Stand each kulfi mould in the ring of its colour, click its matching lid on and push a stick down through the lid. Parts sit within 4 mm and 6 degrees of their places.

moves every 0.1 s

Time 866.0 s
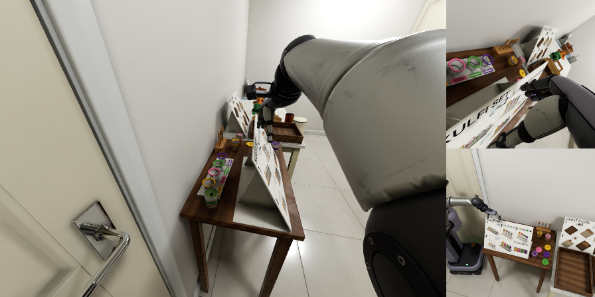C530 R529544349500600500497500600081t513490603i518589604m503590605r489590602e524516253 E498530

R499499500
hold
Ri501500500r500491501
Rm501500500r500464495
Ri502500500m502500500r502447472
Rr502458456
Rr502483465
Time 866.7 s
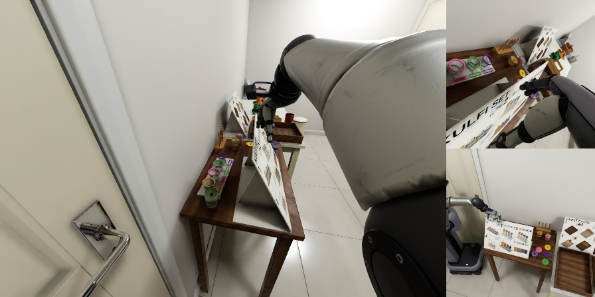C530 R529544349500600500497500600081t513490603i520589604m505590605r491536576e524516254 E498530

Rr501497483
Rr500499494
Rt500501500i500499500m500499500r500500495
R489497501t500509501i500492501m500491500
R473494505m500489500
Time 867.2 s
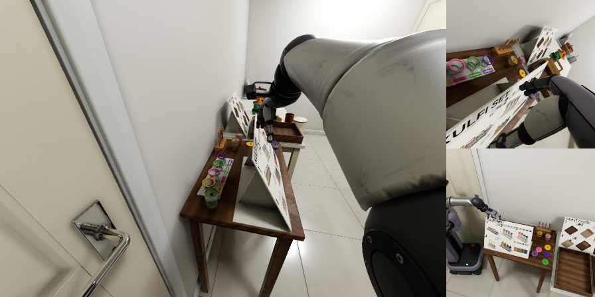C530 R528543349500600500497500600081t513492604i520586605m505587605r491534556e524516254 E498530

R454497508t500507501i500493501m500495500e484507509
R440506509t500502500i500499500e483507509
R439522505500501500500t500512501i500494501m500495500r500500499e487504502
R445539499t500502500i500498500m500497500r500500501e491501494
R455553492500501500500t500513500i500494500m500493499r500500499e495498489
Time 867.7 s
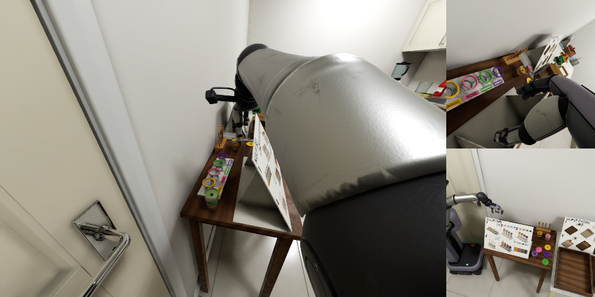C530 R508548352500600500498500600060t513504605i520577606m505578605r492534555e518518256 E498530

R463562487t500496499i500501499m500501500r500500501e499497488
R468565484500501500500e500497491
R470567484e500499496
R472566485t500497500e498501501
R475566486e497503507
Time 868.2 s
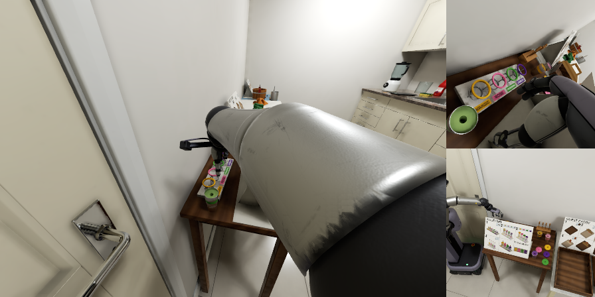C530 R494574346500600500499500600065t512501604i520578605m505578605r492534556e517518253 E498530

R480558489500500500500e496504510
R487547492e496505511
R493531495e497504509
R497517498e499502505
Re500501502
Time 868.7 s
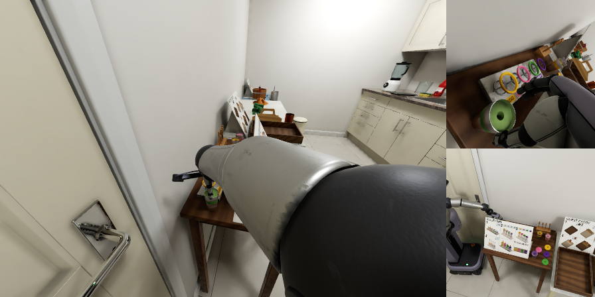C530 R489593343500600500499500600065t512501604i520578605m505578605r491534556e516519256 E498530

hold
hold
hold
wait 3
R499498500
hold
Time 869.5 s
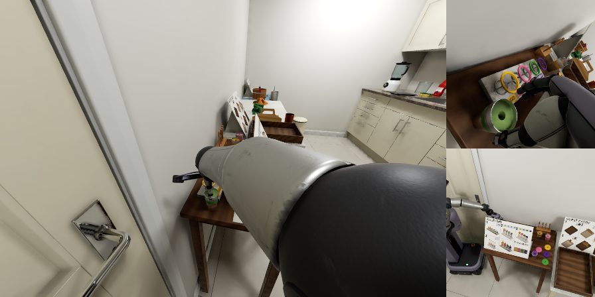C530 R489593343500600500499500600065t512501604i520578605m505578605r491534556e516519257 E498530

hold
hold
R500501499
R500509499e500501503
R500517498e500502506
R500522498e499503508
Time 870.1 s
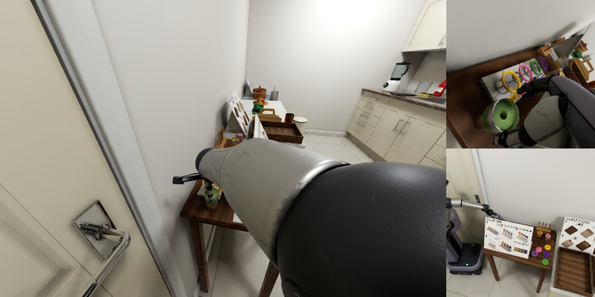C530 R489595343500600500499500600065t512501604i520578605m505578605r491534556e516520257 E498530

R500521499e498504508
R500514499e498503505
Re499502503
hold
hold
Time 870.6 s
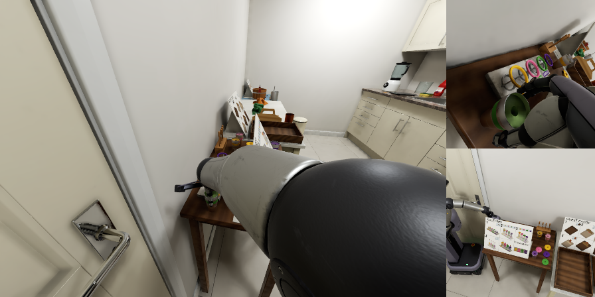C530 R489600343500600500499500600065t512501604i520578605m505578605r491534556e515521259 E498530

R499500500
hold
Rt500505500i500494500m500495500
hold
Rt500505500i500494500m500495500
Rt500505500i500494500m500495500
Rt500505500i500495500m500495500
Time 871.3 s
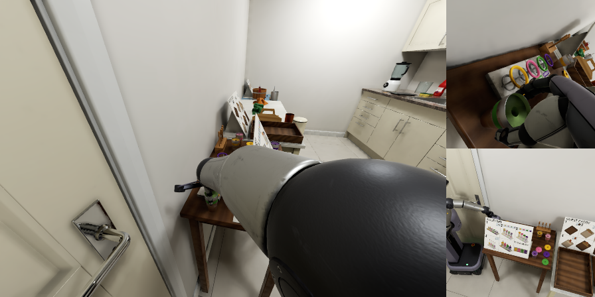C530 R489601343500600500499500600052t513506604i520570605m505572605r491534556e515521259 E498530

Rt500505500i500495500m500495500
Rt500504500i500495500m500495500
Rt500499500i500500501m500495500
Rt500501500i500499500m500499500
Rt501512499i500495499m500496499r500500498
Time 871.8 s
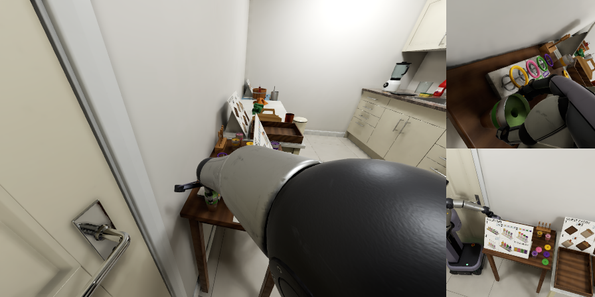C530 R489601343500600500499500600046t513508605i520567606m505567606r492534556e515521259 E498530

Rt501522497i499490499m500492498
Rt502527494i499488498m500488497r500500497
R500492499i499487498
R500479499t502526494i499485497m500486496r500500498e516494499
R500469500r500500498e524492499
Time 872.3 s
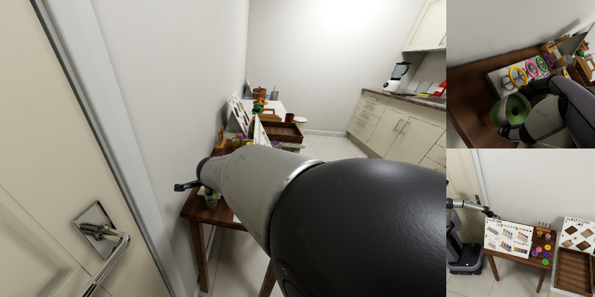C530 R489599343500600500499500600042t513512604i521566605m505567605r492534552e517520259 E498530

R500466500i498485497r500500498e525492499
R500473500t502524495i498487498m500488497r500500498e518495499
Rt502526494i498486498m500487497r500500498
R499492500r500501498
Rr500501498
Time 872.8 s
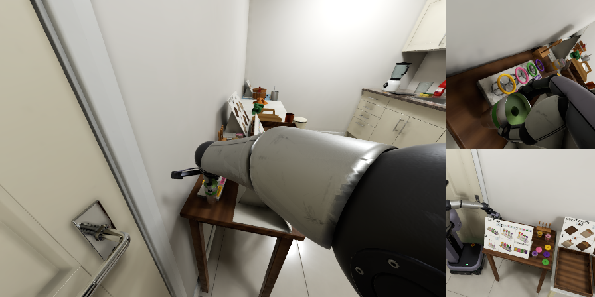C530 R489590343500600500499500600042t512512605i520566605m505566605r492534549e523518259 E498530

Ri498485497r500501498
hold
R500499499
R500497499
R500493499e500493499
R500487499e500487500
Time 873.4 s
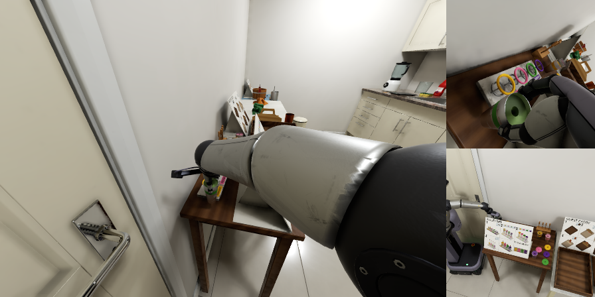C530 R489589343500600500499500600042t512512605i520566605m505566605r491535547e524518258 E498530

R499480500e499479500
R499475500e500475500
R499469500e501472499
R500466499t503527493r500501499e502471499
R500465499e502471498
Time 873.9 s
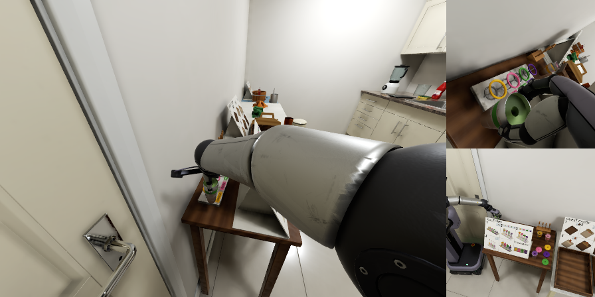C530 R489588343500600500499500600042t512512604i520566605m505566605r491535547e524518258 E498530

R500468499e501472499
R500472499e500473500
R499473500e500473500
R499472500e500473500
R499472500e500473500
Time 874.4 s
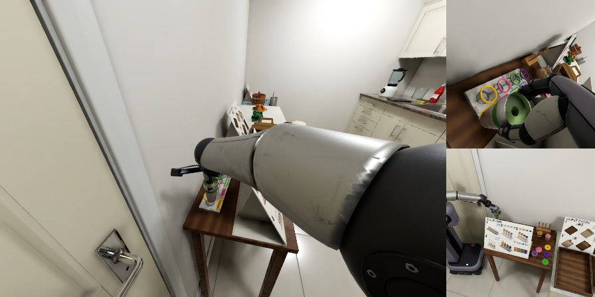C530 R489588343500600500499500600042t513512604i520566605m505566605r491536546e524518258 E498530

R500473499e500473500
R500472499e501473500
R500473499e500473500
R500471500e500473500
R499472500e500473500
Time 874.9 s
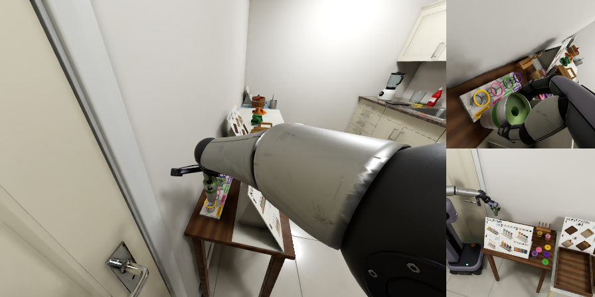C530 R489588343500600500499500600042t513512604i520566605m505566605r491536546e524518258 E498530

R499472500e500473500
R499474499e500473500
R500473499e500473500
R500473499e500473500
R500472499e500473500
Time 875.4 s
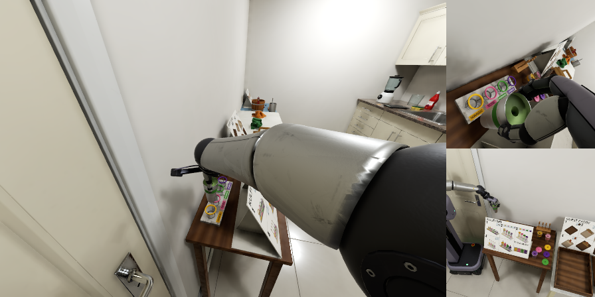C530 R489588343500600500499500600042t513512604i520566605m505566605r491536546e524518258 E498530

R500472499e500473500
R499472499e500473500
R499473500e500473500
R499473500e500473500
R500476500e499473501
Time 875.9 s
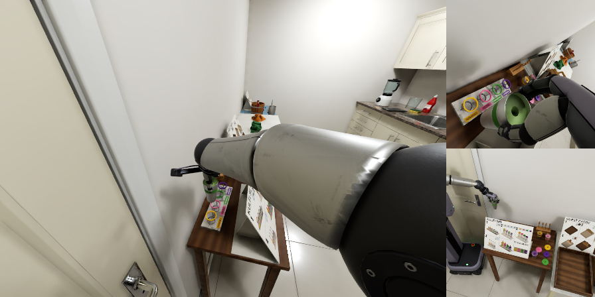C530 R489588343500600500499500600042t513512604i520566605m505566605r491536546e524518258 E498530

R500479499e498475501
R500485499e498481501
Re499490500
hold
hold
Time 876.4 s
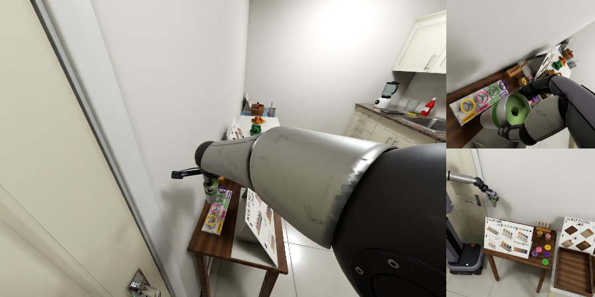C530 R489590343500600500499500600042t513512604i520566605m505566605r491536546e523518259 E498530

hold
hold
Re506500503
R499499499e517500510
Re529502517
Re536505522
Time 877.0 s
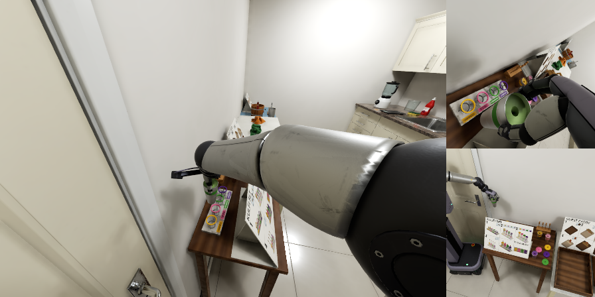C530 R489590343500600500499500600042t513512604i520566605m505566605r491536546e528518261 E498530

Re539509525
Re540513528
Re541518530
Re540523531
Re538528532
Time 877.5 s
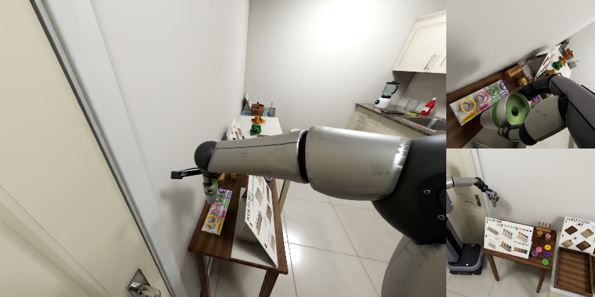C530 R488590343500600500499500600042t513512604i520566605m505566605r491536546e544524272 E498530

Re530526527
R500498500
Rt504526494m499486496
hold
hold
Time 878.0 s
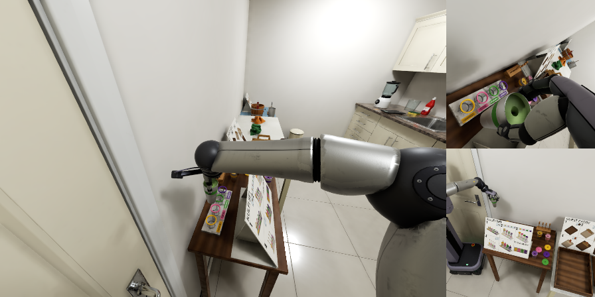C530 R489589343500600500499500600042t514511604i520566605m505566605r491536546e551530279 E498530

hold
Rt501527494m500488497
E494507
E473530
E445561
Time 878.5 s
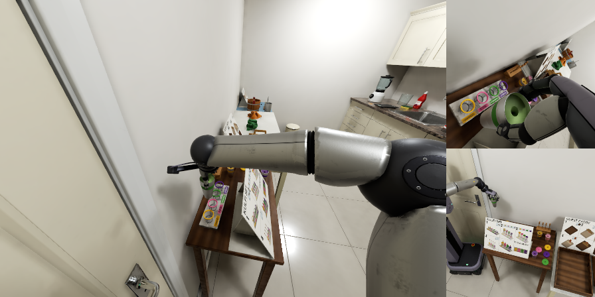C533 R483588343500600500494500600042t514511604i520566605m504565605r491536546e549529281 E495533

E421587
Rt500527493 E415594
E430577
hold
hold
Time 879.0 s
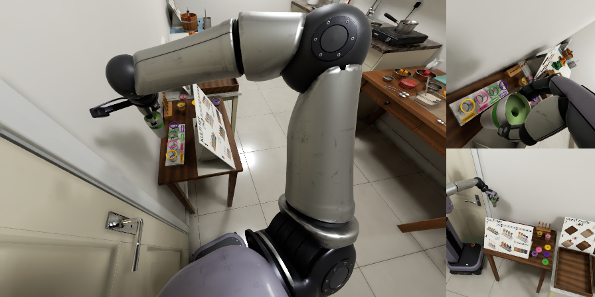C555 R444580334500600500460500592042t513512604i520566605m504566605r491536546e527521300 E475555

hold
hold
hold
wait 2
B500499501
B500496504
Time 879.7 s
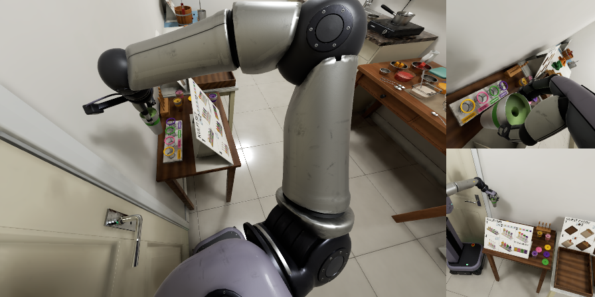C556 R443580334500600500459500591042t513512604i520566605m504566605r491536546e526521300 E474556

B500491509
B500485515
B500479521
B500474526
B500469531
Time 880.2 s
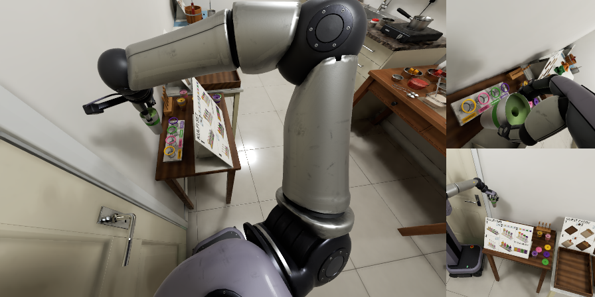C556 R443580334500600500459500591042t513512604i520566605m504566605r491536546e526521299 E474556

B500464536
B501459541
B501454545
B501449549
B502445554
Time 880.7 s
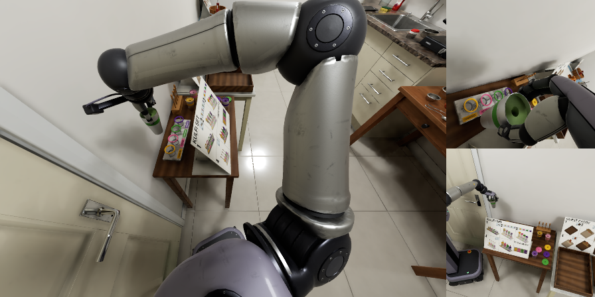C556 R443580334501600500459500591042t513512604i520566605m504566605r491536546e525521299 E474556

B502442558
B502439562
Rt501527494m501487496 B503435565
B503431568
B503429570
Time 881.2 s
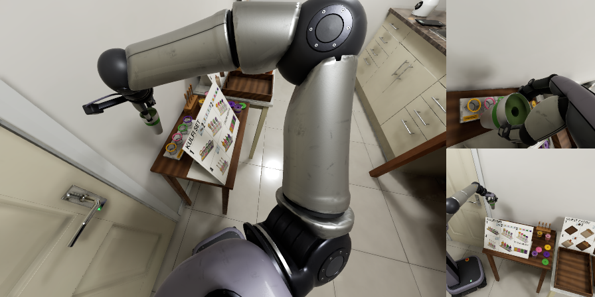C556 R443580334501600500459500591042t512511604i520566605m505566605r491536546e525521298 E474556

B503427573
B504425575
B504423577
B504422578
B504421578
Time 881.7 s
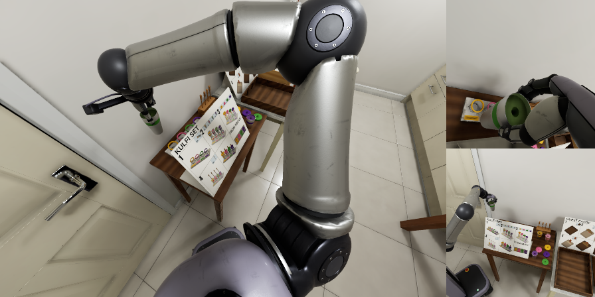C556 R443580334500600500459500591042t511511604i520565605m505566605r491536546e524521298 E474556

B504421579
B505421579
B505421579
B504422578
Rt504527494i499487498 B504423577
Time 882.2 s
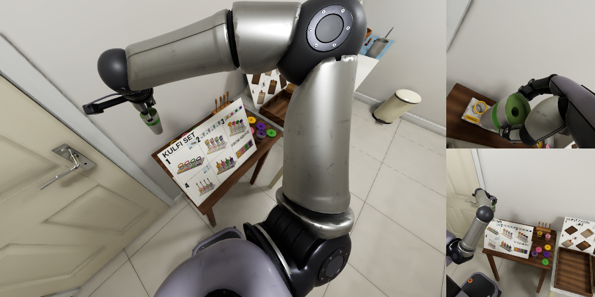C556 R443580334500600500459500591042t511511604i520565605m505566605r491536546e524521298 E474556

B504424575
B504426573
B503429571
B503432569
B503434566
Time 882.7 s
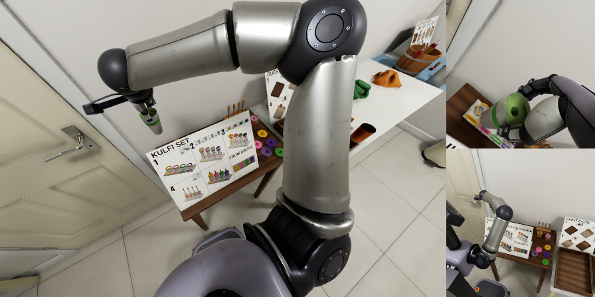C556 R443580334500600500459500591042t513511604i521566605m506566605r491536546e524521298 E474556

B502437562
B502441559
B502445555
B502449551
B501453547
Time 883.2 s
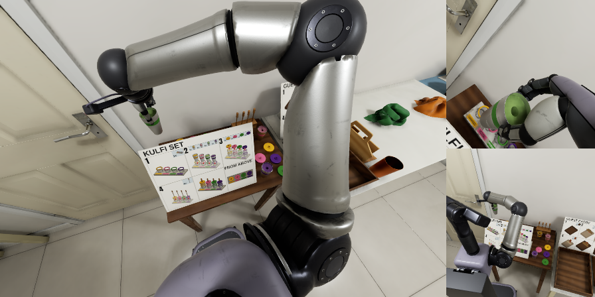C556 R443580334500600500459500591042t513511604i521566605m506566605r491536546e525521299 E474556

B500458542
B500463537
B500468532
B500473527
B500478522
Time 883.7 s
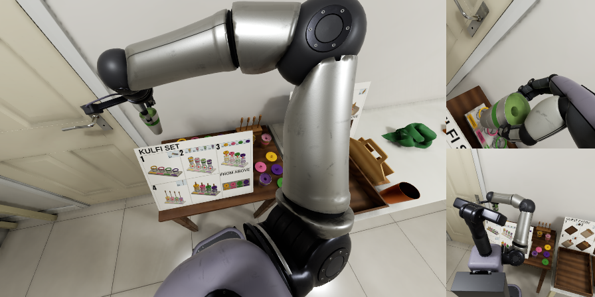C556 R443580334500600500459500591042t513511604i521566605m506566605r491536546e525521299 E474556

B500483517
B500489511
B500495505
hold
hold
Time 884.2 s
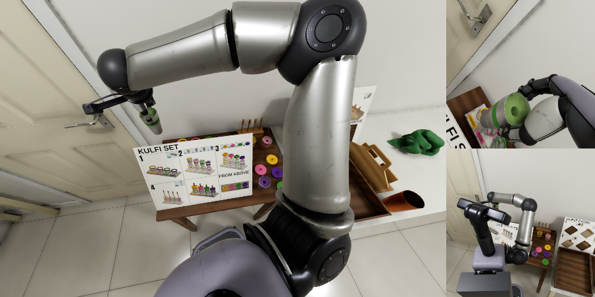C556 R443580334500600500459500591042t513511604i521566605m506566605r491536546e526521300 E474556

hold
hold
R507501506500499500500
R514505512500497500500
R522517520500491500500
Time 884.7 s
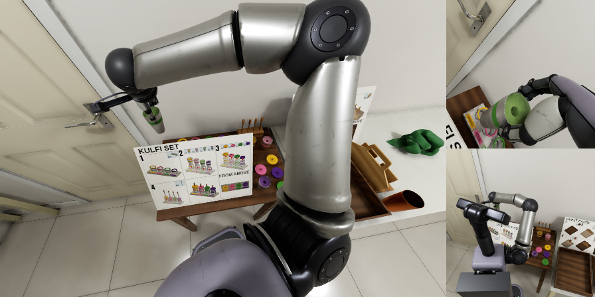C556 R445581336500600500457500590042t513511604i521566605m506566605r491536546e528521301 E474556

R526530524500485500500
R528540526500480500500e535527523
R529545526500478500500t504527493m499487496
R528546526500477500500
R528546525500477500500
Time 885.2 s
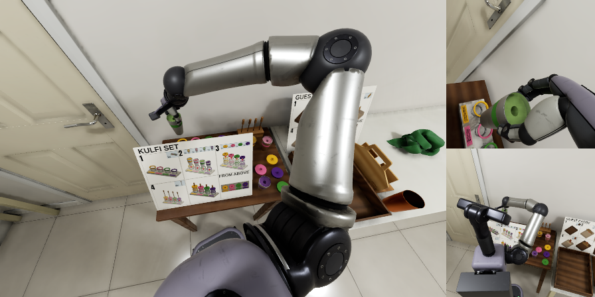C556 R457597347500600500434501575042t514512604i520566605m505565605r491536546e541531309 E474556

R528546525500477500500
R528546526500477500500t501527494i498485497
R528546526500476501500
R528546526501476501500
R528546526501477500500
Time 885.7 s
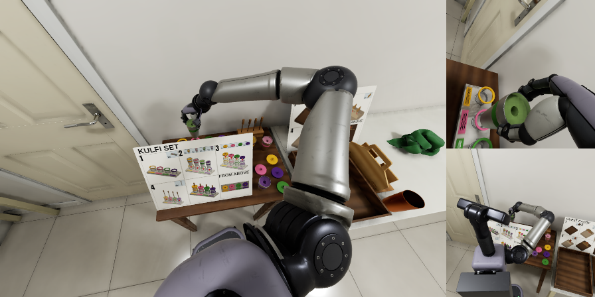C556 R468617358500600499413500549042t514511604i520566605m505565605r491536546e551547315 E474556

R528545525501477500500
R526542524501477500500
R524539521501477500500
R520531517501482500500
R515523513501487500500
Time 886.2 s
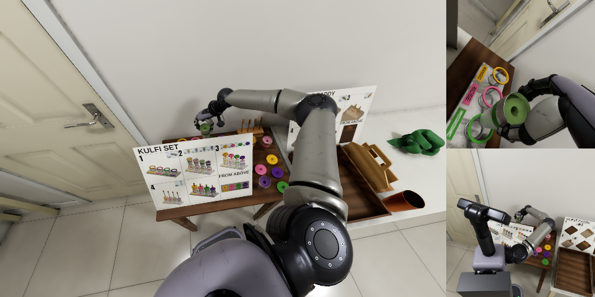C556 R478633367500600500402500521042t514511604i520566605m505565605r491536546e555565319 E474556

R508513507t500527494
hold
hold
R500499499
hold
hold
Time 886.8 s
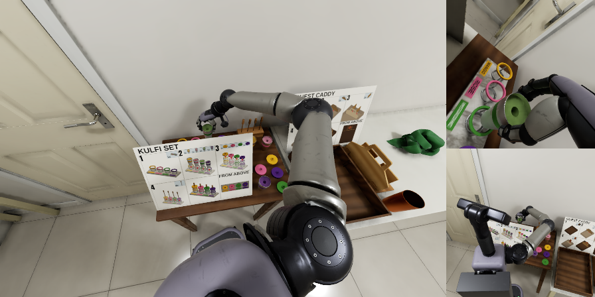C556 R480636369500600500401500517042t512511604i520565605m505565605r491536546e555568319 E474556

R500502498
R499506498
R499515497
R499521498
R499526499e497516502
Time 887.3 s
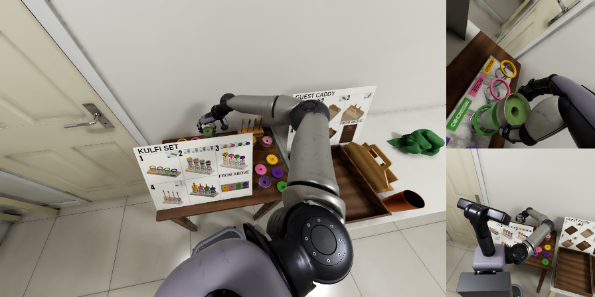C556 R480641368500600500402500517042t512511604i520565605m505565605r491536546e554570320 E474556

R500526499
R500522499
R500517499
R499510498
hold
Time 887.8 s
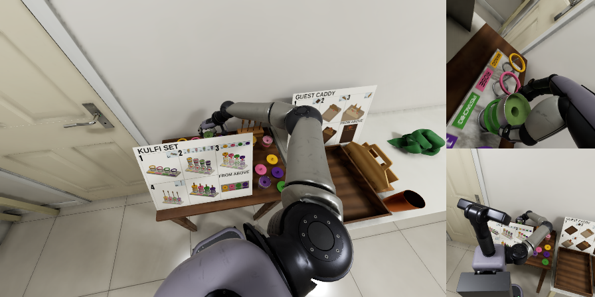C556 R480649368500600500402500517042t512511604i520565605m505565605r491536546e552575320 E474556

hold
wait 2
Rt502521496i499490498m501491497
R500499499t501507500i500497500m500497500
R500498499t500499500i500501500m500501500
R500495500t500498500i500502500m499502500
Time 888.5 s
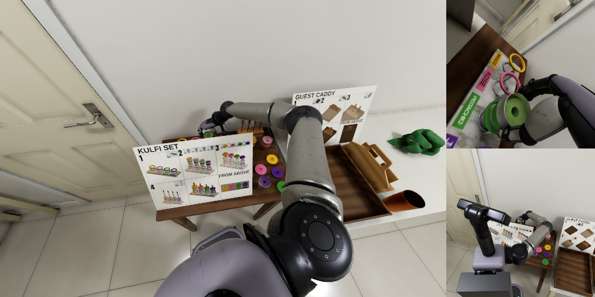C556 R480649368500600500402500517044t512510605i520566605m505566605r491536546e552575320 E474556

R503482501t500497500i500503500m500503500
R509468504500501500500t500496500i500504500m500504500
R525462510500505500500t501490500i500511500m500511500r500499504
R541465516500510500500t501492500m500509500r500499505
R555477521500513500500t501496500i500505500r500500505
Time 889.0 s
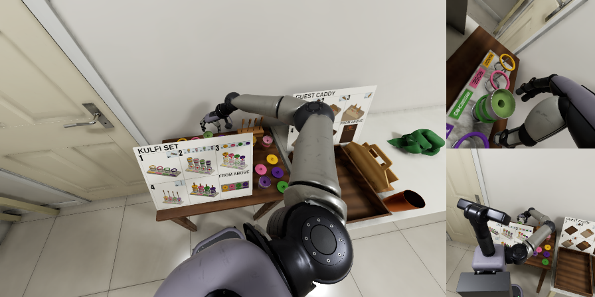C556 R486638371500600500402500522064t512501605i520577605m505577605r492535550e558570318 E474556

R562488521500514500500m501501500r500499505
R566498513500515500500
R567504503500515500500r500499503e542506475
R566508488500515500500
R563511477500515500500
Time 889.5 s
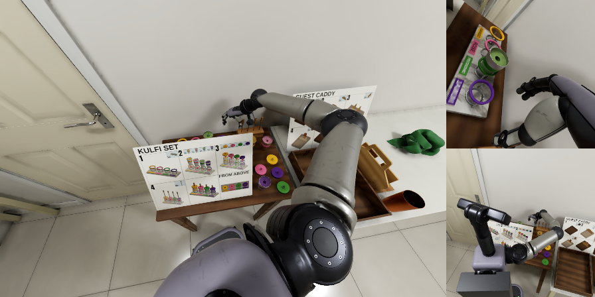C556 R513637376500600500409500541065t513500605i520578605m505578605r492534555e574570309 E474556

R558513470500515500500
R551514468500514500500
R539516473500511500500
R528516480499507499500
R515512489
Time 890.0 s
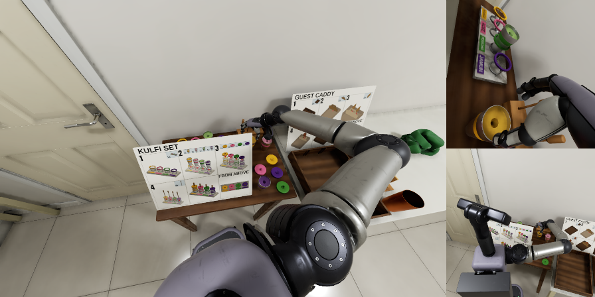C556 R532643365499600501418499557065t513500605i520578605m505578605r492534555e588574294 E474556

hold
R501502498
R499499499500500500500
hold
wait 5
R498508499
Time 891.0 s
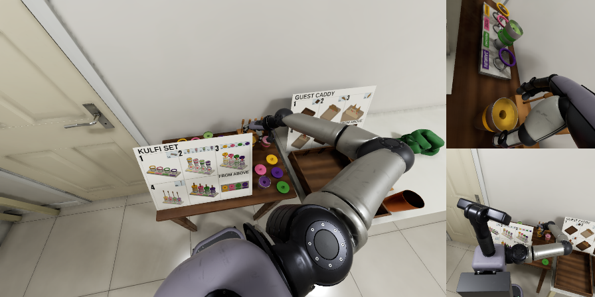C556 R534645364500600500418500558065t513500605i520578605m505578605r492534555e589574293 E474556

R498516499
R498521499
R499519500
R499513499
hold
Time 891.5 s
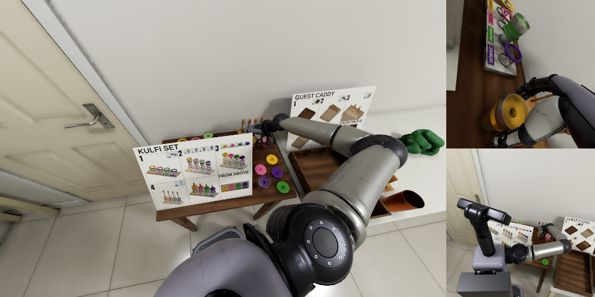C556 R534652364500600500418500558065t513500605i520578605m505578605r492534555e588575295 E474556

hold
hold
hold
Rt500505500i500496500m500495500
hold
Ri500496500m500495500
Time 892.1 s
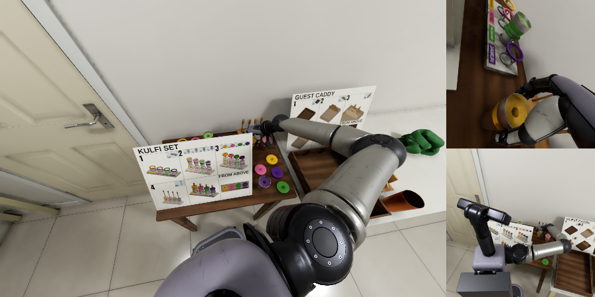C556 R534653364500600500418500558057t513504605i520575605m505574605r492534555e588575295 E474556

Rt500504500i500496500m500495500
Rt500504500i500496500m500495500
Rt500504500i500495500m500495500
Rt500504500i500495500m500495500
Rt500504500i500495500m500495500
Rt500499500i500495500m500500499
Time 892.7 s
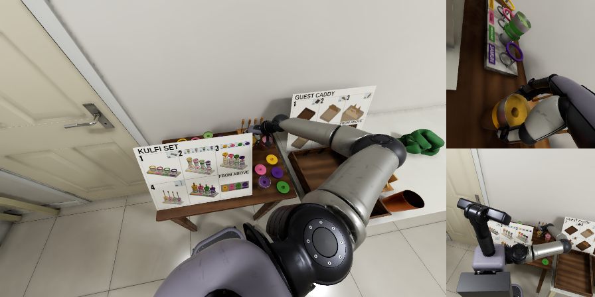C556 R534652364500600500418500558046t513509605i520567606m505567606r492534555e588575295 E474556

Rt500499500i500495500m500501500
Rt500506500i499498500m500497500
Rt501518498i499495499m500492498r500500498
Rt502527495i499490498m500487497
Rt502527494i499487497m500487496r500500497
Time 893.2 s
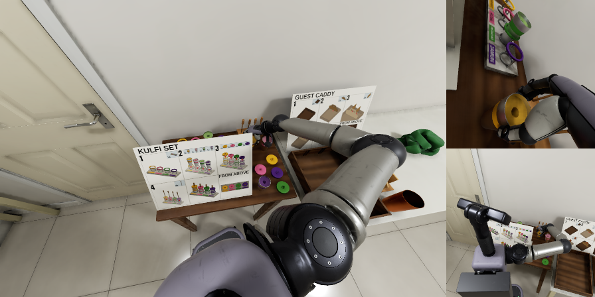C556 R534653363500600500418500558043t513510605i520565605m505566605r492534554e588575295 E474556

R499489500t502527494i499485497m499485496
R499473500r500500498
R498453500r500500498
R495439499500498500500r500500498
R485435499500497500500
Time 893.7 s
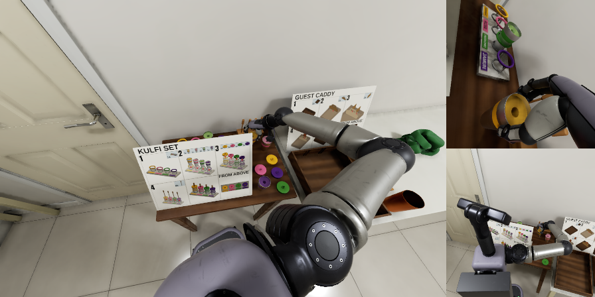C556 R533641364500600500418500558042t513511605i521565605m505565605r492534551e590574292 E474556

R468441499500496500500r500500498
R451455500500496500500
R437471500500496500500
R430485500500496500500r500501498
R427492500500496500500e465486537
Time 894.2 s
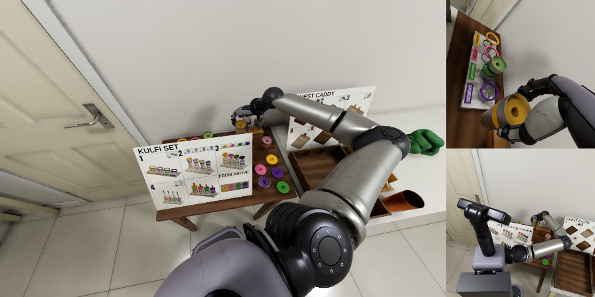C556 R515624364500600500415500553042t513511605i521565605m505565605r492534548e585569299 E474556

R426496500500496500500e458486538
R426496500e455488536
R425496500501497501500
R425496499501496501500
R425496499501496500500
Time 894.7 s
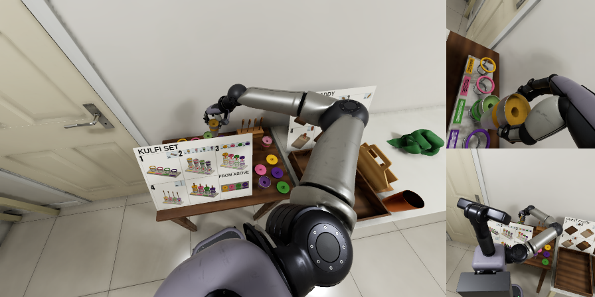C556 R485623365500600500413500549042t513511605i521565605m505565605r492535547e566564314 E474556

R426496499500496500500
R426497500500496500500
R427500499500496501500e437502516
R433511499501496500500e440511512
R443525499501497501500
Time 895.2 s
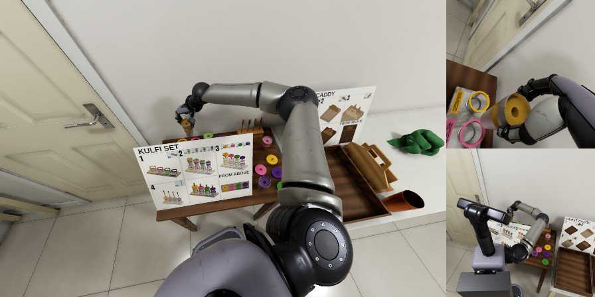C556 R456623365500600499410500544042t513511605i521565605m505565605r492535547e541562322 E474556

R460535499501497500500
R476536499
R490528499
R497516499
hold
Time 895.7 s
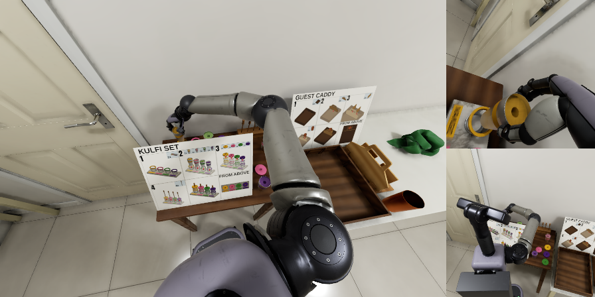C556 R445636365500600500409500541042t513511605i521565605m505565605r492535547e529569323 E474556

hold
hold
hold
hold
Rt501527494m501487497r500501500
R500498498
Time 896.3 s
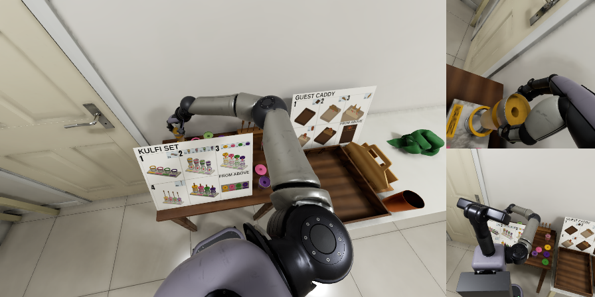C556 R445636365500600500409500541042t513511605i521565605m505565605r492536547e529569323 E474556

R500498497
hold
hold
hold
R500502500
R500507500
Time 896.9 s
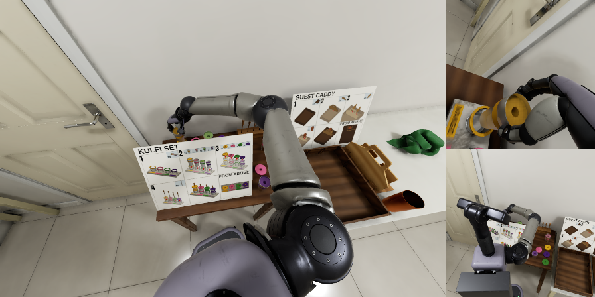C556 R445636365500600500409500541042t512511605i521565605m506565606r492536547e529569323 E474556

R499515500
R499522499
R499526499
R500526499
R500522498t503527494i497486497m499486496
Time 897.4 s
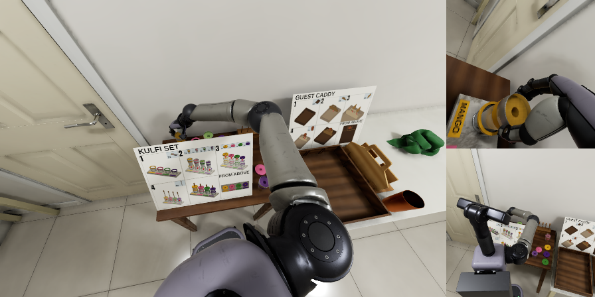C556 R445646365500600500409500541042t512511605i521565605m506565606r492536547e527574323 E474556

R500517498
R500510498
hold
hold
R500500499
hold
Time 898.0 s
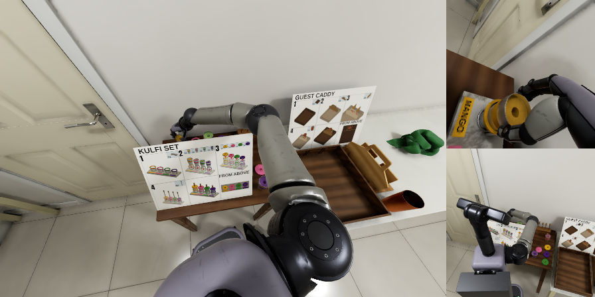C556 R445649365500600500409500541042t513511605i520565605m505565605r492536547e526576323 E474556

hold
Rt501514498i499493499m500493498
R500499499t499500500i500500501m500499500
Rt500499500i500502500m500501500
R501495499t500498500i500503500m500503500e505501500
R505482500t500497500i500503500m500504500
R512468501t500493500i500507500m500508500r500499502
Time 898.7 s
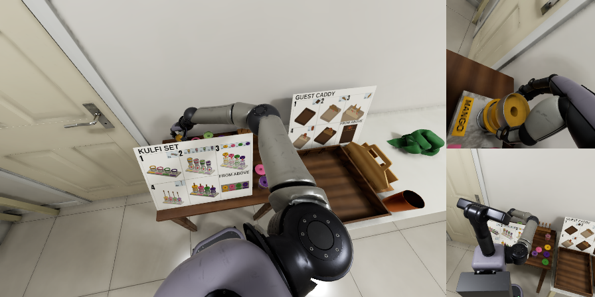C556 R446648365500600500409500541049t513507605i520568606m505569606r492536547e527576323 E474556

R530465505500501500500t500492500i500510500m500510500r500499504
R549472508500502500500r500499504
R564481510500503500500t500498500r500499505
R570486511500503500500r500499504e559495491
R572489511500503500500r500499503e559501487
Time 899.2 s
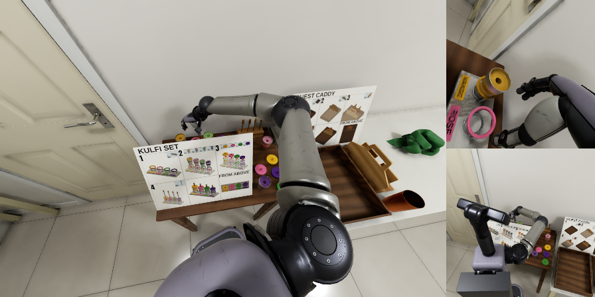C556 R464637369500600500410500544066t513500605i520578606m505578606r492534553e545568322 E474556

R572490511500503500500r500500502
R572491511499503500500
R571490511499503500500
R571490511500503500500
R571490511500503500500
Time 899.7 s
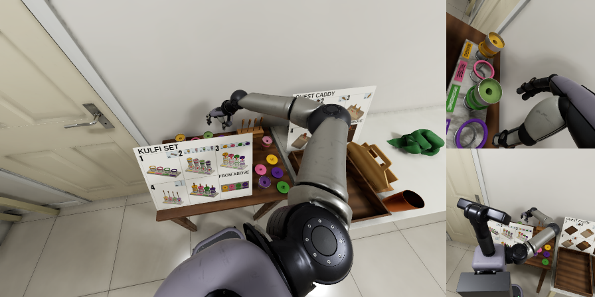C556 R494634374499600500412499548065t513500605i520578606m505578605r492534555e566570314 E474556

R571490511500504499500
R572490510500504499500
R571492502500504499500
R571494492500503500500
R569497481500503500500
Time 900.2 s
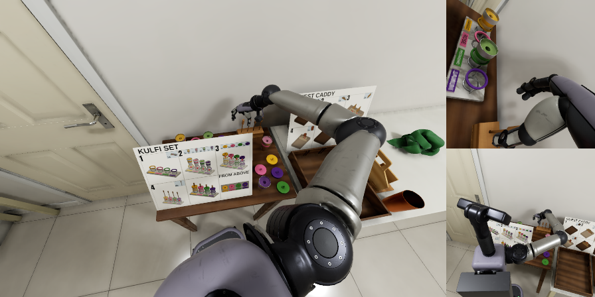C556 R523631376500600500415500552065t513500605i520578606m505578605r492534555e581571303 E474556

R568498473500503500500
R566500469500503500500
R563504468499503500500
R550519474499504500500
R535535482
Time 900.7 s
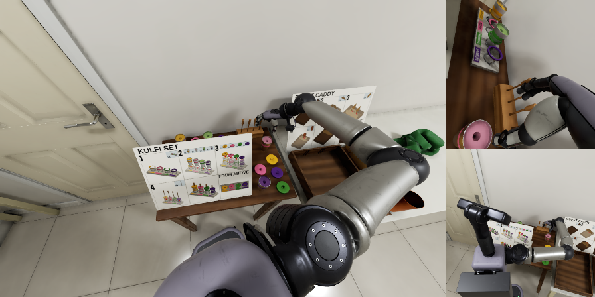C556 R550632365499600500417499556065t513500605i520578606m505578605r492534555e594576285 E474556

R518542491500503499500
R507538496
R501524499
R500512499
hold
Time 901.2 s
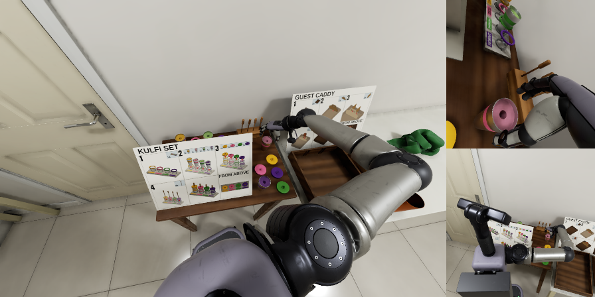C556 R554645363500600500419500558065t513500605i520578606m505578605r492534555e594576284 E474556

hold
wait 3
R498499500
R497499501
hold
hold
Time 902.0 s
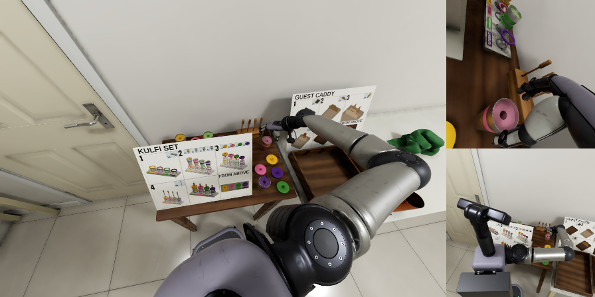C556 R554645363500600500419500558065t513500605i520578606m505578605r492534555e594576285 E474556

hold
hold
R500507500
R500515500
R500520500
R499519500
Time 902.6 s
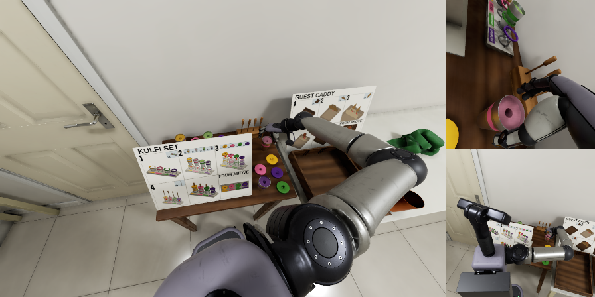C556 R554650363500600500419500558065t513500605i520578606m505578605r492534555e593576286 E474556

R499513499
hold
hold
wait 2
Rt500504500i500496500m500495500
hold
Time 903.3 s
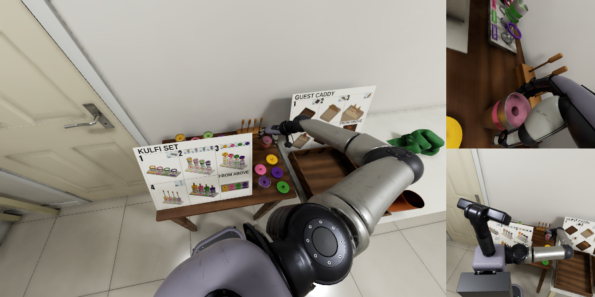C556 R554653363500600500419500558064t513501605i520577606m505577606r492534555e592576288 E474556

Rt500504500i500496500m500495500
Rt500504500i500496500m500495500
Rt500504500m500495500
Rt500504500i500496500m500495500
Rt500504500i500496500m500495500
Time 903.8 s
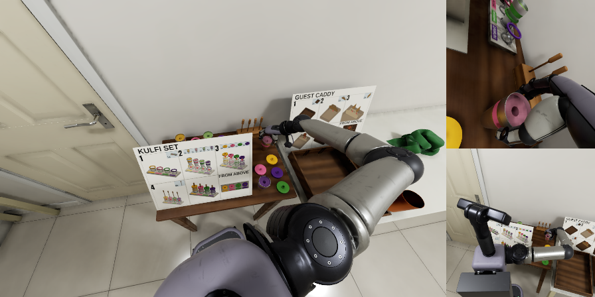C556 R554652363500600500419500558050t513507605i520571606m505569606r492534555e592576288 E474556

Rt500504500i500496500m500495500
Rt500504500i500496500m500497500
Rt500499500i500495500m500500499
Ri500495500
Rt500506499i500498499m500496499
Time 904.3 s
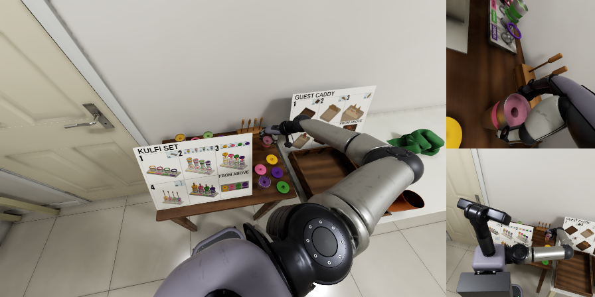C556 R554652363500600500419500558046t513508605i520565606m505567605r492534555e592576288 E474556

Rt501518498i499495499m500492499r500500498
Rt502527495i499490498m500488497
R496490499t502526495i499488498m500487497r500500497
R490475498t502526494i499486498m500485496
R478460495500501500500t501526494r500500498
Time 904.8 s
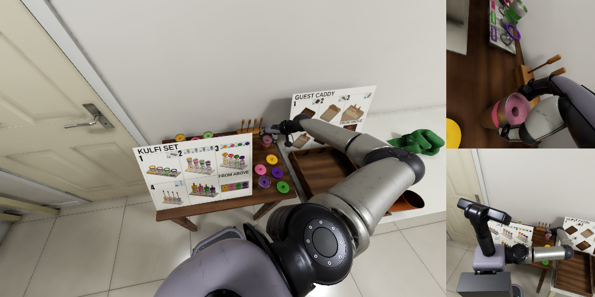C556 R553650363500600500419500558041t513511605i521565605m505566605r492534552e593576286 E474556

R465451491500502500500r500500498
R455449489500503500500r500500498
R449449488500504500500
R446451488500504500500r500500498
R443454489500504500500
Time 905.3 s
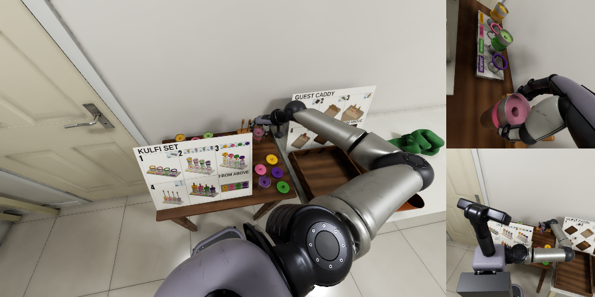C556 R537631359500600500421500561041t513511605i521565605m505566605r492534550e594576284 E474556

R439463493500504500500
R434476500500504500500r500501498
R429487505e471486543
R427495509499503501500e463489548
R426498510500504501500e458490546
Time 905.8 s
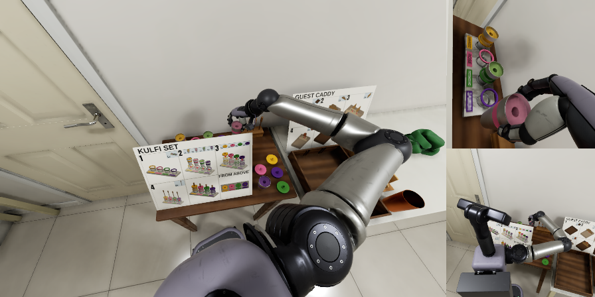C556 R510621360501600500424500565041t513511605i521565605m505566605r492535547e585570298 E474556

R426499510500504501500t502526494r500501500
R426499509500504501500
R427499510500504500500
R427500510501504500500
R428501510501504500500e437495529
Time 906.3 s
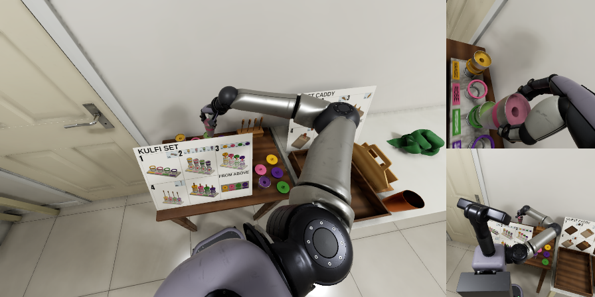C556 R481621364500600499428501569041t513511605i521565605m505566605r492536547e564567315 E474556

R437511508501504500500e444504522
R453527506501504500500
R471539503
R487540501500502501500
R496530500
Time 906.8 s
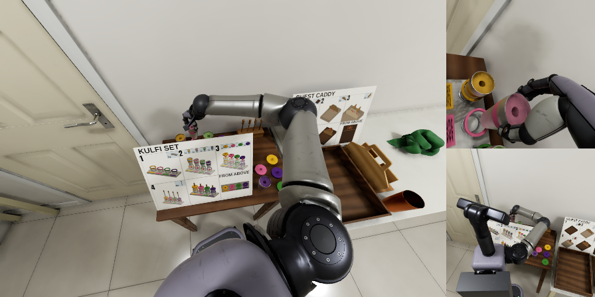C556 R462631367500600500431500573041t513511605i521565605m505566605r492536547e546570322 E474556

R500516499
R500506499501501500500
hold
hold
hold
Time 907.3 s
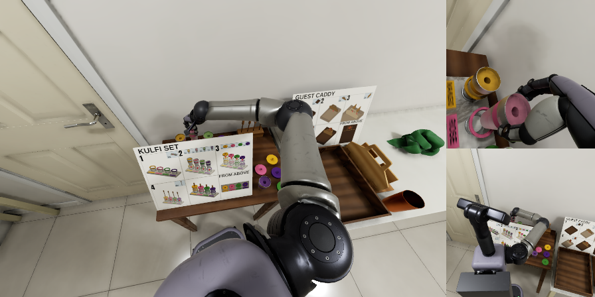C556 R462636367500600500432500573041t513511605i521565605m505566605r492536547e545572322 E474556

R501502499
R501506498
R501515498
R500521498
R500526499
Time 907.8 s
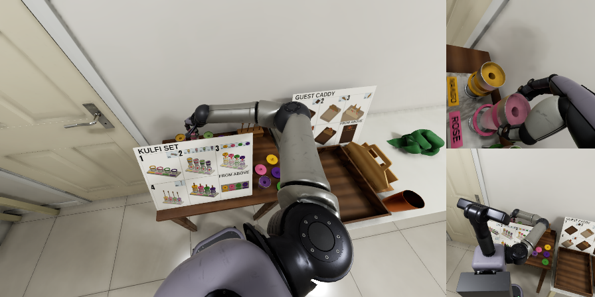C556 R462641367500600500432500573041t513511605i521565605m505566605r492536547e545573322 E474556

R500526499
R500523499
R499517498
R499510498
Re499506500
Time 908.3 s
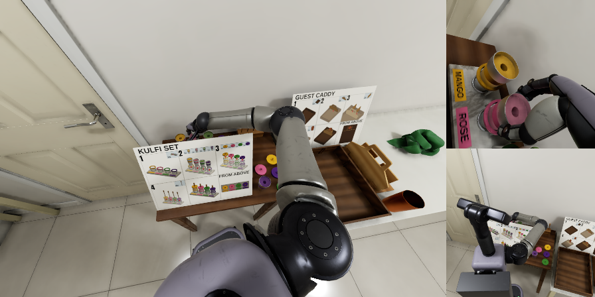C556 R462649367500600500432500573041t513511605i521565605m505565605r492536547e543577322 E474556

hold
hold
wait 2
Rt501514498i499493499m500492498
R500499499t499500500i500499500m500499500
Rt500499500i500502500m500501500
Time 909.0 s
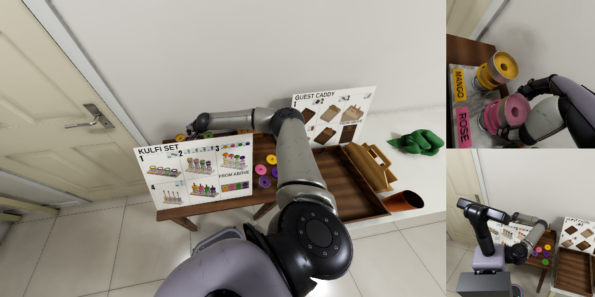C556 R462649367500600500432500573044t513509605i521565606m505566605r492536547e543578322 E474556

R500495499t500498500i500503500m500503500
R500480499500499500500t500497500i500504500m500504500
R499462499500498500500t500493500i500508500m500508500r500499502
R499443499500492500500t500491500i499510500m500510500r500499504
R499432498500487500500t500494500m500507500r500498505e513473497
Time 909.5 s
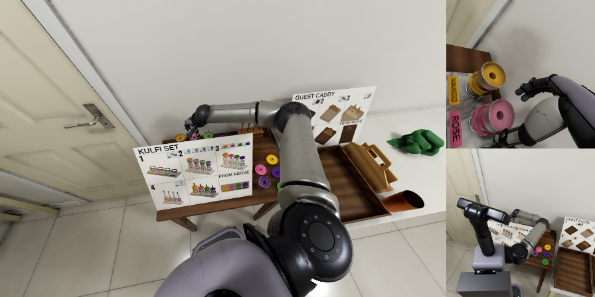C556 R463637367500600500429500570062t513501605i520576606m506576605r492535550e545573322 E474556

R499426499500483500500r500499505e513475496
R500425498500481500500r500499504e510477496
R505425497500480500500e511478495
R513429495500480500500e515483494
R530441491500480500500t500501500r500500501
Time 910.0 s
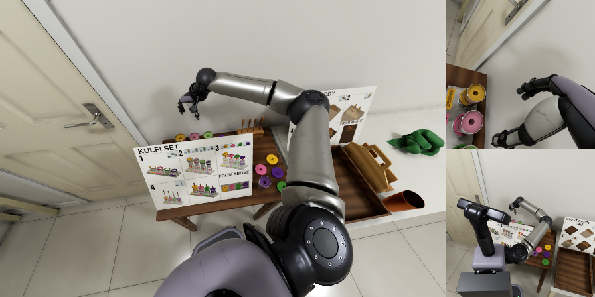C556 R465608366500600500413500549066t513500605i520578606m506578605r492534555e550563320 E474556

R547456487500480500500
R561474484500480500500
R568487482500480499500
R571496481500481499500
R572499480500481499500
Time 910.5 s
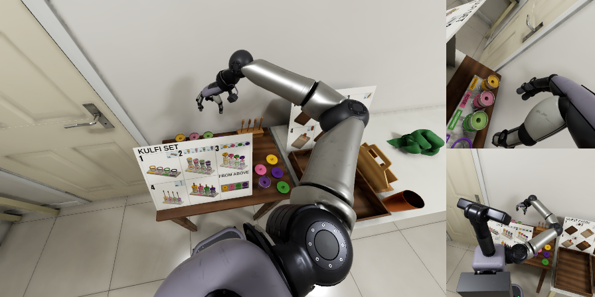C556 R490599360500600501403499523065t513501605i520578606m505578605r492534555e568564312 E474556

R572501480500481499500
R573501480499480499500
R572501481499480499500
R572500481499480500500
R572500481500481500500
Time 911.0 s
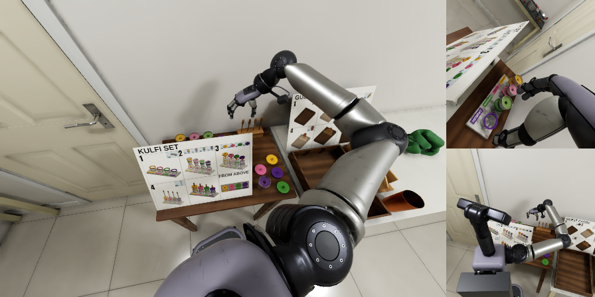C556 R519599353499600500400499496065t513501605i520578606m505578605r492534555e584568299 E474556

R573501481500481499500
R573501481500481499500
R571503479499480499500
R564512474499480499500
R554524467499480499500
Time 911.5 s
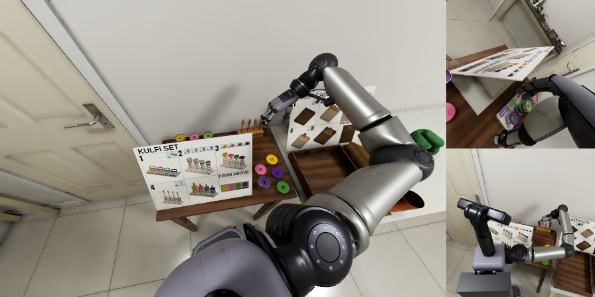C556 R547600344499600501405499468065t513501605i520578606m505578605r492534555e593572287 E474556

R533538461499481498500
R511549456499481498500e514507470
R493554455500481499500
R484557455500480499500
R481557456500480500500
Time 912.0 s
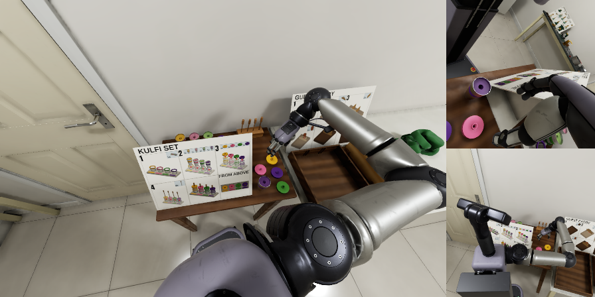C556 R550621327500600501417500444065t513501605i520578606m505578605r492534555e598575276 E474556

R480557456500481500500
R480555458499481500500
R481551460499482500500
R484542467500485500500
R488532474500490500500
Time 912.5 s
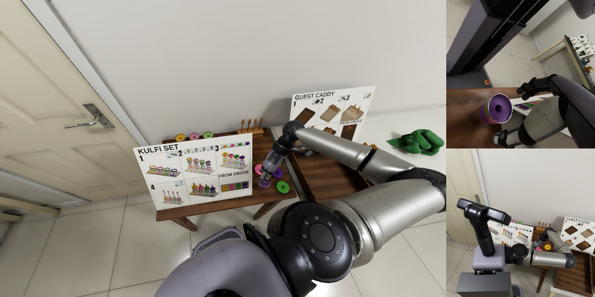C556 R543642311500600500434500425065t513501605i520578606m505578605r492534555e598576274 E474556

R492519484
R496509492500498500500
R498502497
hold
hold
hold
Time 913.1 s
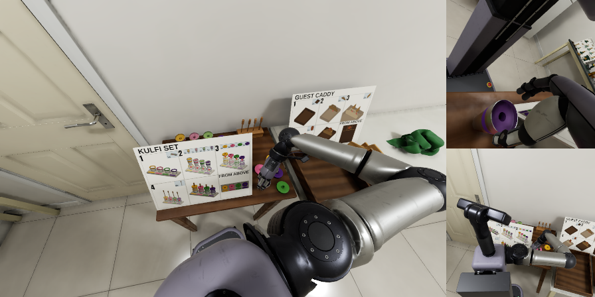C556 R542645308500600500436500423065t513501605i520578606m505578605r492534555e598576275 E474556

R499508501
R500516502
R500521501
R500519501
R499513500
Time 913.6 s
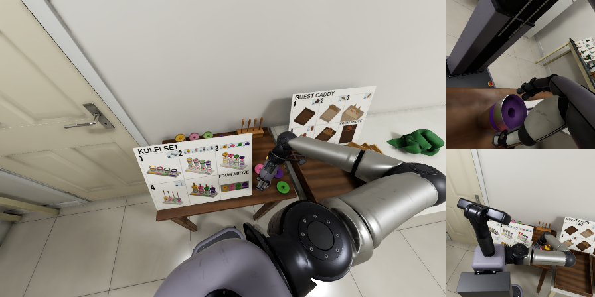C556 R542652308500600500436500423065t513501605i520578606m505578605r492534555e597576277 E474556

hold
hold
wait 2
Rt500504500i500496500m500495500
hold
Rt500504500i500496500m500495500
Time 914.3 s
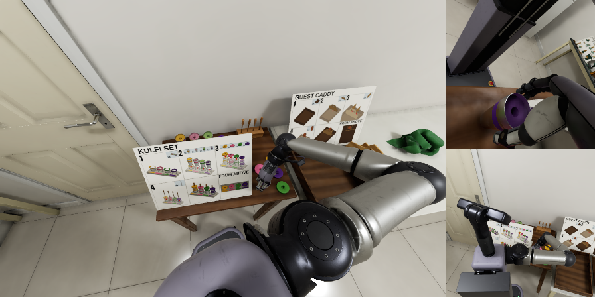C556 R542653308500600500436500423059t513503605i520575606m505574605r492534555e597576278 E474556

Rt500504500i500496500m500495500
Rt500504500i500496500m500495500
Rt500504500i500496500m500495500
Rt500504500i500496500m500495500
Rt500504500i500495500m500495500
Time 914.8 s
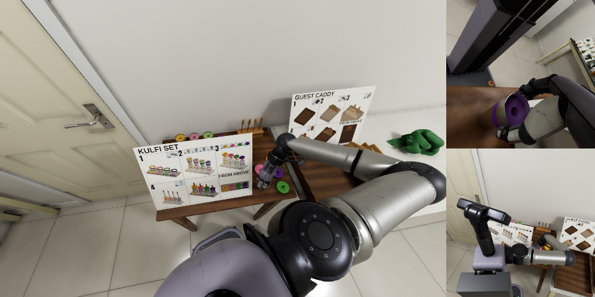C556 R542653308500600500436500423047t513508605i520569606m505567605r492534555e597576278 E474556

Rt500499500i500495500m500499500
Ri500495500
Rt500504500i500498500m500497500
Rt500516498i499495499m500493498r500500498
Rt501525496i499491498m500489497
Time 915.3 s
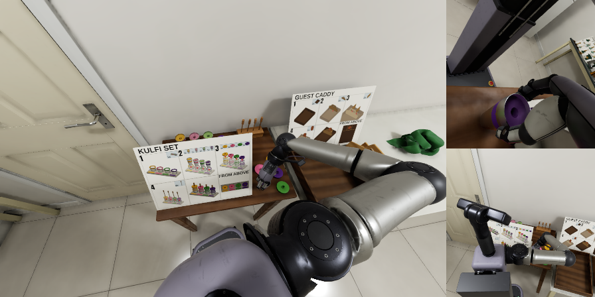C556 R542653308500600500436500423044t513509605i520565606m505565605r492534555e597576278 E474556

Rt502527494i499488497m499487496r500500497
R499491501t502527494i499486498m499485496
R500478503500501500500r500500498
R504466512500505500500r500500498
R510462526500513500500t501519496i499491498m500489497r500500498
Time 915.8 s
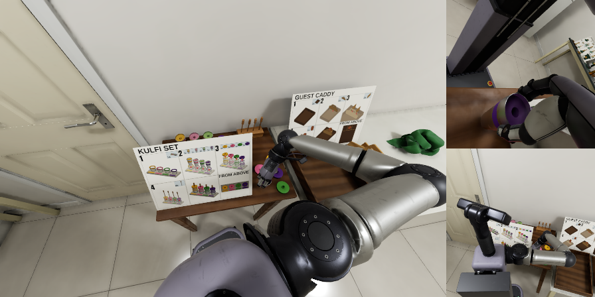C556 R542648309500600500435500424041t513511605i520564606m505565605r492534551e598576276 E474556

R516464540500520500500t501522496i499490498m500488497r500500498
R519468549500523500500t501525495i499488498m500487497r500500498
R521472553500524500500t501527494i499487498m500486496r500501498
R521474555500525500500
R521475555500525500500r500501499
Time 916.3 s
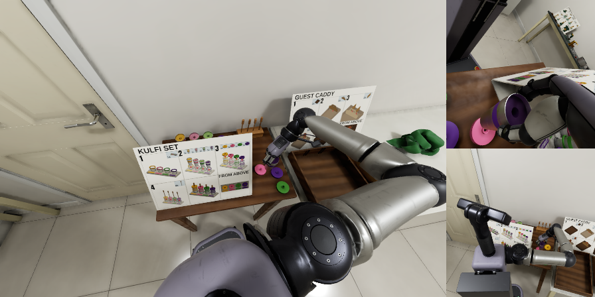C556 R550635328500600500415500447041t513511604i520564606m505565605r492534548e597576277 E474556

R521475555500525500500t502527494r500501499
R511477553500525500500
R494480549501525499500
R472486542501525499500
R455491533501524499500
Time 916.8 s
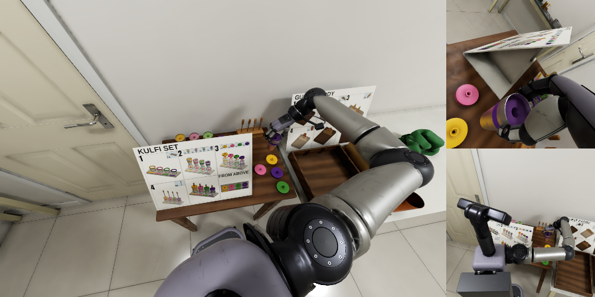C556 R552626349500600500402500480041t513511604i520564606m505565605r492535547e593574286 E474556

R444496526500524500500
R439498521500525500500
R437499520501525500500
R437499519501525500500
R437499519501525500500
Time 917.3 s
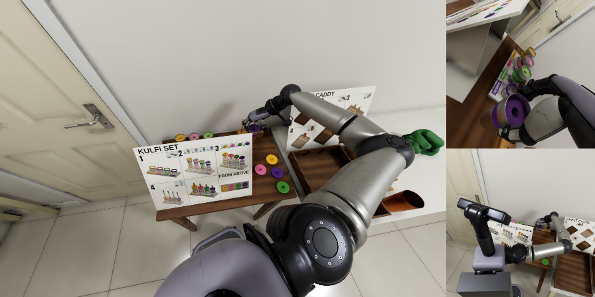C556 R530625360500600499401501515041t513511604i520564606m505565605r492535547e588572295 E474556

R437499519501525501500e479497526
R437500519501525501500e474497529
R437500519501524501500e470497530
R442507517501524500500
R452517513501524500500
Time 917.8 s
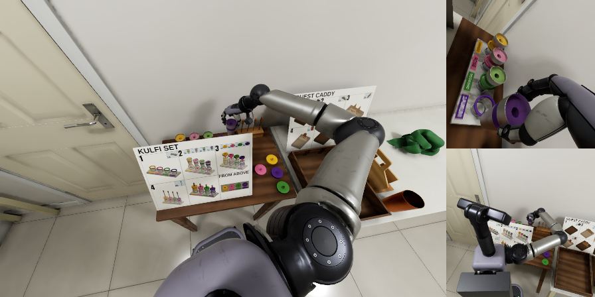C556 R505626368500600499412500548041t513511604i520564606m505565605r492535547e577571306 E474556

R466526508501522500500
R481528503501516501500
R492523500501509501500
hold
R499506498500502500500
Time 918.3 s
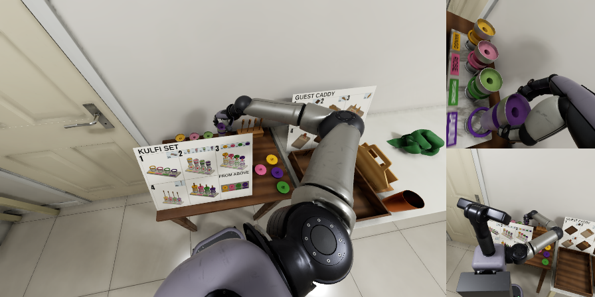C556 R497636371500600500424500565041t513511604i520564606m505565606r492535547e571571311 E474556

hold
hold
hold
R499502499
R499506499
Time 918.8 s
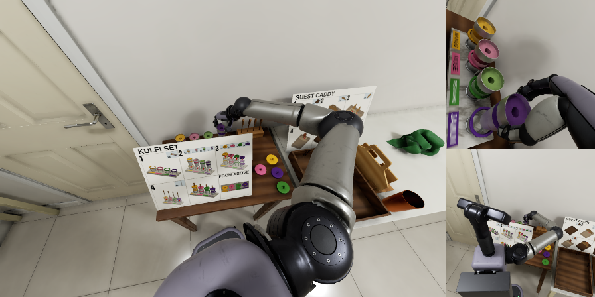C556 R497637371500600500425500566041t513511604i520564606m505565605r492535547e571571311 E474556

R499514499
R499521499
R499526499t503527494i498487497r500501499
R500527499
R500522499
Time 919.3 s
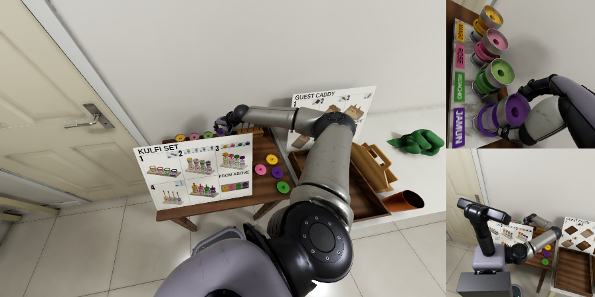C556 R497646371500600500425500566041t514510604i520564605m505565605r492536547e569574313 E474556

R499517498
R499510499
hold
hold
hold
Rt500514498i499493499m500493498
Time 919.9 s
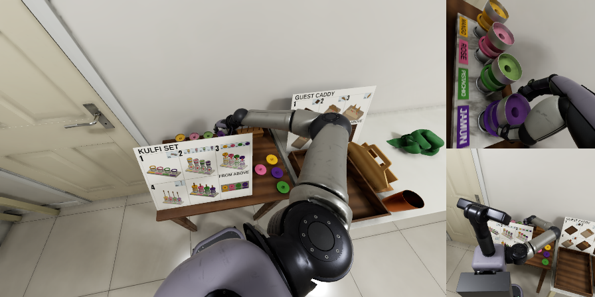C556 R496649371500600500425500566042t514510604i520564605m505564605r492536546e567575314 E474556

R500499499t499500500i500499500m500499500
R500498499t500499500i500501500m500501500
R500495499t500498500i500503500m500503500
R500481499t500497500i500504500m500504500
R499463499t500494500i500509500m500509500r500499502e511492494
R499445499500499500500t499489500i500514500m500514500r500499504
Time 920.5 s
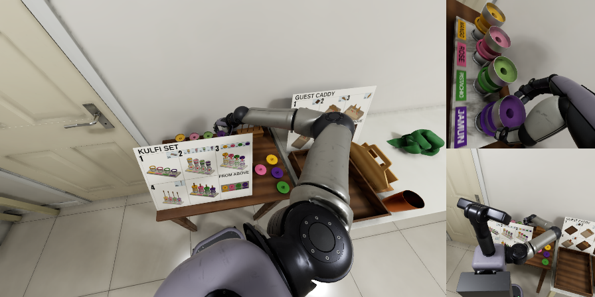C556 R497645370500600500425500566052t514505604i520570606m505570606r492536547e569573313 E474556

R499434498500498500500t499492500i500511500m500511500r500499504
R502429497500498500500t499496500r500499505
R507431492500498500500r500499504
R522448480500498500500r500499504
R537468467500498500500
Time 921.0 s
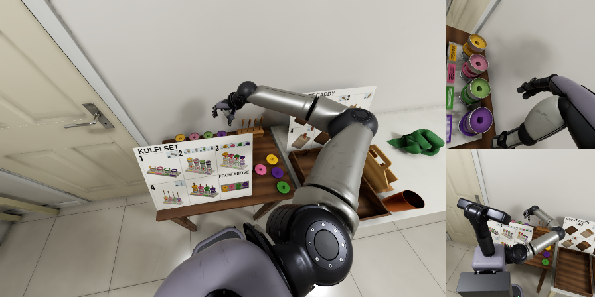C556 R499618369499600500424499564071t513497605i520581606m505581606r492534554e575567308 E474556

R550491460
R555508460500498500500
R555525468
R553538477499498499500
R552546484499498499500
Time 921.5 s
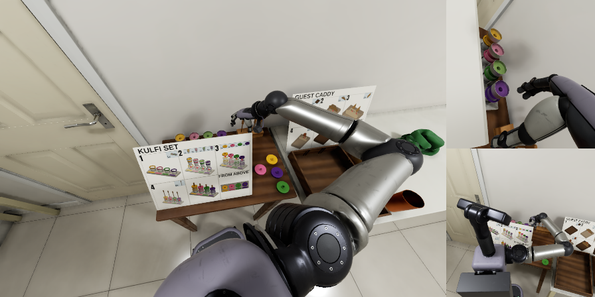C556 R520622355499600501422499563071t513497605i520581606m505581606r492534555e592574289 E474556

R551550487499498499500
R552550488500498500500
R552550488500498500500e511506473
R552550488500498500500
R551550488500498499500
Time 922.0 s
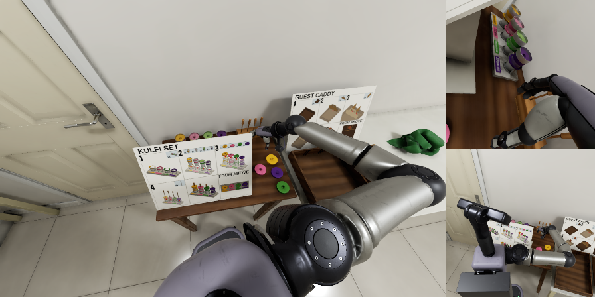C556 R541642350499600500420499560071t513497605i520581606m505581606r492534555e597578277 E474556

R549548489
R546545490500498499500
R538537491
R529528493
R517516496
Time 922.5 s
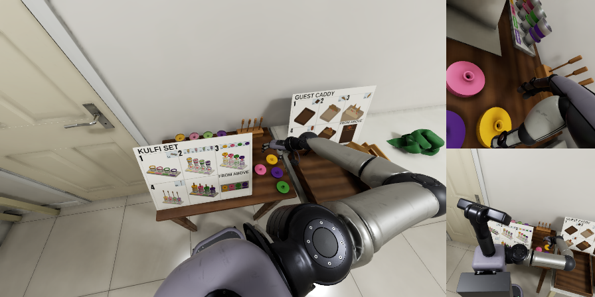C556 R559659346500600500419500558071t513497605i520581606m505581606r492534555e598580273 E474556

hold
R502502499
hold
hold
R499499500
R499503500
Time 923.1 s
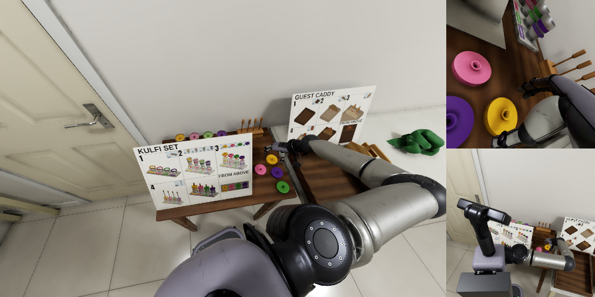C556 R561662345500600500419500558071t513497605i520581606m505581606r492534555e598580272 E474556

R499511501
R499517501
R499519501
R499515500
hold
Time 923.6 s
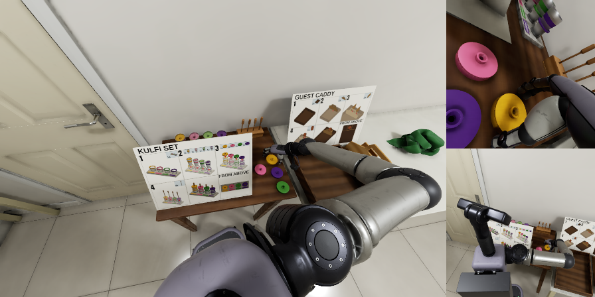C556 R561668346500600500419500558071t513497605i520581606m505581606r492534555e597581276 E474556

hold
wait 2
R499500500t500504500i500497500m500496500
Ri500496500
Rt500504500i500496500m500496500
Rt500504500i500496500m500495500
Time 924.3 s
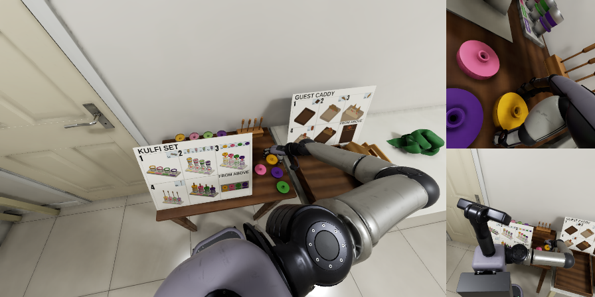C556 R561669346500600500419500558062t513502605i520577606m505577606r492534555e597581277 E474556

Rt500504500i500496500
Rt500504500i500496500m500495500
Rt500504500i500496500m500495500
Rt500504500i500496500m500495500
Rt500499500i500496500m501498500
Rt500504500i500499500m500498499
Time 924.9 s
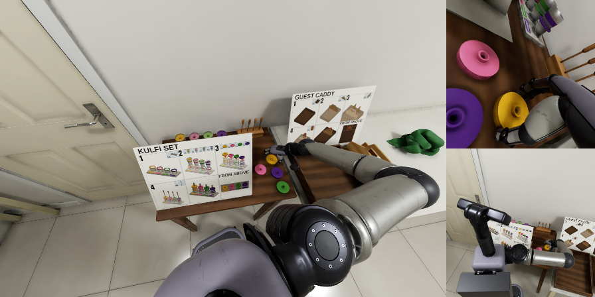C556 R561669346500600500419500558053t513505605i520571606m505571606r492534555e597581277 E474556

Rt501516499i499495500m500493499r500500498
Rt501526497i499490499m500489498
R499496500t501527496i499488499m500488498r500500497
R499482500t501527495i499486498m500485497
R498465500r500500498
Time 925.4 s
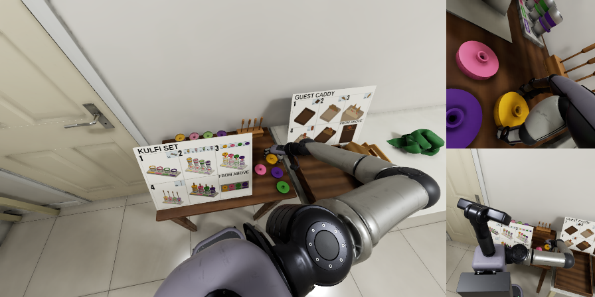C556 R561667346500600500419500558050t512508605i520570605m505571605r492534552e597581276 E474556

R494449504t502526495r500500498
R487442511r500500498
R475446524
R464455534500500500500t502527495r500500498
R456462542
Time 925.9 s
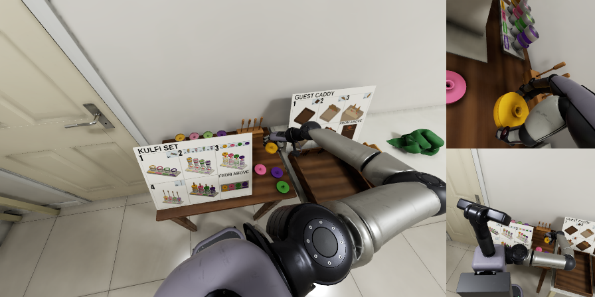C556 R555647352500600500419500558050t513508605i520570605m505570605r492534549e598578275 E474556

R453466545
R453467545r500501499
R452467544
R448470539
R443474532
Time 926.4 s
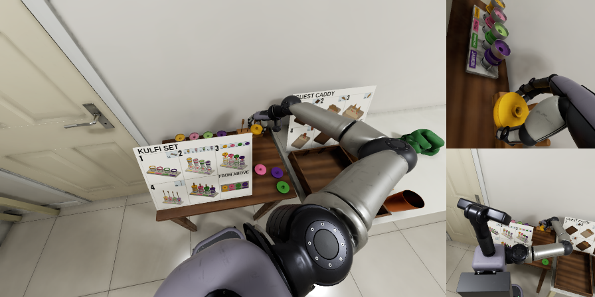C556 R536634370500600500419500558050t513508605i520570605m505570605r492535548e588573294 E474556

R437482518r500501499
R432490505
R429496495
R428498490
R428498489
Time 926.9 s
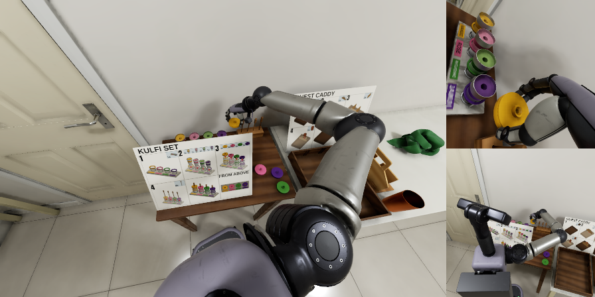C556 R509629374500600500419500558050t513508605i520570605m505570605r492536547e576568307 E474556

R428499489e463492525
R428499489
R427499489
R427499489
R428499489
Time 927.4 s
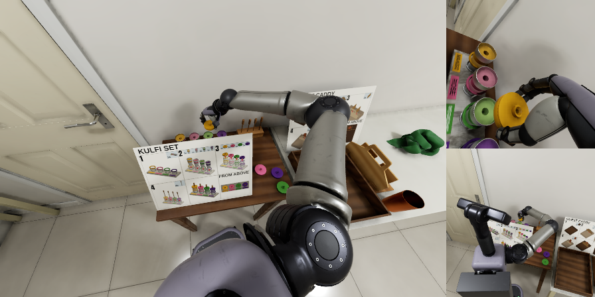C556 R480629370500600500419500558050t513508605i520570605m505570605r492536547e558564317 E474556

R428499489e444495516
R429500489e443501513
R432503490
R438507490
R454514493
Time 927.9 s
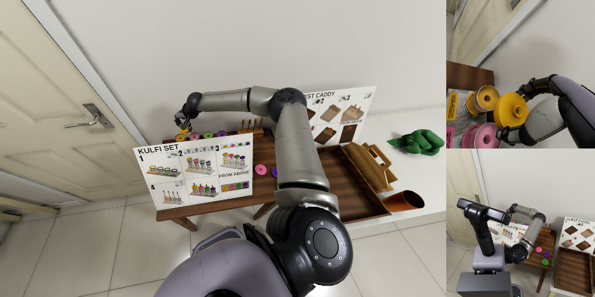C556 R452630366500600499419501558050t513508605i520570605m505570605r492536547e536564323 E474556

R472518495t503527495
R488516497
R496509498
hold
hold
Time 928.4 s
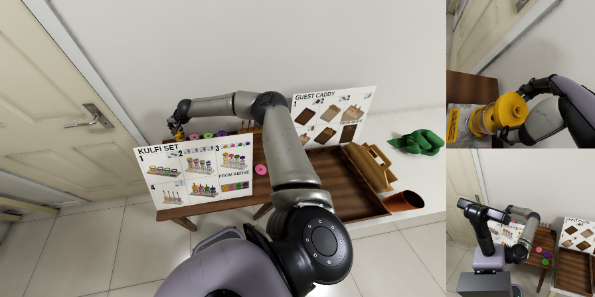C556 R445636365500600500419500558050t514508605i520570605m505570605r492536547e528566323 E474556

hold
hold
hold
hold
R501499498
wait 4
R499504499
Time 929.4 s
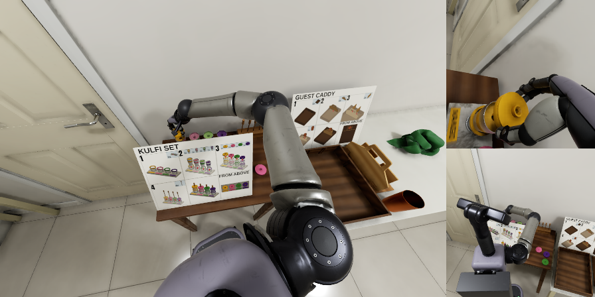C556 R445636365500600500419500558050t514508605i520570605m505570605r492536547e528566323 E474556

R499509499
R499516498
R499519498
R499520498
R499518498
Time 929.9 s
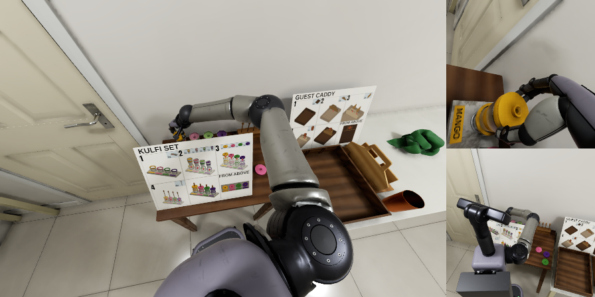C556 R445643365500600500419500558050t514508605i520570605m505570605r492536547e527569323 E474556

R499514499
R500509499t500527495
R500505499
hold
hold
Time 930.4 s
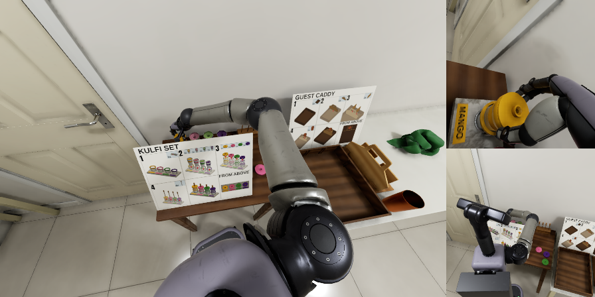C556 R445646365500600500419500558050t513508605i520570605m505570605r492536547e526571323 E474556

R500500499t501521497i499490499m500490498e503504500
R500499499t500507500i500497500m500496500
R500498499t500499500i500501500m500501500
R500497499t500498500i500502500m500502500
R500494500t500497500i500503500m500503500
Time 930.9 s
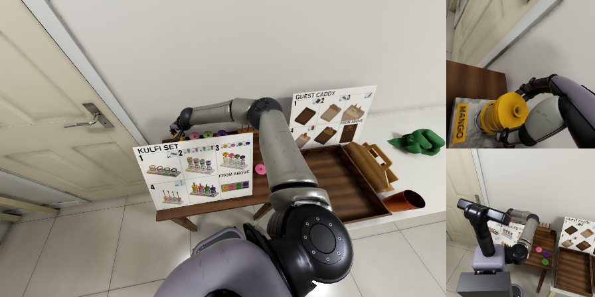C556 R445645365500600500419500558055t512505605i520572605m505572605r492536547e526571323 E474556

R499490499500500499500t500497500i500504500m500504500
R499487499499500499500t500495500i500506500m500506500r500499504
R499486499m500504500
Rt500498500r500499505
Rr500499505
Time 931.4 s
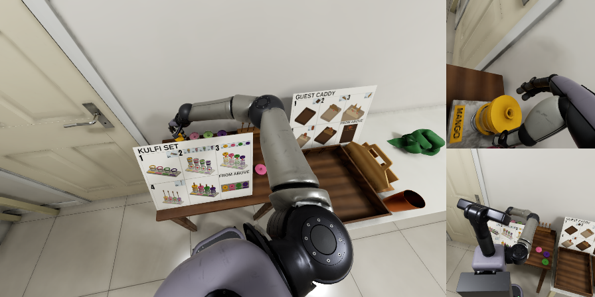C556 R445641365501600499419501558065t512500605i520578605m505578605r492534552e527569323 E474556

R500497499i499500500
Rt500501500
Rr500500501
hold
Rt500508500i500491500m500492500
R499500499t500511500i500488500m500488500
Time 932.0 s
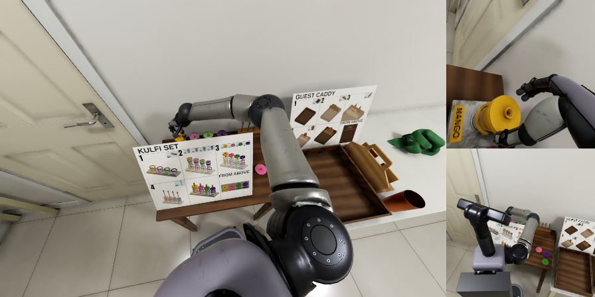C556 R445641365501600499419501558056t512505605i520573605m505573606r492534555e527568323 E474556

Rt500511500i500488500m500488500
Rt500509500i500495500m500495500
Rt500503500i500495500m500495500
Rt500503500
Ri500498500
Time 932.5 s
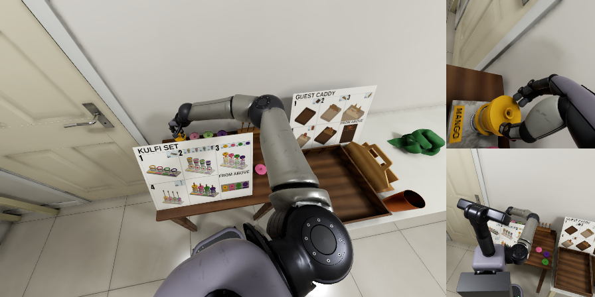C556 R445641365501600499419501558035t512515605i520563605m505563606r492534555e527569323 E474556

Rt501511498i500494499m500494498r500500499
Rt500501500i501500500m500500499r500500501
Ri500501500m500502500r500500501
R500500499m500503501
Ri500501500
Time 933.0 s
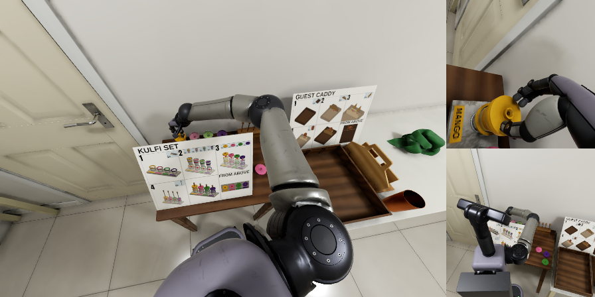C556 R445641365501600499419501558033t512517605i520562605m505562605r492534556e527569323 E474556

R500501499
hold
R500502499
R499503499
R499506499
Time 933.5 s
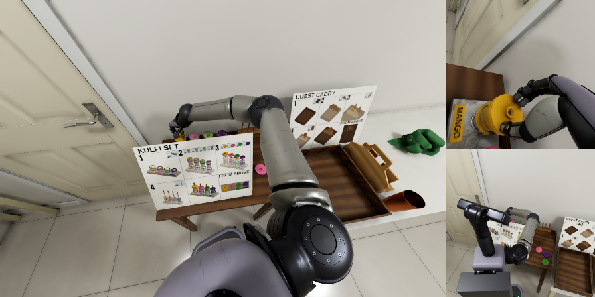C556 R445642365501600499419501558033t512516605i520562605m505563605r492534556e527569323 E474556

R499508498
R500510498
R500512498
R500513499
hold
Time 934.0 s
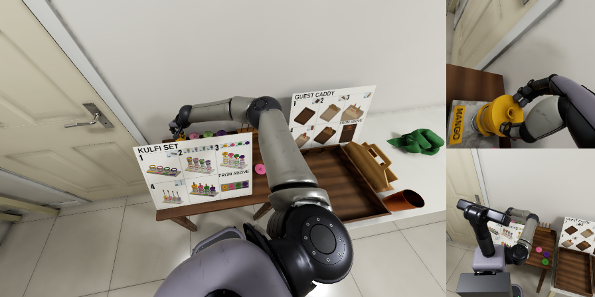C556 R444643366500600500419500558034t512515605i520561605m505562605r492534556e525570324 E474556

R501510499t501501500
R501505499i500501501m501501501
R501503499
Rt501501500i500501501
R501503498i500501500
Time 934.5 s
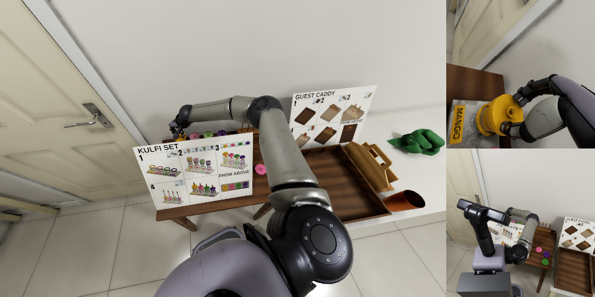C556 R445642366500600499419501558033t512517604i520562606m506563605r492534556e526569323 E474556

hold
hold
hold
R500499499t500491500i500510500m500510500
R500494499t500480500i500521499m500521500
R500479499t500475499i500524498m499525499
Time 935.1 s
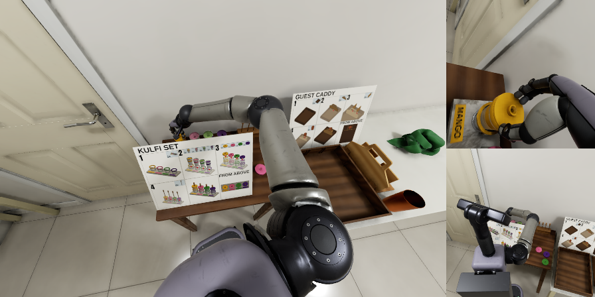C556 R445642365501600499419501558052t513508605i520573606m506572606r492534556e526569323 E474556

R500461499t500487499i500511499m499513499e510482499
R502445498500501500500t500498499i500500501m500501499e514475498
R508438498500502500500t500503500i500496501m500495500e519473497
R526449498e532475496
R546465498500503500500i500498500e548482494
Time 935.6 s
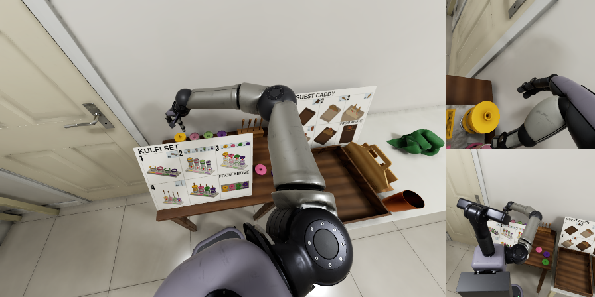C556 R448624365501600499420501559072t513497604i520581605m505582605r492534556e533560322 E474556

R563483499e560490491
R570493499500503500500e562497488
R572498499500503500500e564502483
R571499498500503500500e562506479
R571500498500503499500e560509475
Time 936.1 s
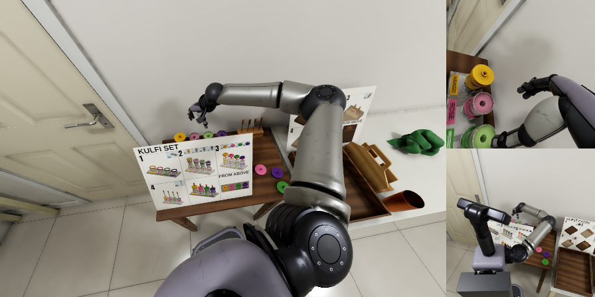C556 R475620365500600500422500563071t513498604i520581605m505581605r492534556e557559317 E474556

R571499498500503499500e556512472
R572500498e554515468
R572499499500503500500e551519465
R571500499
R570501498500503500500
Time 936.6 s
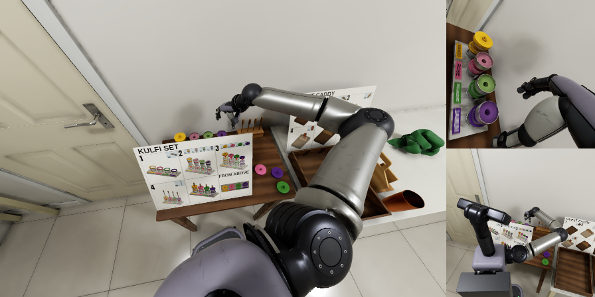C556 R504620365500600500425500566071t513498604i520581605m505581605r492534556e579565304 E474556

R566510490500503500500
R559520482500503500500
R548534471499503499500
R537543464499503499500
R530549459500503500500
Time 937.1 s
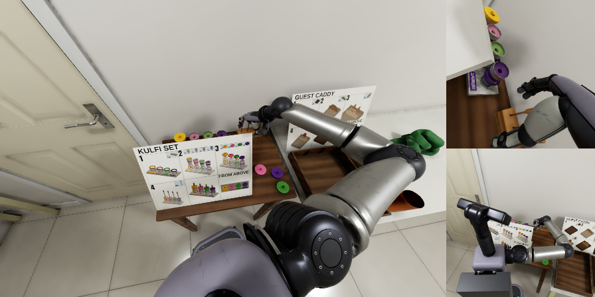C556 R528629358500600500427500569071t513498604i520581605m505581605r492534556e593576287 E474556

R527551457500503500500
R526551457
R526551458500503500500
R525550459500503500500
R523546462500503500500
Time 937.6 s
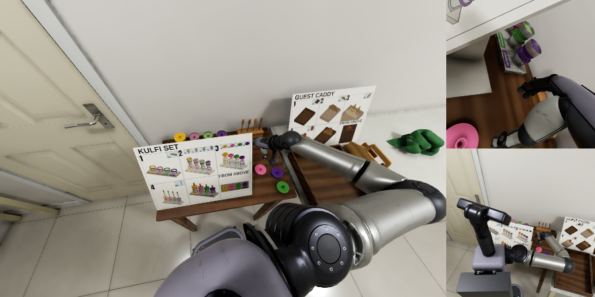C556 R539650341500600500430500572071t513498604i520581605m505581605r492534556e599583269 E474556

R519538468
R514529475
R508517485
R504508493
hold
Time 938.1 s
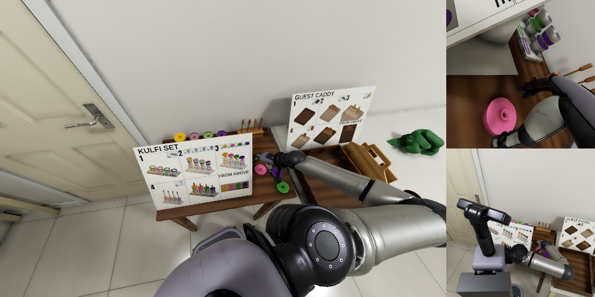C556 R545661331500600500432500573071t513498604i520581605m505581605r492534556e600585261 E474556

hold
R499500500
hold
R498504500
R498511501
R498517502
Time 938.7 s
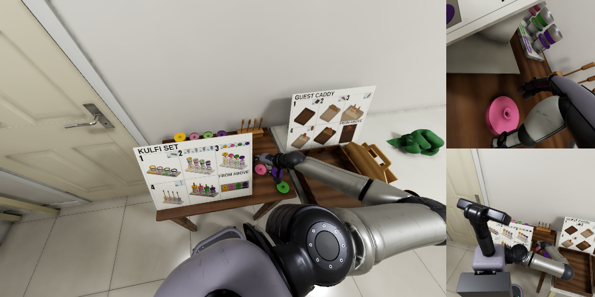C556 R545664331500600500431500573071t513498604i520581605m505581605r492534556e600585262 E474556

R499520501
R499516500
hold
hold
hold
R499500500
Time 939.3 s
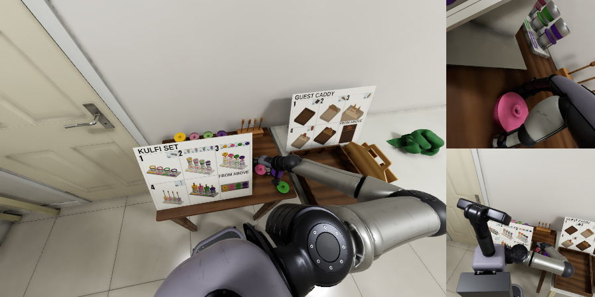C556 R545669331500600500431500573071t513498604i520581605m505581605r492534556e599585265 E474556

hold
Rt500506500i500496500m500495500
Ri500495500m500494500
Rt500506500m500495500
Rt500506500i500495500m500495500
Rt500506500i500495500m500495500
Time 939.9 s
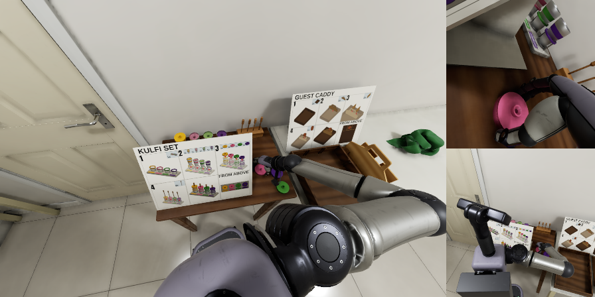C556 R545669331500600500431500573055t513506604i520574605m505573605r492534556e599585265 E474556

Rt500506500i500495500m500495500
Rt500501500i500495500m500500501
Rt500505500i500498500m500498500r500500499
Rt501516499i499494500m500493499r500500498
Rt501526496i499490499m500488498r500500497
R498497501t502527495i499487499m500487498
R496484506t501527495i499486499m500486498r500500498
R493467513500501500500m500486497r500500498
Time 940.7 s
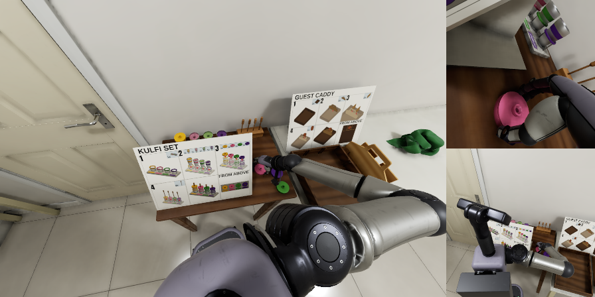C556 R544668332500600500432500573050t513509604i520571605m505572605r492534553e599585265 E474556

R488453523r500500498
R484445532r500500498
R481443539500501500500
R480443543500502500500t502527494r500500498
R480444544
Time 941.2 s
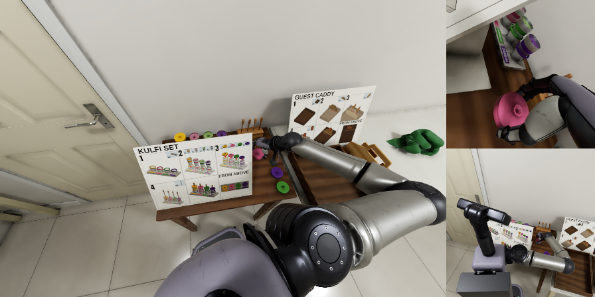C556 R539647344500600500433500574050t513509604i520571605m505571605r492534550e598583271 E474556

R478444544500502500500
R474445543r500501498
R467449540500502500500
R455458533
R444468525501502500500
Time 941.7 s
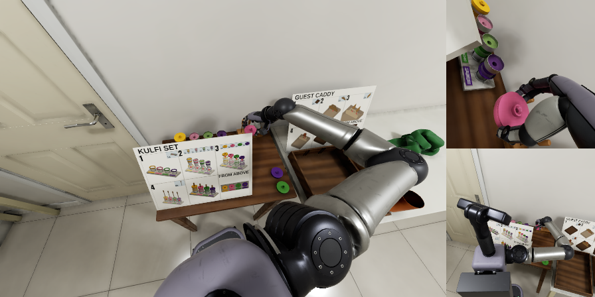C556 R528626361500600499435500576049t513509604i520571605m505571605r492535547e592574289 E474556

R434481515501502500500r499501500
R428490508
R426497503500502500500
R425499501
R425499501501502500500
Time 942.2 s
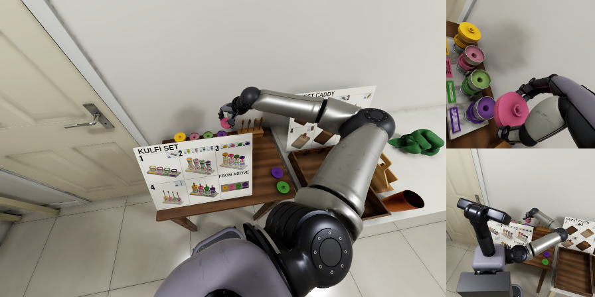C556 R500621366500600500437500577049t513509604i520571605m505571605r491536547e576563307 E474556

R425500500e444485533
R426502500501502500500e440491530
R429508500
R438521500500502501500
R451533500
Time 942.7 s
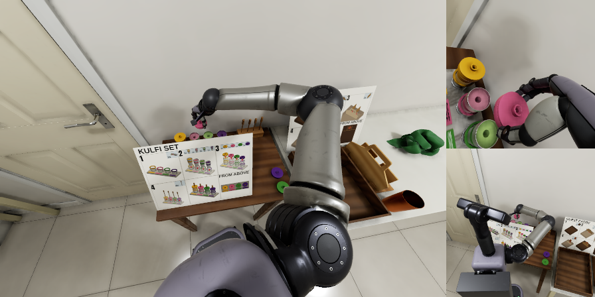C556 R471624367500600500439500579049t513509604i520571605m505571605r491536547e552559319 E474556

R468538499
R483535499
R494523499
hold
Rt503527495
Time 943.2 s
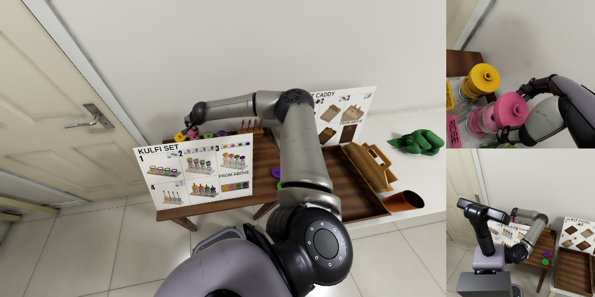C556 R463636367500600500439500579049t513509604i520571605m505571605r491536547e542564322 E474556

hold
hold
R499504498
R499510498
R499517498
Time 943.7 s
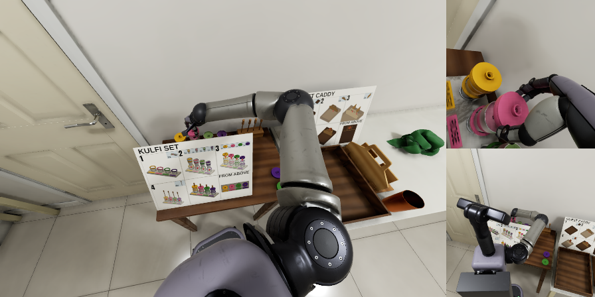C556 R463637367499600500439500579050t514509604i520571605m505571605r491536547e542564322 E474556

R499520499
R499519499e496514502
R499517499
R499513499
R499509498
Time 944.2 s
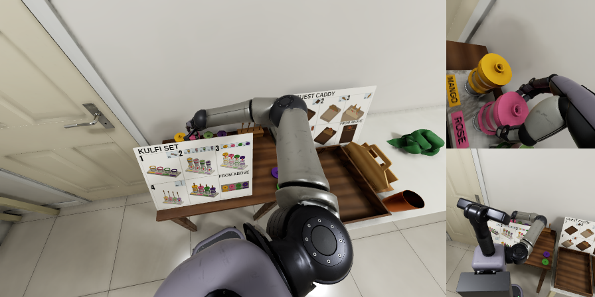C556 R463645367500600500439500579050t514509604i520571605m505571605r491536547e540569323 E474556

R499505498
hold
hold
Rt500521497i499490499m500490499
R500500499t500507500i500497500m500497500
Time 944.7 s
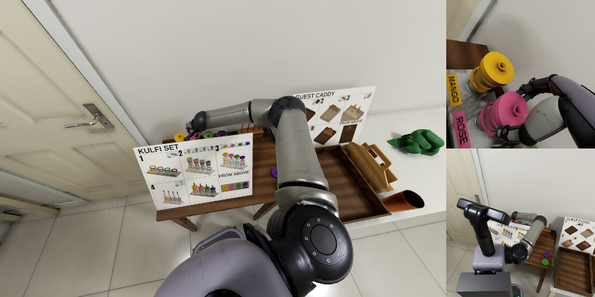C556 R462646367499600500439499579050t513509604i520571605m505571605r491536547e540569323 E474556

R500499499t500499500i500501500m500501500
R500498500t500498500i500502500m500502500
R499495500499500499500t500497500i500503500m500503500
R499490500t500496500i500504500m500504500
R499487499t500493500i500506500m500506500r500499504
R499486499499500499500t500495500i500503500m500503500
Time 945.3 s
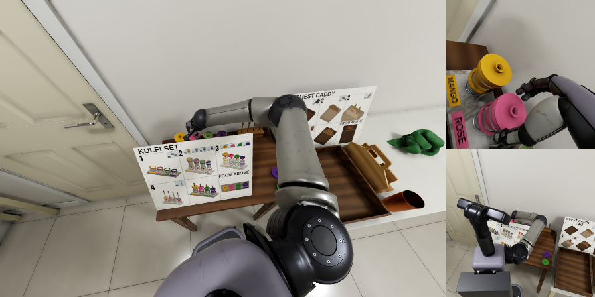C556 R462644367500600499439501579062t513503605i520577606m505577605r491535548e540568323 E474556

R500489499t499498500r501499505
Rr501499504
Rr500499504
hold
Rr500500501
hold
Rt500508500i500492500m500492500
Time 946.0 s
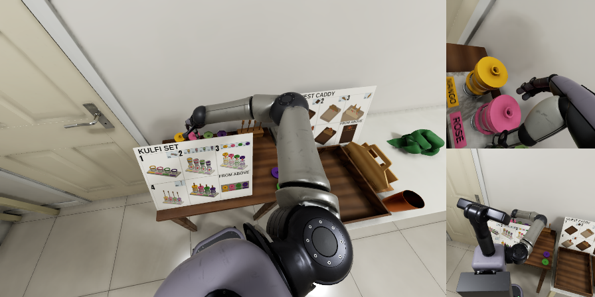C556 R463641367501600498439502579065t513500605i520578605m505578605r492534555e540566323 E474556

R498500499t500512500i500489500m500488500
Rt500511500i500489500m500488500
Rt500501500i500498500m500499500
Rt500506499i499497499m500497499
R500500499t500502500i500496500m500496500
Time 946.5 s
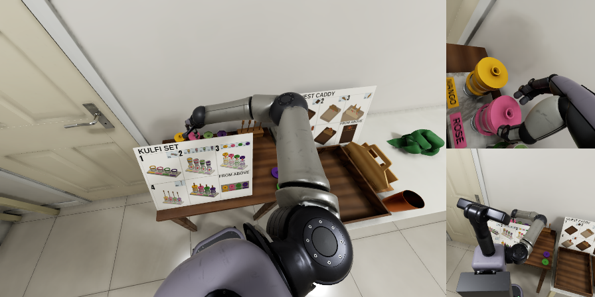C556 R462641367501600498439502579043t513511605i520567605m505567605r492534555e540567323 E474556

Rt500504500
R500501499t500505500i500497500m500498500
R499502499t501516497i499493499m500494498r500500498
R499504499t500503500i500498500m500498500r500500501
R499506499t500497500i500501500m500501500r500500501
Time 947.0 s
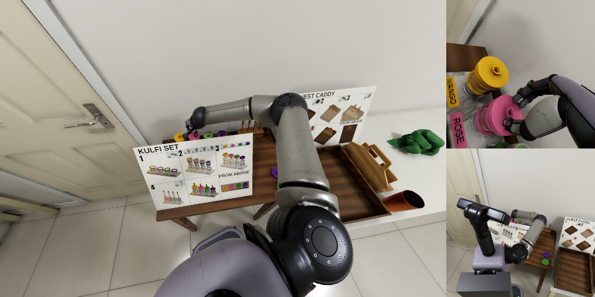C556 R462642367501600498439502579024t513523603i520559605m505560604r492534554e540567323 E474556

R500509499t499493501m500502501
R500510499i500502500
R500512499t500497501m500501501
R500513499t500497501i500503501
Rt500496501i500504501m501502501
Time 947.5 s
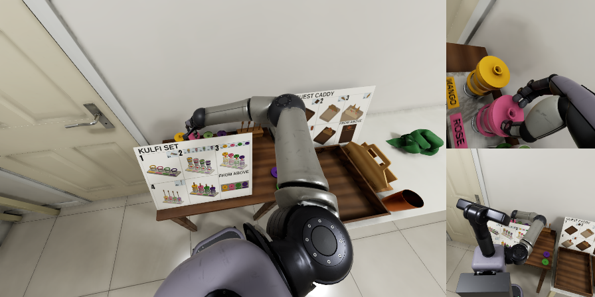C556 R462643368500600499439500579029t513518604i520560605m505561604r492534556e539568324 E474556

R501510499m501503501
R501505499i501505501
R501502499t500495501i501506501
Rm500503502
hold
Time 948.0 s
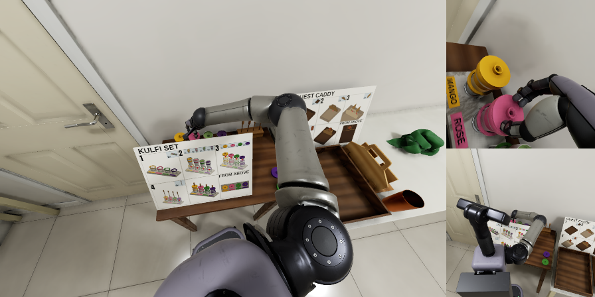C556 R462643367500600499439501579032t513517605i520562605m506562605r492534556e539567323 E474556

Rt500496500i500505500m500503501
Ri500503500
Ri500499500
Rt500501500i500497500
R500502499t500503500i500499500m500501501
R500499499t500499500i500503500m500504501
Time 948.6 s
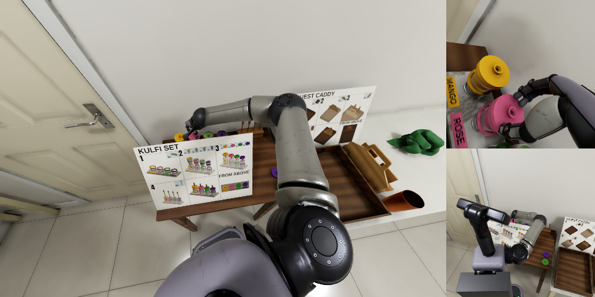C556 R462643367500600499439501579038t513514605i520566606m505563605r492534556e539567323 E474556

R502495499t500490500i500510500m500512500
R513486502t500484500i500514500m500517500
R527479505500498500500i500511499m500514499
R546479509500493500500e544492490
R561486512500487500500e553499486
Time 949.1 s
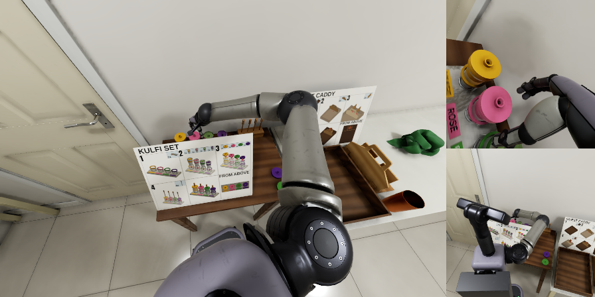C556 R470638369501600499437502578068t513499605i520580605m505580605r492534556e547564321 E474556

R569493514500482500500e555506483
R572497516500480500500e554511479
R572498516501479500500e547514479
R573499516501479500500e541518479
R573500515501479500500
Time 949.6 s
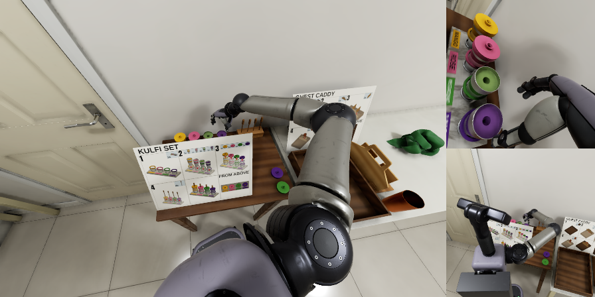C556 R498637375501600499419502559070t513498605i520580605m505581605r492534556e567569314 E474556

R573501513500479500500
R572504504500479500500
R570508492500479501500
R564514475501479501500
R556519460501479500500
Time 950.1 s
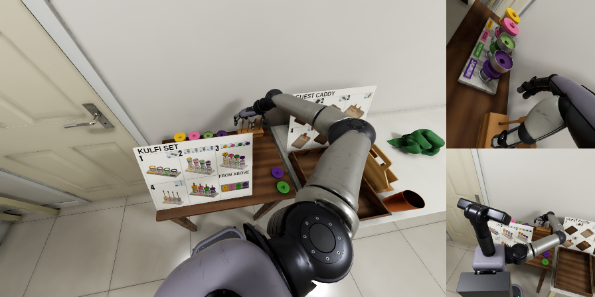C556 R528639376500600499406500533070t513498605i520580605m505581605r492534556e578574305 E474556

R548522449501479500500
R542524444500479500500
R540525442500479500500
R539526441500480500500
R539526441500480500500
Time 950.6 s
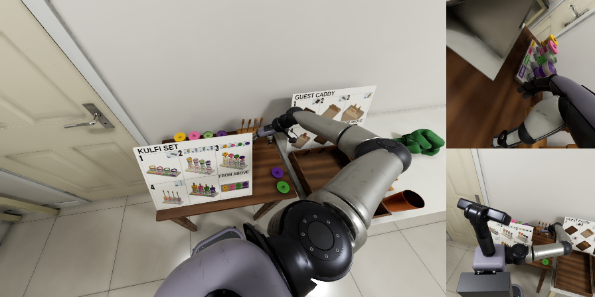C556 R546649354500600501400500505070t513498605i520580605m505581605r492534556e590576291 E474556

R539526441499480500500
R537525443499479500500
R535523447499480500500e512497476
R529519455500484500500e509496480
R522514466500489500500
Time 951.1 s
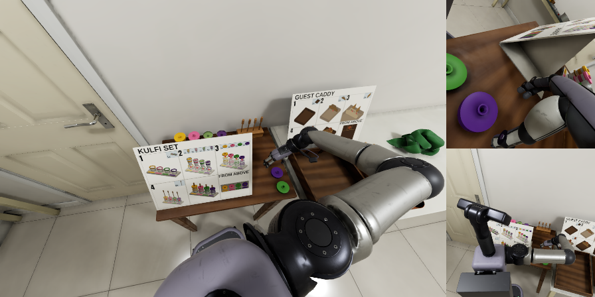C556 R561659332500600500403500477070t513498605i520580605m505581605r492534556e596576279 E474556

R513508479
hold
hold
hold
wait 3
R499500501
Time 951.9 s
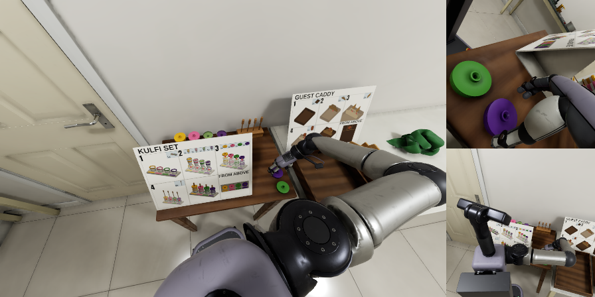C556 R564662326500600500404500472070t513498605i520580605m505581605r492534556e597575277 E474556

hold
hold
hold
hold
R498507500
R498515501
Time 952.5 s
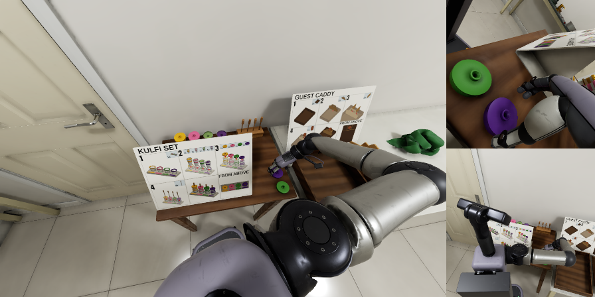C556 R564663327500600500404500472070t513498605i520580605m505581605r492534556e597575278 E474556

R498519501
R499518500
R500512500
R500506499
hold
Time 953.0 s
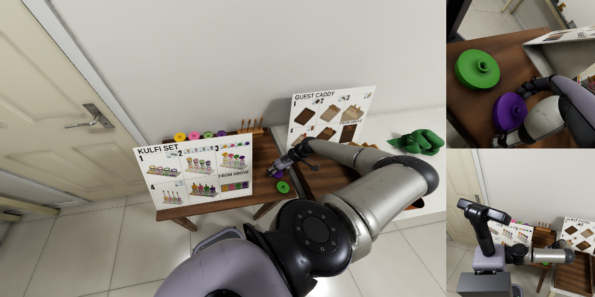C556 R564669327500600500404500472070t513498605i520580605m505581605r492534556e595576282 E474556

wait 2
Rt500503499i500493500m500494500
hold
Rt500504499i500493500m500495500
Rt500506500i500494500m500495500
Rt500506500i500494500m500495500
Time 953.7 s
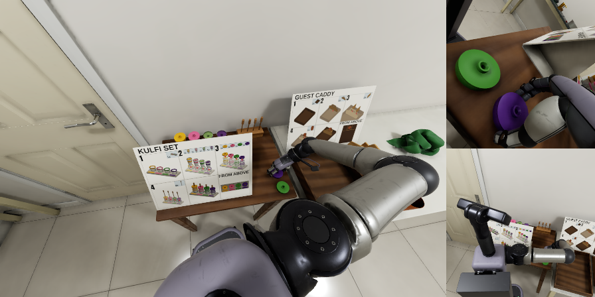C556 R564669327500600500404500472057t513503604i520572605m505574605r492534556e595576282 E474556

Rt500507500i500494500m500495500
Rt500501500i499499500m500495500
Rm500495500
Rt501511500i499495500m500497500r500500499
Rt501523498i499490500m500494499r500500497
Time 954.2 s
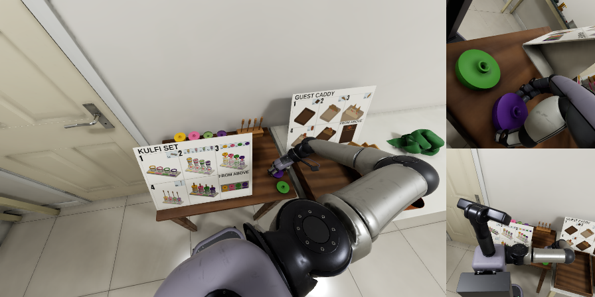C556 R564669327500600500404500472052t513505604i520570605m505569605r492534555e595576282 E474556

Rt502531496i499487499m500490498
Rt501528495i499486498m500488497r500500498
R496492503i499484498m500487497r500500498
R490478509500501500500t502527495r500500498
R481465519500505500500r500500498
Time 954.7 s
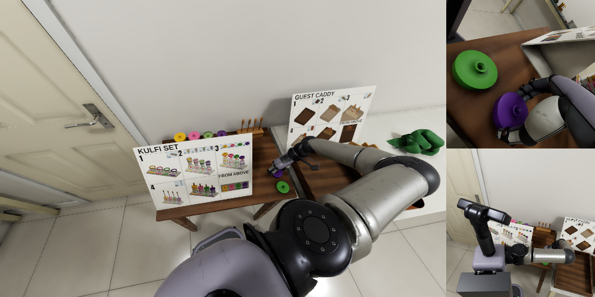C556 R563667328500600500404500473050t512508604i520570605m506570605r492534551e596576281 E474556

R472458529500511500500
R465457537500516500500r500500498
R461458541500520500500
R459460543500521500500
R458460544500521500500r500501498
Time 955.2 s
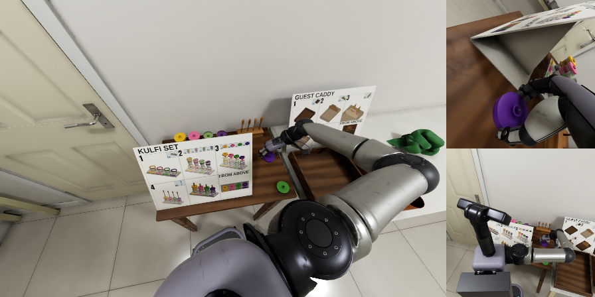C556 R551650342500600500400500493050t512507604i520570605m506570605r492534549e595575283 E474556

R458460544500521500500
R459460544500521500500
R458461543500521500500
R456462542500521500500r500501499
R451465538501521500500
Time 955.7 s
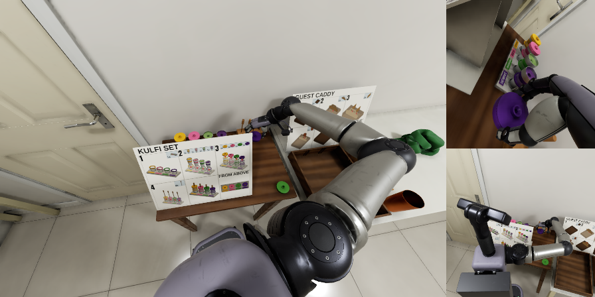C556 R534634360500600499403500523050t512507604i520570605m506570605r492535547e589574293 E474556

R445470533501522500500
R438478524501522501500
R433487515500521501500e474495528
R434500507500521501500e473498526
R439513503500521500500
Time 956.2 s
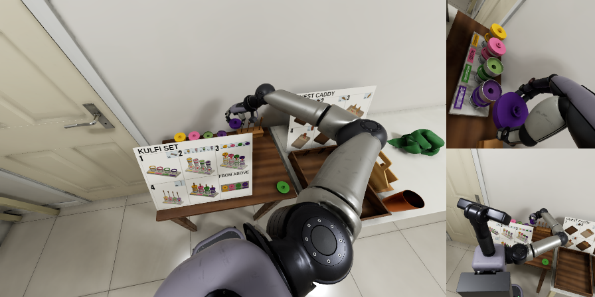C556 R510626370500600499414500550050t512507604i520570605m506570605r492536547e579571305 E474556

R451523500501519500500
R468527499501514500500
R484524498501508501500
R494515498500504501500
hold
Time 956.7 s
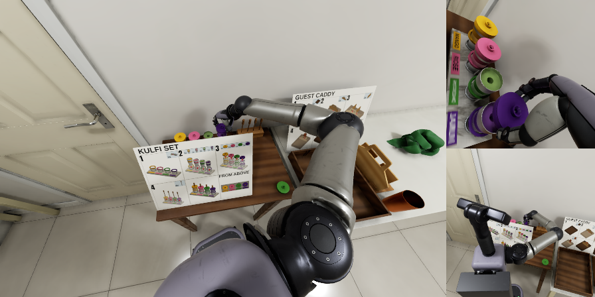C556 R497636371500600500424500565050t512507604i520570605m506570605r492536547e571572311 E474556

hold
Rt504528495m499487497
hold
hold
hold
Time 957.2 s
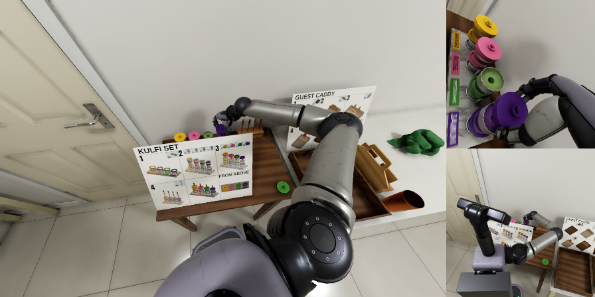C556 R497636371500600500425500566050t514507605i520570605m505569605r492536547e571572311 E474556

R500499499
hold
Rt501528495i499485498m500488498
R500499499
hold
hold
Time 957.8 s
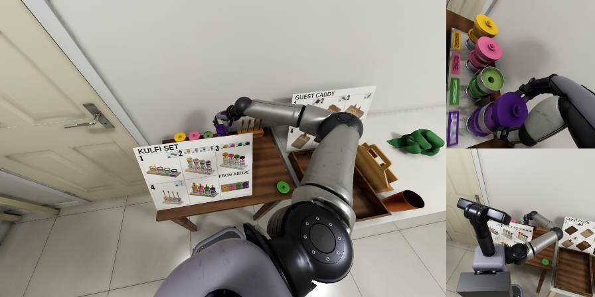C556 R497636370500600500425500566050t513507605i521570605m505569605r492536547e571572311 E474556

R499504499
R499509499
R499516499
R500520499
R499520499
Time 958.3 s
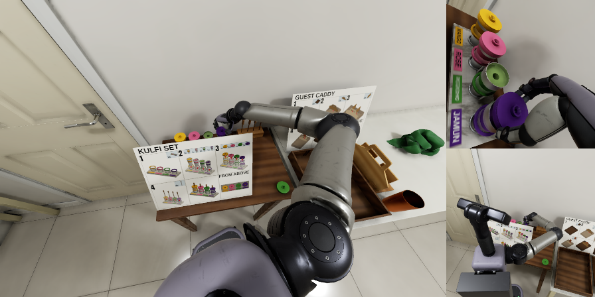C556 R497641370500600500425500566050t513507605i521570605m505569605r492536547e570573312 E474556

R499518499
R499513499
R500510499
hold
hold
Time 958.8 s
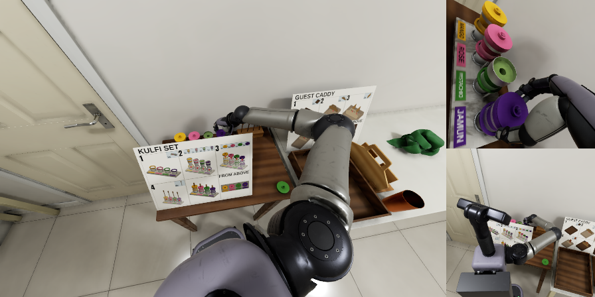C556 R497646371499600500425500566050t513507605i521570605m505569605r492536547e569575313 E474556

hold
Rt501521497i499489499m500491498
Rt500507500i500496500m500497500
R500499499t500499500i500501500m500501500
R500498498t500498500i500502500m500502500
R500495498500500499500t500497500i500503500m500503500
R499491498t500496500i500504500m500504500
R499487499499500499500t500495500i500506500m500506500r500499504
R499486499499500499500t500497500i499504500r500498506
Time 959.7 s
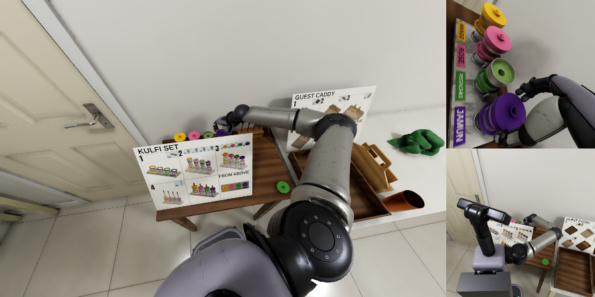C556 R497644370500600500425500566061t513502605i521576605m505575605r492535547e570574312 E474556

R499489499r500498507
hold
Rr500500503
Rt500501500
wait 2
R500500499t500508500i500492500m500492500
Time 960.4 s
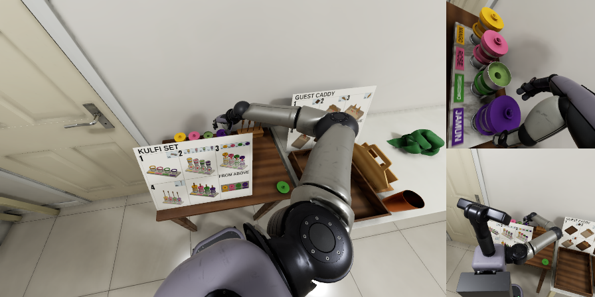C556 R497641370501600499425502566064t513501604i520577605m505578605r492534555e570573312 E474556

R500500500t500512500i500488500m500488500
Rt500512500i500489500m500488500
Rt500501500i500500499m500499500
R499500499t500507499i500497499m500496499r500500499
Rt500501500i500496500m500496500r500500501
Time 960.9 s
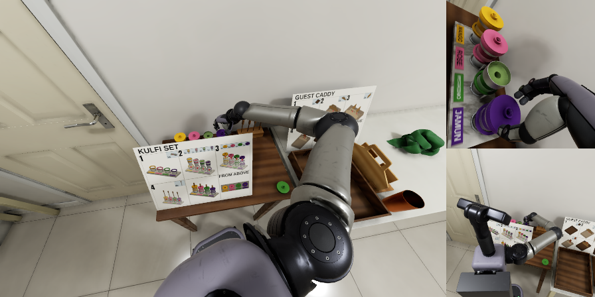C556 R497641370501600499425502566042t513512604i520567605m505567605r492534555e570573312 E474556

Rt500504500r500500501
Rt500506499m500497499r499500500
Rt501517497i499493499m500493498r500500498
Rt500503500i500498500m500498500r500500499
Rt500495501i500501500m500502501r500500501
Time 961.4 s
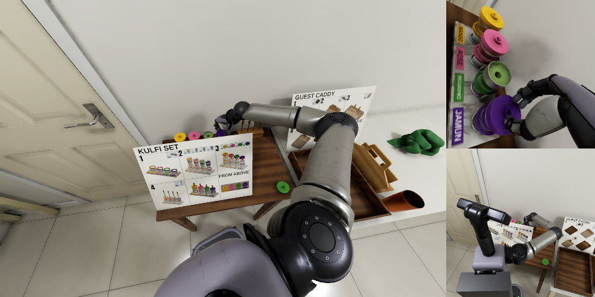C556 R497642370501600499425502566022t513525603i519559605m505559604r492534554e570573312 E474556

Rr500500501
hold
R499500499
hold
R499501499
R500502499
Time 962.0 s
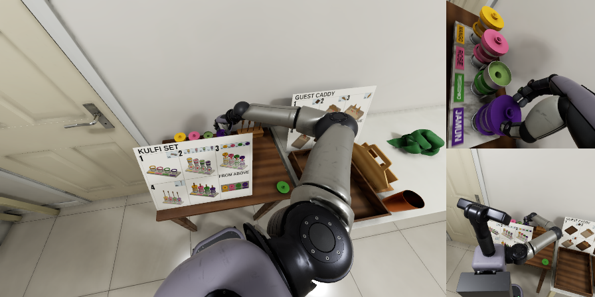C556 R497642370501600499425502566033t513516604i520562605m505562605r491534555e569573312 E474556

R500504499
R500506499
R499509499
R499510499
R500512499
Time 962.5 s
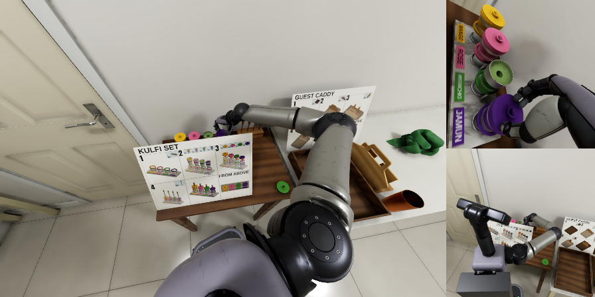C556 R497643371500600500425501566033t513516604i519561605m505561605r491534555e569574313 E474556

R500513499i501502501
Rt500501500m500502501
R500510499e501506499
R500505499
R500503499
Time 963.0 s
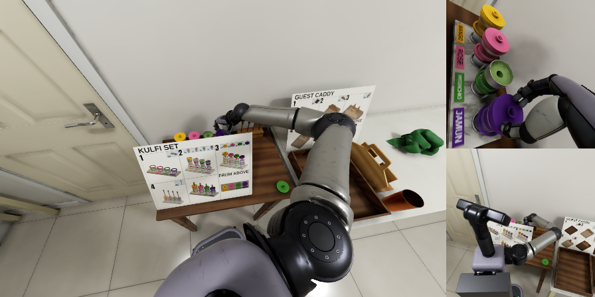C556 R497643371500600500425500566033t513516604i520561605m505562605r491534555e569574314 E474556

Rt500501501i501503501
R500503499m501502501
hold
hold
Ri500502500
R499503499t499497499i500505499m500503500
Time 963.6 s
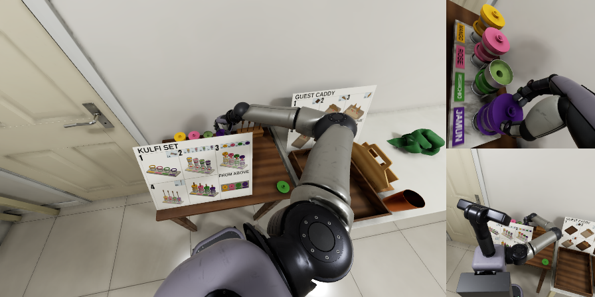C556 R497642371501600499425501566033t513517605i520563606m506563605r491534555e569574313 E474556

R499500499t499487499i500514499m500513500
R499494499t500476499i500524498m500524499
R499480499t500478499m499525499
R500462499500498500500t500491500i500506500m499512499
R502446499500493500500t500501500i500497501m500498500
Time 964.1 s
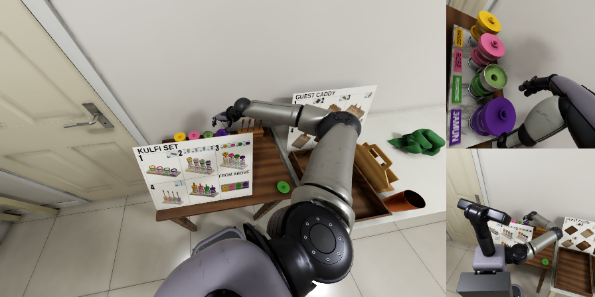C556 R497636370501600499424502565078t512495604i520585605m505587605r491534555e570572312 E474556

R506439499500487500500m500494500
R522451497500483500500m500495500
R539470493500482500500
R550494482500481500500
R552510469500481501500
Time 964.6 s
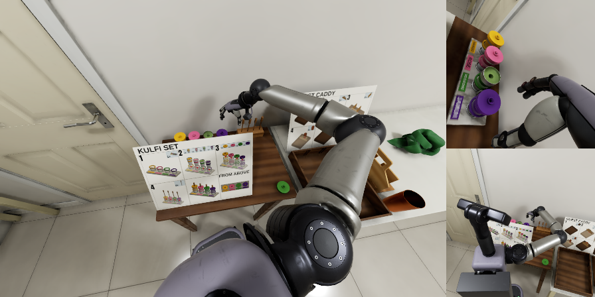C556 R509622368501600499411501546071t512498604i520581605m505582605r491534555e578569305 E474556

R548521459500481500500
R546526454500481500500
R544528453500481500500
R544529453500481500500e527508459
R543529453500481500500e524505460
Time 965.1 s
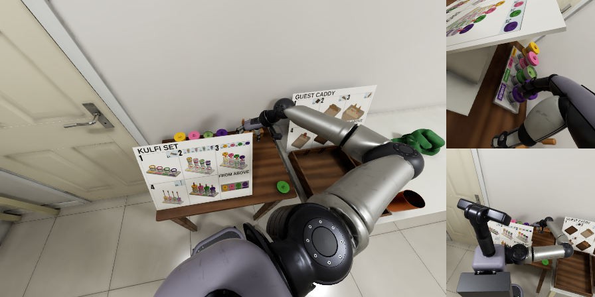C556 R528633350500600500402500521071t512498604i520581605m505581605r491534555e592574289 E474556

R543529452499481500500e520502461
R544529452499482500500
R544528453499482500500
R544528453500481500500
R544528453500481500500
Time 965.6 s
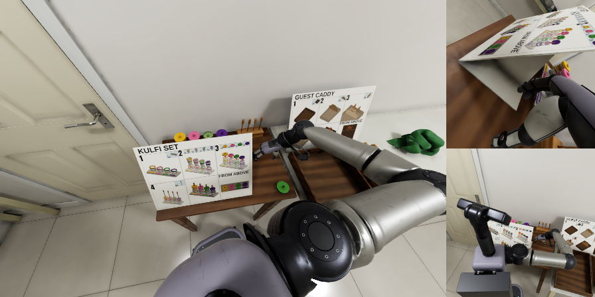C556 R546645330500600500400500495071t512498604i520581605m505581605r491534555e598576273 E474556

R543528453500481500500
R543528454500481500500
R541527456500481500500
R538527459500482500500
R529525469500486500500
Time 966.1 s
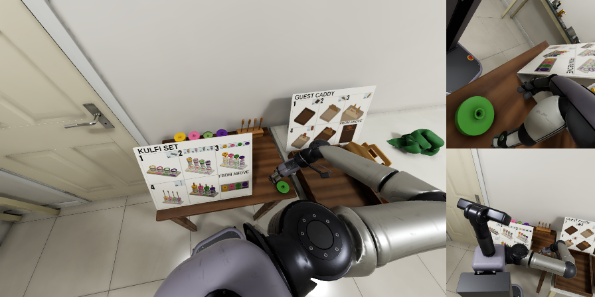C556 R563656312499600501405499469071t512498604i520581605m505581605r491534555e601576261 E474556

R520523478499490499500
R510515489
R504508495
hold
hold
hold
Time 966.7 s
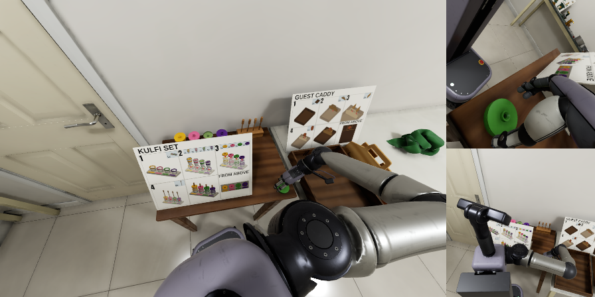C556 R567662308500600500407500463071t512498604i520581605m505581605r491534555e601576260 E474556

hold
hold
R498500501
hold
R498500501
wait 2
R499507501
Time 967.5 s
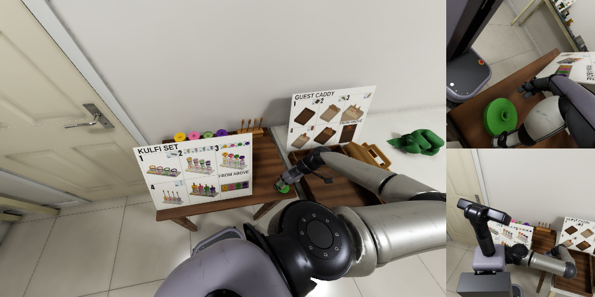C556 R567662308500600500407500463071t512498604i520581605m505581605r491534555e601576261 E474556

R499515501
R499519501
R499518501
R499511500
hold
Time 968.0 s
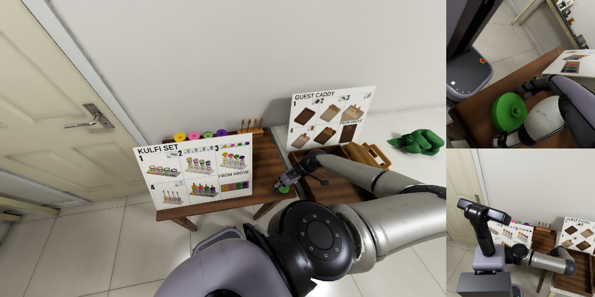C556 R567668309500600499407500463071t512498604i520581605m505581605r491534555e600577265 E474556

R499501500501500500500
hold
hold
hold
Rt500505500i500495500m500494500
hold
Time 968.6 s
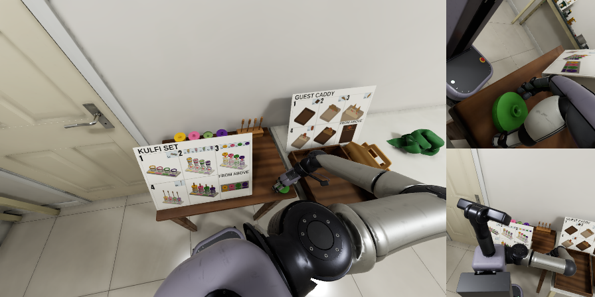C556 R567668309500600500407500463065t512501604i520578605m505578605r491534555e600577265 E474556

Rt500505500i500495500m500494500
Rt500505500i500495500m500495500
Rt500505500i500495500m500495500
Rt500505500i500495500m500495500
Rt500501500i500495500m500495500
Rt500504500i499498500m500499500
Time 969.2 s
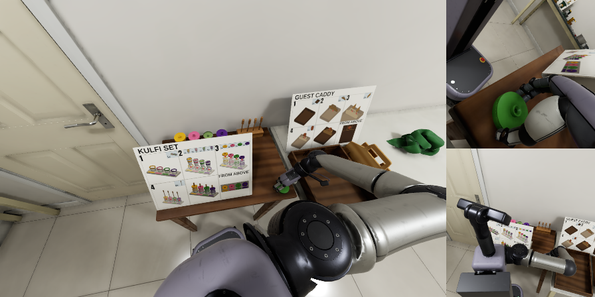C556 R567668309500600500407500463053t513506604i520571605m505571605r491534555e600577265 E474556

Rt501515499i499494500m500495500r500500498
Rt502526497i499490500m500491499
R496492504t502527496i499488499m500488498r500500497
R490479511500501500500t501527495i499485498m500486497
R481468524500504500500r500500498
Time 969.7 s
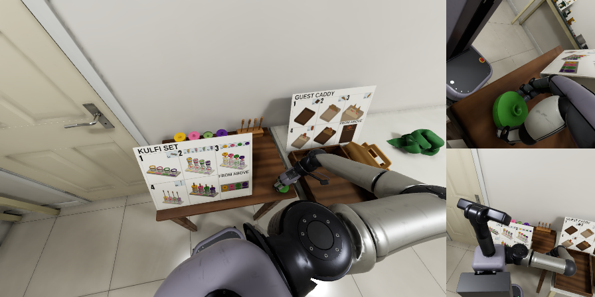C556 R566666310500600500407500463050t513509605i520571605m505571605r491534552e600577265 E474556

R471462536500510500500r500500498
R464463546500514500500t502527495r500500498
R460465551500517500500
R459466553500518500500r500501498
R458467554500519500500
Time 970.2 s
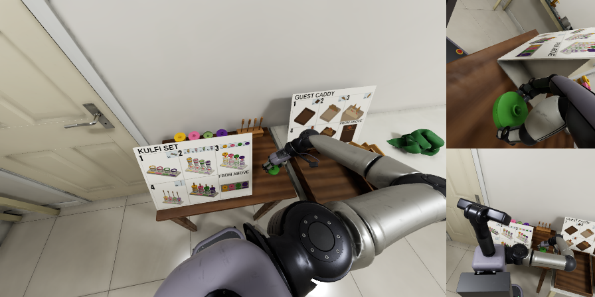C556 R553652327500600500402500481049t512508605i521570605m505570605r491534550e599577272 E474556

R458467553500519500500
R458467553500519501500r500501498
R458467553500519501500
R459467553501519500500
R458467553501519500500
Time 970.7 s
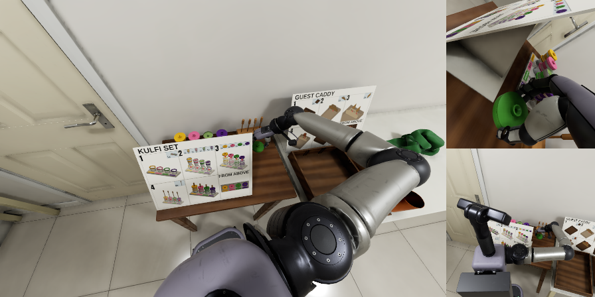C556 R537639349500600499400500507049t512508605i521570605m505570605r491536547e593575288 E474556

R457467552501519500500
R452469548500519500500
R446473541501519500500
R438479530501519500500
R432486517501518500500e468490530
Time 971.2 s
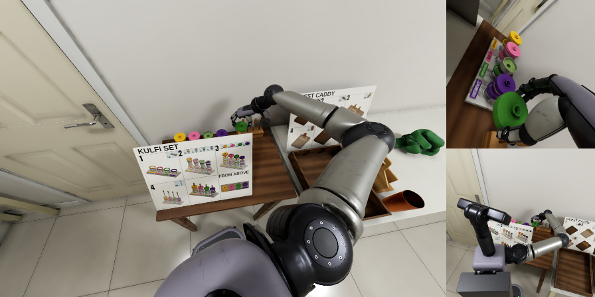C556 R517627368500600499406500534049t512508605i521570605m505570605r491536547e581571303 E474556

R428492507501518500500e467490527
R426497499500518501500e465492526
R428505496500519501500
R434515494500519501500
R447524495501517500500
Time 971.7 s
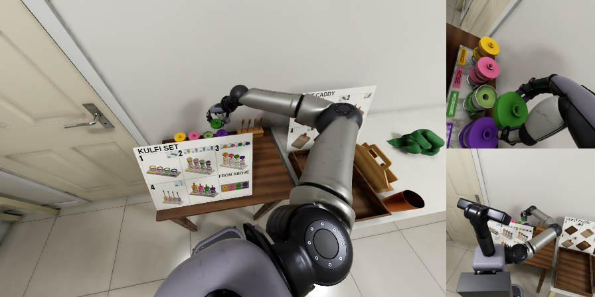C556 R488627370500600499418501557049t512508605i521570605m505570605r491536547e566567314 E474556

R465528496501512500500t504527494r500501500
R482524497501508501500
R494516498500504501500
hold
Rt501527495i498486498
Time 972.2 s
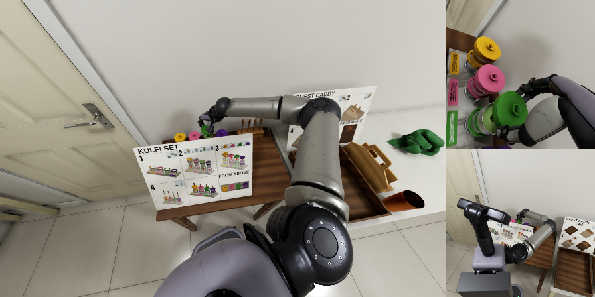C556 R479636369500600500425500566049t514508604i521571605m505570605r491536547e558567318 E474556

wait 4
R500499498
hold
R500499498
R500499498
Rt500527495i498486499
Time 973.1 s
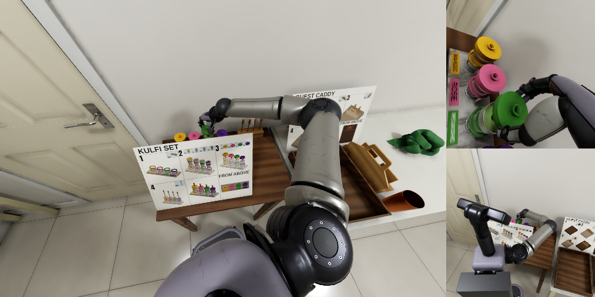C556 R480636369500600500425500566049t514508604i520571605m505570605r491536547e558567318 E474556

hold
hold
R500504499
R500509500
R501516500
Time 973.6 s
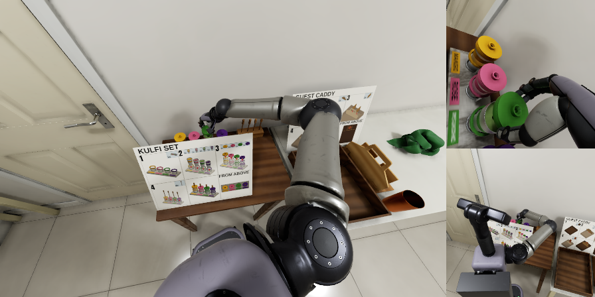C556 R480637369500600500425500566050t512508604i520570605m505570605r491536547e558567318 E474556

R500520499
R500520499
R499517499
R499513499e497509502
R499509499
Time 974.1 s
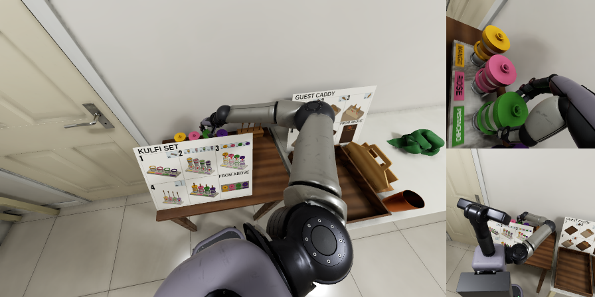C556 R480645369500600500425500566050t512508604i520570605m505570605r491536547e556570319 E474556

R500505499
R500502499
hold
hold
Rt501520497i499489499m501490498
R500500499t500507500i500496500m500496500
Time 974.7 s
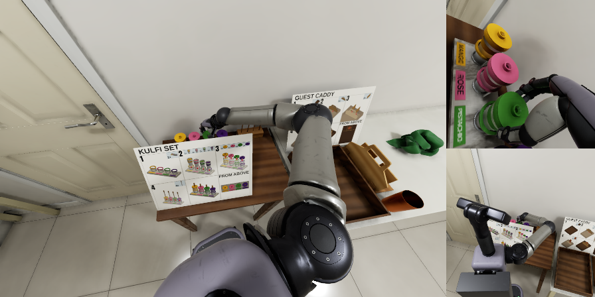C556 R480646369499600500425500566050t512508604i520571605m505570605r491536547e556572319 E474556

R500499499t500499500i500501500m500501500
R499498498t500498500i500502500m500502500
R499495498500500499500t500498500i500504500m500503500
R499491499t500497500i500504500m500504500
R499487499499500499500t501493500i499507500m500507500r500499504
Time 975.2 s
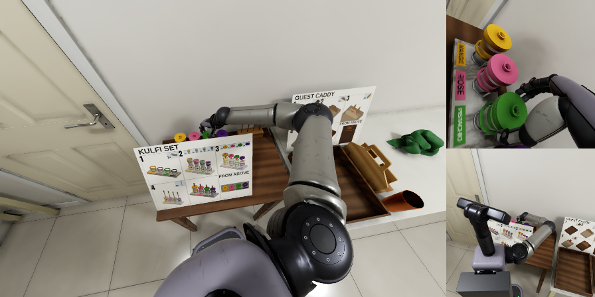C556 R480645369500600500425500566057t512505604i521575605m505574605r491536547e556571319 E474556

R499486499499500499500t501495500i499503500m500504500r500498505
Rt500498500r500498506
Rr500499504
Rt500501500r500499503
hold
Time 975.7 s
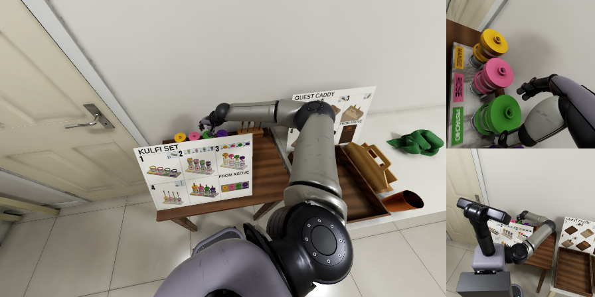C556 R480642369501600499425501566065t512501604i520578605m505578605r492534555e557570319 E474556

Rr500500501
hold
Rt500509500i500492500m500492500
Rt500512500i500488500m500488500
R499498500t500512500i500489500m500488500
Rt500502500i500499500m500499500
Rt501510499i500496500m500495499r500500499
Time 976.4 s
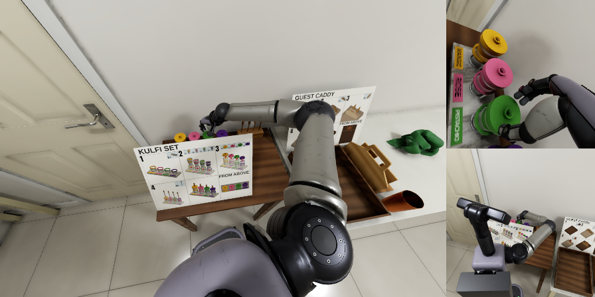C556 R480642369501600499425502566043t513512605i520567606m505567605r492534555e557570319 E474556

R500499499t500503500i500496500m501496500r500500501
Rt500501500i500498500m500498500r500500501
Rt500508499i500494499m500495499r500500499
Rt500499500i500499500m500499500r501500500
R499500499t500508498i500495499m500496499r500500499
Rt500497500i500501500m500501500r500500501
hold
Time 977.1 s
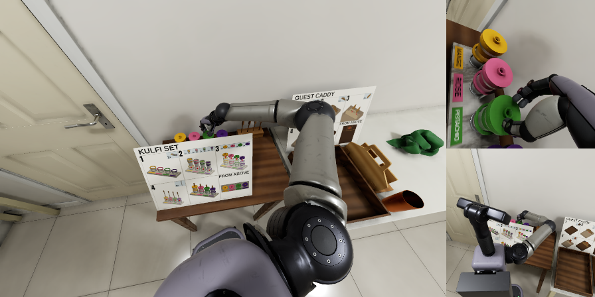C556 R480642369501600499425501566027t513521603i520560605m505561604r492534555e557570319 E474556

R499501499m500502501
Rt500498501
R500502499
R500504499
R500506499
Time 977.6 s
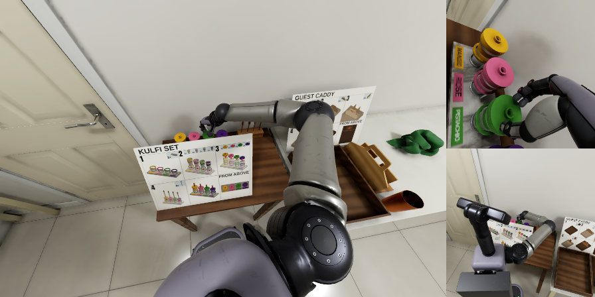C556 R480643369501600499425501566033t513516605i520562605m505563605r492534556e556570319 E474556

R499509499
R500509499
R500512498
R500513499
Ri500501501
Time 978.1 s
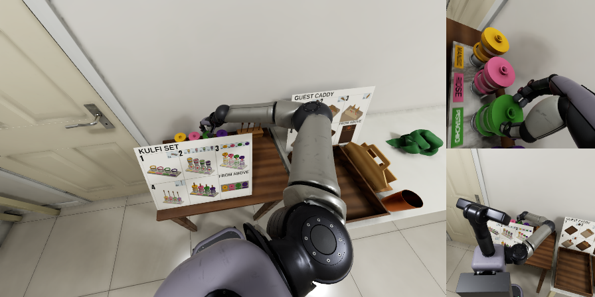C556 R479644370500600500425500566033t512516605i520561605m505562605r492534556e555571320 E474556

R501510499i501502501
R501505499
R501502499t500501500
hold
hold
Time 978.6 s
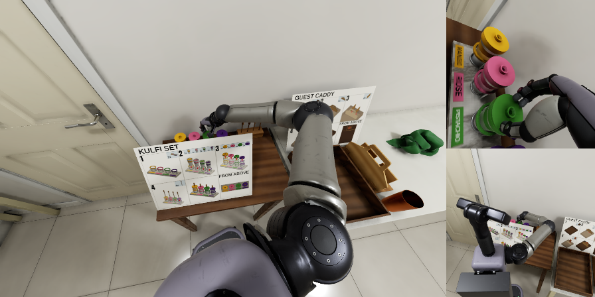C556 R480644369500600499425501566033t513517605i520562606m505563605r492534556e556570319 E474556

R500502498i500502500
Rm501500501
hold
Rt500497500i500504500m501502501
R500499498i500502500m500503500
R500495498
R499487499i500499500m500503500
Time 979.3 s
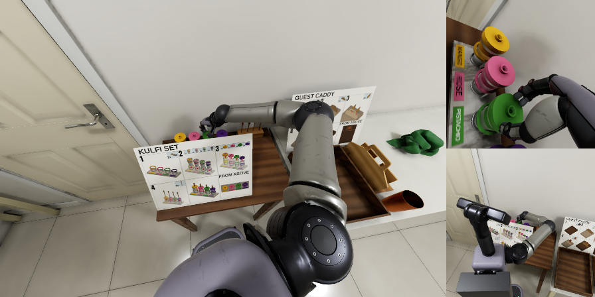C556 R480644369501600499425501566038t513514605i520565605m506565605r492534556e556570319 E474556

R499481499m500501500
R499483499
Rm500499500
hold
R499498499
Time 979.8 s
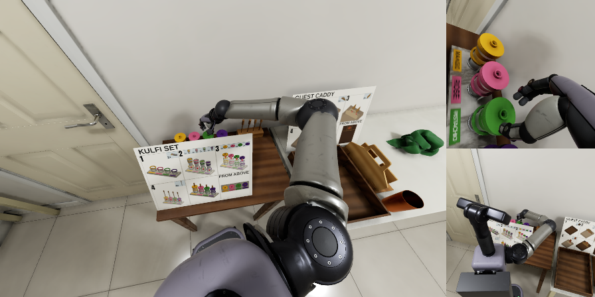C556 R480639369501600499425501566038t513514605i520564605m506565605r492534556e557568318 E474556

hold
hold
hold
R500492499t500504500i500496500m500496500e503502499
R501485499500502500500t500505500i500495500m500495500
R506477500500509500500t500505500i500495500m500495500
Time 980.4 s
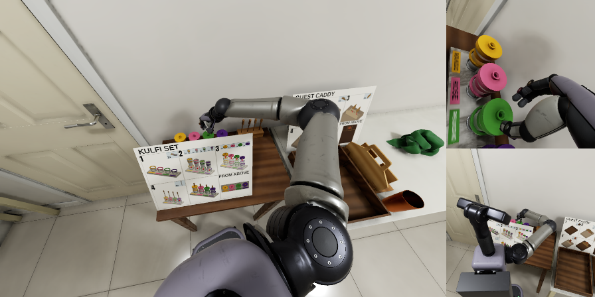C556 R480636369501600499426502567030t513518605i520560605m506561605r492534556e558568318 E474556

R513474500500517500500t500502500i500498500m500498500
R523479500500522500500t500506499i500496499m500497499r500500499
R530486501501524500500t500502500i500498500m500498500r500500499
R536493502501524500500t500507498i499496499m500496499
R537497502500524500500t500499500i500501500m500501500r500500501
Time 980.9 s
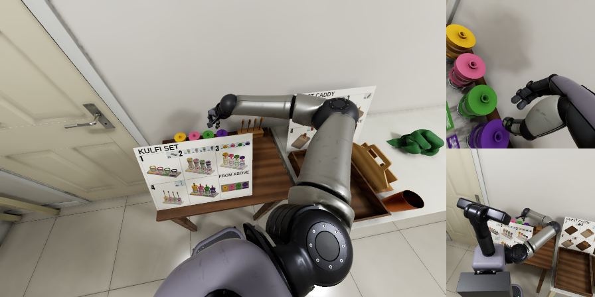C556 R491629370500600499449501586020t513524604i519556605m506557605r492534555e565565315 E474556

R538499502500524500500i500501500m500501500r500500501
R537499503500525500500t500497501m500501501
R537500506500525499500
R536500510500525499500
R534500514500524499500
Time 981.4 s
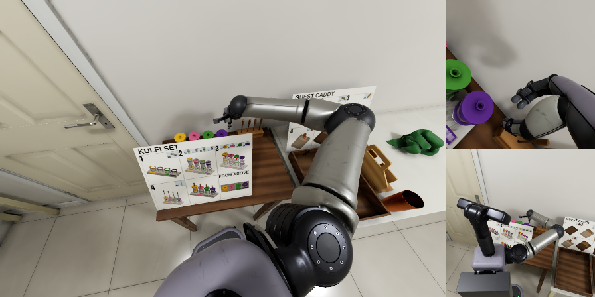C556 R506629372500600499482501598024t513521604i520557605m506558606r492534556e572565310 E474556

R532500518501524500500e503503498
R531500521501524500500e499504501
R530500522501525500500e498505502
R527500521500524500500e495503504
R525500519500524500500
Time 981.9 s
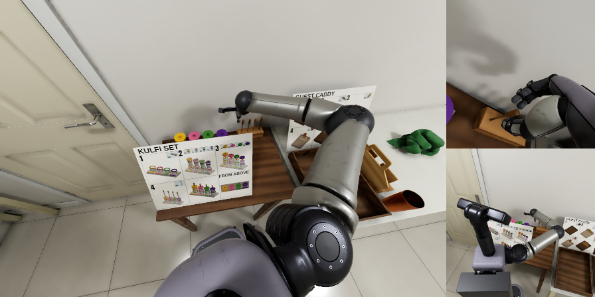C556 R518629381499600499516501599024t513521604i520557605m506558606r492534556e572566310 E474556

R521502517500524499500
R517504514501524499500
R512507509501519499500
R508508505501513500500
R504506502
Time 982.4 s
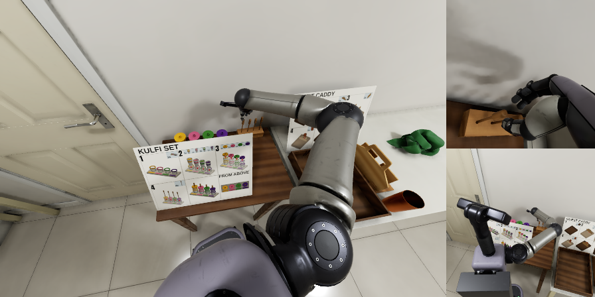C556 R525632386500600500542500591024t513521604i520557605m506558606r492534556e568566313 E474556

hold
hold
hold
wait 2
R499508500
R499517500
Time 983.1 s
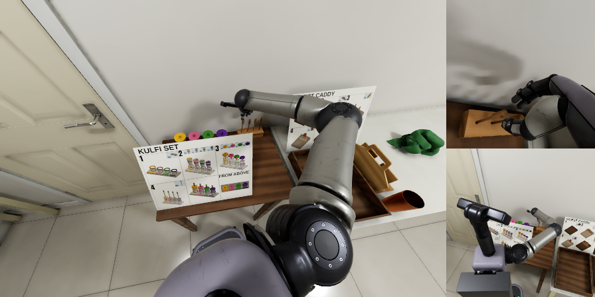C556 R525633386499600500543500590024t513521604i520557605m506558606r492534556e567567313 E474556

R499523500
R499521500
R499514499
hold
hold
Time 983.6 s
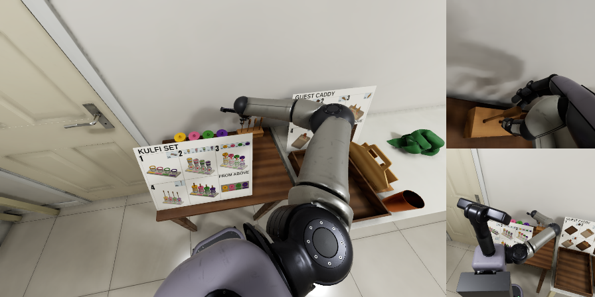C556 R525640386499600500543500590024t513521604i520557605m506558606r492534556e565569315 E474556

hold
hold
Rt500505500i500496500m500494500
hold
Rt500505500i500496500m500494499
Rt500504500i500496500m500494499
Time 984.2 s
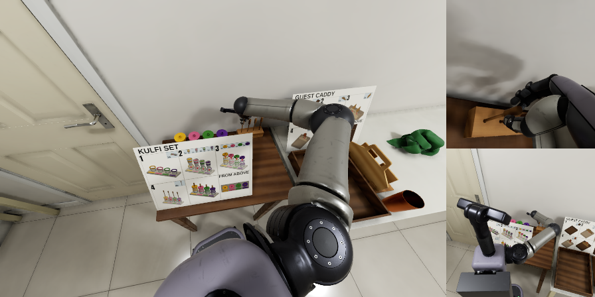C556 R525641386499600500543500590014t513526604i520553605m506551605r492534556e565569315 E474556

Rt500504500i500496500m500495500
Rt500504500i500496500m500495500
Rt500504500i500496500m500495500
Rt499500500i500495500m500495500
Rt500504498i500499499m500499499r500500499
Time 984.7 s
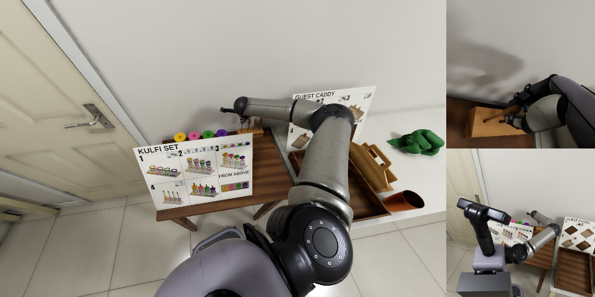C556 R525640386499600500543500590006t513528605i520548606m506544606r492534556e565569315 E474556

Rt500507498r500500498
R500491499t501509498i499499499m499499499r500500497
R500475499t501507498i499497499
R496456497500499500500t501505499i499496499m500497499r500500498
R490443494500498500500
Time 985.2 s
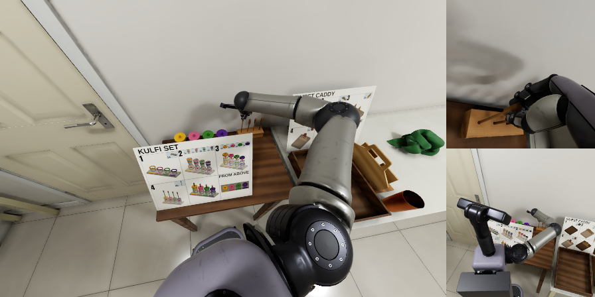C556 R524632386499600500543500590004t513531604i520550605m505545605r492534552e566567314 E474556

R479442486500497500500i499495499r500501498e505485495
R466448478500496499500
R455457472500496499500
R448462469500496499500
R443469470500496500500
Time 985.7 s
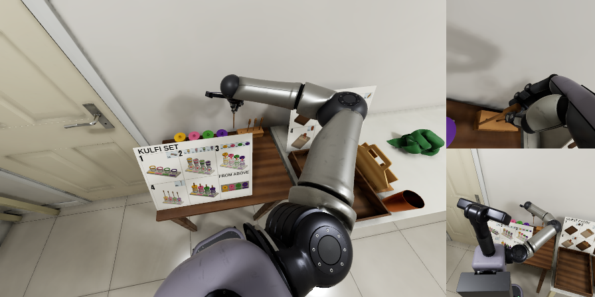C556 R509613377500600501538499592004t513530605i520549606m506544605r492535551e565560314 E474556

R439477474499496500500
R435486480499495500500e457489515
R431493485499495500500e450492515
R429498488500495500500e445496514
R429499489500496500500e442498511
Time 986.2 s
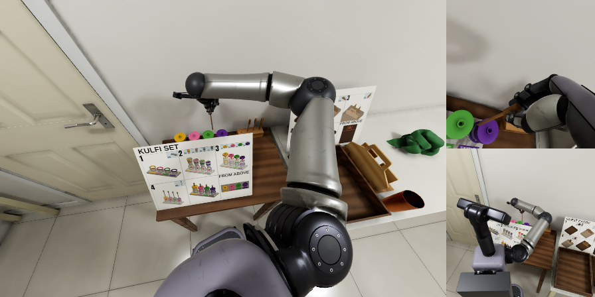C556 R483608370500600500532500595004t513530605i520549606m506544605r492535551e548555319 E474556

R429499489500496500500
R429499489500496501500
R431500489501496501500
R434500489501496501500t500506498m500499500e441505496
R443503491501496500500e449509494
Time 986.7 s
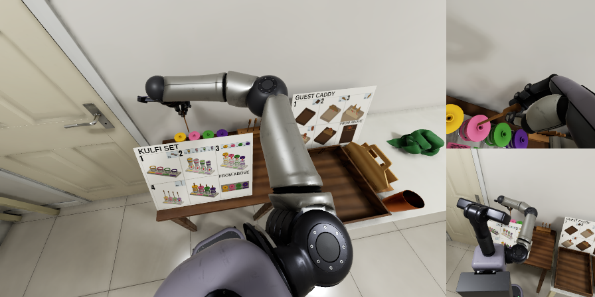C556 R455609367500600500527500596004t513530605i520550606m506544605r492535551e523555321 E474556

R457508493500497500500
R473509495
R487507497
hold
hold
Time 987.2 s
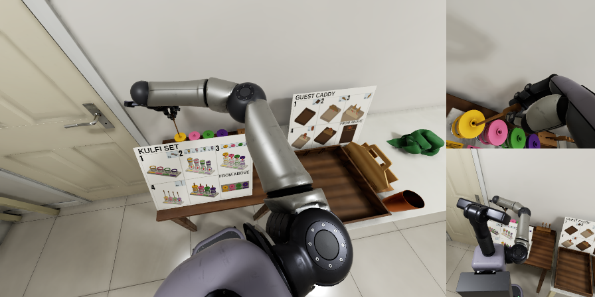C556 R446611365500600500525500597004t513531604i520550606m506545605r492535551e512558319 E474556

hold
R500502496504500502500
R500505494508500503500
R501508495
R501510496
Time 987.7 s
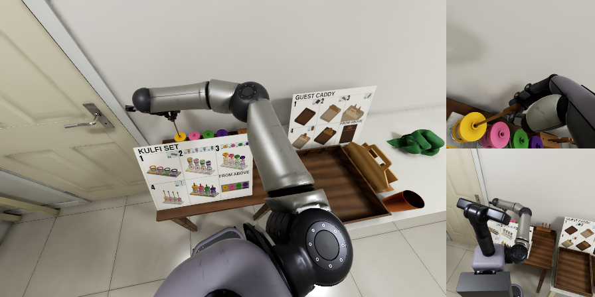C556 R446613365498600506525495597004t513531604i520550606m506545605r492535551e513557319 E474556

R501512498
R500512499501500500500
R500509499
hold
hold
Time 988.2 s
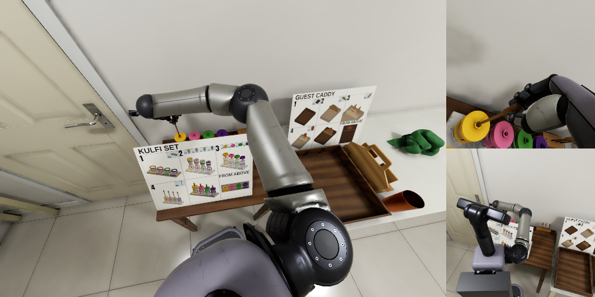C556 R446617364497600507525494597004t513531604i520550606m506545605r492535551e514559320 E474556

hold
R499510499
R499521500
R499532500e496519502
R499535500
R499535500
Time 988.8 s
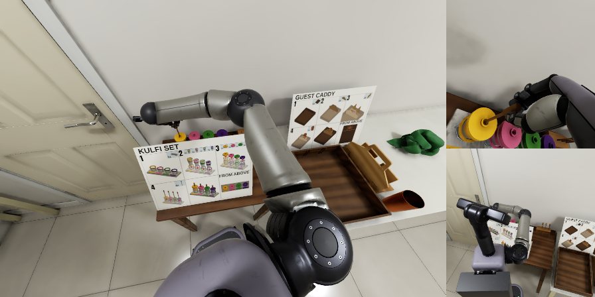C556 R446626365497600507525494597004t513531604i520550606m506545605r492535551e512563320 E474556

R499533500
R499528499
R499521499
R499513499
hold
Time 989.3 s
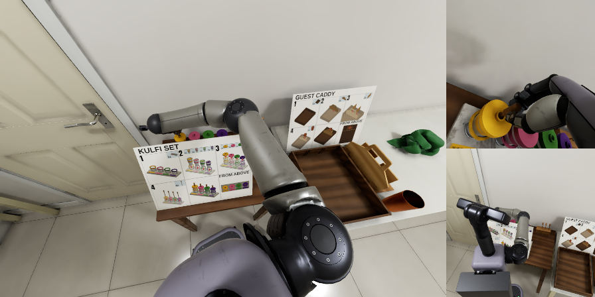C556 R445637365497600507525494597004t513531604i520550606m506544605r492535551e510569320 E474556

Rt501505499
hold
R500501499
hold
Rt500502499i500497499m499500500
R500500499t500500499i500499500m500501500
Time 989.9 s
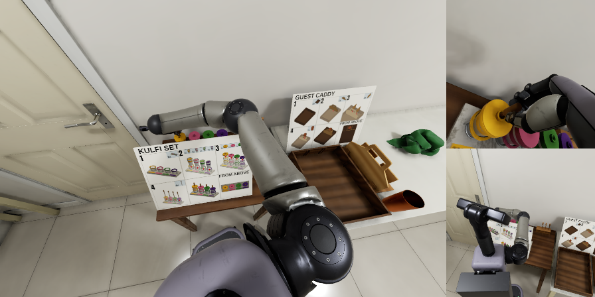C556 R445637365497600507525493597004t513530605i520549606m505544605r492535551e510569320 E474556

R499499499t500499500i500502500m500502500
Rt500497500i500503500m501503500
R500489499t500496500i500504500m500504500
R501473499500499500500t500493500i500507500m500511500r500500501e508487501
R511462500500498500500t500494500i500505500m500510500r500499503e519481504
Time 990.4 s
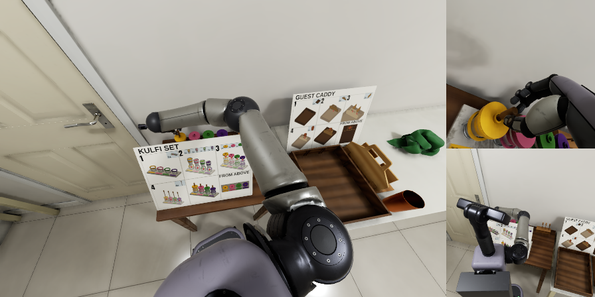C556 R445633365497600507524494597018t512524604i520556606m506553605r492535551e511567320 E474556

R528461501499495499500r500499504e536478507
R547471503499494499500e554479508
R560483504499492499500r500500502e566483506
R567492504499492499500e570490502
R569497504498492499500
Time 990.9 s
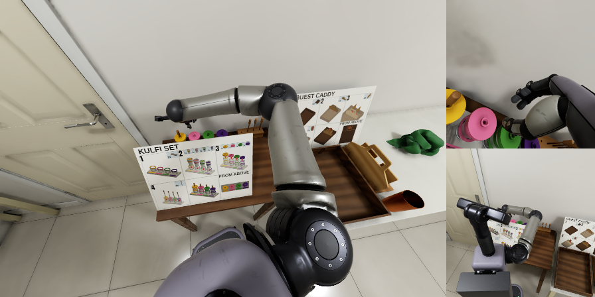C556 R466624367498600506515494599023t512521604i520557606m506557605r492534555e531560322 E474556

R569499504498492499500
R569500505498491499500
R569502508498491499500
R567504513498492499500e561510479
R565507518498492499500
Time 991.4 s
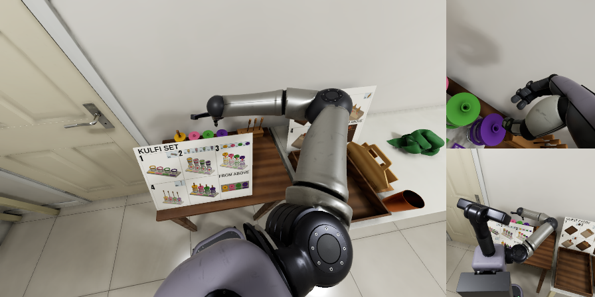C556 R494624370498600503503497600023t512521604i520557606m506557605r492534555e559560317 E474556

R564510522499492499500
R563512525499492499500
R563512526499492499500
R561512526499492499500
R559511525499492499500
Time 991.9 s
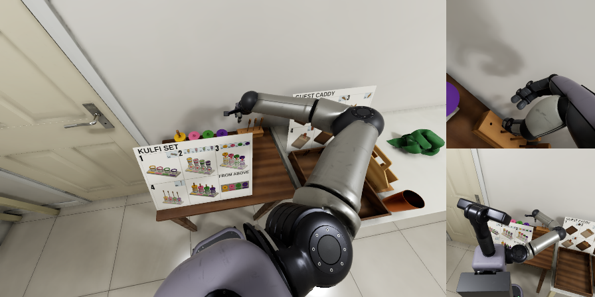C556 R519629381499600501491499600023t512521604i520557606m506557605r492534555e575565308 E474556

R552509521499493499500
R542507517500494499500
R528504511
R514502506
hold
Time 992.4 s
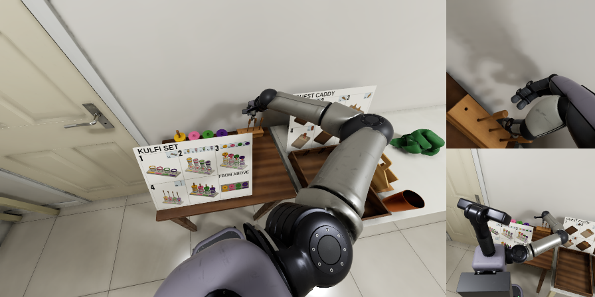C556 R533632387500600500485500599023t512521604i520557606m506557605r492534555e579567304 E474556

hold
hold
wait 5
R498509499
R498518499
R498524499
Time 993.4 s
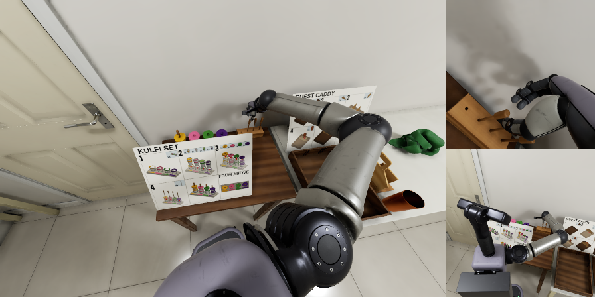C556 R533635387500600500485500599023t512521604i520557606m506557605r492534555e579568305 E474556

R498521500
R499514500
R499507499500500500500
hold
hold
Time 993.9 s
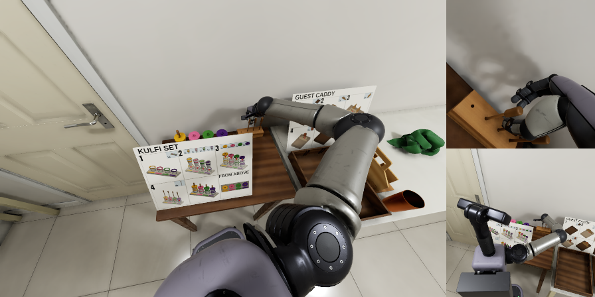C556 R533641387500600500485500599023t512521604i520557606m506557605r492534555e577569306 E474556

hold
Rt500504500i500494500m500496500
Rt500505500m500495500
Rt500505500i500493499m500495500
Rt500504500i500493499m500495500
Rt500504500m500495500
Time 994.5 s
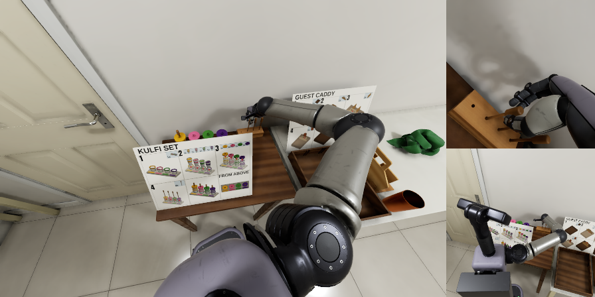C556 R533641387500600500485500599011t513527604i520549605m506551605r492534555e577569306 E474556

Rt500504500i500496500m500495500
Rt500505500i500496500m500495500
Rt500499500i499496500m499500500
Rt500503499i499500500m499498499
Rt501507498i499499499m499497498r500500498
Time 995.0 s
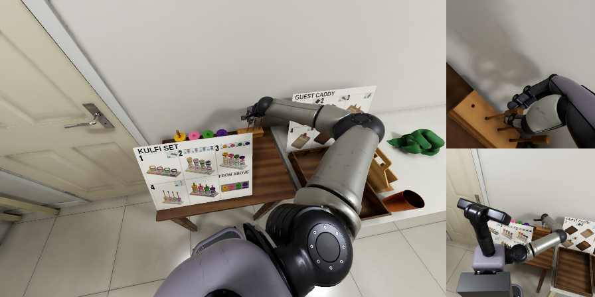C556 R533640387500600500485500599006t512528605i520545606m505548606r492534555e577569306 E474556

R500496499i500500499m500497499
R500481499t500506498i500498499r500500497
R498464499e508498493
R493447495m500496499r500501498e509493491
R485440489m500496498e508492492
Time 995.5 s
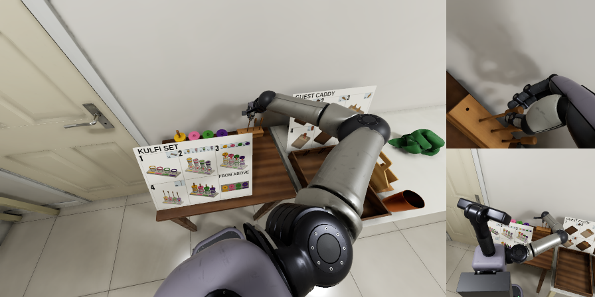C556 R533632386500600500485500599005t513529604i520545605m505548606r492534552e579568304 E474556

R472443480
R460450472
R450459468
R444465469r500500499
R438475474
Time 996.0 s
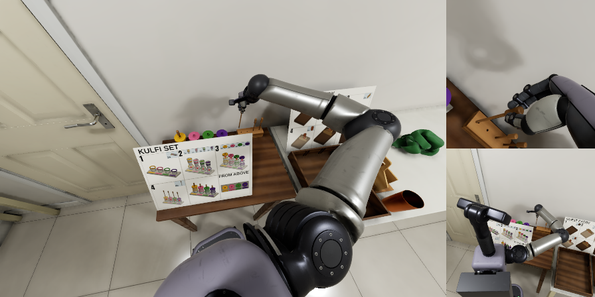C556 R517612377500600500485500599005t513529604i520545605m505548606r492535551e579563304 E474556

R433485480
R428494485
R426498488e448484527
R426499489
R427500489
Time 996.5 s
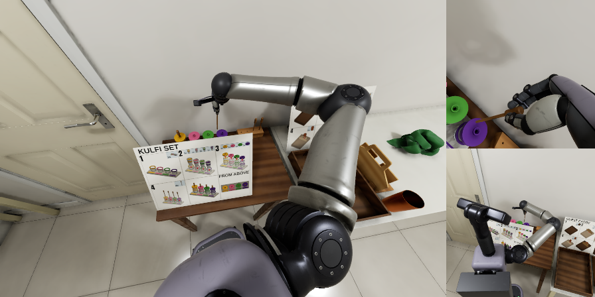C556 R489609370500600500485500599005t513529604i520545605m505548606r492535550e561555314 E474556

R430499490
R434501490e444494513
R447505492e453501510
R462510493
R479509496
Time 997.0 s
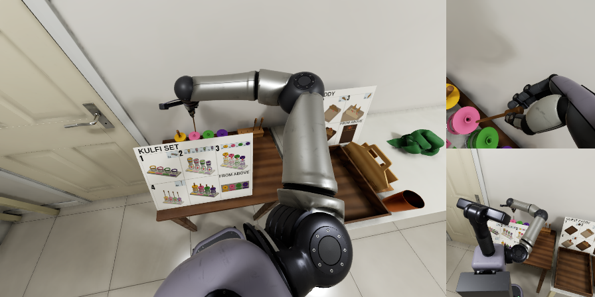C556 R465610367500600500485500599005t513529604i520545605m505548606r492535550e540553320 E474556

hold
hold
Rt498505499
hold
hold
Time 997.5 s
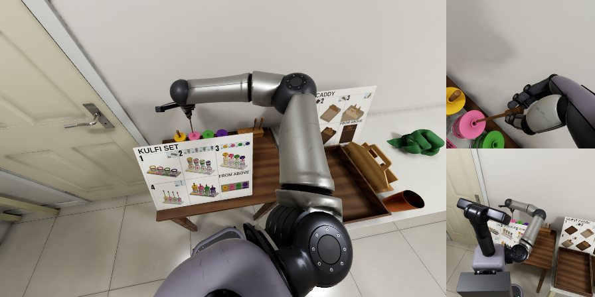C556 R462612367500600500485500599005t512529605i520545605m505548606r492535550e537553320 E474556

R499502499501500498500
R498505499501500497500
R498508499501500497500
R498510499
R499512499
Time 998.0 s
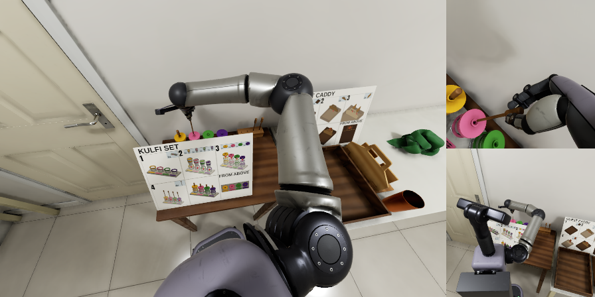C556 R462614367503600501485500599005t511529605i520545605m505548606r492535550e536554321 E474556

R500512499t501506498
R500509498
hold
hold
hold
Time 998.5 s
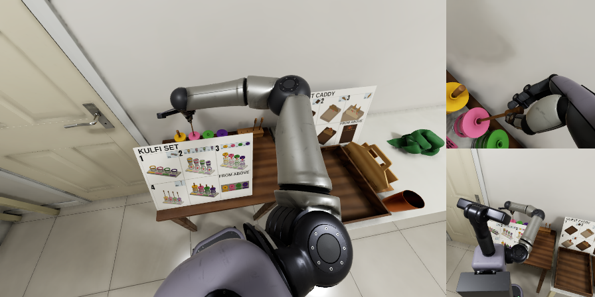C556 R462618367503600501485499599005t512530604i520545605m505548606r492535550e535555321 E474556

hold
R500510499
R500521499
R500532499
R499535499e495517504
R500535499e495519504
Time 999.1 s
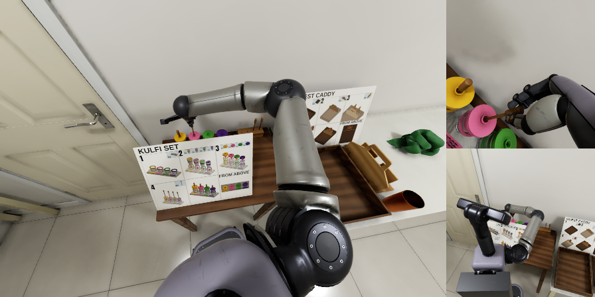C556 R462626367503600501485500599005t512530604i520545605m505548606r492535550e534558322 E474556

R500533499
R500527498
R500521498
R499513498
R500506499
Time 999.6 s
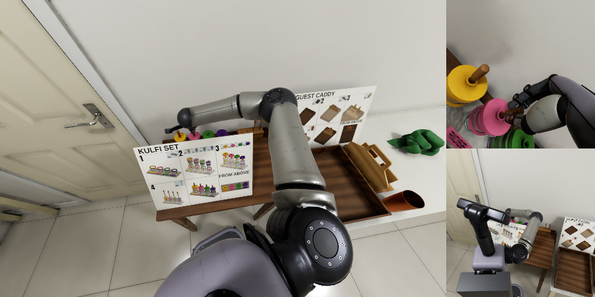C556 R462637367503600501485499599004t512530604i520545605m505548606r492535550e532564323 E474556

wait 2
Rt500502499i500499500m500498499
R500500499t499500500i500499500m500499500
R500499499t500499500i500502500m500502500
R502497499t500498500i500503500m500503500
R515492500t500496500i500505500m500504500
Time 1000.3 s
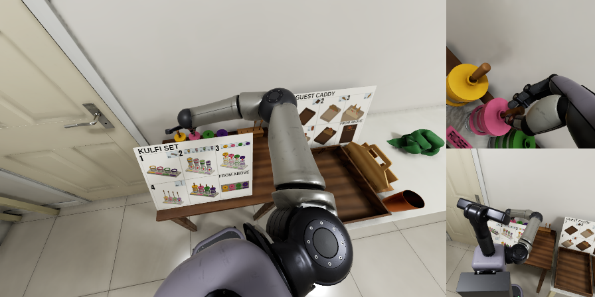C556 R463637367503600501485499599008t512528604i520546605m505550605r492535550e532564323 E474556

R532487502t500492500i500510500m500508500r500500501
R551484503t500494500i500509500r500499503e551492493
R563485504m500504500r500499504
R569488505
R571489506500500501500t501500500r500500502
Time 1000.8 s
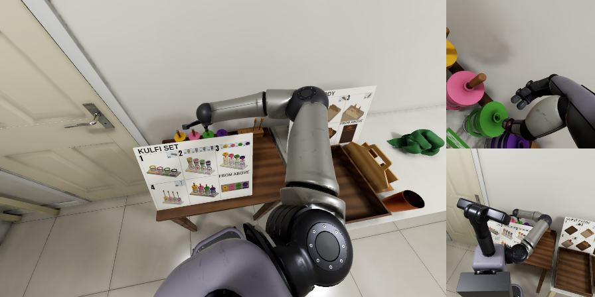C556 R482632369503600501485499599024t512521604i520557605m505557606r492534554e551561320 E474556

R571491508
R570492511499500501500r500500501
R570494516e550511472
R569496521e543515473
R568498526e534513476
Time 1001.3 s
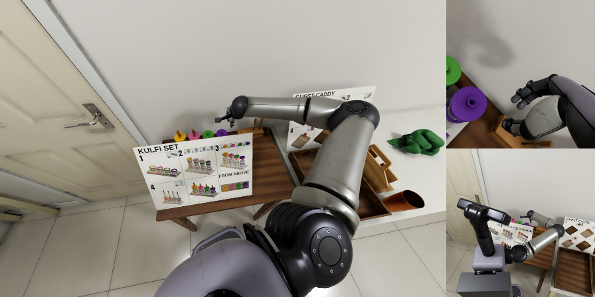C556 R511629374501600500485500599024t513521604i520557605m505557606r492534555e573563309 E474556

R566499529500500501500e527512479
R563500529
R558502527
R548506522
R535509516
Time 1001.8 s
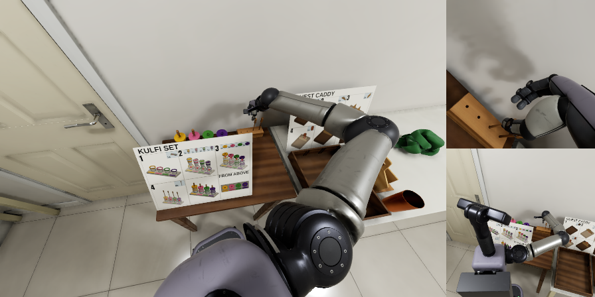C556 R536630385500600500485500599024t513521604i520557605m505557606r492534555e581567302 E474556

R520508509
hold
hold
hold
hold
R499508499
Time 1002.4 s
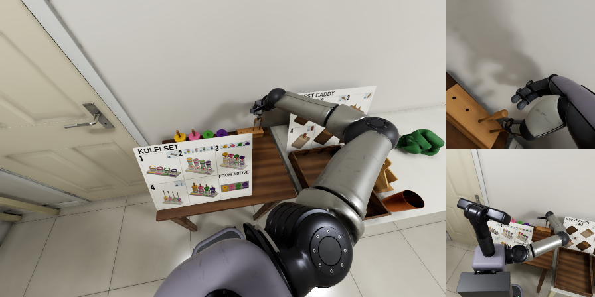C556 R541632388500600500485500599024t513521604i520557605m505557606r492534555e582568302 E474556

R498517500
R498523500
R498521500
R499514499
hold
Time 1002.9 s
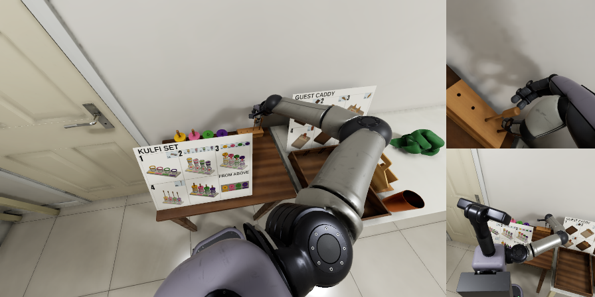C556 R541640388500600500485500599024t513521604i520557605m505557606r492534555e580569304 E474556

R500502499
hold
hold
hold
Rt500505500i499496500m500494500
hold
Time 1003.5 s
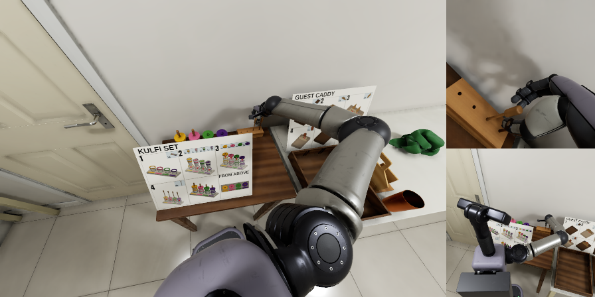C556 R541641388500600500485500599021t513522604i520556605m505556606r492534555e580569304 E474556

Rt500505500i500496500m500494499
Rt500504500i500496500m500494499
Rt500504500i500496500m500495500
Rt500504500i500496500m500496500
Rt500504500i500496500m500495500
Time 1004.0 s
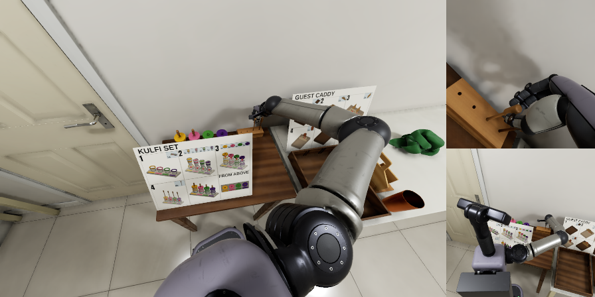C556 R541641388500600500485500599007t513529605i520550605m505547605r492534555e580569304 E474556

Rt500499500m500495500
R499499499t500503499i500499500m500499500
Rt500507498i499499499m500500499r500500498
R499489499t500507498
R499472499i499497499m500498499r500500497
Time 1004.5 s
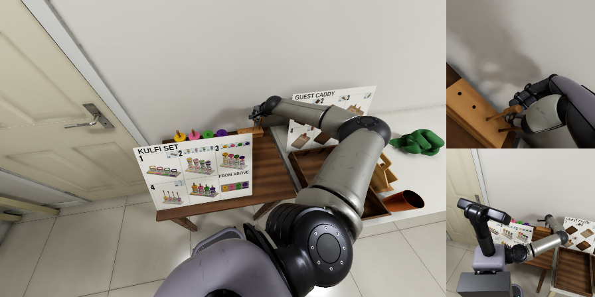C556 R541640388500600500485500599005t513530604i520549605m506546605r492534554e580569304 E474556

R495453496500502500500
R489440491500505500500r500501498
R479438482500507500500
R467443473500508500500
R456453467499508500500
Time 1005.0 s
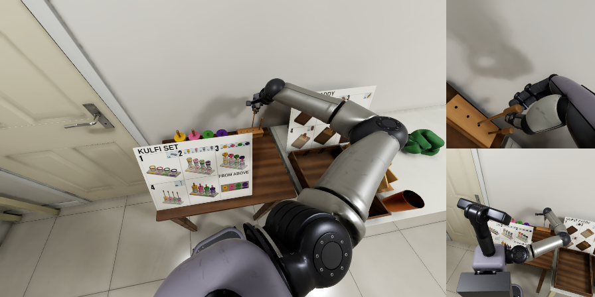C556 R535619384500600500491500600005t513530604i520549605m506546605r492535551e583565300 E474556

R446462467499508500500t501506499i500496499m499497499r500500499e489487509
R437473471499508500500e477480518
R431485478500508500500e465477526
R426493484500508500500e453475531
R425498487500508500500e445478532
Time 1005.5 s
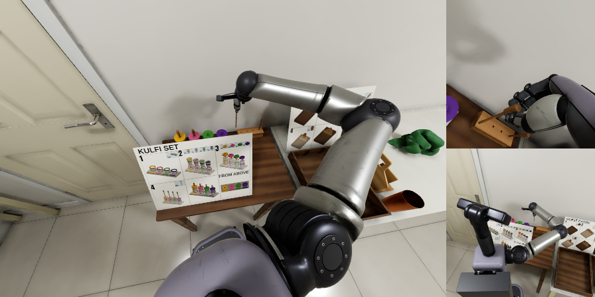C556 R511609373500600500503500600004t513530605i521549606m505544605r492535550e573557307 E474556

R425499488500508500500
R428500488500508500500
R437503489500507500500
R452508491500505500500
R470510494500503500500
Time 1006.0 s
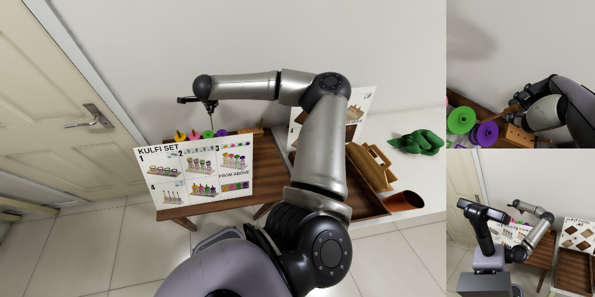C556 R484609369500600500513500599003t513530605i521549606m505544605r492535550e550551317 E474556

R485507497
hold
hold
hold
R500502498502500503500i498495498m500500499
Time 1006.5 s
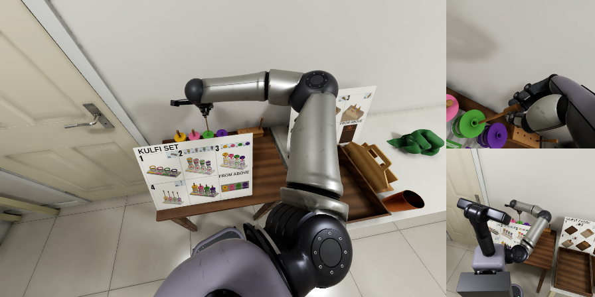C556 R480611369500600500515500599003t513530605i521549606m505544605r492535550e546551318 E474556

R501506497503500505500
R502509497
R501510497t500504499i499496499m501500501
R500512498
R499513499e500507502
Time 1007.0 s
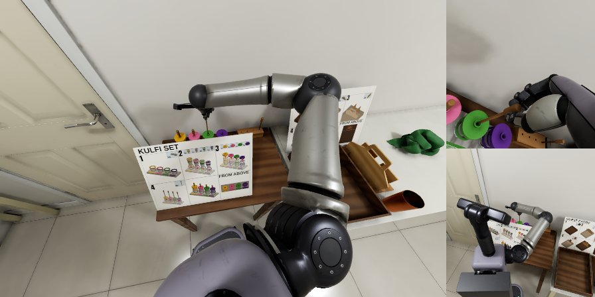C556 R480615368495600502515498599004t513530605i520550606m505545605r492535550e548552318 E474556

R499510499e500507502
hold
hold
hold
hold
R499510499
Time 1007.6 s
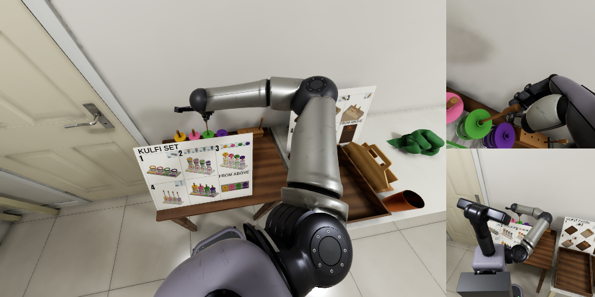C556 R480618368496600502515498599004t513530605i520549606m506544605r492535550e548554319 E474556

R499521499
R499532500
R498535500
R499535500
R498532499
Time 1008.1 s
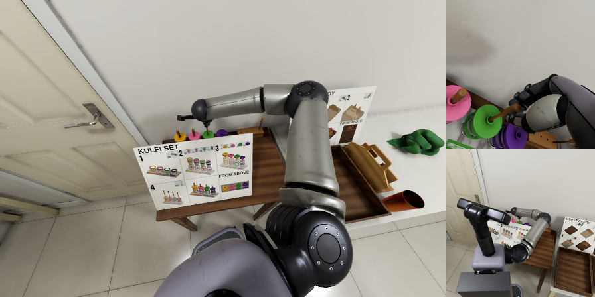C556 R480629369496600502515499599004t513530605i520549606m506544605r492535550e546558320 E474556

R499527499e495515504
R499521499
R499513500
hold
hold
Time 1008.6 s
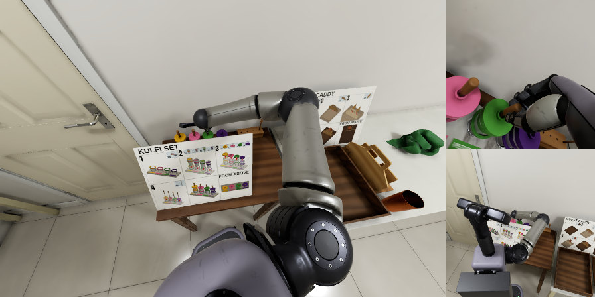C556 R480637369496600502515498599004t513530605i520549606m506544605r492535550e544562322 E474556

hold
Rt501505498i499495498
hold
Rt501503499i500498499
R500500498t500500501i500501500
R500499498t500499500i500502500m500502500
R500498499t500497500i500503500m500503500
R506492499500501500500t500496500i500504500m500505500
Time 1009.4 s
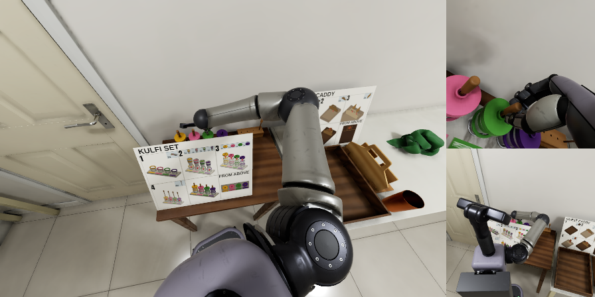C556 R480638369496600502515498599008t512528605i520551605m506546605r492535550e544562322 E474556

R517483497t500493500i500507500m500511500r500500501
R533478496500505500500t500494500m500510500r500499503
R550480494500510500500i500503500m500507500r500499504
R561486494499515499500
R567492494499518499500r500500502e549503480
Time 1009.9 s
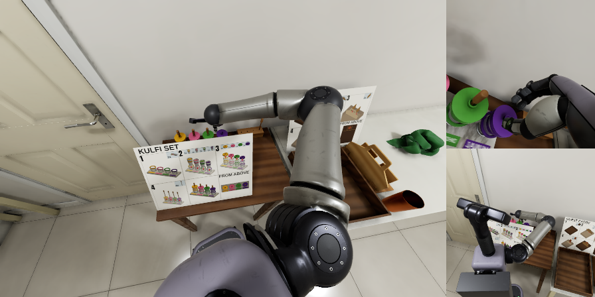C556 R494631368496600503523499597023t512521605i520558605m506557605r492534554e556559318 E474556

R568495497498519499500
R569497503498520498500
R567497512499520498500
R564497521499520498500
R561498530499519499500
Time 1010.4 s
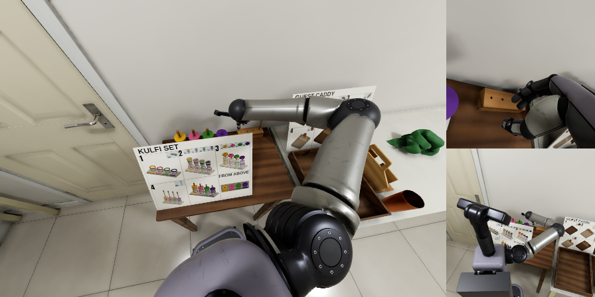C556 R522630370498600502549500587024t512521605i520558605m506557605r492534555e572562310 E474556

R558499537499519499500
R554500541499519499500e497504503
R550501541499519498500e490505508
R542504536500517498500
R533508527500513499500
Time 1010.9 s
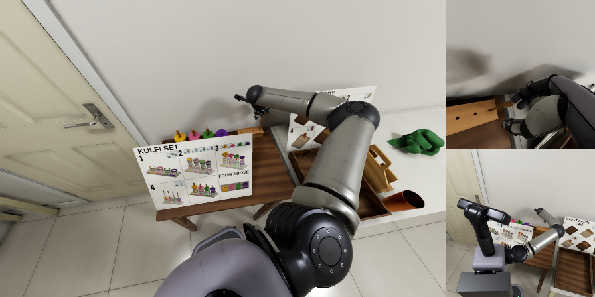C556 R544630386499600500570501571024t512521605i520558605m506557605r492534555e571563310 E474556

R521508517
R511505508
hold
hold
hold
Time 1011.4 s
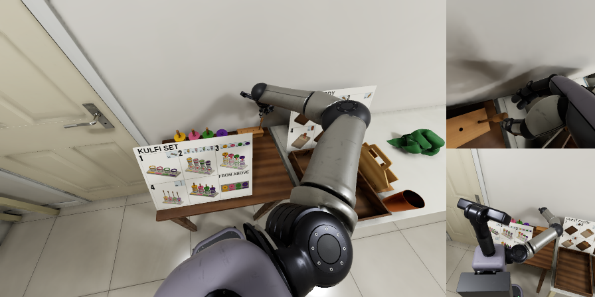C556 R550632390499600500575500566024t512521605i520558605m506557605r492534555e569564312 E474556

R499508498
R499517497
R499523497
R499522497
R499514498
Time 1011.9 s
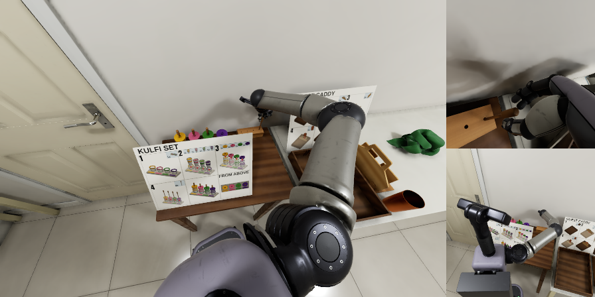C556 R550639390500600500575500566024t512521605i520558605m506557605r492534555e568566313 E474556

hold
R499501499500501500500
hold
hold
hold
Rt500506500i500494500m500495500
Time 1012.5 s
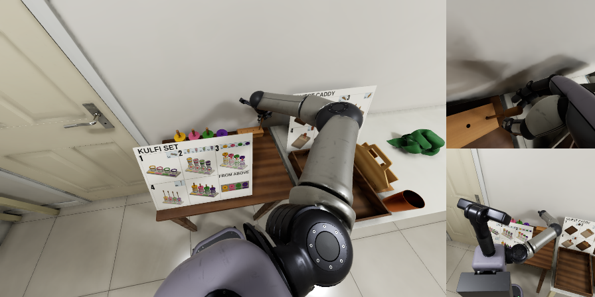C556 R549640390500600500575500566024t512521605i520558605m506557605r492534555e567566313 E474556

hold
Rt500506500i500494500m500495500
Rt500506500i500494500m500495500
Rt500506500i500494500m500495500
Rt500506500i500494500m500495500
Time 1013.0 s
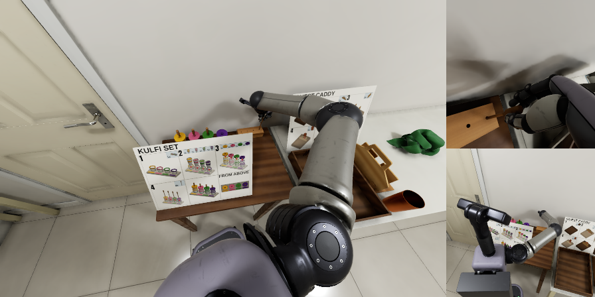C556 R549640390500600500575500566007t512529605i520549606m506550605r492534555e567566313 E474556

Rt500503499i500497499m500499499
R500499499t501507497i499497498m499498498r500500499
R500491499r500500498
R500475499i499498499
R499457499m500497499r500500498
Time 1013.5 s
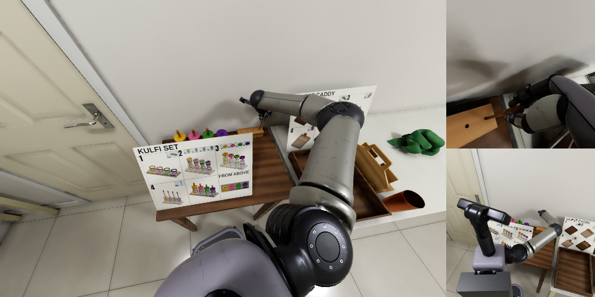C556 R550638389500600500575500566005t512531604i520548605m505549605r492534553e568565313 E474556

R497443498e510486492
R488442494t501505499i499497499r500500498
R472450489
R455464483
R443475479
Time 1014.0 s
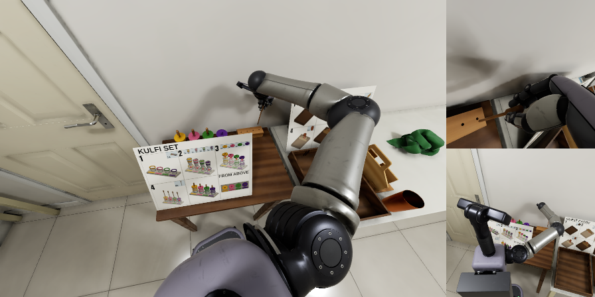C556 R542618387499600500575500566005t513531605i520548605m505549605r492534551e569559311 E474556

R438483476
R437486475e473489512
R437488475e470490512
R437488475e467491512
R438489475e464489511
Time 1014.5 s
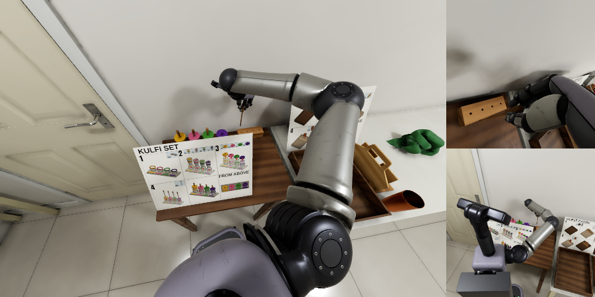C556 R517612378500600500575500566005t513531605i520548605m505549605r492534551e558554315 E474556

R440489476e463490510
R449494480e466493508
R461501484e472498507
R476505490t500505498r500501499
R488505494
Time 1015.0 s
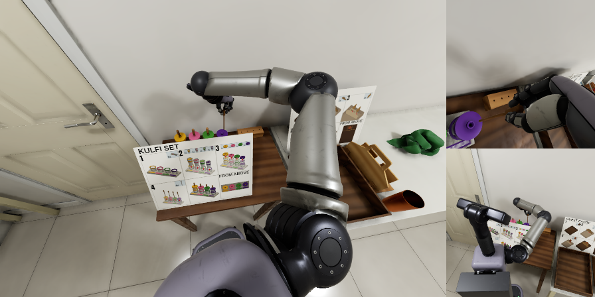C556 R498611370500600500575500566005t513531605i520548605m505549605r492534551e546552319 E474556

hold
hold
R499499499
hold
hold
R500502500
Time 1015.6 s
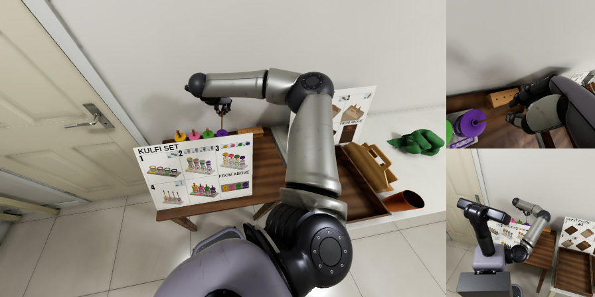C556 R497612370500600500575500566005t512531604i520548605m505549605r492535550e545552319 E474556

R500505501
R500508501
R499510500
R499512499
R499512498
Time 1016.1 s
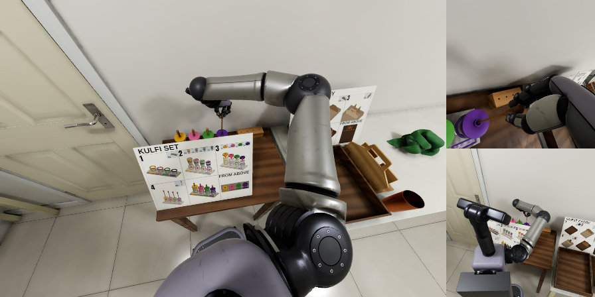C556 R497616371500600500575500566005t512531604i520548605m505549605r492535550e544553319 E474556

R499509498
hold
R500501499
hold
hold
hold
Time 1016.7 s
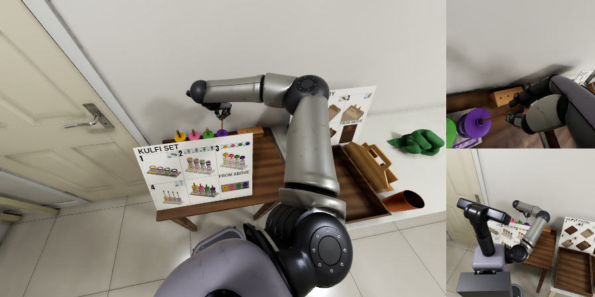C556 R497618371500600500575500566005t512531604i520548605m505549605r492535550e544554320 E474556

Rt499505499
hold
hold
R500510499
R500521499
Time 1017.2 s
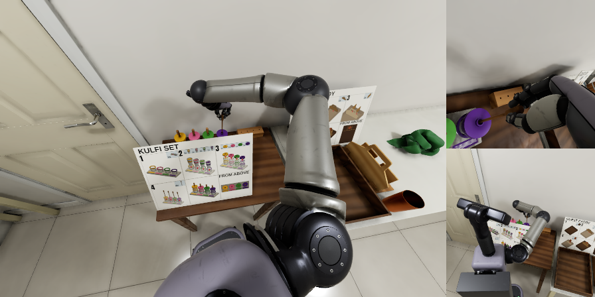C556 R497618371499600500575500566005t511530605i520547605m505549605r492535550e544554320 E474556

R500531498
R499535498e495517505
R500535498e495518505
R500533498e497518504
R500527499
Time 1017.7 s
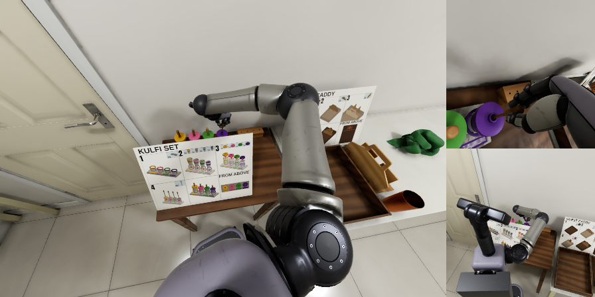C556 R497632370500600500575500566005t511530605i520547605m505549605r492535550e542560321 E474556

R500521499
R500513499
hold
hold
Rt502506498
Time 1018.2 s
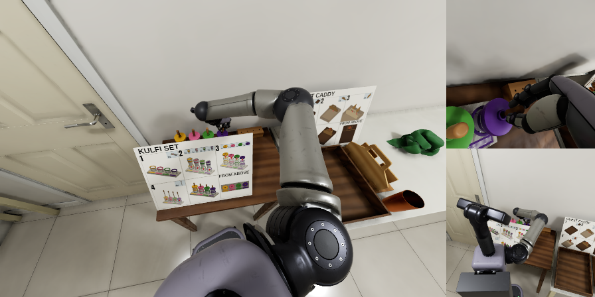C556 R498637371500600500575500566005t511530605i520547605m505549605r492535550e541563322 E474556

hold
hold
R499499499t500503500i500499500m500499500
Rt499500500i500499500m500500501
R499498499t500499500i500501500m500502500
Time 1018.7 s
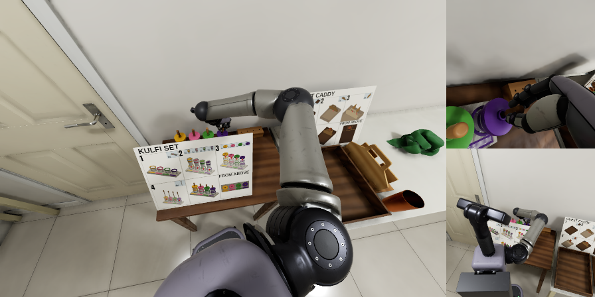C556 R498637370500600500575500566006t511530605i520548605m505549605r492535550e541563322 E474556

R499495499t500497500i500503500m500503500
R500481499t500496500i500505500m500504500
R503466498t500492500i500509500m500508500r500500501
R516457495t501485500i500515500m500515500r500499503
R532456491t501486500i500515500r500499504e539482487
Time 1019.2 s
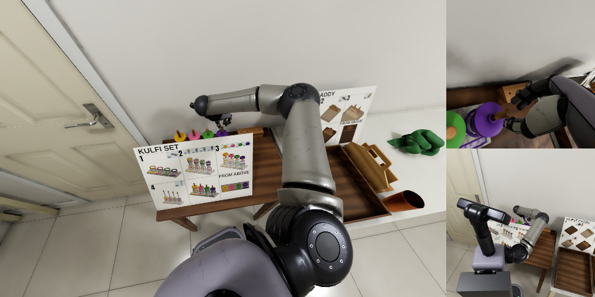C556 R499629370500600500575500566025t511521605i520558605m505559605r492535551e544559321 E474556

R548464488r500499504e553488482
R558472486e560496477
R563479485
R564482484
R562484485
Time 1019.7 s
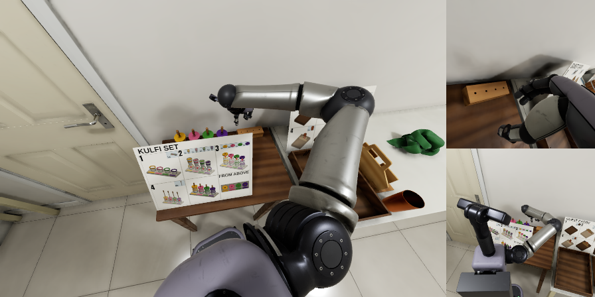C556 R521617365499600500575500566044t512511605i520568605m505567605r492534555e567556311 E474556

R557485486
R547487488
R535490491
R521494494500500499500
hold
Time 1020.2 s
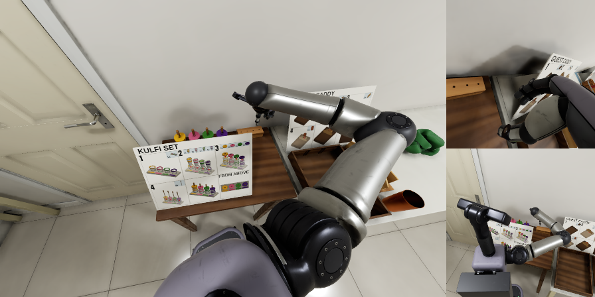C556 R540612361499600500575501566044t512511605i520568605m505567605r492534555e583562300 E474556

hold
hold
hold
hold
hold
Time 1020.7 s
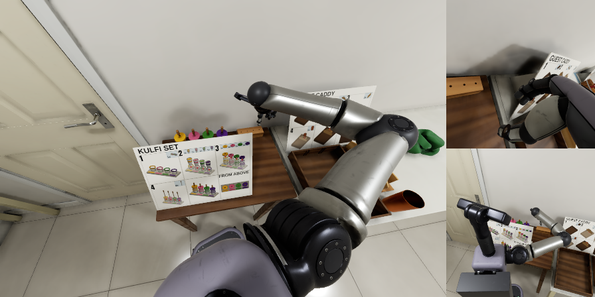C556 R541612361500600500575500566044t512511605i520568605m505567605r492534555e584563299 E474556

hold
hold
hold
hold
hold
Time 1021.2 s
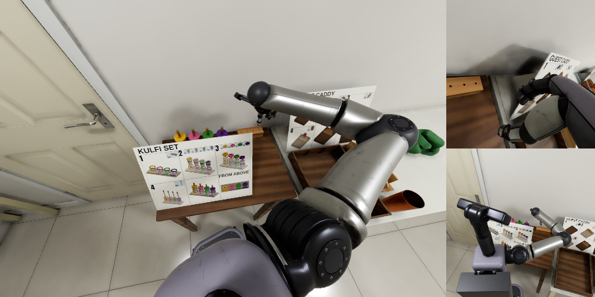C556 R541612361500600500575500566044t512511605i520568605m505567605r492534555e584563299 E474556

done
